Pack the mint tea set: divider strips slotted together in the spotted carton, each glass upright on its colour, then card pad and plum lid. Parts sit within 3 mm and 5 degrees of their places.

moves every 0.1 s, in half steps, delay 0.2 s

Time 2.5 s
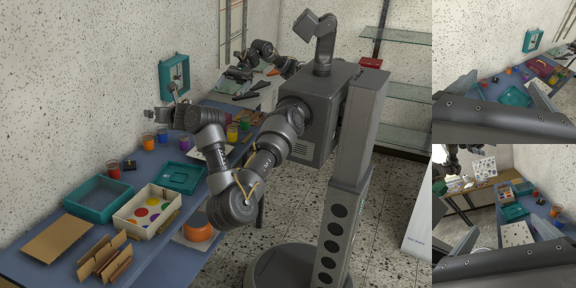C531 R514667640454538420413498550110e596673716 L459641535458535584591518538110e511656435

hold
R500494500 L500494500
R500482500e500482500 L500482500e500482500
R500466500e502466500 L500466500e502466500
R500452500e500454500 L502454500e500454500
R502446500e496450501 L502446500e496450501
R500448500e498452500 L500448500e496452501
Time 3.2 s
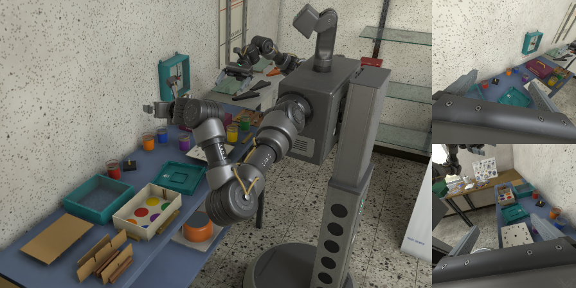C531 R514660640454538420413498550110e595667716 L459634535458535584591518538110e511650435

R500454500e500454500 L500452500e498454500
R500456500e500456500 L500456500e500456500
R502458500e500458500 L500458502e500458500
R500464500e502462500 L500464500e502462500
R500476500e506470499 L500476500e508470498
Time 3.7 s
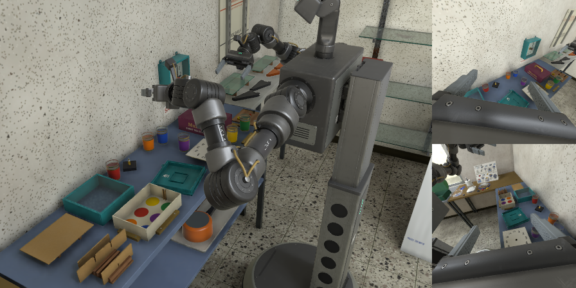C531 R514648640454538420413498550110e595656716 L459622535458535584591518538110e511639435

hold
hold
hold
hold
hold
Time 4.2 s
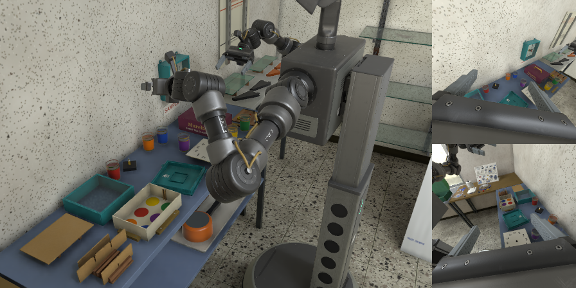C531 R514645640454538420413498550110e596650716 L459618535458535584591518538110e512633435

L502498500
Le491508506
Le486516509
Le482516512
Le484516512
Le483516514
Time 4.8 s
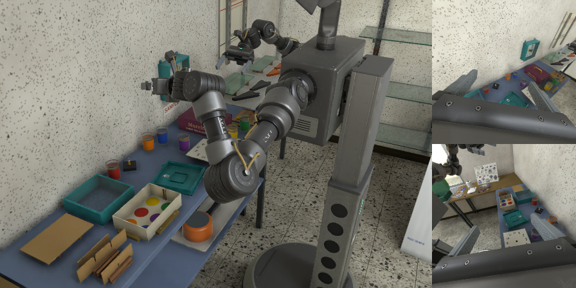C531 R514644640453538420413498550110e596650716 L459618535458535584591518538110e510635436

Le483516514
Le479516517
Le479516517
Le483514514
Le481514516
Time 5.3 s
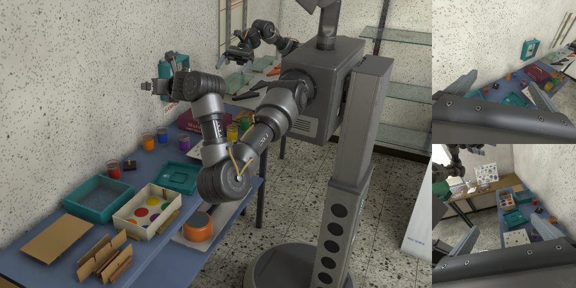C531 R514644640454538420413498550110e596650716 L459618534458535584591518538110e504641441

R503500503500502500466 L500500500500500498460e478514519
R515504523502508498500 L490510500502496491460e491510508
R531510551503518493500 L480524500506492482460e511504494
R546512572504528489500 L474534502509488474460e519498486
R555514584506532489500 L470538502510486469460e516498488
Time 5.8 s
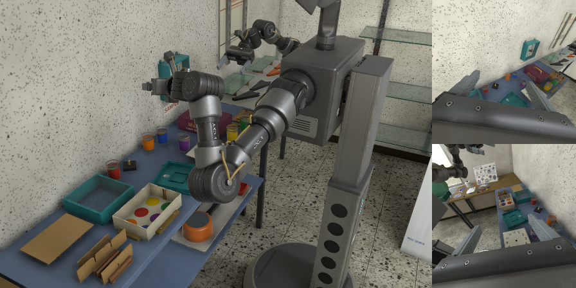C531 R515645642452539421414499552093e598650717 L458619534458535583591515539093e501643443

R558518590507534486500 L465542501511484467460
R557518592507534486500 L464544502511484467464
R556518590505534487500 L464548502509484467500
R556518590505534487500 L464552504507484468500
R559518592505534487500 L466556505507484468500
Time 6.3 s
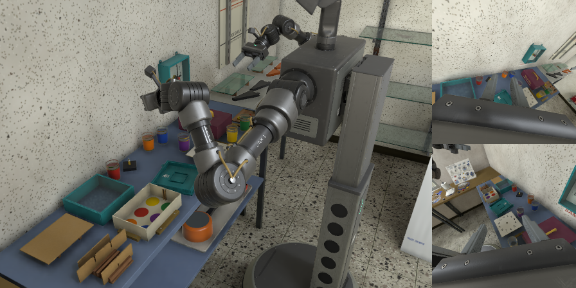C531 R529649664436548440433504574076e626644722 L449629535458539582585486550021e504644442

R559518592506534489500 L469556507507484466500
R561518591507534486500 L471560506505484466500
R561516591507534486500 L473560506505484466500
R561516593505534487500 L473566508503482467500
R561518591505534487500 L475566507501482467500
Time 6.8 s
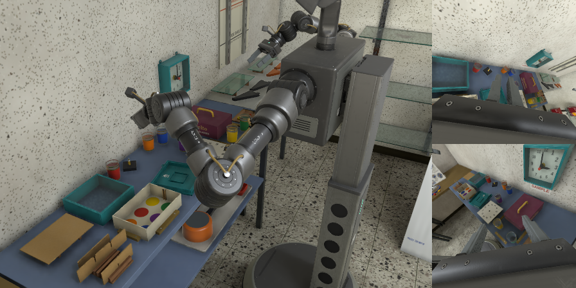C531 R545654689428559465460506592076e655630718 L441644537460547579568458560014e503642442

R561518593507534486500 L477570509499482467500
R561518593508534488500 L479572509499482467500e480452504
R558516588506534489500 L481570508498482470500e478472511
R556514580506530489500 L484568503498482470500
R544512562504524491500 L484570503496480470500
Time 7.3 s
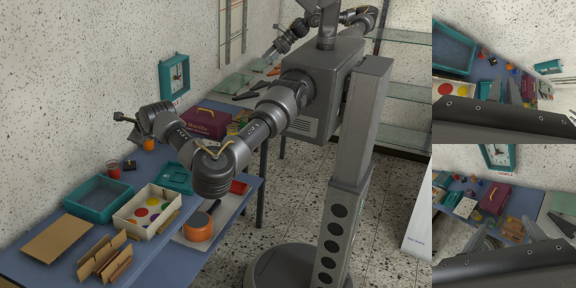C531 R561658714428569491491503600076e673606708 L434663539464558573542440568014e499633442

R530510543503516493500 L486578501492480471500
R515504523501510496500 L490580500489480470500
R506502509 L491580496487478470500
L492578490486476472500
R500500500 L492574483485476477500
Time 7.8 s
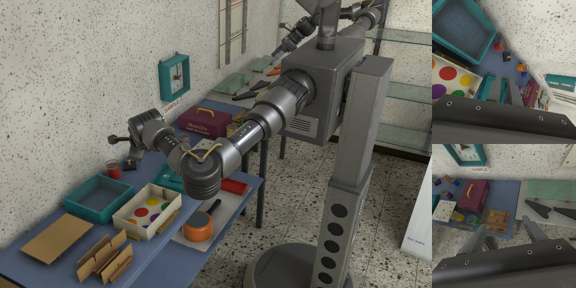C531 R571661728433574507511501599076e676598704 L430683539470571564511436576014e492643451

L491572477481476478500
L492568473481476479500e478510529
L491560467480474482500e480494521
Re502508502 L491548457478472484500e479488517
L489534451477472487500e479482517
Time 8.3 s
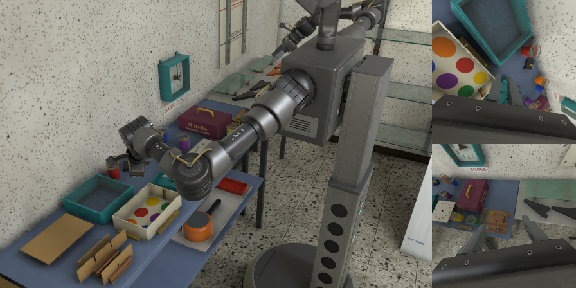C531 R572661729434574507511500599076e677598704 L428703535475585546480449584014e486650460

L488524445475472489500e481478514
L487516441476472491500e480472512
L487514437476472493500e482474512
L484508428474474495500e485470507
L482504418473474500500e487466505
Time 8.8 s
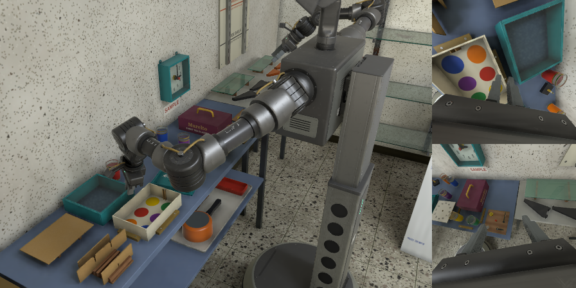C531 R572661729434574507511500599076e677599704 L425712522478595521453471583014e481645463

L482502416474472502500e490468502
L482500414474472504500e491472504
L481500410472472504500e493476504
L480502408473474506500e493474504
L479504404473474510500e496478501
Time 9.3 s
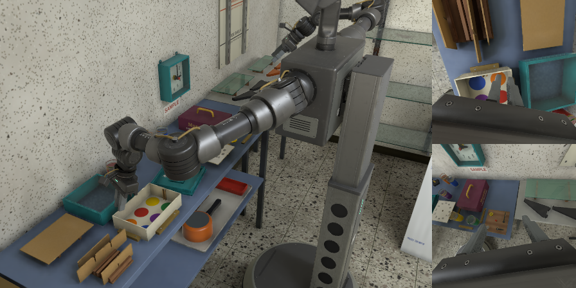C531 R571661729434574507511500599076e677599704 L420713498477597489431491572014e477635465

L479504402474474512500e500486498
L483504403476474511500e500498500
L482504406476476511500e498504502
L486504425480482510500
L490502453487488507500
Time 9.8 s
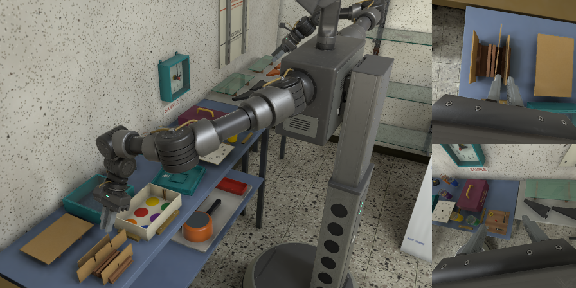C531 R571661729433574507511500599076e677599704 L415714475475590464417499556014e477632465

L497500476493492504500
hold
L500500500
hold
hold
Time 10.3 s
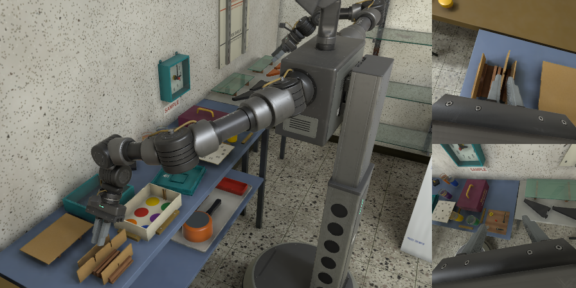C531 R571661729434574507511500599076e677599704 L413714463475584452411500546014e476633466

L500522498500504500500
L499540496500508500500
L499546494
L497540495
L497534497500502500500
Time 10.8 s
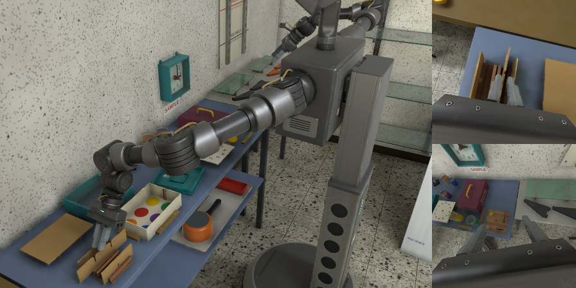C531 R571661729434574507511500599076e677599704 L412721462473584452413500549014e477636466

L498526498
L500514498
hold
hold
L500498500500500500486
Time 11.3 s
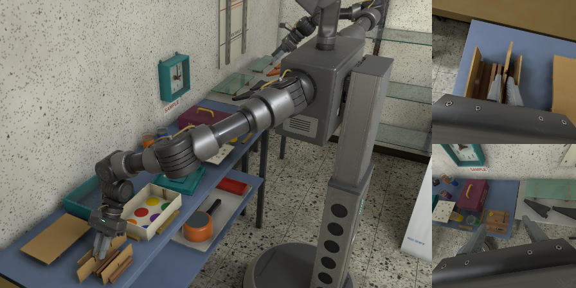C531 R571661729434574507511500599076e677599704 L412727461473584453413500550014e476639467

hold
hold
hold
hold
hold
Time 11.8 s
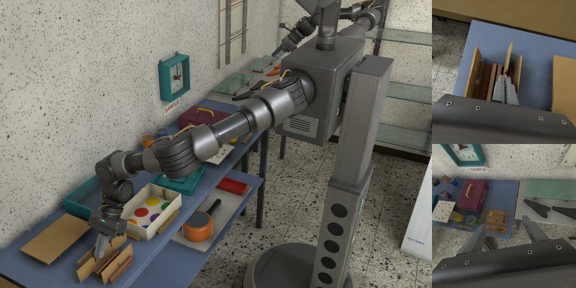C531 R571661729434574507511500599076e677599704 L412727461473584452413500550002e476639467

L500470500
L500438502
L510422516502498500500
L520426535
L529452557e488472511
L535484576e473464535
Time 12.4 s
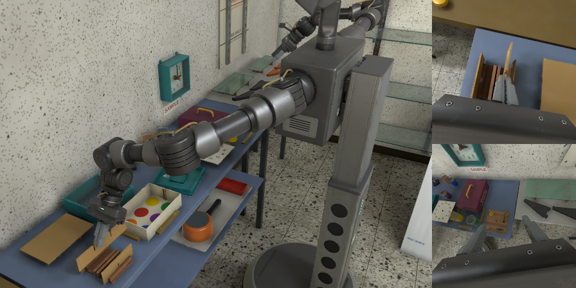C531 R572661728434574507511500599076e677599704 L414712465473584453413499550002e477633464

L542500589e463452549
L546502592500498498500e459448564
L551500593500496498500e457452575
L551500595e459456587
L549500594500496500500e464462590
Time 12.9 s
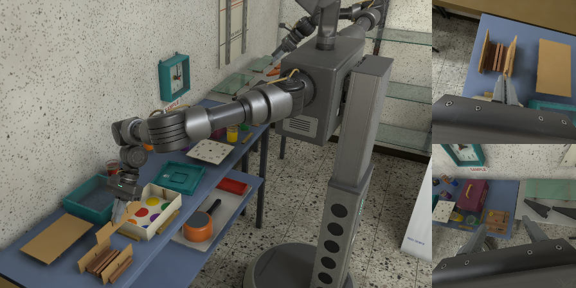C531 R571661729434574507511500599076e677599704 L425710488473584453413500549002e469621477

L549500594e467464601
L545502586500498498500e472470600
L539504576e480472596
L525510550e488482570
L513516524e495502532
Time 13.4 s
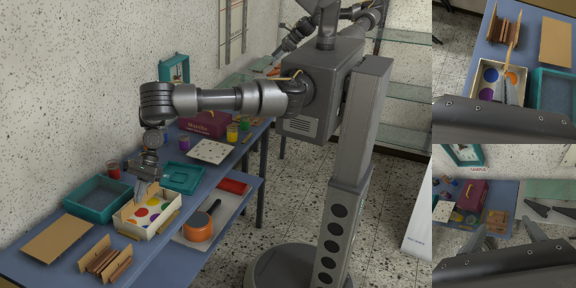C531 R571661729434574507511500599076e677599704 L437711511474584452412500547002e461612502

L503514505e498512509
Le499506504
L500502498500500500500
hold
hold
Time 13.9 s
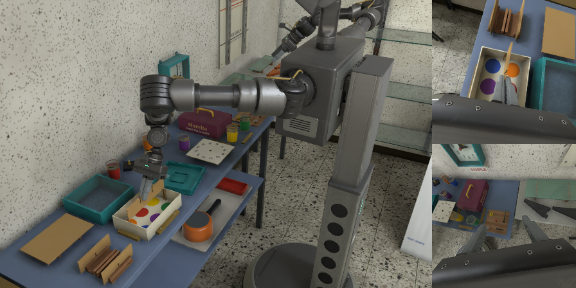C531 R571661728434574507511500599076e677599704 L438713514474584452412500547002e460612506

hold
L503504503502498500500
L505508505506498499500
L505510503
L502510502
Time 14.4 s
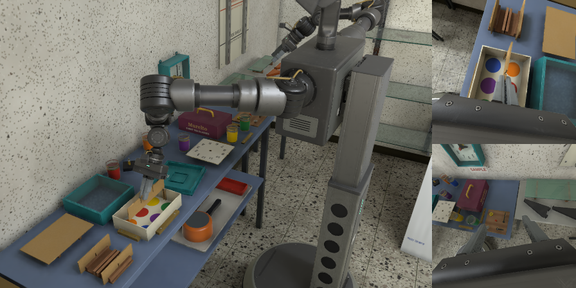C531 R571661729434574507511500599076e677599704 L439714515475585453411500546002e460613506

L498506498
L497502497
L499502496498500500500
L500504498496500501500
L500504502496500501500
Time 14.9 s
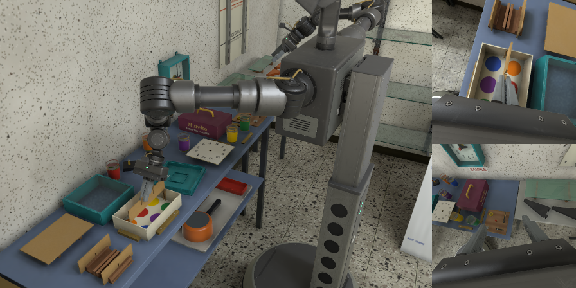C531 R571661729434574507511500599076e677599704 L439715514475585454411499546002e460614505

L503504503
L503514503
L500524500
L500534500
L500536500
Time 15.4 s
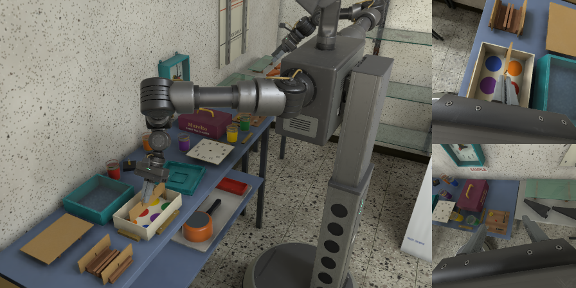C531 R572661729434574507511500599076e677599704 L439718515475584452411500546002e460615507

L500536500
L500530500
L500522500
L500514500
hold
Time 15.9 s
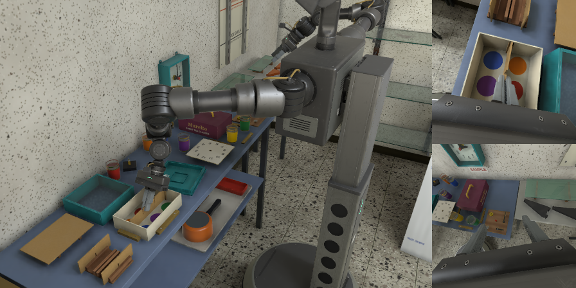C531 R571661729434574507511500599076e677599704 L439727515475584452411500546002e459623510

L500504500500500500500
hold
hold
L500504500500500500512
hold
L500504498
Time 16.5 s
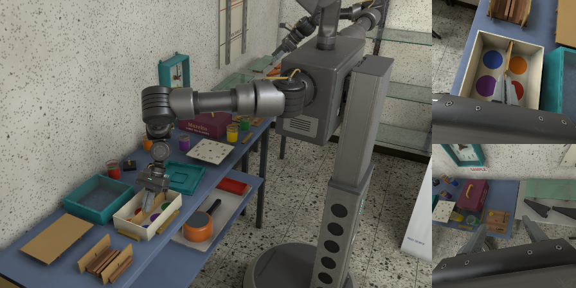C531 R572661729433574507511500599076e677599704 L439727515475584451411500546002e459623510

hold
L500484500
L502456500e501466494
L499442484e503456475
L493448457e508456451
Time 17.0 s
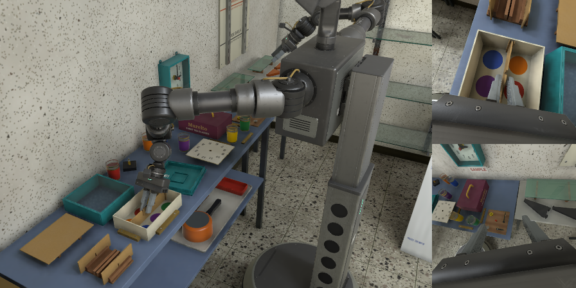C531 R571661729434574507511500599076e677599704 L439726515475584451411500546014e459620510

L489466429e513474428
L485484411e520484412
L483496401e525500407
L485500401e533512399
L485498401e540512399
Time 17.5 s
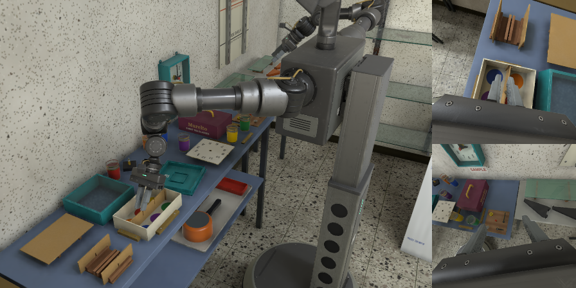C531 R571661728434574507511500599076e677599704 L436716499475584452411500546014e464614490

L484498399500502500500e546518400
L483498403e549526406
L486500405e550524418
L487498421e540514438
L491498449e528510461
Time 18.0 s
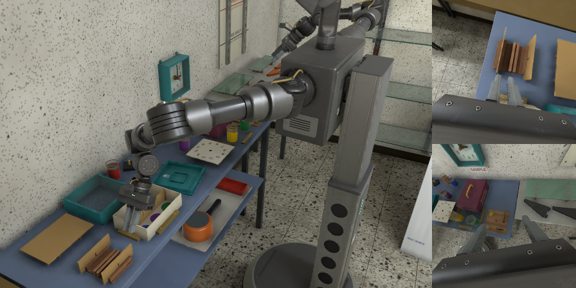C531 R572661729434574507511500599076e677599704 L432716475475584452412500547014e473618469

L496498474e518510478
L498498490
hold
hold
hold
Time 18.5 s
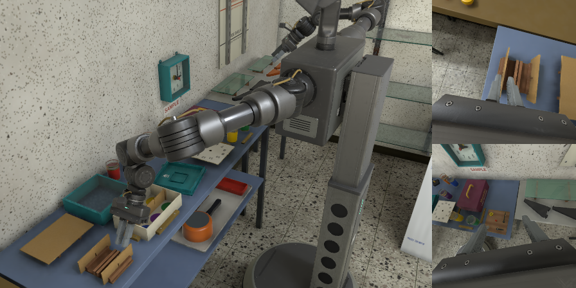C531 R571661729434574507511500599076e677599704 L430715462475584452412500547014e480621459

hold
hold
L497520497
L494540493500498500500
L496546491e494526511
L496540493e497526507
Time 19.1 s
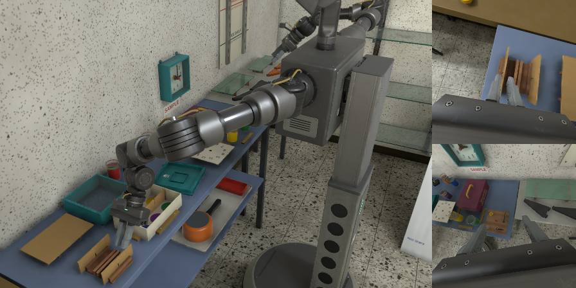C531 R572661729433574507511500599076e677599704 L430718462475584452412500547014e480622460

L498532492e499520504
L497524497e497512505
L500512498e500510502
L500504500
hold
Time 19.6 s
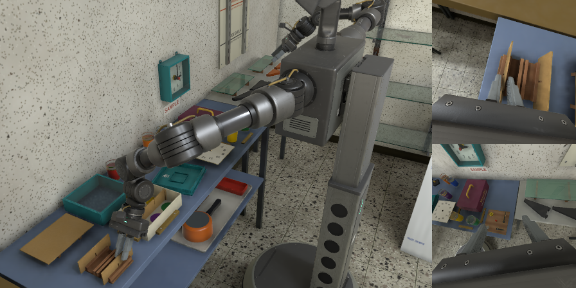C531 R572661728434574507511500599076e677600704 L429727460475584451411500546014e478627462

L500500500500500500486
hold
hold
hold
hold
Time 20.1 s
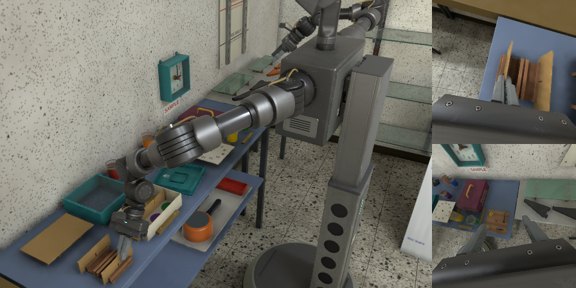C531 R571661729434574507511500599076e677599704 L429727460475584451411500546002e478628462

hold
L500470500500502500500
L500440502500508500500
L499426506500520500500
L501432514500532500500
L508454535500536500500
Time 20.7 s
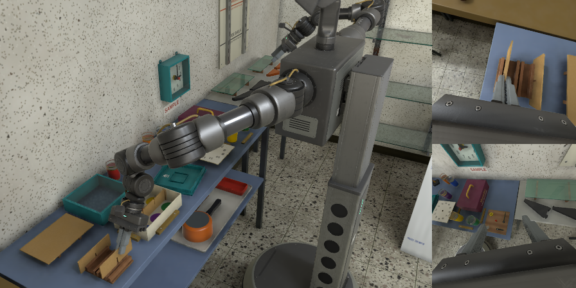C531 R571661729434574507511500599076e677599704 L429719461473584453413500550002e480625459

L516478556500538500500
L519494570500538500500
L521500577500540500500
L522500573500538500500
L521500567500538500500
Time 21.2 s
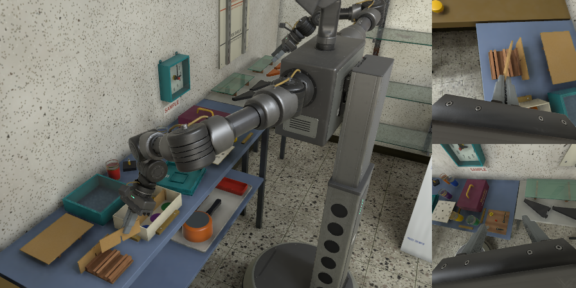C531 R571661729434574507511500599076e677600704 L433711476457584466438500579002e487623452

L517500562502538500500
L517500558502538500500
L516500556500540500500
L518500553500540500500
L518500553502538500500
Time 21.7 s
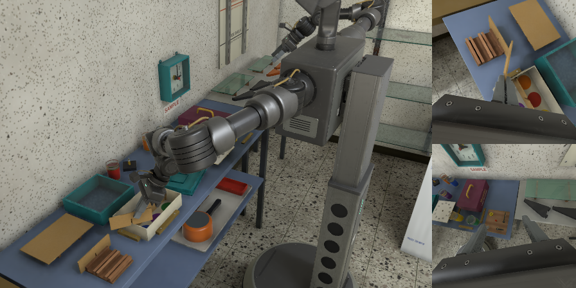C531 R571661728434574507511500599076e677599704 L437711491449584481466500594002e488623451

L518500555502538500500
L518500555500538500500e503498495
L518500555500538500500e503498497
L516500556502538500500e503496495
L518500555502540500500e507500494
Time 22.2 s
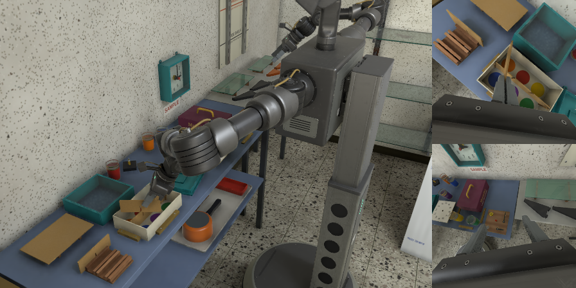C531 R571661728434574507511500599076e677600704 L442711507445584502505501600002e490624449

L518498555500540500500
L522500553500538500500
L518502547500534500500
L515506540502528500500
L509512525502518500500
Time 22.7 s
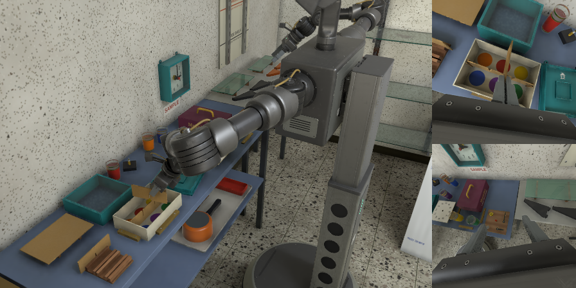C531 R571661729434574507511500599076e677600704 L447711521449584521539501592002e489624449

L504514511
L500512502500502500500
hold
L500500500
hold
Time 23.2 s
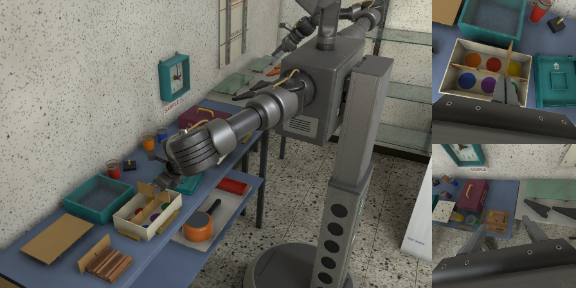C531 R571661729434574507511500599076e677600704 L449714525452584525546500589002e489625450

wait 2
L500502502497500497500
L500504502496500493500
L500506502497500495500
L500508500
L498508500
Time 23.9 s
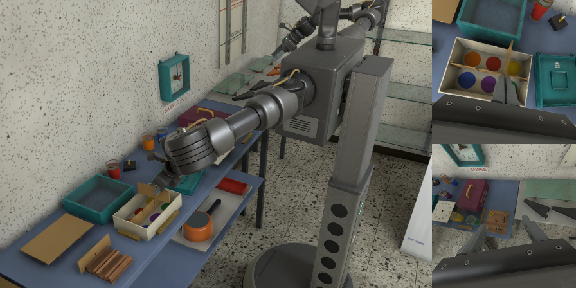C531 R571661729434574507511500599076e677600704 L449714525454586524546500589002e487625452

L494504501
L496504501502500502500
L500504500503500505500
L503504497503500505500
L505506497503500503500
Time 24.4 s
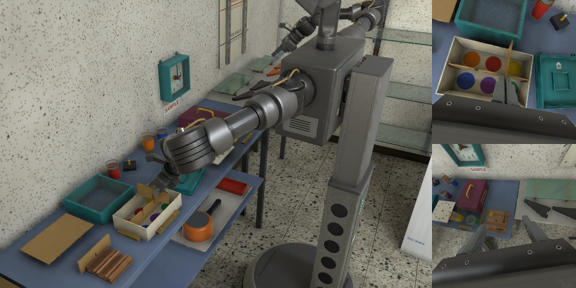C531 R571661729434574507511500599076e677600704 L448716525454585524546500589002e486625452

L504514499
L502524500
L500532500
L500542498
L500542498
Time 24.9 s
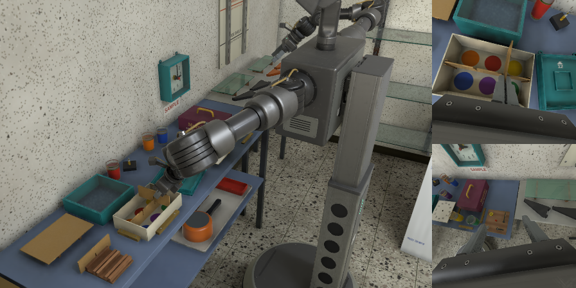C531 R572661729433574507511500599076e677600704 L449719525451583526546500589002e487627451

L500538498
L500534498
L500528498
L502518500
hold
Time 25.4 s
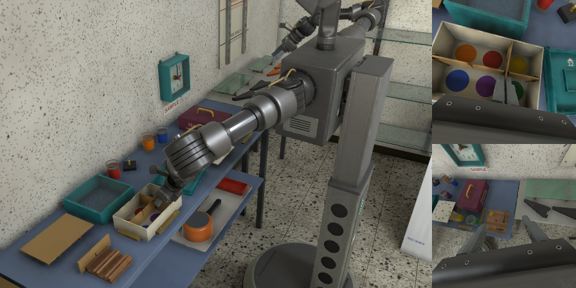C531 R572661729433574507511500599076e677600704 L448728525451583526546500589002e485630454

hold
hold
L500512498500500500512
hold
hold
hold
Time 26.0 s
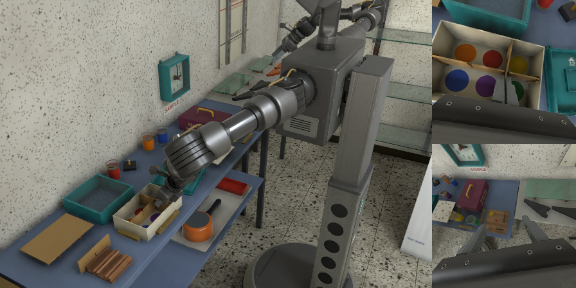C531 R572661729433574507511500599076e677600704 L449728525451584525546500589005e485630455

L502480502
L502450502
L495436495500492500500
L489446486500476500500
L478466474500466500500
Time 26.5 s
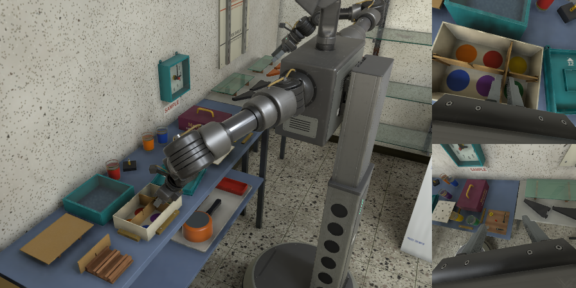C531 R572661729434574507511500599076e677600704 L449723525451584525546500589014e487628452

L465484460500462500500
L458496450500460498500
L458500448500462500500
L458498448498462500500
L460498449498462500500
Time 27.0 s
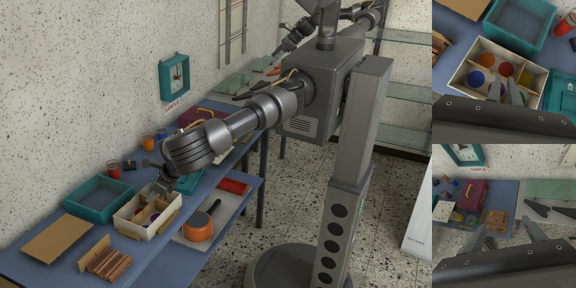C531 R571661729434574507511500599076e677600704 L442717517446584511519500598014e486626453

L463498451500460500500
L465500452500460500500
L468500454498462500500
L468498456498462500500
L468498458500462500500
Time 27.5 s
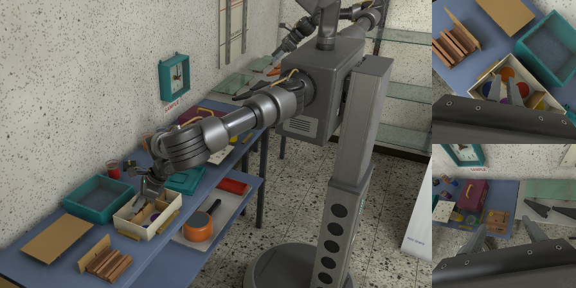C531 R571661729434574507511500599076e677600704 L432716503446584491483499599014e483625456

L468498458500462500500
L470500455500462500500e481496527
L470500455500462500500e480492529
L468498456500460500500e480498529
L470498457498460498500e477502534
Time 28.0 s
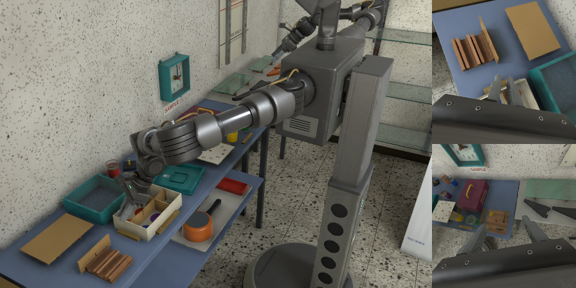C531 R571661729434574507511500599076e677600704 L423716492452584473450499587014e478625462

L470498457498462498500
L470498457500462500500
L473498459500464500500
L474498463500466500500
L477498468498470500500
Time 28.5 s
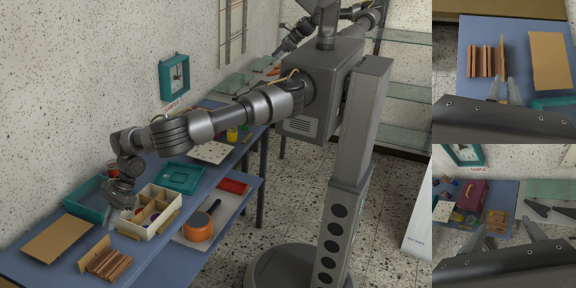C531 R571661729434574507511500599076e677600704 L415716480466584458422500563014e473625470

L486500481498480500500
L494500491
L499500496500498500500
hold
hold
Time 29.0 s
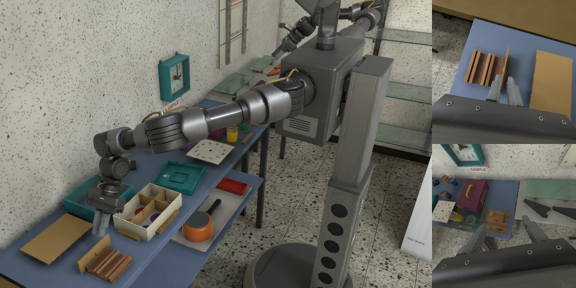C531 R571661729434574507511500599076e677600704 L410716473476584451411500545014e469627477

hold
hold
L499518494
L498538490500502502500
L498544490
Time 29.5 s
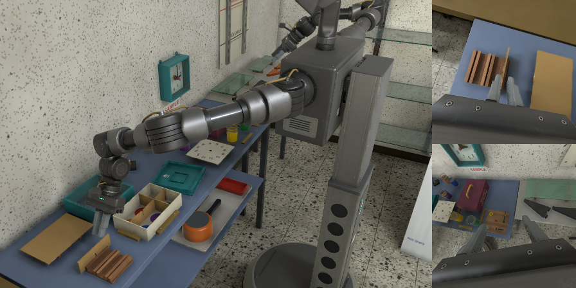C531 R571661729434574507511500599076e677600704 L410716473476584451411500545014e469627477

L496540493
L497532495
L497524497
L499514496
hold
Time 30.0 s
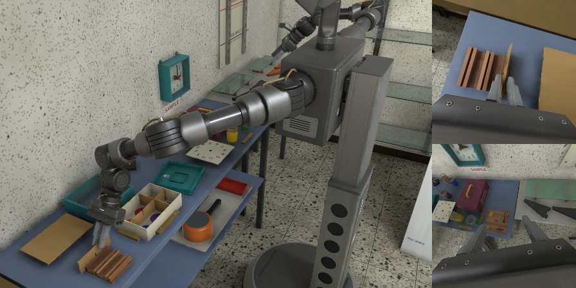C531 R571661728434574507511500599076e677600704 L409726471475584451411500545014e469632479

hold
L502500500500500500486
hold
hold
hold
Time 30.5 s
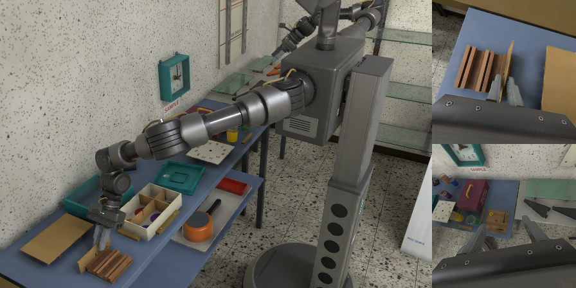C531 R571661729434574507511500599076e677600704 L409727470475584451411500545013e469633479

hold
hold
L500470500500504500500
L500442500500508500500
L498430502500520500500
L502438508500532500500
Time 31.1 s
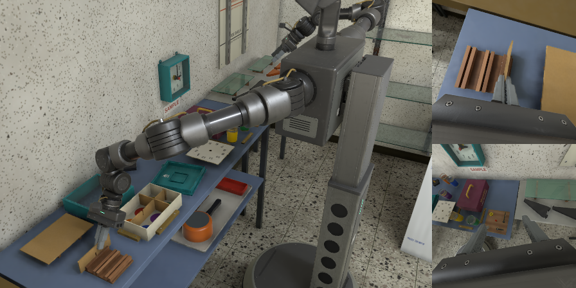C531 R571661729434574507511500599076e677600704 L409723470474584452412500547002e470630475

L510454518500538500500e530468449
L521472530500538500500e529478453
L534488542500538500500e528488461
L541496546500538500500
L539500547500538500500
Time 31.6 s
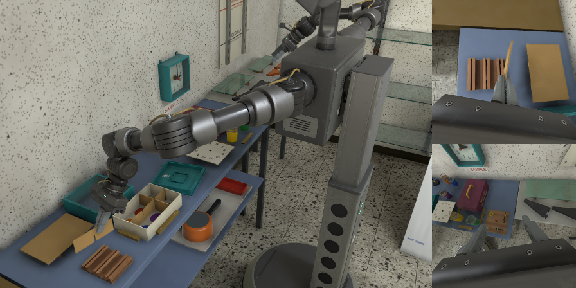C531 R571661728434574507511500599076e677600704 L412711475461584462430500571002e477623463

L536502543502538500500
L530502536502538500500
L526500533500538500500
L525500531500538500500
L528500533500540498500
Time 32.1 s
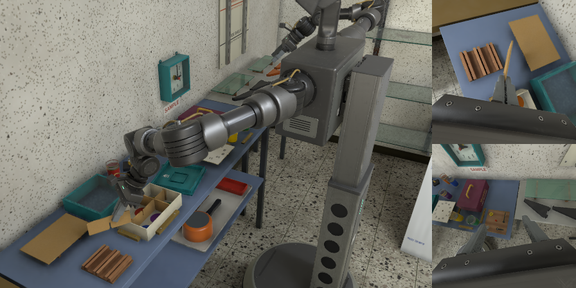C531 R571661729434574507511500599076e677600704 L421711486450584476456500590002e483623456

L528500535502540500500
L528500535502538500500
L528500533500538500500
L528500533500538500500
L528500535502538500500
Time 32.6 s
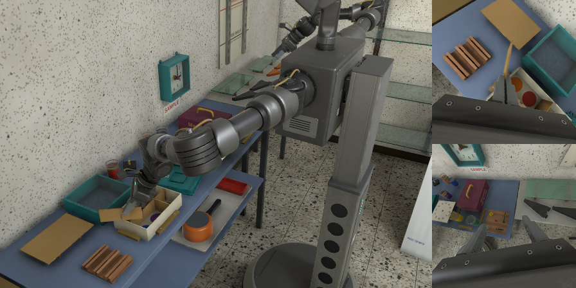C531 R571661729434574507511500599076e677600704 L428711495445584495490500600002e491624448

L528500535502540500500
L530498534500540500500
L529500533500538500500
L524502528500534500500
L521506522500530500500
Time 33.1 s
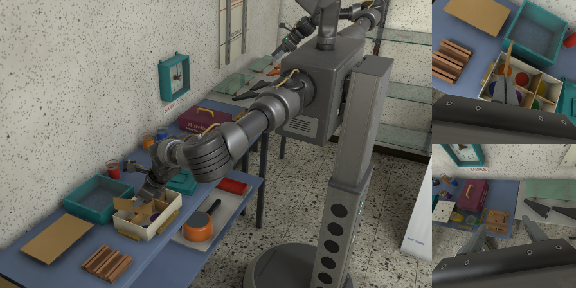C531 R571661728434574507511500599076e677600704 L437711505448584516530500596002e498624442

L514510515502518500500
L508516507502506500500
L502512502500502500500
hold
hold
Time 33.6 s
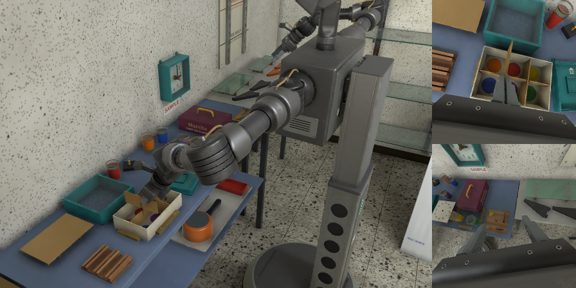C531 R571661729434574507511500599076e677600704 L441713509451584525546500589002e499624441

hold
L500502502497500497500
L500506502496500493500
L500508502
L500508500
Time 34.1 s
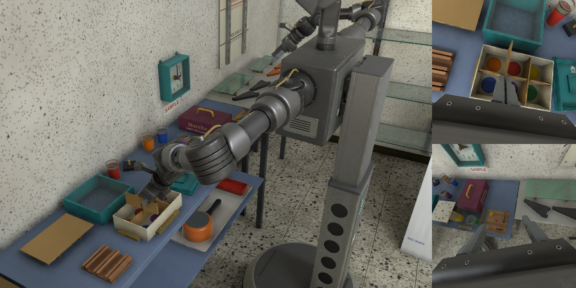C531 R572661728434574507511500599076e677600704 L441714510454585524546500589002e498625443

L498506500
L496504501
L498504502500500502500
L500506500503500505500
L504506499
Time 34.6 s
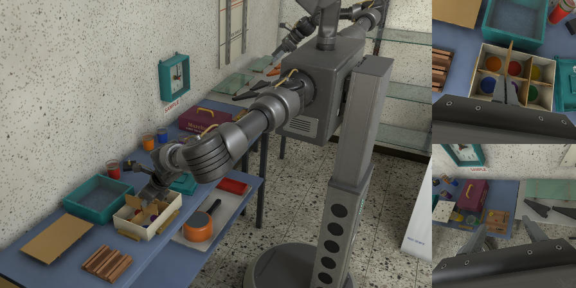C531 R572661728434574507511500599076e677600704 L440715510454585524546500589002e497625443

L505506497501500504500
L502512498500500502500
L500524500
L500534500
L500540498
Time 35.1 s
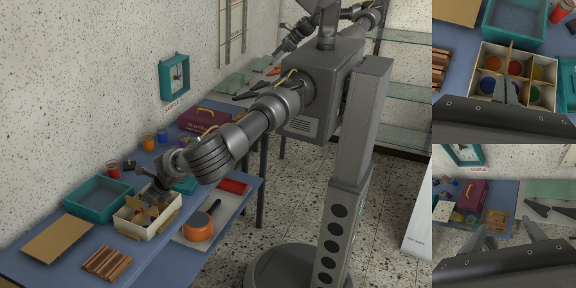C531 R572661728433574507511500599076e677600704 L441718510451583526546500589002e497625443

L500540498
L502536498
L502532500
L502528500
L500518500
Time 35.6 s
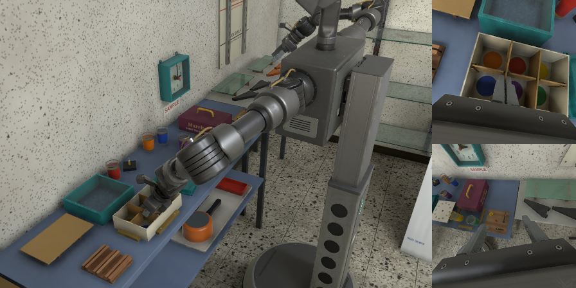C531 R572661729434574507511500599076e677600704 L441727510451583526546500589002e493628446

hold
hold
hold
L500514498500500500512
hold
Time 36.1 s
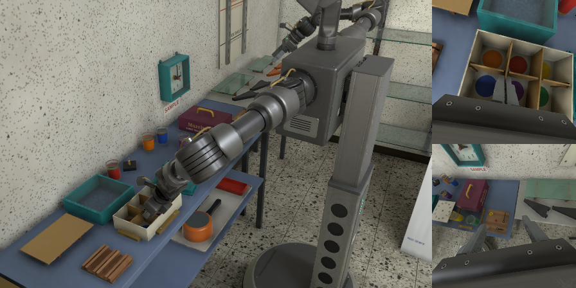C531 R572661729433574507511500599076e677600704 L441728510451584525546500589002e493628447

hold
hold
hold
L502496500
L502478500
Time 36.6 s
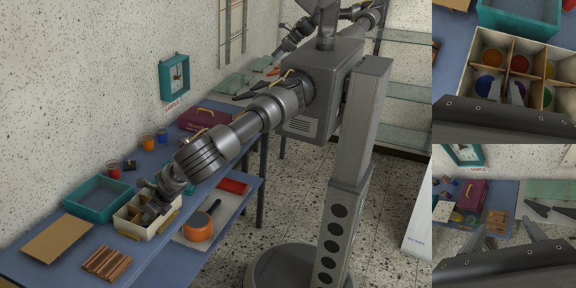C531 R571661728434574507511500599076e677600704 L440730510452584525546500589014e492629447

L500452500
L503438516500504500500
L512442545500508500500
L518460574500512498500
L523480595500514498500
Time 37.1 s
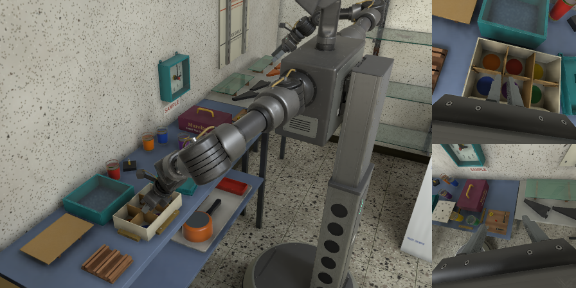C531 R571661728434574507511500599076e677600704 L441720512452583526548500588014e495626444

L525492607500512500540e433502561
L527496607500512500540
L527492607500514500540
L531494604500514498540
L529494606500514498529
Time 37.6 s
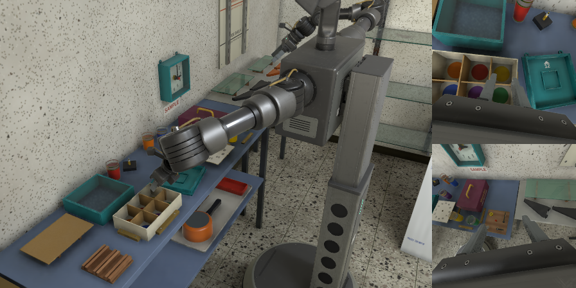C531 R571661729434574507511500599076e677600704 L448715541456584532559500581047e479627461

L527494607500512500500
L527494607500512500500e448498611
L529494606500514498500e453492612
L529492606500516500500e461490613
L529494604500514500500e473498612
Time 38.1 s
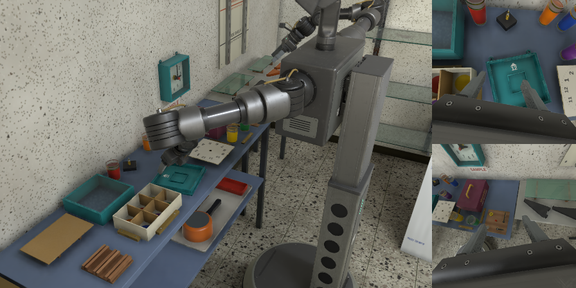C531 R571661729434574507511500599076e677600704 L456713569461584537568500573076e464627489

L529492606500514500500e479498613
L529494604500514498500e487496609
L529494604498514498500
L529492604498514500500
L529492604500514500500
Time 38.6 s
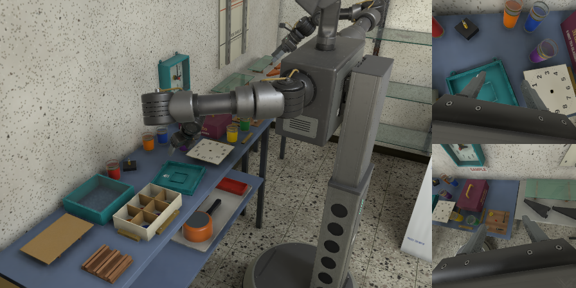C531 R571661729434574507511500599076e677600704 L464712597466585541577500563076e459626518

L527494598500514500500
L522494583500512500500e512496575
L516496556500508500500e509494551
L509498531502504500500
L504500511
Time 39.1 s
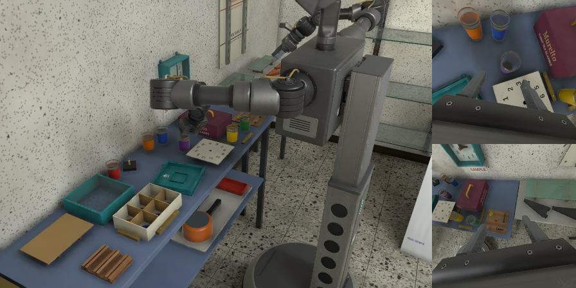C531 R571661729434574507511500599076e677600704 L470710620471585544584500555076e461626538

hold
hold
hold
L500500500
hold
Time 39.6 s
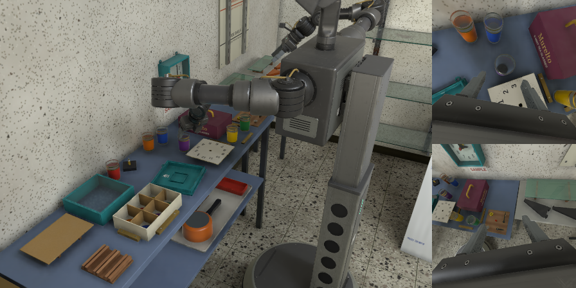C531 R571661728434574507511500599076e677599704 L470710622472585545584500554076e462626541

hold
L487518515
L476536532
L473540538
L477534534
L483526526
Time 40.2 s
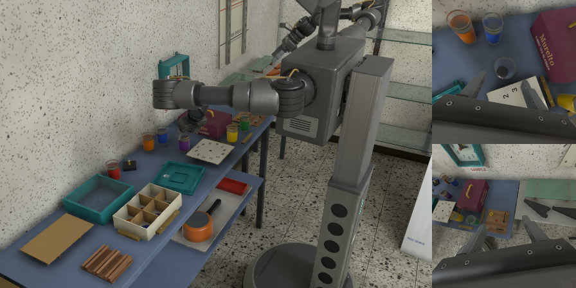C531 R572661728434574507511500599076e677599704 L468714626472585545584500554076e463629543

L488520519
L492510510
hold
L500500500
L502500500500500500473
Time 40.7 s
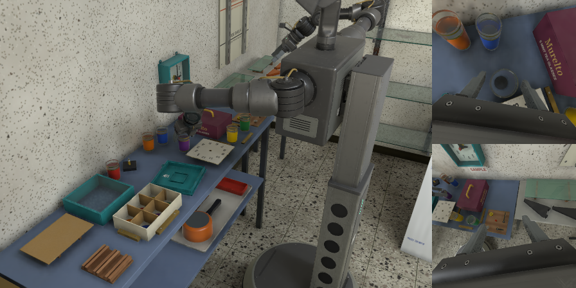C531 R571661729434574507511500599076e677599704 L463721632472585545584500554076e464634548

hold
hold
hold
hold
hold
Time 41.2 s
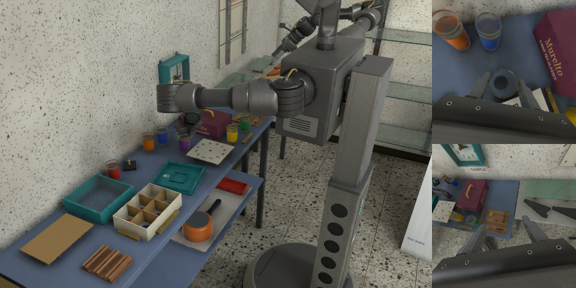C531 R571661729434574507511500599076e677599704 L464721632472585545584500554053e464634548

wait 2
L498466500500498500500
L498430498500494500500
L498402490500490500500e494426499
L497398476500486500500
L491424440498484500500
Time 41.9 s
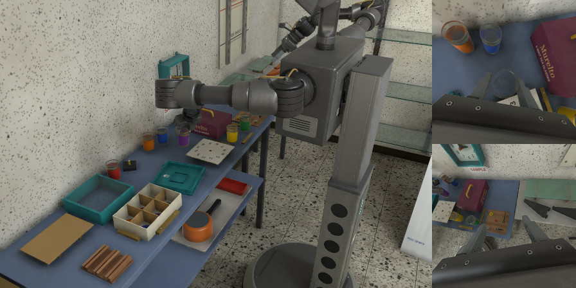C531 R571661729434574507511500599076e677600704 L463709631470585544582499557053e463625547

L486458407498482500500
L482484387500482500500
L481496383500484500500
L483500383500486500500
L485500383500484500500e495492401
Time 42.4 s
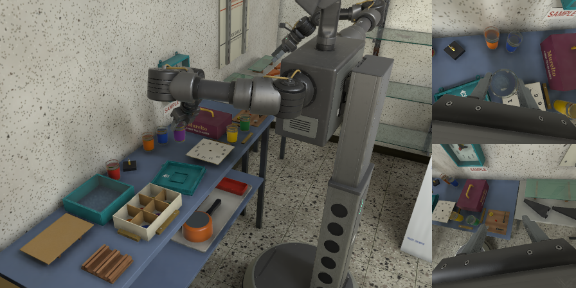C531 R571661729434574507511500599076e677600704 L460698611464585539573500568053e460617535

L486500386500482500500e500492406
L485500384500478500500e505492409
L483502383500478500500
L483500383500478498500
L485500383498476498500
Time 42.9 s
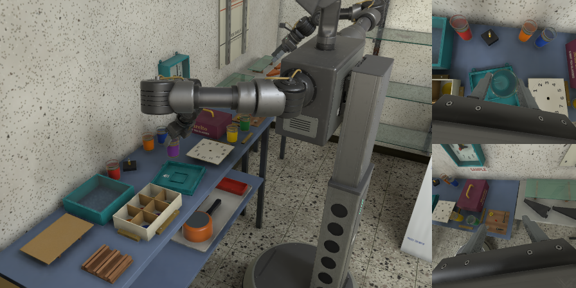C531 R572661729433574507511501599076e677600704 L456698581458584533561500579053e460615509

L485500383498476500500
L483500383500478500500
L483500385500478500500
L485500383500478500500
L485500384500478500500
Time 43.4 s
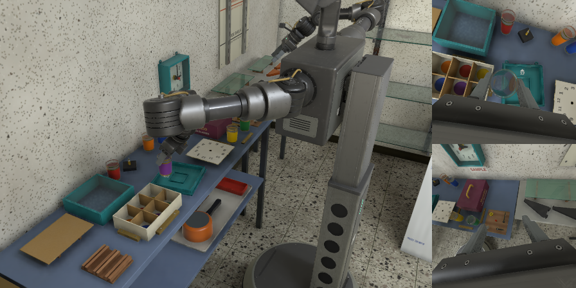C531 R571661729433574507511501599076e677599704 L451698546452585522541499591053e470617474

L486498386500478500500
L485498393498478500500
L489500419498484500500
L493500450500490500500
L497500478
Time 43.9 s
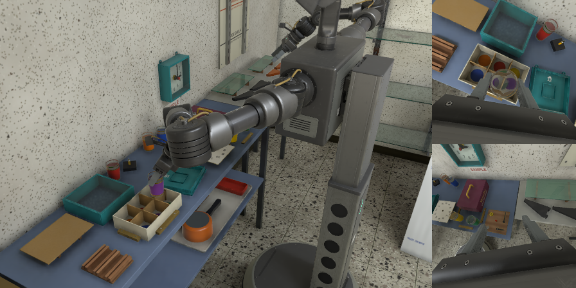C531 R572661728433574507511500599076e677599704 L448698518449585513524500597053e488621450

L499500494
hold
hold
hold
L500534500
L500568500
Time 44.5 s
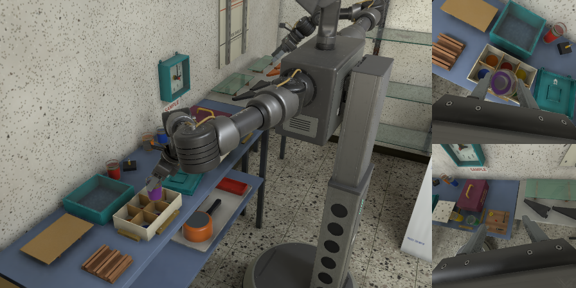C531 R571661729434574507511500599076e677599704 L447698515449585512522500598053e491621448

L500582498
L500576498500500502500e490512512
L502560500e488508511
L500540500e493510508
L502524500
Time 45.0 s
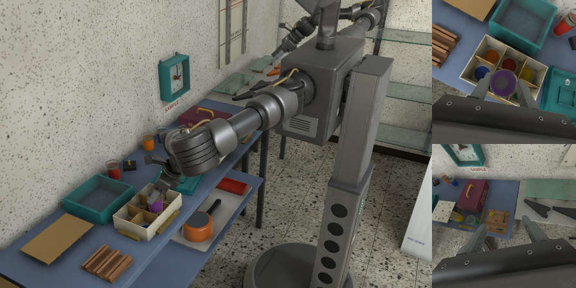C531 R571661728434574507511500599076e677599704 L447713515448585511521500598053e489624450

L502512500
hold
L500502500500500500510
L500500500500500500508
hold
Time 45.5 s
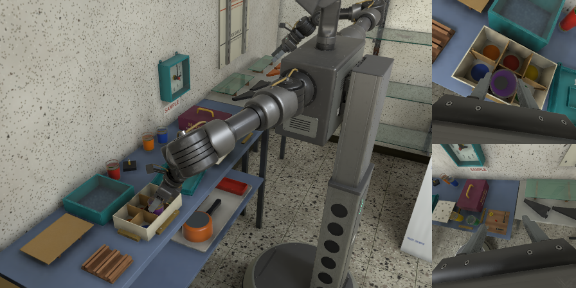C531 R571661728434574507511500599076e677599704 L447720515448585512521500598053e488626451

hold
hold
hold
L500468500
L501440506
L502442536
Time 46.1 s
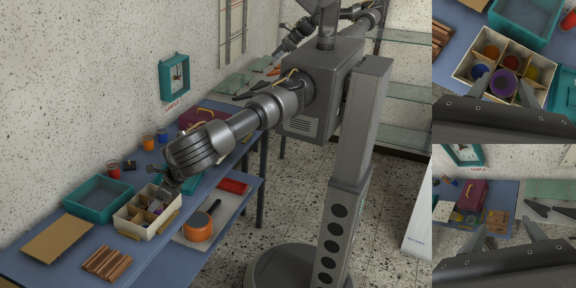C531 R571661729434574507511500599076e677599704 L447720515448585512521500598061e488626451

L501464571
L499484598
L497496609498498498515e403484638
L499502611e414484650
L501500610500500500500e431486646
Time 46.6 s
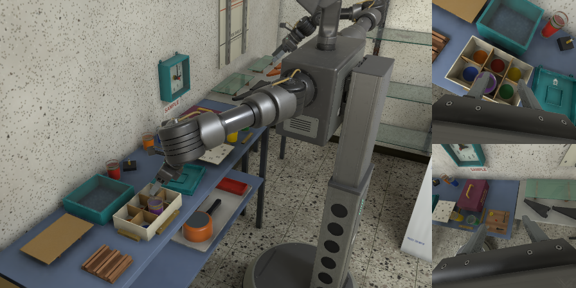C531 R572661728434574507511500599076e677599704 L448709528448584512522499598061e478623462

L505502607e450492640
L502500606e464490637
L503500610e474494635
L501502610e484500626
L501502610e495502618
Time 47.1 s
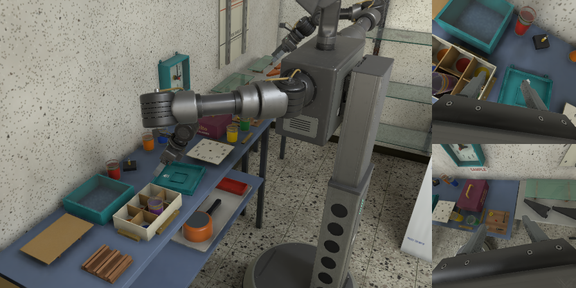C531 R572661729434574507511500599076e677600704 L448709557448585512521500598076e461619500

L503500608e501492618
L503500608e512478620
L500500606
L501500608
L503500608
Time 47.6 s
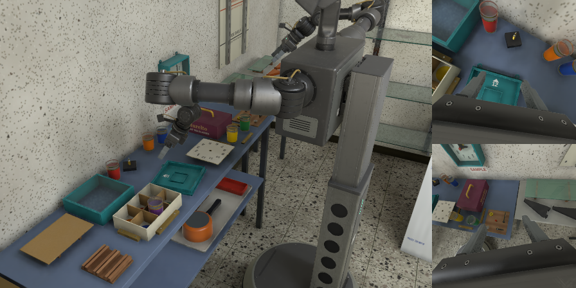C531 R571661729434574507511500599076e677600704 L448709586448585511521500598076e460617534

L503500608
L501502608
L501500610
L503500610
L502500606
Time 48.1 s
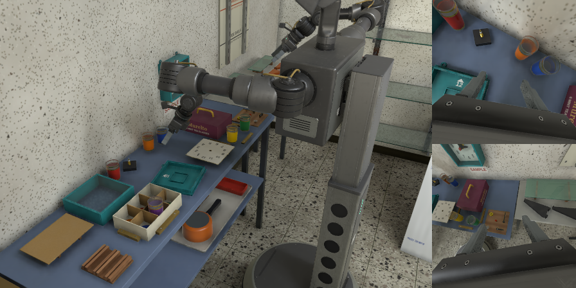C531 R571661729434574507511500599076e677600704 L448710616448585511521500598076e468620558

L501500598
L499500572
L499500545
L498500521
hold
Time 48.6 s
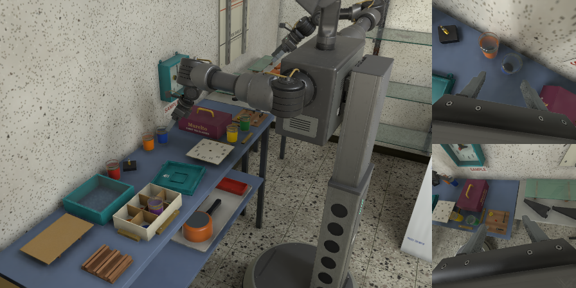C531 R572661729434574507511500599076e677600704 L449710642449585511521500598076e481624580

hold
hold
hold
L477516505
L455534508
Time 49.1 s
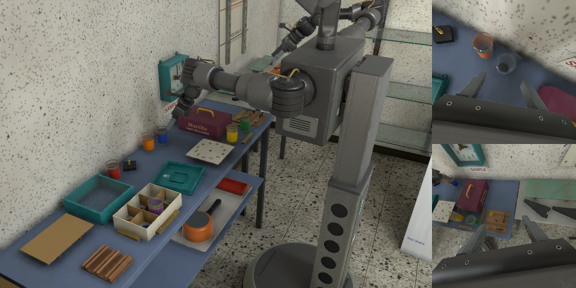C531 R571661729434574507511500599076e677600704 L449710644448585511521500598076e483625582

L451540509
L457536509
L467530507
L476520503
L486510503
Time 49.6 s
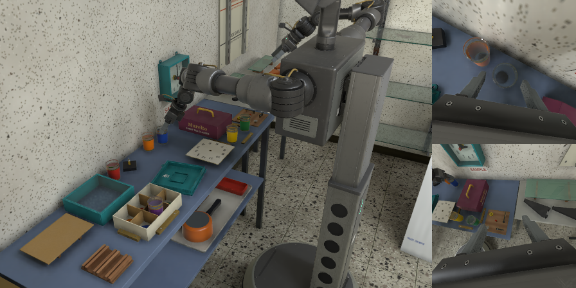C531 R571661729434574507511500599076e677600704 L439718646449585511521500598076e486632585

hold
hold
L500500500500500502473
hold
hold
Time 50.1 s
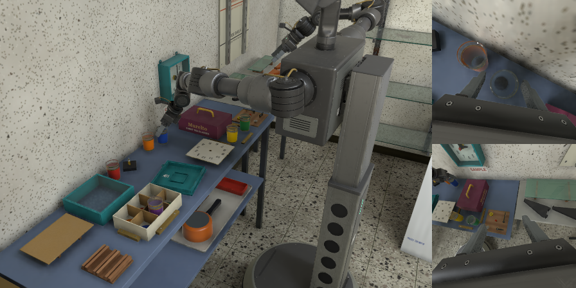C531 R571661729434574507511500599076e677600704 L436721647448585511521500598076e489636586

hold
hold
hold
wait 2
L500468498
L500434498500498498500
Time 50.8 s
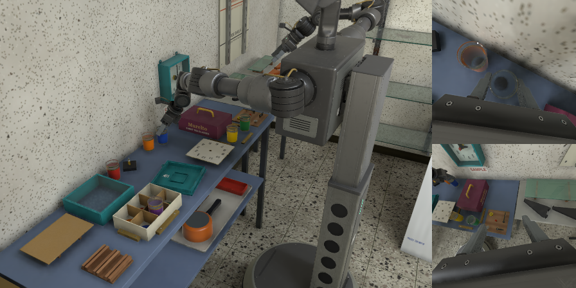C531 R571661729434574507511500599076e677600704 L436720647448584511521500598053e489636586

L498404490500494498500
L502400479500492500500
L501418449500492500500
L500446416500492500500
L500470394500492500500
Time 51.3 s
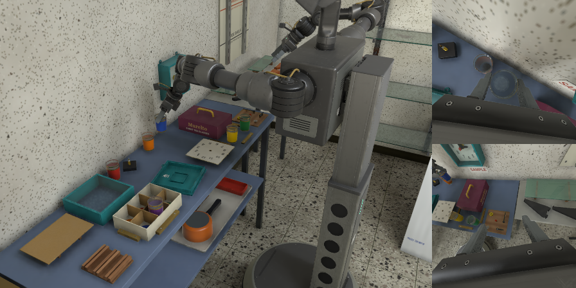C531 R572661729433574507511501599076e677600704 L436699642447585509517500599053e481619580

L498482386500492500500e447458413
L499488384498492500500e460450419
L504490385498490498500e469448425
L504494385498490498500e473458422
L501496383500488498500
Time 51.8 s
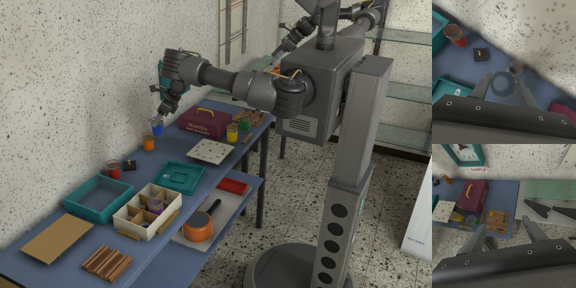C531 R571661729434574507511500599076e677600704 L436694613447584505510500600053e468607557

L501500381500488500500
L501500383500488500500e486470425
L502500385498488500500e491468428
L504498387498488500500e491480420
L504500387500488500500e491492412
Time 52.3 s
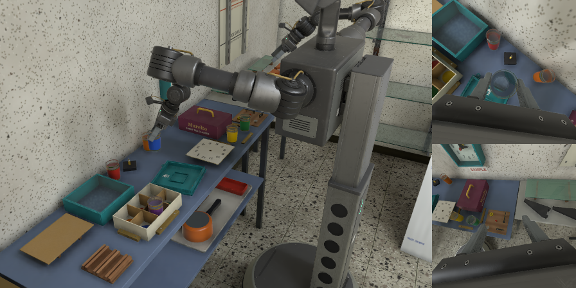C531 R571661728434574507511500599076e677600704 L437693586446584501500500600053e463602539

L502502385500488498500
L500500385500488498500
L502500385500488500500
L505502389498488500500
L505502389498488500500
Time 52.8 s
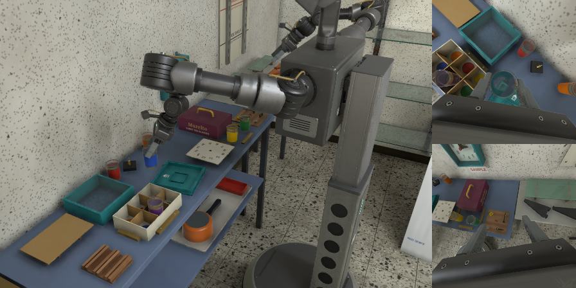C531 R571661728434574507511500599076e677600704 L438694556447585495490500599053e461599515

L503504389500488500500e523508397
L502506387500488500500e531518387
L502508387500488500500
L502510387500488500500
L503508391500488500500
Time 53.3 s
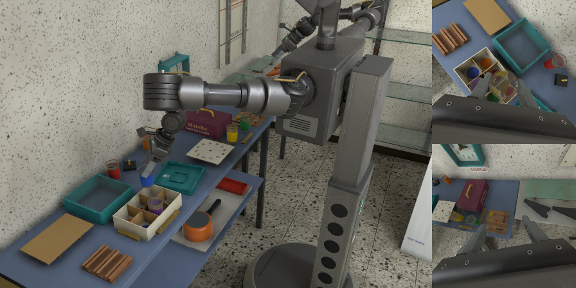C531 R571661729434574507511501599076e677600704 L439695523448585488478500598053e469604480

L503508399498490500500
L502506424498492502500
L502504453500494502500
L500502480
L499500494
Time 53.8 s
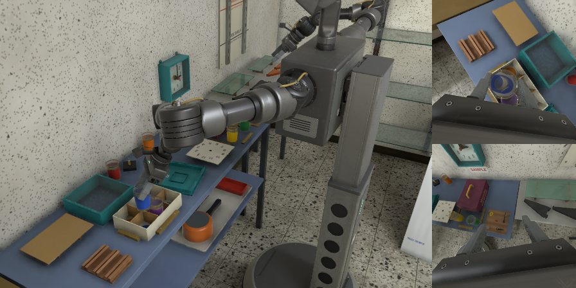C531 R572661728433574507511500599076e677600704 L439697500448584484470500595053e482613457

hold
hold
hold
L502536498
L500570498e491532506
L500584498e491544506
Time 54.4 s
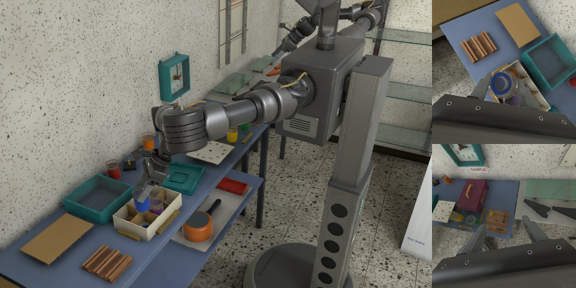C531 R571661729434574507511500599076e677600704 L439697499449584484470500595053e483613456

Re500496500 L500578500e495546505
L500558500e500538502
L502538500500500500500e500528500
L502522500
L502510502
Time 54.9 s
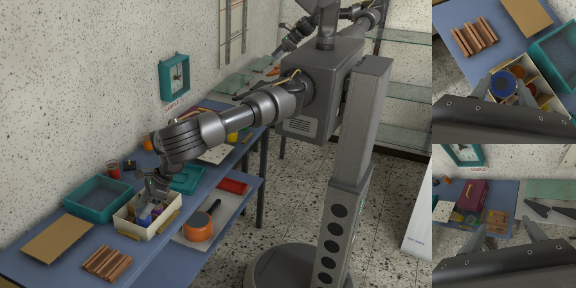C531 R571661728434574507511500599076e677599704 L439717499449584483469500595053e481624458

L500504502
L500504500500500500510
L500502500500500500508
hold
hold
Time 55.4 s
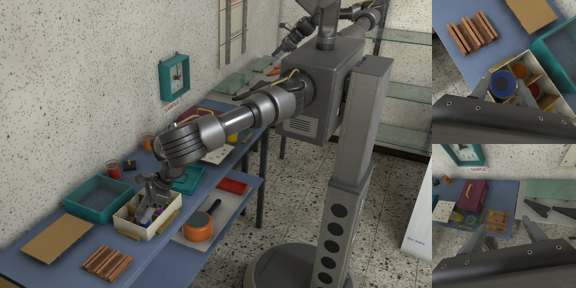C531 R571661729434574507511500599076e677599704 L439719499449584483469500595053e481625458

hold
hold
L500468500500502500500
L503440505500506500500
L517442531500516500500
L532462563502526502500
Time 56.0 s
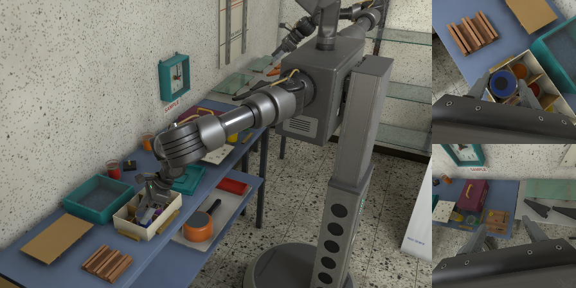C531 R571661729434574507511500599076e677599704 L439715499449584484470500596061e482623456

L543482585502532502500
L547496596500534502515e457498556
L550502600500532502500e445496577
L552502601502532502500e445498587
L554502601502532502500
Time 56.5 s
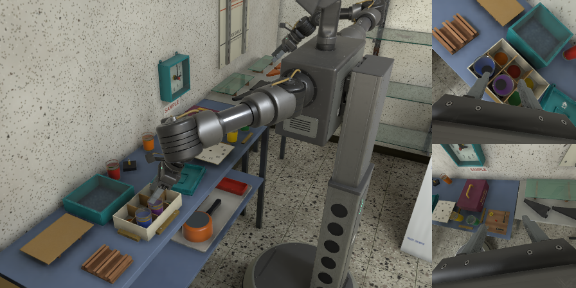C531 R572661728434574507511500599076e677599704 L449708518445583499496499600072e474622467

L554502601502534502500e445492616
L552500601502534502500e451482633
L552500601500532502500e459478652
Re500496500 L554500599500532500500e471478660
L556502600502534500500e484484655
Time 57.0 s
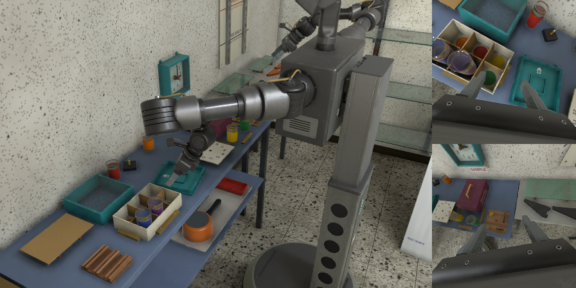C531 R571661728434574507512500599076e677599704 L463709545446582517526497596076e461619501

Re502508498 L556502598502534502500e499484649
L554496599502534502500e508484631
L558500600502536502500e512500606
L558504598500536502500e517520578
L556500598502536502500e512518557
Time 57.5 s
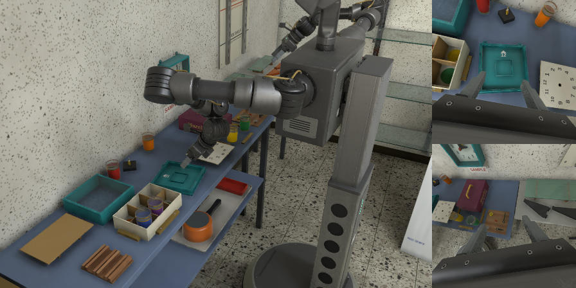C531 R571661729434574508512500599076e677599704 L476708570452581533552496585076e460615533

L558502598502534502500e510526539
L558500598502536502500e507536523
L558498598502536502500e504548511
L557502596502534502500e507554513
L556498598502536502500e507542515
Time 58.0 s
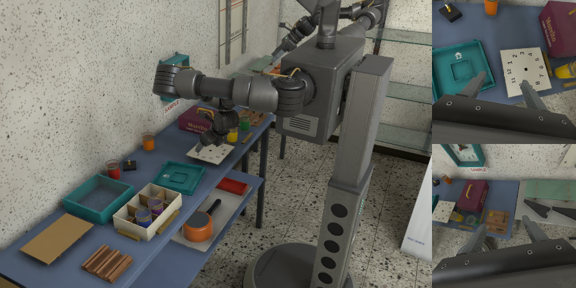C531 R572661729434574507511500599076e677599704 L493709599465580549579497561076e464624550

L557500596504536501500e509540514
L557502596504536501500e512536520
L556498596502536502500e516532527
L556500596502536502500e519528533
L557500596502536502500
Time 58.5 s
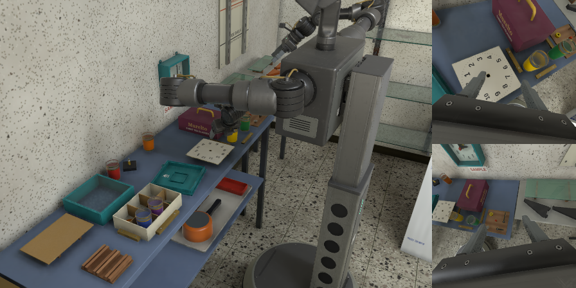C531 R571661729434574507511500599076e677599704 L507710622480579558593498536076e467632555

L557500594504534501500
L557500596504534501500
L555500595502536502500
L554500591502536502500
L551500585502532502500e538500553
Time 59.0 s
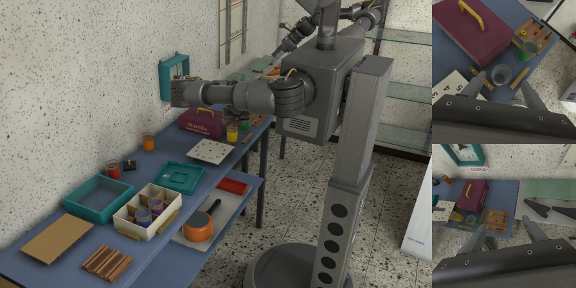C531 R571661729434574507511500599076e677599704 L524710651500577563600499501076e476638571

L536500564502524502500e532494542
L521498540502516500500
L508498517
L501500504
hold
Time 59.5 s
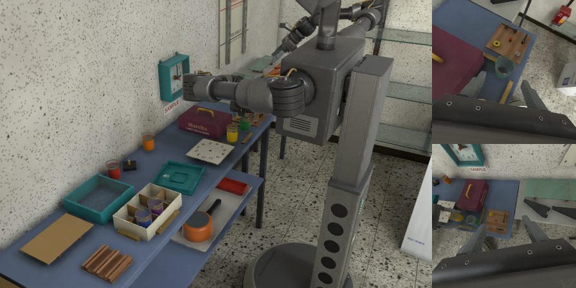C531 R572661729434574507511501599076e677599704 L535710668514577563598500478076e484638580

hold
hold
L503518522
L503534540
L506540546
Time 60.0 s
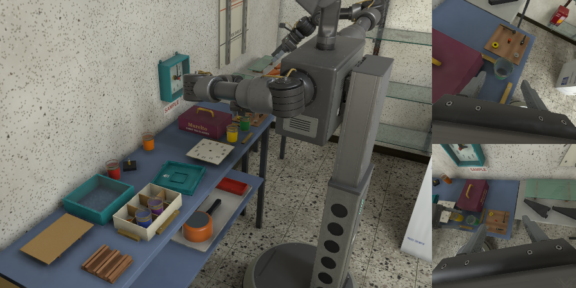C531 R572661729434574507511500599076e677599704 L535710668514577563598500479076e485639581

L506536540500500502500
L507528531
L505520523
L503510512
hold
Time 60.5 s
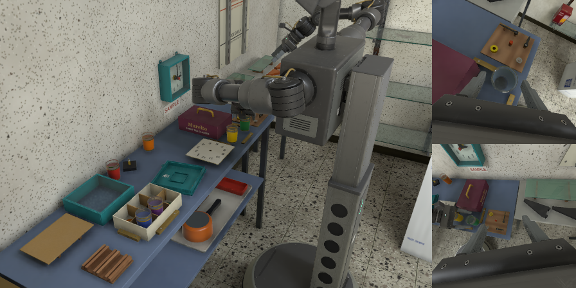C531 R572661729434574507511500599076e677599704 L536719678514577563598500478076e492644587

L500500500
L500500500500500500473
hold
hold
hold
hold
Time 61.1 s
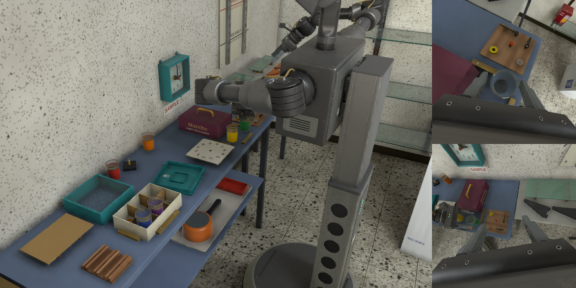C531 R571661729434574507511500599076e677599704 L536721680513577563598501478062e493645588

hold
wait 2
L500468500
L500434498500498500500
L494408493500494500500
L490404484500492500500
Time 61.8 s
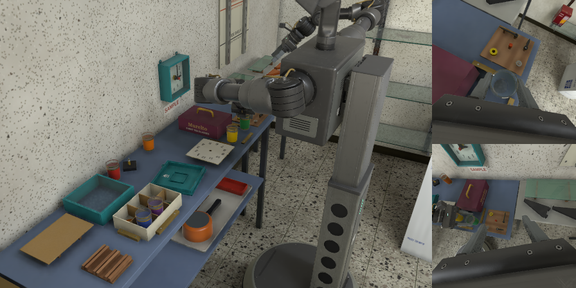C531 R571661729434574507511500599076e677599704 L536716680513577563598501479053e493644588

L474422456500492500500
L460454427500492500500
L450480410500492500500
L446494403500492500500
L446500401500492500500e442494418
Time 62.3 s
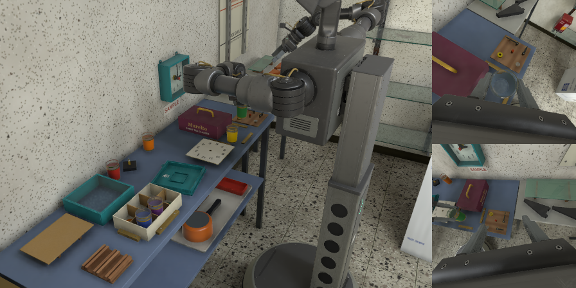C531 R572661729433574507511501599076e677599704 L529697667508577564599501486053e481630578

L448502401500494500500e447492413
L448502401498494498500
L446502401498492498500
L446502401500492500500
L446502401500492500500
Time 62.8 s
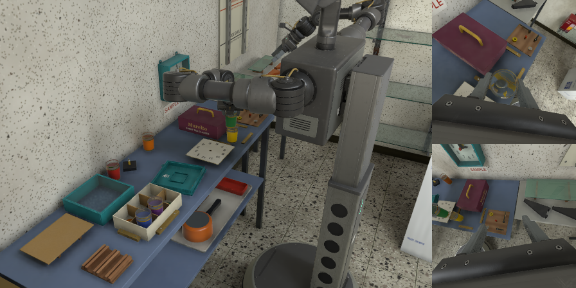C531 R572661729433574507511501599076e677599704 L515697641504577564600500493053e466628555

L448500403500492500500
L449500405500490500500e478496388
L449500405500490500500e485492384
L446500403498490500500
L446500403498490500500
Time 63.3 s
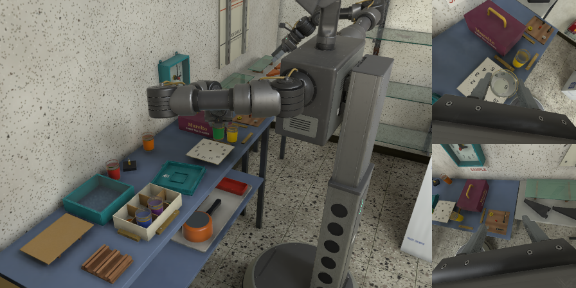C531 R571661729433574507511501599076e677599704 L501697615498576564600501502053e459628525

L446500403500490500500
L448502403500490500500
L448500403500490500500
L448500403500490500500
L449500405500490500500e551488376
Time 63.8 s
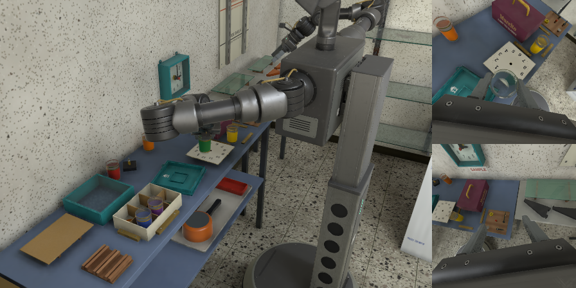C531 R571661729434574507511500599076e677599704 L488697591493577564599501510053e462629497

L448500403500490500500e559482383
L446500403500490500500
L446500403500490500500
L446500403500490500500
L449500405500490500500
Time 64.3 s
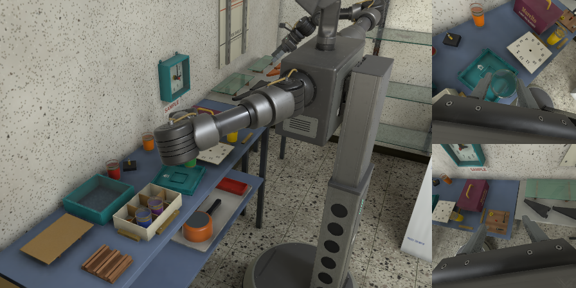C531 R571661729434574507511500599076e677599704 L473697563487577563598500520053e480626459

L449500405500490500500
L449498407498490502500
L453498414498492502500
L464500436500494500500
L477500458500496500500
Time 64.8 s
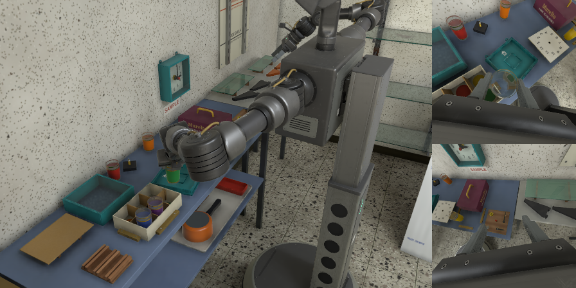C531 R571661728433574507511500599076e677599704 L459697538481577561596501528053e498623442

L488500480
L497500495500498500500
hold
hold
hold
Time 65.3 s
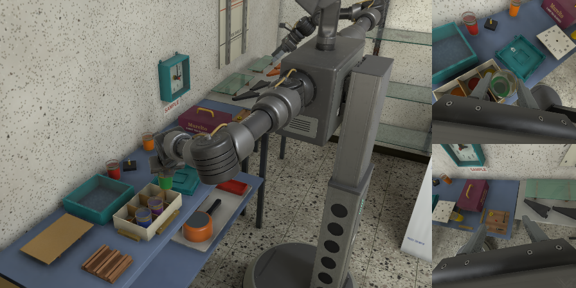C531 R571661729434574507511500599076e677599704 L456697532480577561595501530053e501623440

L500534502
L502570502
L502584502
L500578500
L500558500
L502540500
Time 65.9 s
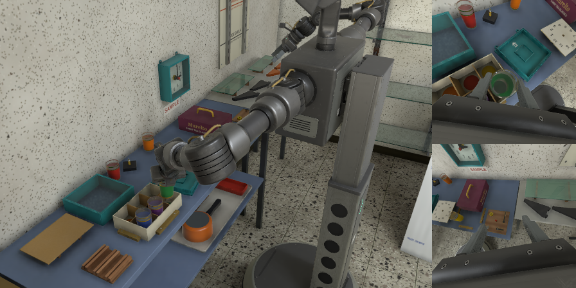C531 R571661729434574507511500599076e677599704 L456711533480577561595501530053e496626444

L502522500
L502512498
L500504498
L500502500500500498510
L500502500500500498508
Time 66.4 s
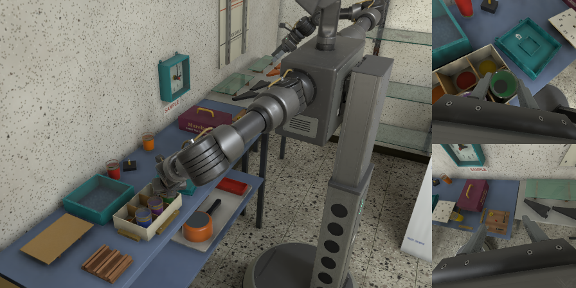C531 R571661729434574507511500599076e677599704 L456719533480577561595501530053e494628446

hold
hold
hold
hold
L500464500
L504434507500502500500
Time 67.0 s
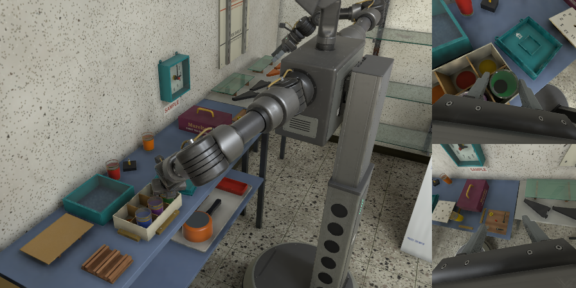C531 R571661729434574507511500599076e677599704 L456720532480577561595500530061e494628446

L522442534498504500500
L541466569496506501500
L552486589496506499500e448508544
L556496598498506498515e435508561
L556502598498506498500e432516572
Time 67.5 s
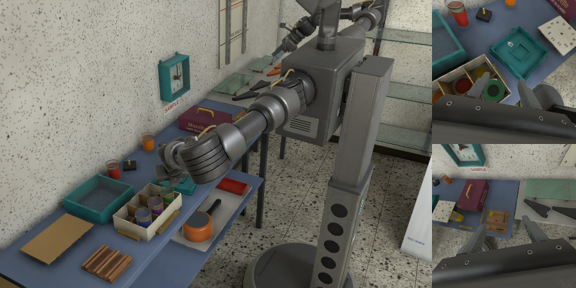C531 R572661728433574507511500599076e677599704 L461709540482578560596501528061e494626446

L562502599496506499500e426520585
L562502599496506499500e427524600
L558500598498506500500e432518611
L560502598498508498500
L560502598496508499500
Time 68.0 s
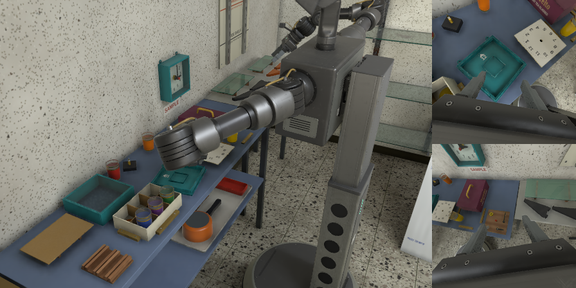C531 R571661728434574507511500599076e677599704 L476709566485580559597501523076e475631467

L560502600496506499500
L560500600496506499500
L558500598498506498500e477490658
L558500598498508498500
L559502596496508499500
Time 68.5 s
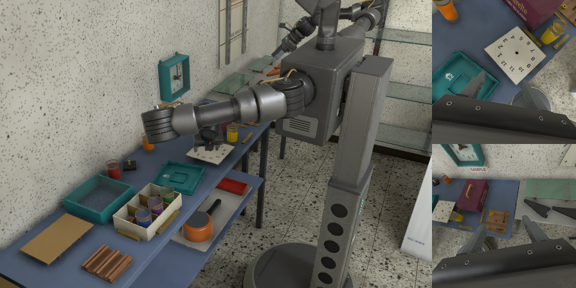C531 R571661729434574507511500599076e677599704 L494709595490582557599501516076e460633513

L559502596496506499500
L560500598496506501500
L559500596496506501500e537486633
L559500596498506498500e546488619
L554500589498506498500
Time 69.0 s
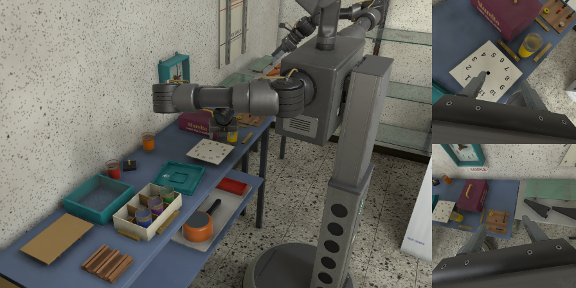C531 R571661729434574507511500599076e677599704 L510710621494584554600501510076e466630553

L541500567498506500500
L525500542
L512500518
L503500505
hold
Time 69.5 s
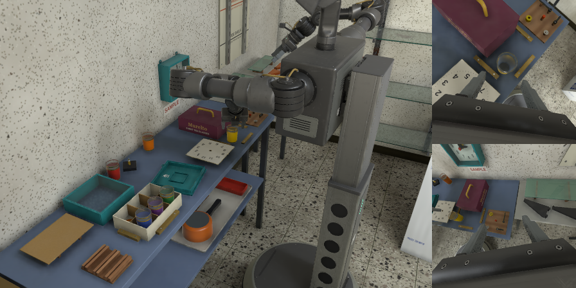C531 R572661729434574507511501599076e677599704 L520710639497585553600500506076e474629569

hold
hold
L498518521
L494534540500500498500
L494540546
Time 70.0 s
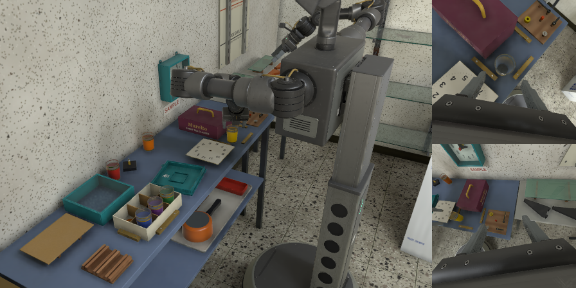C531 R572661729434574507511500599076e677599704 L521710640497585553600500506076e474630570

L496534540
L499528533
L497520525
L499512513
hold
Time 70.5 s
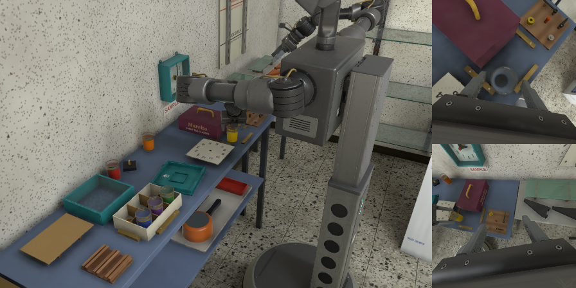C531 R571661729434574507511500599076e677599704 L520720651497585553600500506076e478637574

L500498500
L500498500500500500473
hold
hold
hold
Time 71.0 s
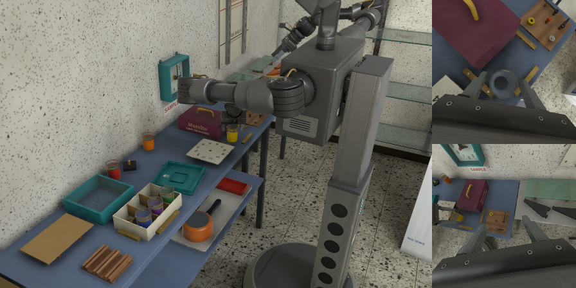C531 R571661729434574507511500599076e677599704 L520721652497585553600500506057e479638575

hold
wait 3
L500468498500498500500
L498434498500492500500
L495406495500486500500e499426513
L488402484500480500500e498416509
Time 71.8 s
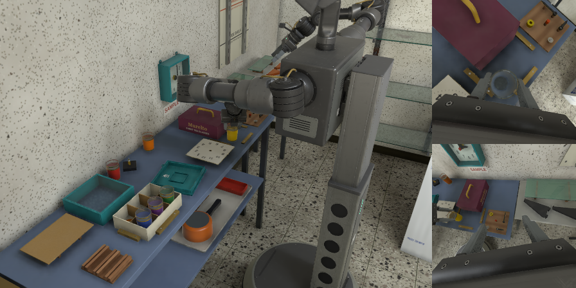C531 R571661729434574507511500599076e677599704 L519714652496585553600499508053e479634575

L468424458500476500500
L448456429500474500500
L436480413500476500500
L431494406500476500500
L433500406498478500500
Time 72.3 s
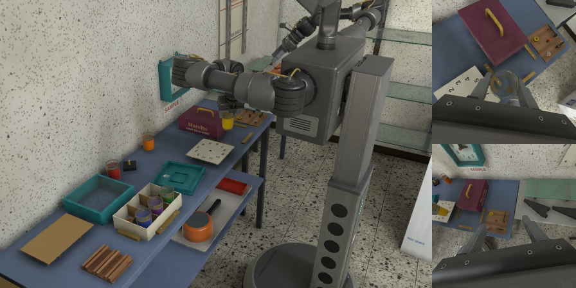C531 R572661729433574507511501599076e677599704 L510698639486585551596499528053e473619568

L435500408498478500500e464486428
L436500410500478500500e467484421
L435500408500476500500
L435500408500472500500
L433500406498470500500
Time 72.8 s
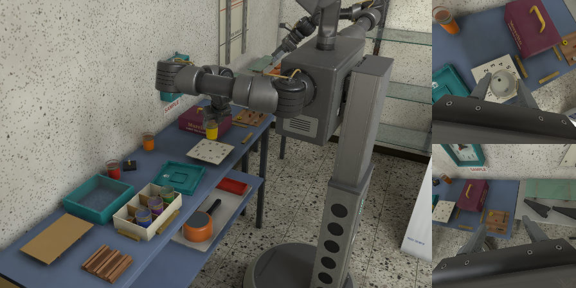C531 R572661729434574507511501599076e677599704 L492698614475585547588499548053e463616547

L433500406498468500500
L435500408500468500500
L435500408500470500500
L435500406498470500500e498492404
L435500406500468500500e502490405
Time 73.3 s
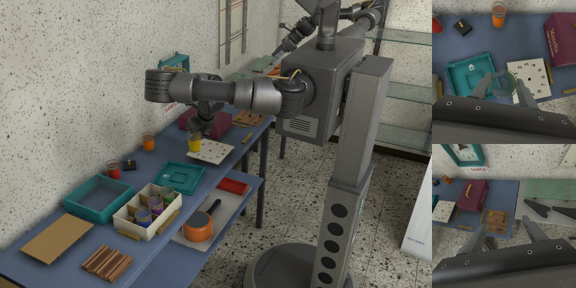C531 R572661729433574507511501599076e677599704 L476698591464585539572499569053e460615529

L435500406500468500500
L435500406500468500500
L435498406498470500500
L435498406500470500500
L437500405500468500500e528504410
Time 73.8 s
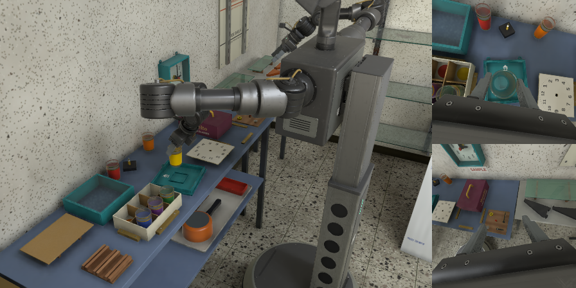C531 R571661729433574507511500599076e677599704 L457698564454585525547499588053e462615496

L439500407500468500500e528498422
L443498414498472500500
L456498436498480502500
L471500459500486502500
L488500480
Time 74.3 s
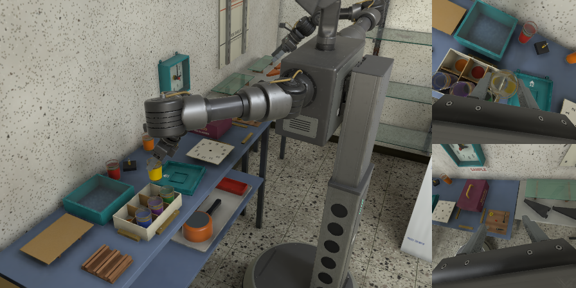C531 R571661728434574507511500599076e677599704 L441698541449585513524499597053e470616476

L497498495500498500500
hold
hold
L500534502
L500570502
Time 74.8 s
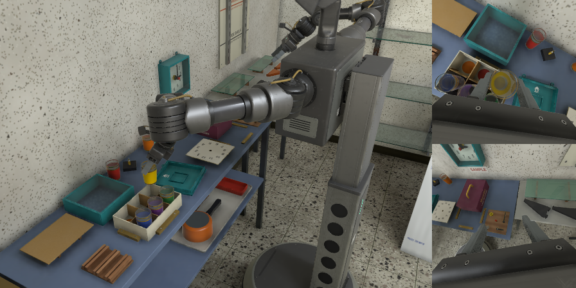C531 R571661729434574507511500599076e677599704 L440697539449585511521499598053e471616474

L500584500
L500578498500500500500
L502560500
L502540500e499516506
L502522502
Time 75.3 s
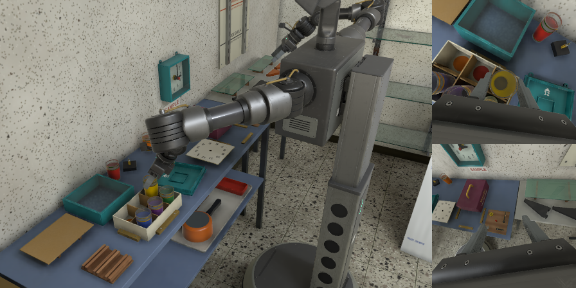C531 R571661728434574507511500599076e677599704 L440716539449585511520500598053e470626475

L502510500
L502506500
L500504498500500500510
L500502500500500500508
hold
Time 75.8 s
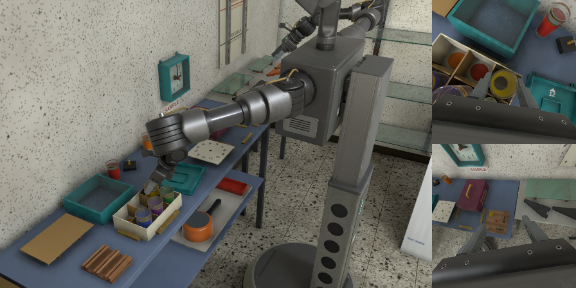C531 R571661729434574507511500599076e677599704 L440720539449585511520499598053e469628476

hold
hold
hold
L500466500
L499436506500502500500
L496440538500510502500
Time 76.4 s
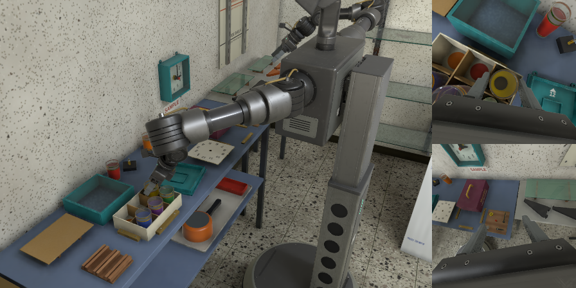C531 R571661729434574507511500599076e677599704 L440720539449585511520499598061e469628476

L494464575500516502500
L489486603500518502500
L488498613500518502515e465496593
L490502615500518502500e469500595
L489500613501518504500e477504591
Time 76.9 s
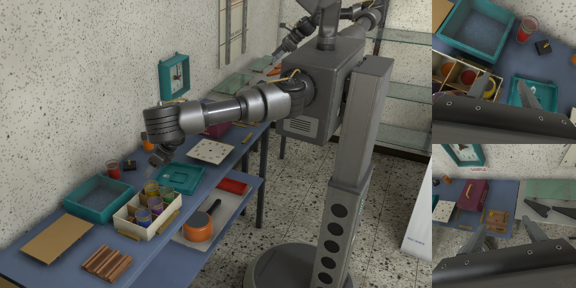C531 R572661728434574507511500599076e677599704 L438709552449584517530499595061e465623485

L491500612503518503500e486508587
L491502612502520502500e487506583
L489502613502520502500
L489502613501520504500
L491500612501520504500
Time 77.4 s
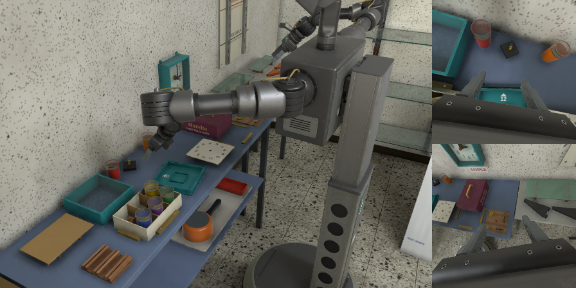C531 R572661728434574507511500599076e677600704 L435709586451583527547499588076e459624514

L491500612503520503500
L493502608502520502500
L493502600502520502500e512504575
L492500577502514502500
L494498548500508502500
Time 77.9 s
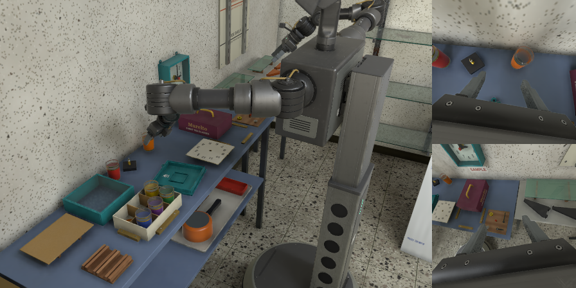C531 R572661729434574507511500599076e677599704 L433710616456582536563500578076e461627536

L498500521500504502500
hold
L500500498
hold
hold
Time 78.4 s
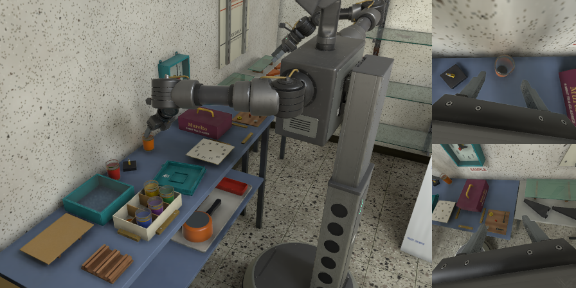C531 R571661729434574507511500599076e677599704 L432710625457581539567500574076e462627541

hold
L482518512
L465534526
L464540530
L467536528
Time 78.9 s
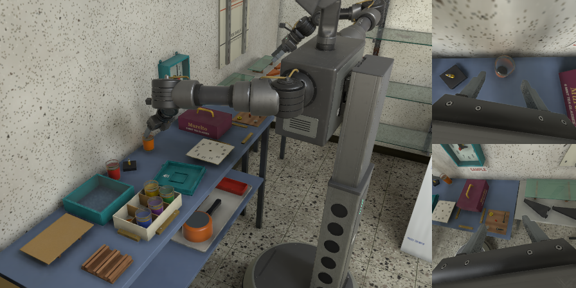C531 R572661728433574507511500599076e677599704 L430713627456581539567500574076e463630544

L474528522
L481520518
L491512508
hold
hold
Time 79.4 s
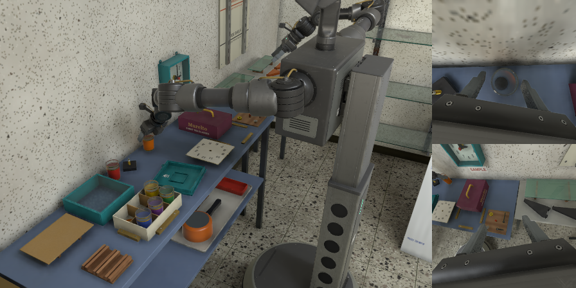C531 R572661729434574507511500599076e677599704 L422720633457581539567500574076e466636552

L500498500500500500473
hold
hold
hold
hold
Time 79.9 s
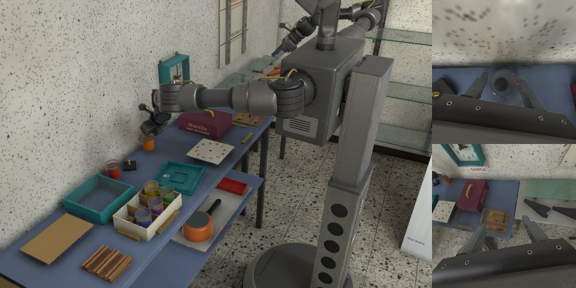C531 R571661729434574507511500599076e677599704 L422721633457581539567500574059e466636552

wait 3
L498468500
L498434498502496500500
L498406490500490500500
L501402477500486500500
L501422447500484500500
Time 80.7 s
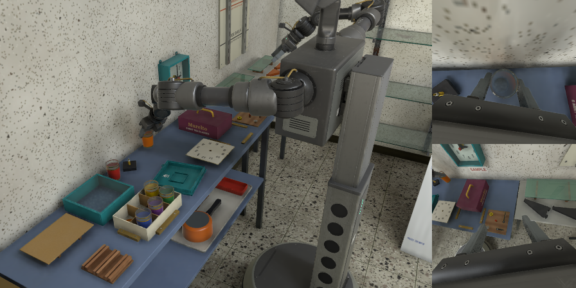C531 R571661729434574507511500599076e677599704 L422712633456581539566500576053e464628550

L500454412500484500500
L500482394500484500500e482474414
L500496385500486500500
L499500384500486498500
L502500387500486498500
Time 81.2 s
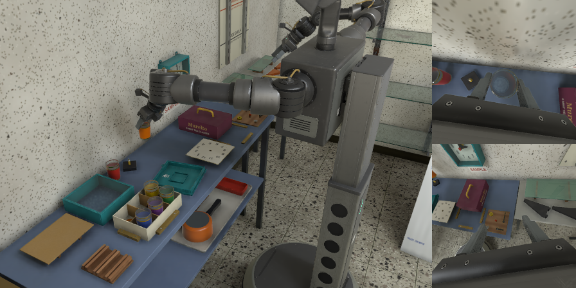C531 R571661729433574507511501599076e677599704 L422697617451581533555500583053e460620536

L502500387498484500500
L502502385498482500500
L500500385500480500500
L500500387500480500500e511494418
L500500385500480500500e513492417
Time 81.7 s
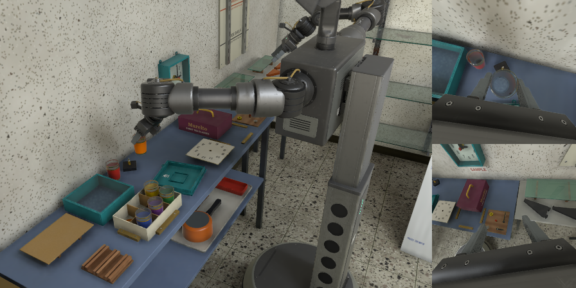C531 R571661729433574507511501599076e677599704 L423698583446581524541500591053e460619506

L502500387500480498500
L502500387500480498500
L502500387498480500500
L502500387498478500500
L500500387500478500500
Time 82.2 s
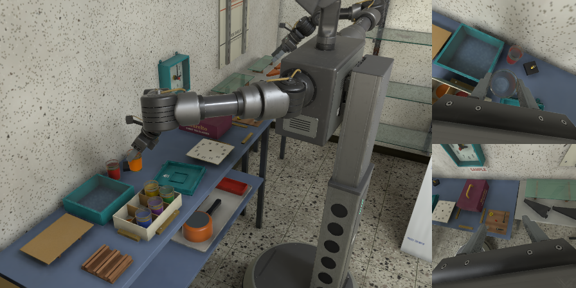C531 R571661729434574507511500599076e677599704 L423698556444581515526500597053e464618487

L500500387500480500500
L502500387500480500500
L503500389500480500500e550498428
L502500397500482500500
L502498424500486500500
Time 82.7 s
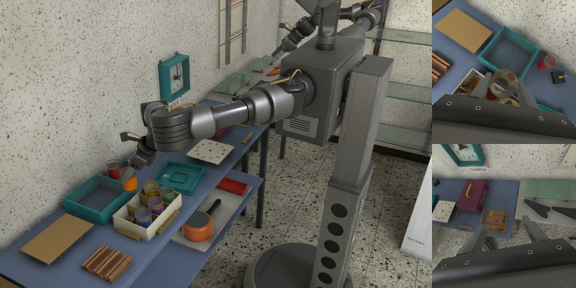C531 R571661729434574507511500599076e677599704 L423698522442581503505500600053e478619462

L502498451498490500500
L499498478
hold
hold
hold
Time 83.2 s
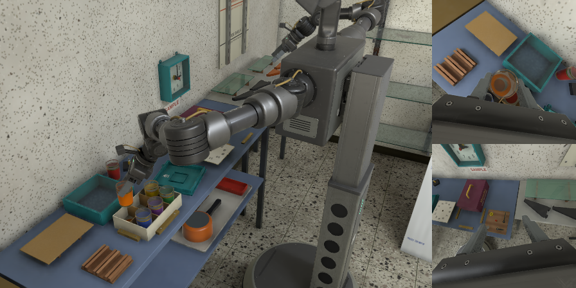C531 R571661728434574507511500599076e677599704 L424698507441581497495500600053e484620455

L502534500
L502570500
L500584498
L500578500502500498500
L502560500
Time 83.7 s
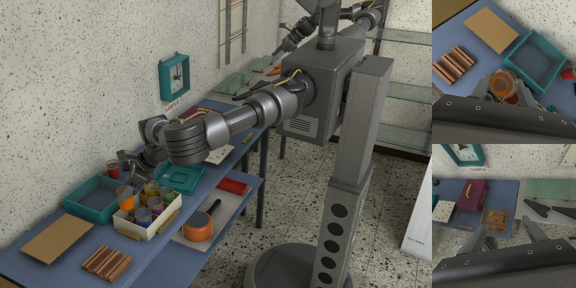C531 R572661729433574507511500599076e677599704 L424705507441581497495501600053e483622456

L502540500
L502522500
L502510502
L502504500
L500502500500500500510
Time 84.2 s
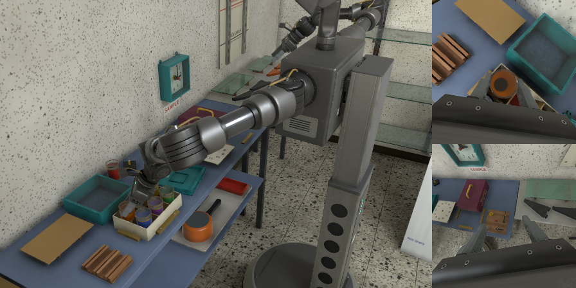C531 R571661729434574507511500599076e677599704 L424719507442582497495500600053e481627458

L500502500500500500509
hold
hold
hold
hold
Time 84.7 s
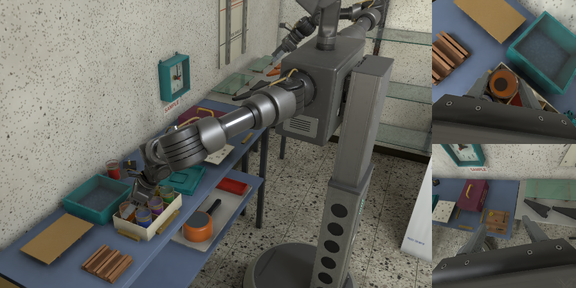C531 R572661729434574507511500599076e677599704 L424720507442582497495500600062e481627458

L500464500
L497434507500504500500
L490442541500512500500e488476509
L480468578500520498500
L469488603499524496500
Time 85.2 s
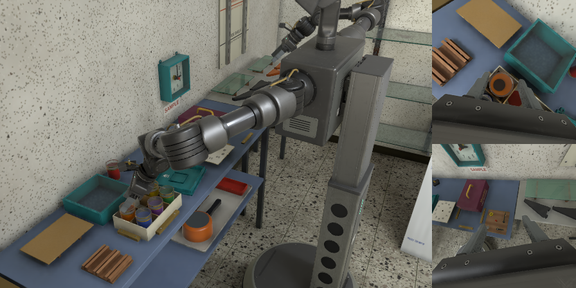C531 R571661728434574507511500599076e677599704 L423711509442582499497500600062e482625457

L467500611499524496514
L469504613500524498500
L471502613500526498500
L473502612499528496500
L471502613499528496500e465500583
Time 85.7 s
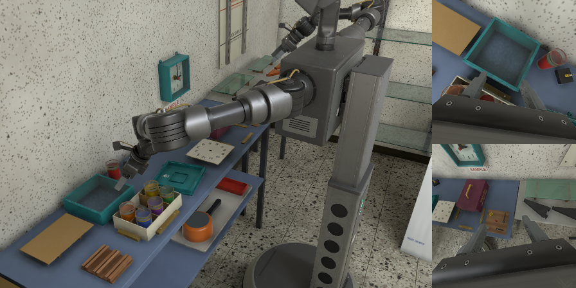C531 R571661729434574507511500599076e677599704 L416709537445583511519500598076e471623473

L471502613500526498500e469500586
L473502604500526498500e477500585
L480502578500520498500
L488498550502512500500
L494500522502506500500
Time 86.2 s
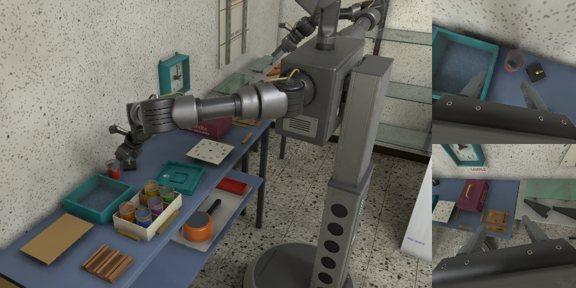C531 R571661729434574507511500599076e677599704 L408710567452585523544500590076e461623499

L499500504
L500500500
hold
hold
L480518510
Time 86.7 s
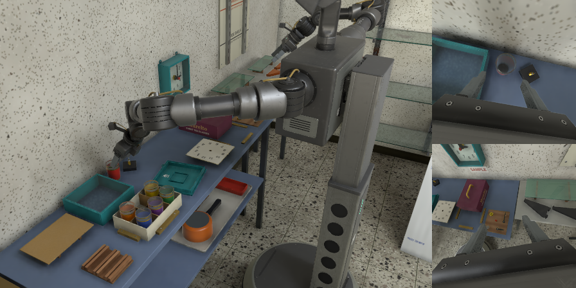C531 R571661728434574507511500599076e677599704 L407710570453585525546500589076e461624501

L461534519
L458540521
L463534518
L470528515
L478520511
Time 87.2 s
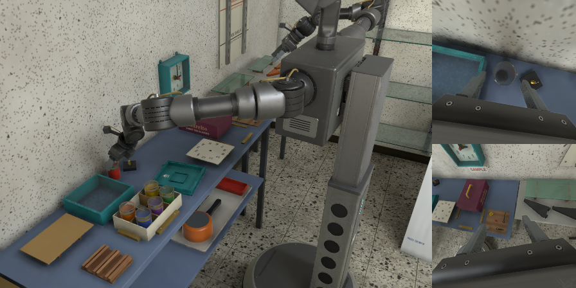C531 R571661729434574507511500599076e677599704 L400717574453585525546500589076e460628507

L489512506
hold
hold
L500500498498500500473
hold
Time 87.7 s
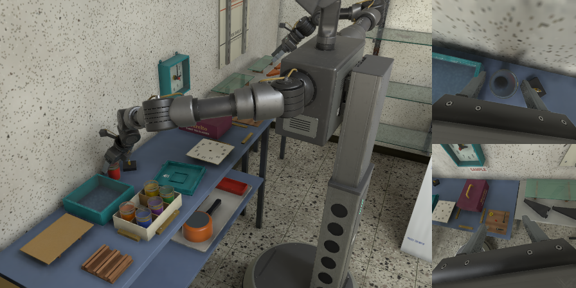C531 R571661729434574507511500599076e677599704 L396721576453585525546500589076e460632514

L500498500
hold
hold
hold
hold
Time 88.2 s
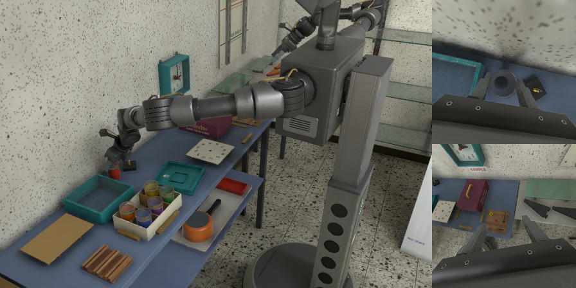C531 R571661729434574507511500599076e677599704 L396721576453585524546500589052e460632514

hold
L500468500500496500500
L500432498500492500500
L502406491500486500500
L512400481500480500500e500438480
L531422454500476500500e503450456
L550456426500474500500e512468430
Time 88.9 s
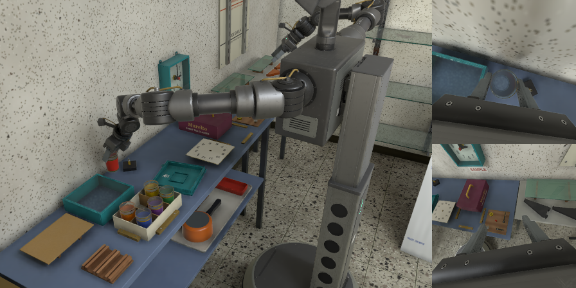C531 R571661729434574507511500599076e677599704 L396706574451585520539500592052e459625512

L560484407500474500500e512484422
L563496405500472498500e515488429
L563500405500468498500
L564500408500464498500
L564502408500460498500
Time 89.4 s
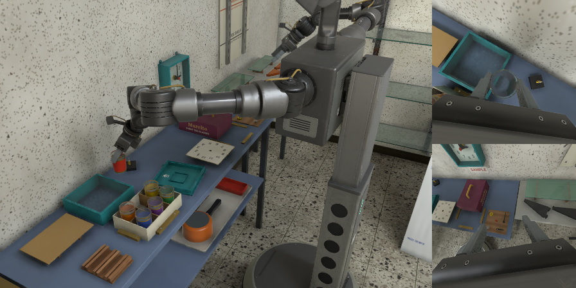C531 R571661728434574507511500599076e677599704 L410697554448585508515500599052e462616495

L562502409498460500500e515484466
L560502409498462500500e511466477
L559500414498464498500e510466481
L545500433500472498500e509478484
L530502457500482498500e506488490
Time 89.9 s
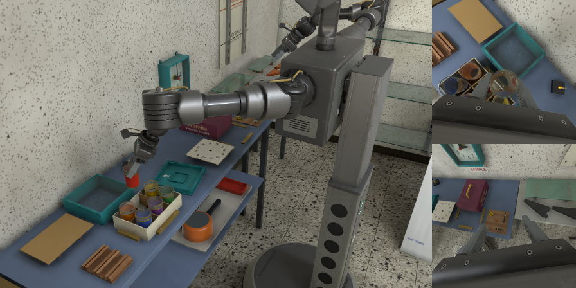C531 R571661729434574507511500599076e677600704 L426697530448585490481500598052e466613483

L514502479500490498500e502490500
Le499494504
L502500500
hold
L502506500
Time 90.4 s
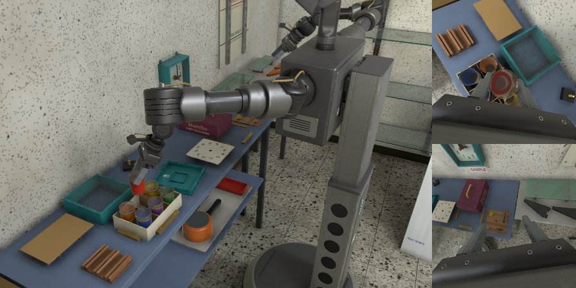C531 R571661729434574507511500599076e677599704 L432698522450585484470501595052e468609481

L502534502
L502566502
L500582500
L500578500
L500558500500500502500
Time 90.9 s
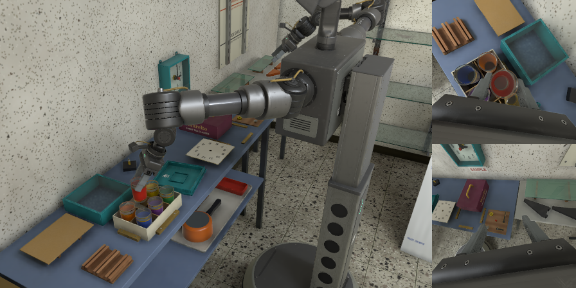C531 R571661729434574507511500599076e677599704 L432709522451585484470501595052e466616483

L502538500
L502522500e500520498
L502510500e505520493
L500504500
L500504500500500500510
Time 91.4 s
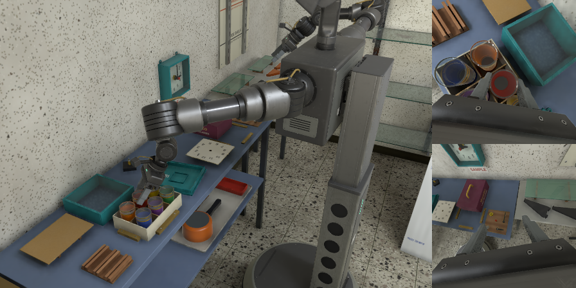C531 R571661729434574507511500599076e677599704 L432719522450585484470500595052e466623484

L500502500500500500509
hold
hold
hold
hold
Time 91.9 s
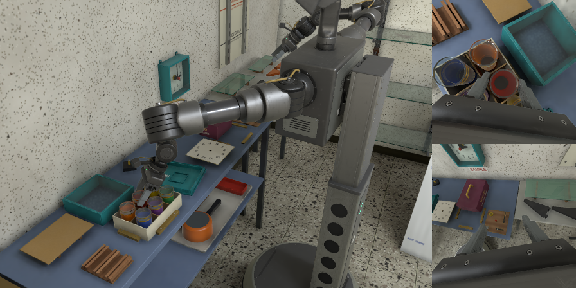C531 R571661729434574507511500599076e677599704 L432720522450585484470500595061e466624484

L500468500
L498442498504498499500
L489442488515494501500
L478460476526488505500
L463480459532484505500
L452496449534484505465
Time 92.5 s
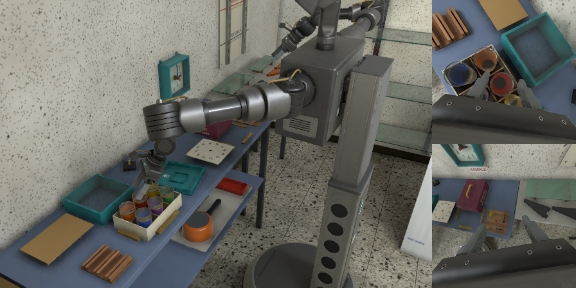C531 R571661729434574507511501599076e677599704 L431711522450586487468496595061e468620478

L449500445532484505500
L452500449532486505500
L455498454534486507500
L458500456534484507500
L458502456532484505500
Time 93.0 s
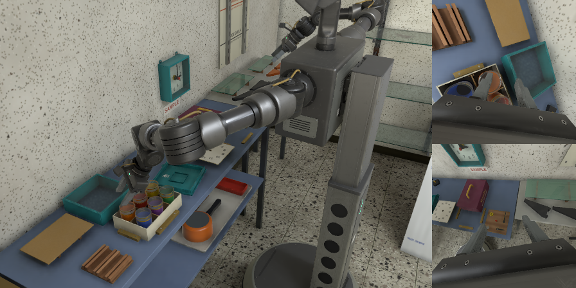C531 R571661729434574507511500599076e677599704 L418709508446584506454465582034e485623453

L458506456532484505500
L458508456534484505500
L460514455534484507500
L460522455532484507500
L459528454532486505500
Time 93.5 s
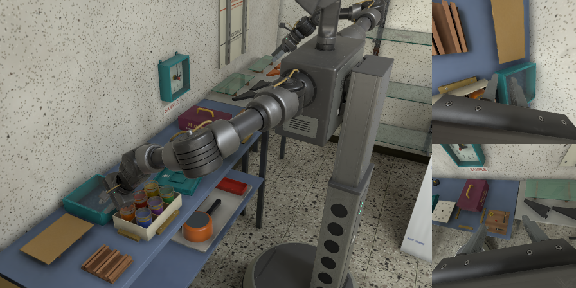C531 R571661729434574507511500599076e677599704 L407710496440577522446441560026e492625447

L460532455532486505500
L463532461528486504500
L474526473521490504500e478516521
L484516485513494503500
L492504493
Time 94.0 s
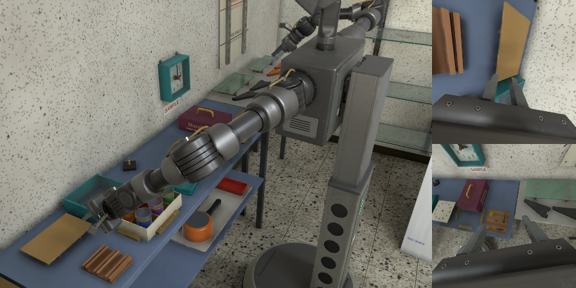C531 R571661728434574507511500599076e677599704 L397717485433566534443425534026e489630450

L499502496502498500500
hold
hold
hold
L493526504
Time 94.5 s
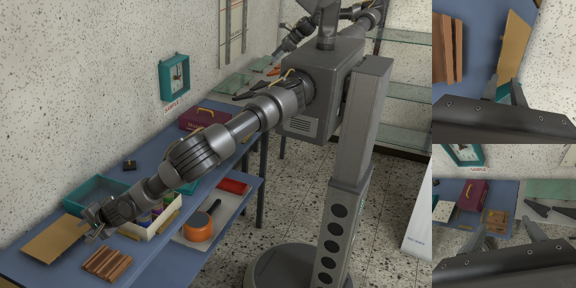C531 R572661729434574507511500599076e677599704 L395719483432564535443423529026e488630451

L484548510
L475552516e473546538
L470542515e477542538
L474528512
L476512511
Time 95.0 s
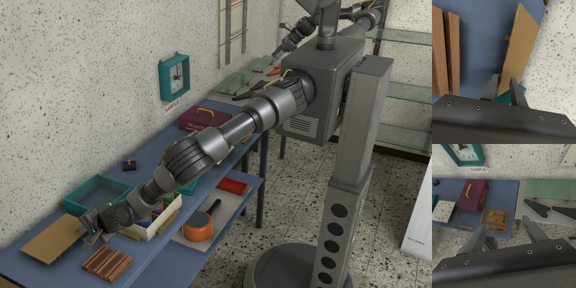C531 R571661729434574507511500599076e677599704 L391727486432564536443423529026e484636457

L484502510
L493500506
hold
hold
L500500498498500500484
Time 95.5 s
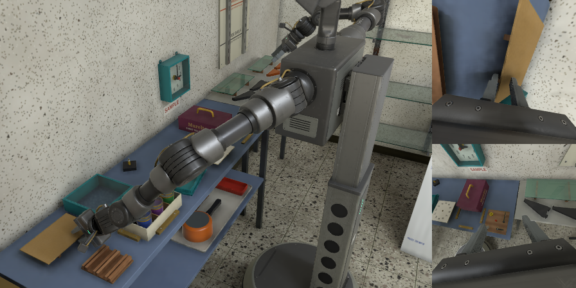C531 R571661729434574507511500599076e677599704 L387730488432564535443423529026e480641463

hold
hold
hold
L502500500500500500494
L500494500504500507494
L500492500507500513494
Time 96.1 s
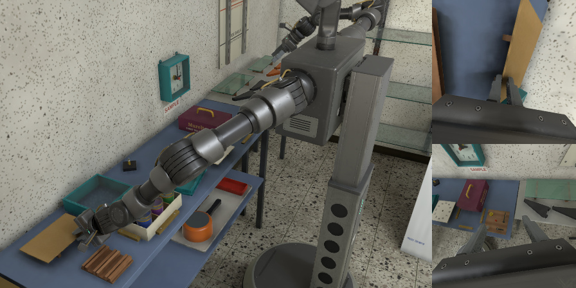C531 R572661729433574507511500599076e677599704 L387729488431563535444422529011e480641463

L498486500510500518495
L496482501511500522500
L496478501511500522500
L498478500511500522500
L500484500510500516500
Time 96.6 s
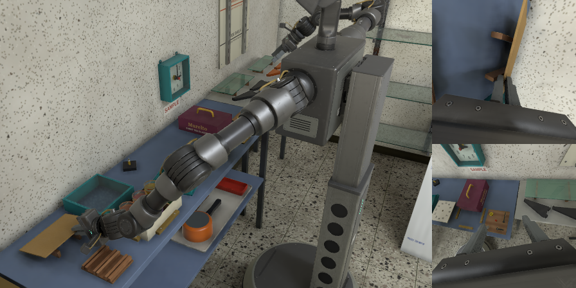C531 R572661729433574507511500599076e677599704 L386724488421546540460411521005e483645461

L502490500504500509500
L500492500501500504500
hold
hold
hold
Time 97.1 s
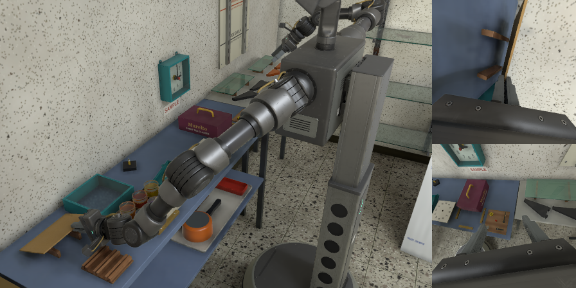C531 R571661729434574507511500599076e677599704 L386720488416535543469406516003e484649461

L507466496506500509500
L517430492510500518500
L534410495511500524500
L551410508511500524500
L573438525510500518500
L591472542506502511500
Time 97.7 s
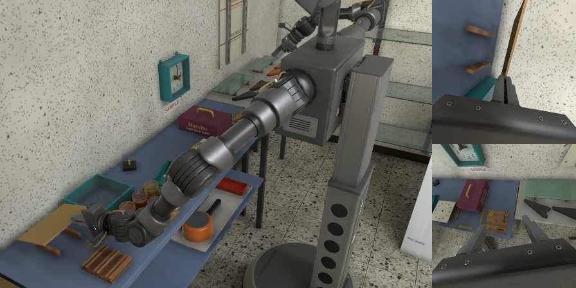C531 R571661728434574507511500599076e677599704 L391706488413521544482402510003e490641452

L599492550504502507500
L602498554504502507500e509498492
L602500554504500507500
L600500554504500507500
L602504556504502507500
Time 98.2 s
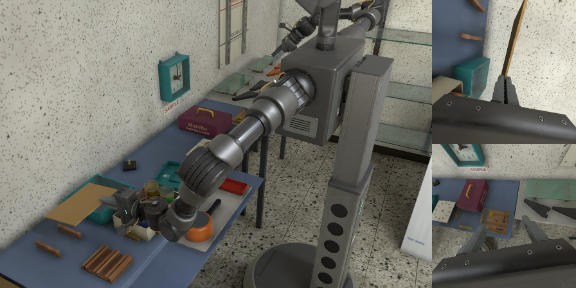C531 R571661728434574507511500599076e677599704 L415700499411510545491401505003e494639447

L597508553504502507500e508548509
L583512545503502505500e519556504
L569514536503502503500e532554495
L560514532503502503500e541554491
L566520533503500505500e550566493
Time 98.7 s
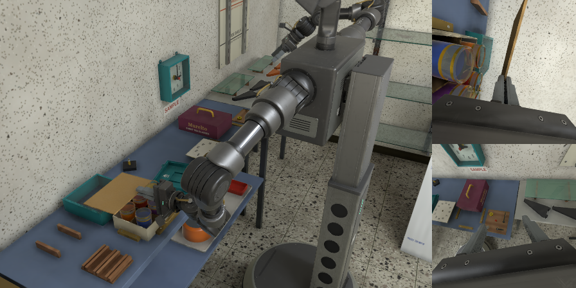C531 R571661729434574507511500599076e677599704 L440701512411505545496400503003e498650448

L576530539503500505500e561580499
L564538533503500503500e560574503
L534538515e544552505
L509528504e527528502
Le516512499
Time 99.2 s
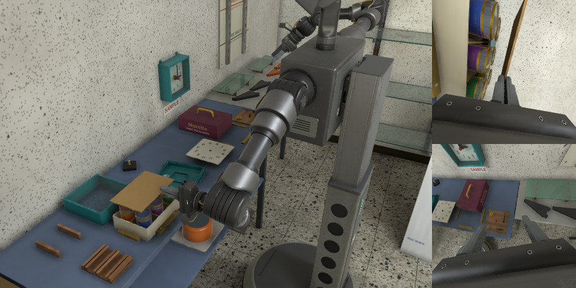C531 R572661729433574507511500599076e677599704 L456708520411501545499400500003e512667448

L500504500
hold
hold
hold
hold
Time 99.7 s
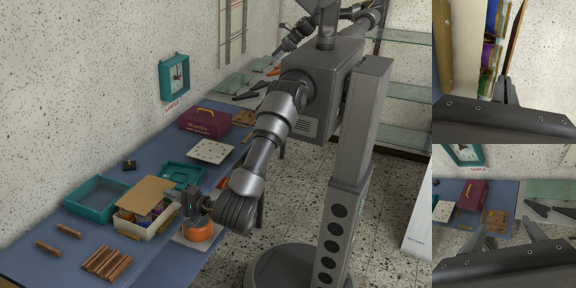C531 R572661729434574507511500599076e677599704 L457711521411501546499400500003e514668447

L500508500500500502500
L502516502500502502500
L502518502e516514501
L502516500e518512498
L502510498
hold
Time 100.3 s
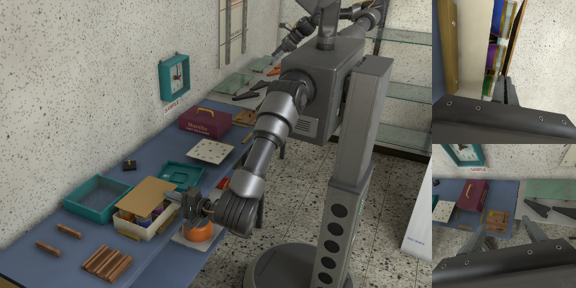C531 R571661729434574507511500599076e677599704 L457714521411500546500400500003e517671448

L498500500
hold
hold
hold
L500498500
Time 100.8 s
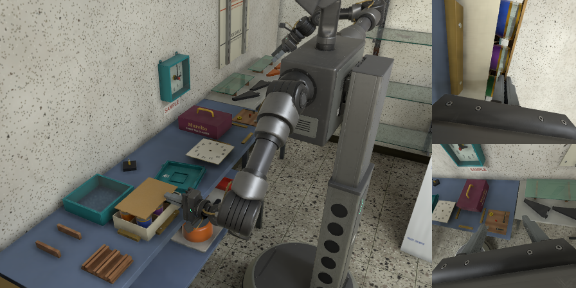C531 R571661729434574507511500599076e677599704 L457715521411500546500400500003e517671448

L500496500e509500496
L502496502e513502495
L504500501e514504497
L502502502e512506497
L502504500e510504498
Le506502499
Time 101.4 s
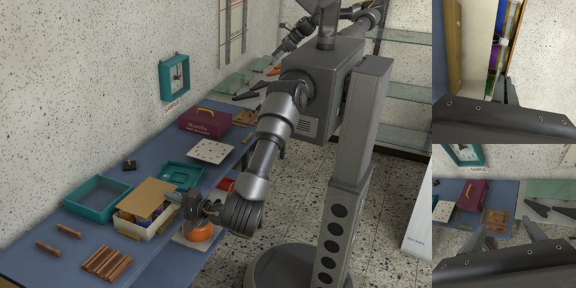C531 R572661729434574507511500599076e677599704 L457715521411500546500400500003e519672447

hold
L500500500
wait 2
L500498500
L500496500e507500496
L500496498e511500496
L497498497e511502496
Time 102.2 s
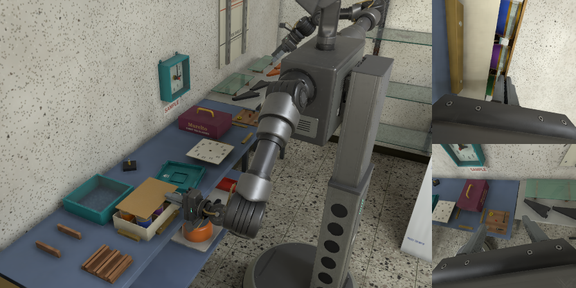C531 R571661729434574507511500599076e677599704 L457715521411500546500400500003e521672446

L498502498e510504498
L500504500e510504500
Le508502500
hold
hold
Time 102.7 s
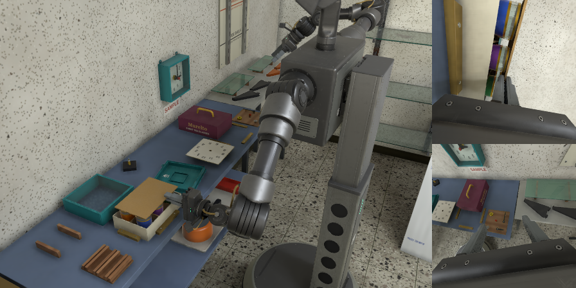C531 R571661729434574507511500599076e677599704 L457715521411500546500400500003e523672446

hold
L500500500500500500510
hold
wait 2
L511498494
L529494483e525494484
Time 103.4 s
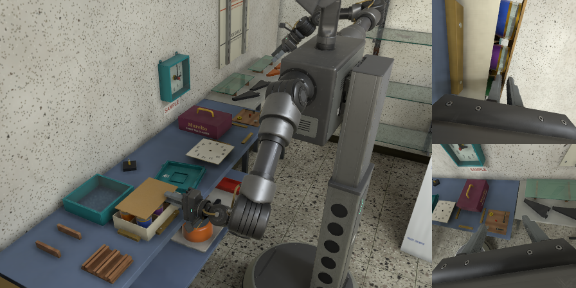C531 R571661729434574507511500599076e677599704 L457715521411500546500400500013e523673446

L543474483e537482474
L543442489e538466465
L533436521494506499500e521466473
L523460571485516499500
L514482605479522498517
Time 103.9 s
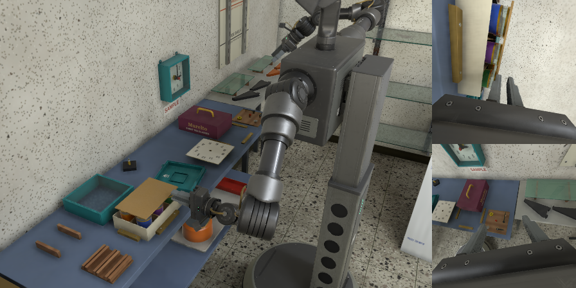C531 R571661728434574507511500599076e677599704 L465709518411500546500400500013e530668441

L513494616479524496500
L513498618479526496500
L515500616479526496500
L517498619477526497500
L515500617477526497500
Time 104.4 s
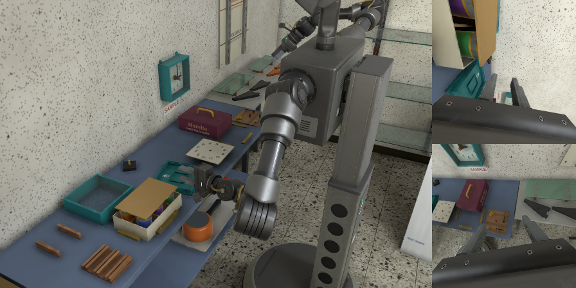C531 R571661729434574507511500599076e677599704 L469703543421511560499401517030e526672444

L515500616479524496500
L515500617478524494500
L515500617478526494500e435534579
L515500616477526497500e424524586
L515500616477526497500e418514593
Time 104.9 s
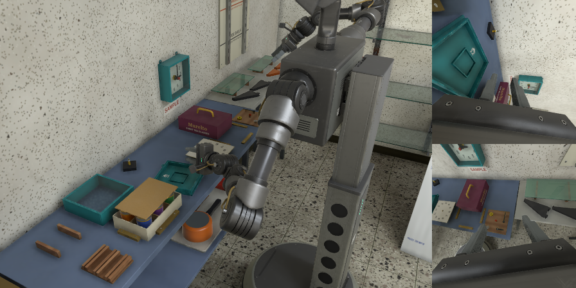C531 R571661729434574507511500599076e677599704 L474702577438528573503408538030e514687464

L515500617478526494500e407498602
L515500617478524494500e396478608
L516500613477524497500
L516500611477524497500
L514502612476524495500
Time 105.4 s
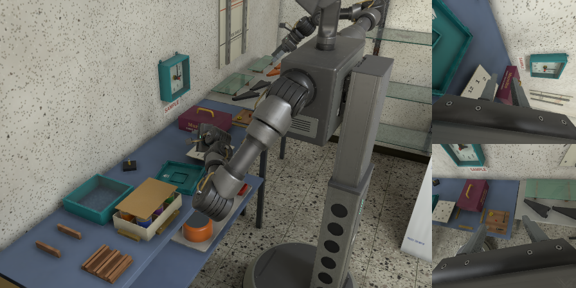C531 R571661729434574507511500599076e677599704 L478702605455544578510416553030e496688485

L512502612476524495500
L511500610476524495500
L515498609476524495500
L515498607477524497500
L517498609477524497500
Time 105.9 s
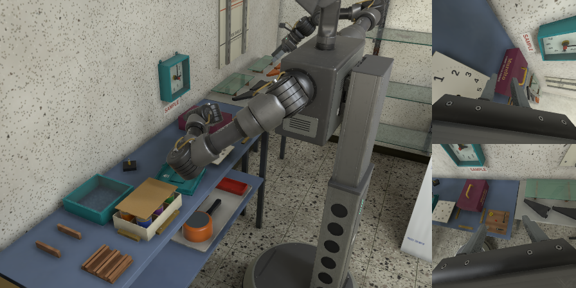C531 R571661729434574507511500599076e677599704 L482702635473560575521427565030e476675522

L517498607477524497500
L517498607477524497500
L514498603479522496500
L512496585483518497500
L509496560487514499500
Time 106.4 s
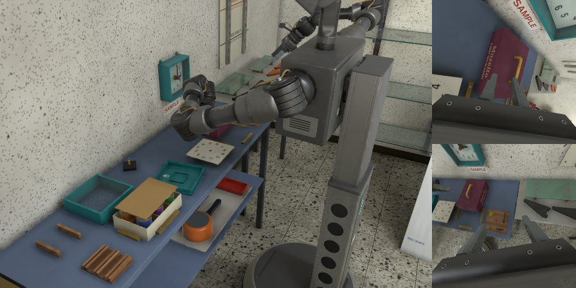C531 R571661729434574507511500599076e677599704 L486702667493577564536443574030e479656566

L503498532494508499500
L499500513
L498500502500500500500
hold
hold
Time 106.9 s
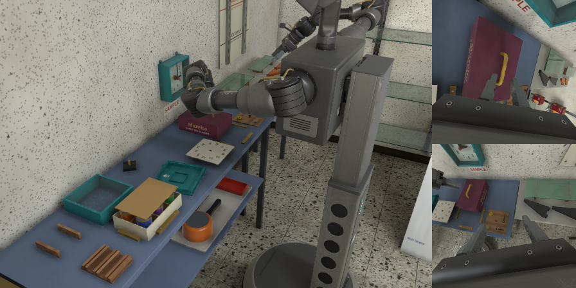C531 R572661729434574507511500599076e677599704 L488702678499582558541448575030e485649577

hold
L497520513
L493540526
L494546530
L496540528
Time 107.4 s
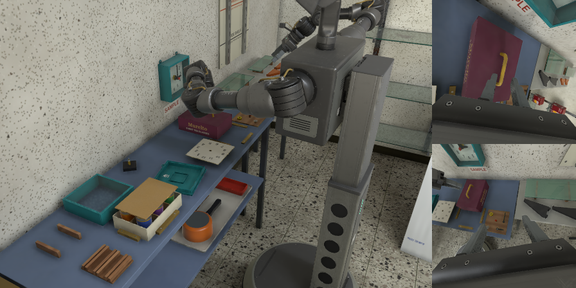C531 R572661729434574507511500599076e677599704 L488703679499582558541448575030e486650578

L499532523
L499524516
L500514508
hold
L500500500
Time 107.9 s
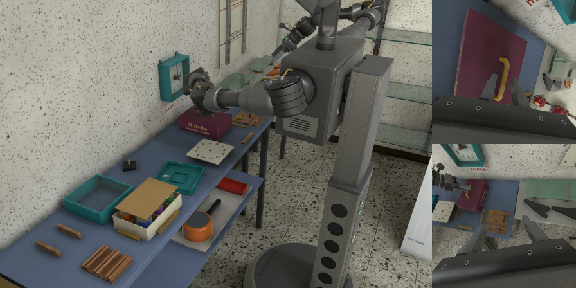C531 R572661729434574507511500599076e677599704 L487713686499582557541448575030e493651585

L500500500500500500477
hold
hold
hold
hold
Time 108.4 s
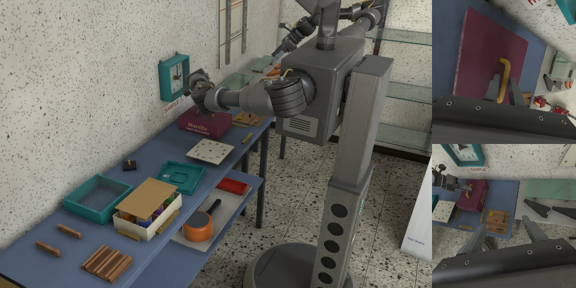C531 R572661729434574507511500599076e677599704 L487714687499582557541448575009e493651585

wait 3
L507468496500498500500
L514434491500494500500
L527412482500488500500
L536410470500482500500
L530416449500478500500
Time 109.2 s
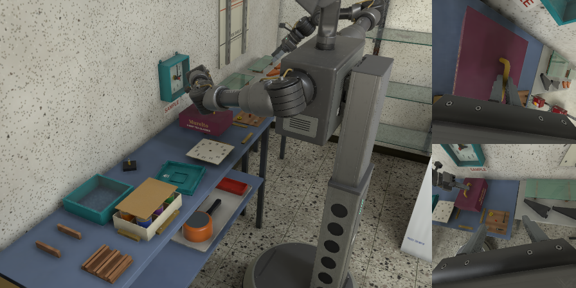C531 R571661729434574507511501599076e677599704 L488707686498582558540448575009e491649584

L511430426500476500500e459480464
L487454409500478500500e446466450
L468476397498478498500e434456432
L460490390498480498500e434450422
L460492390498480498500e440440421
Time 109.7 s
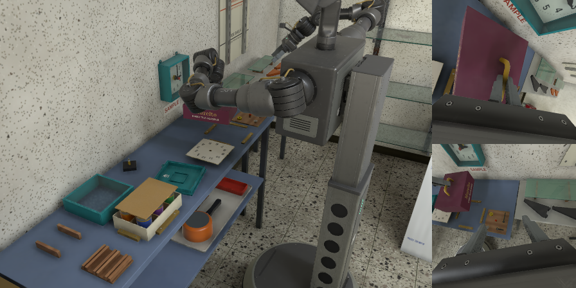C531 R572661729433574507511501599076e677599704 L493688670486581557525448581009e481644575

L462494391498480498500e444430418
L462496390498478498500e455422422
L460496388498474500500e462420426
L458498390500470500500e475418432
L458498390500470498500e482416436
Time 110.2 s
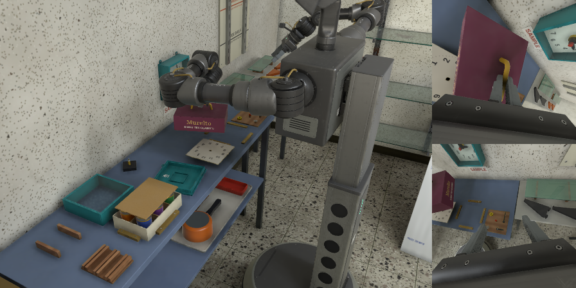C531 R571661729433574507511501599076e677600704 L481685639475582552507448585009e464624551

L460502388498468498500e489424439
L460500388498468498500e493434440
L460500390498468498500e495448440
L458500388498468498500e499450439
L458500388498468500500e498462435
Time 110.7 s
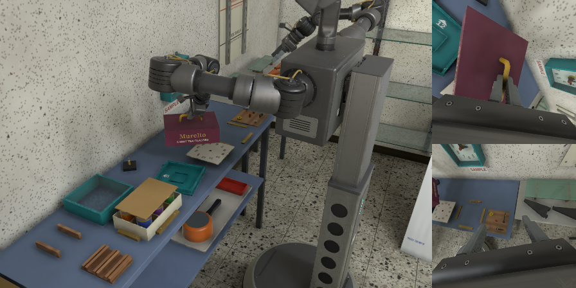C531 R571661729434574507511501599076e677600704 L471685610462582543483448583009e461606534

L460500388500468500500e499478429
L462502388500470500500e503476428
L460500388498470500500e507472429
L462500390498468500500e507484427
L462504390498468500500e509498418
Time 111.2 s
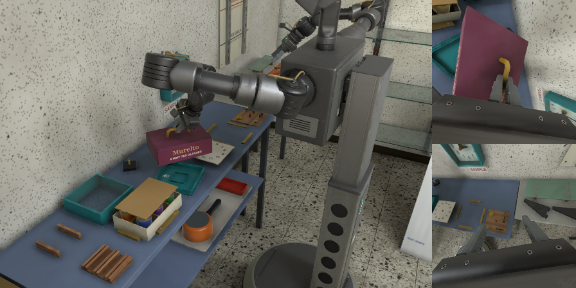C531 R571661729434574507511500599076e677599704 L460685580451582531460448575009e462598514

L462504390500470500500e514508413
L462506391500470500500e517514408
L462508390500468500500e522516403
L462512388498468500500
L464512391498470500500
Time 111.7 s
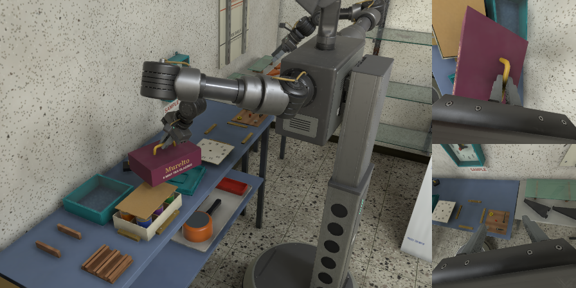C531 R571661729434574507511500599076e677600704 L450686551445582516440448561009e466600490

L465512393500470500500
L466510401500472500500
L475508423500478500500
L486506452500486500500
L491502479
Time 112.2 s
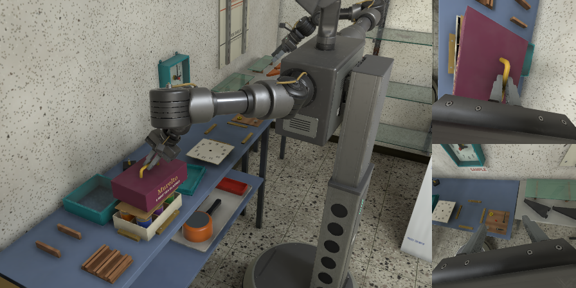C531 R571661729433574507511500599076e677600704 L441689525443582501427448544009e474607470

L497500495498498500500
hold
hold
L502518500
L502538502500502500500
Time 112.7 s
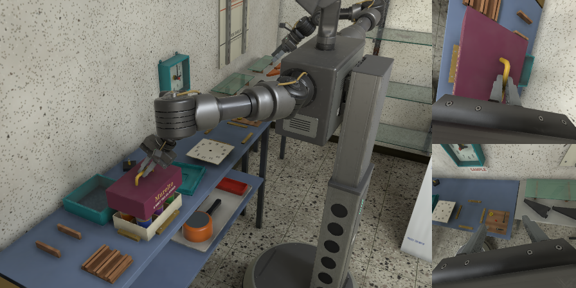C531 R571661729434574507511500599076e677600704 L439690519443582497424448540009e477609465

L500544502
L500540502
L500536502
L502534500e503532495
L502534500e504530491
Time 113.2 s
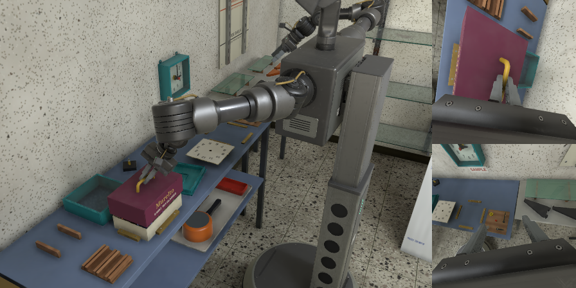C531 R571661729434574507511500599076e677600704 L439698519443582497424448540009e475613466

Re500498500 L500534498e501522496
L500530498
L500522500
L500510502
L500510500e503516493
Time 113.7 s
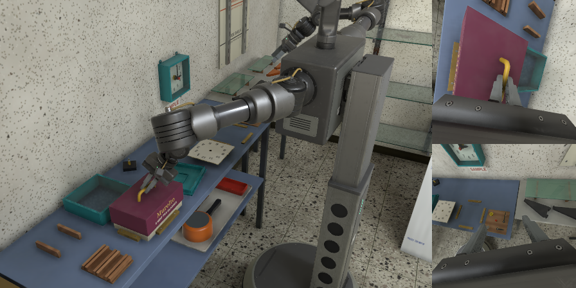C531 R571662728434574507511501599076e677599705 L440708519443582497424448540009e475619466

L500506500e505516493
Le501508496
hold
hold
L500504498500502500520
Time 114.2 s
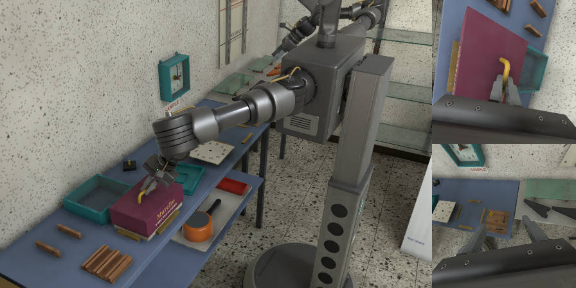C531 R572661729433574507511500599076e677598705 L439709519442582498425448540009e476622465

hold
hold
hold
hold
hold
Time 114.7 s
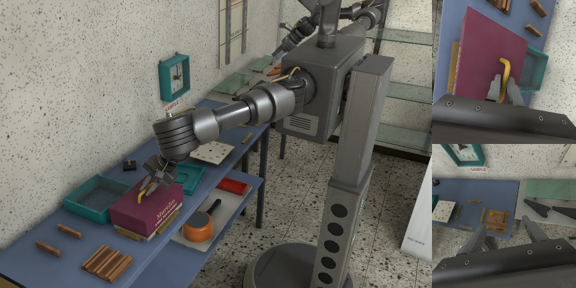C531 R572661729434574507511500599076e677598705 L439709519442582498425448541023e476622464

L502496502
L513480501
L523462501
L531442502
L533426501e492456512
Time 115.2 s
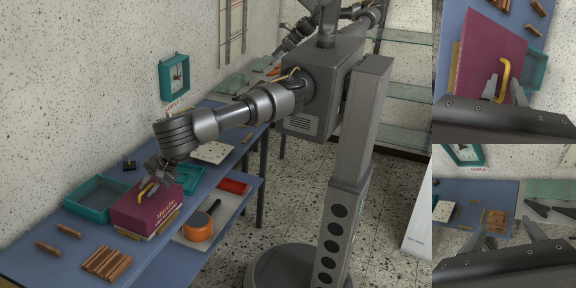C531 R571661729434574507511500599076e677598705 L440708519442582498425448541029e476621464

L523424501e491442516
L512430499e497438513
L506448499e501452506
L502470500e501466506
L500488500e499486504
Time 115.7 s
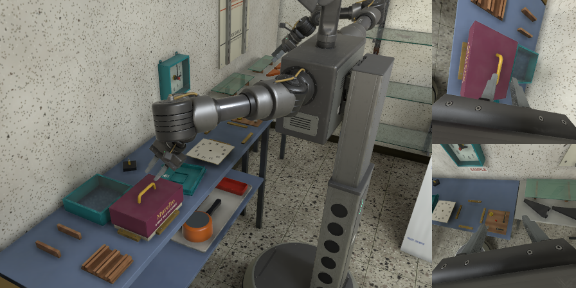C531 R572661729434574507511500599076e677598705 L447689519442582499425448541029e476608466

L500496500
hold
hold
hold
hold
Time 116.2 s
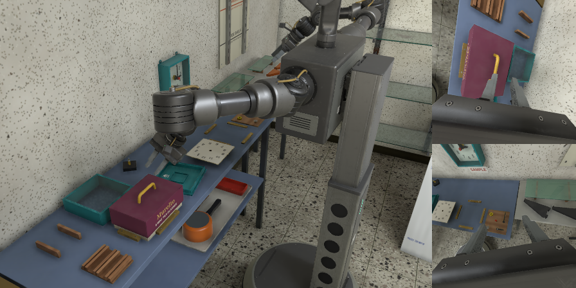C531 R571661729434574507511500599076e677598705 L447686519442582498425448541029e476606467

hold
hold
hold
hold
hold
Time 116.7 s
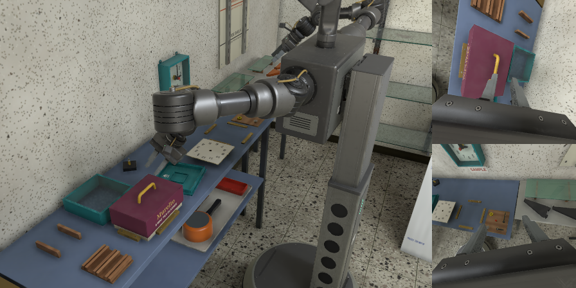C531 R571661729434574507511500599076e677598705 L447686519442582498425448541029e476606467

hold
hold
hold
hold
hold
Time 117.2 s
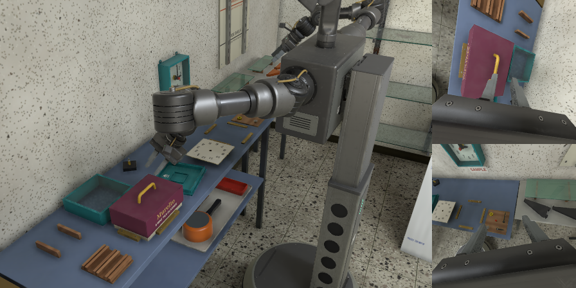C531 R571661729434574507511500599076e677598705 L447686519442582498425448541029e476606467

done
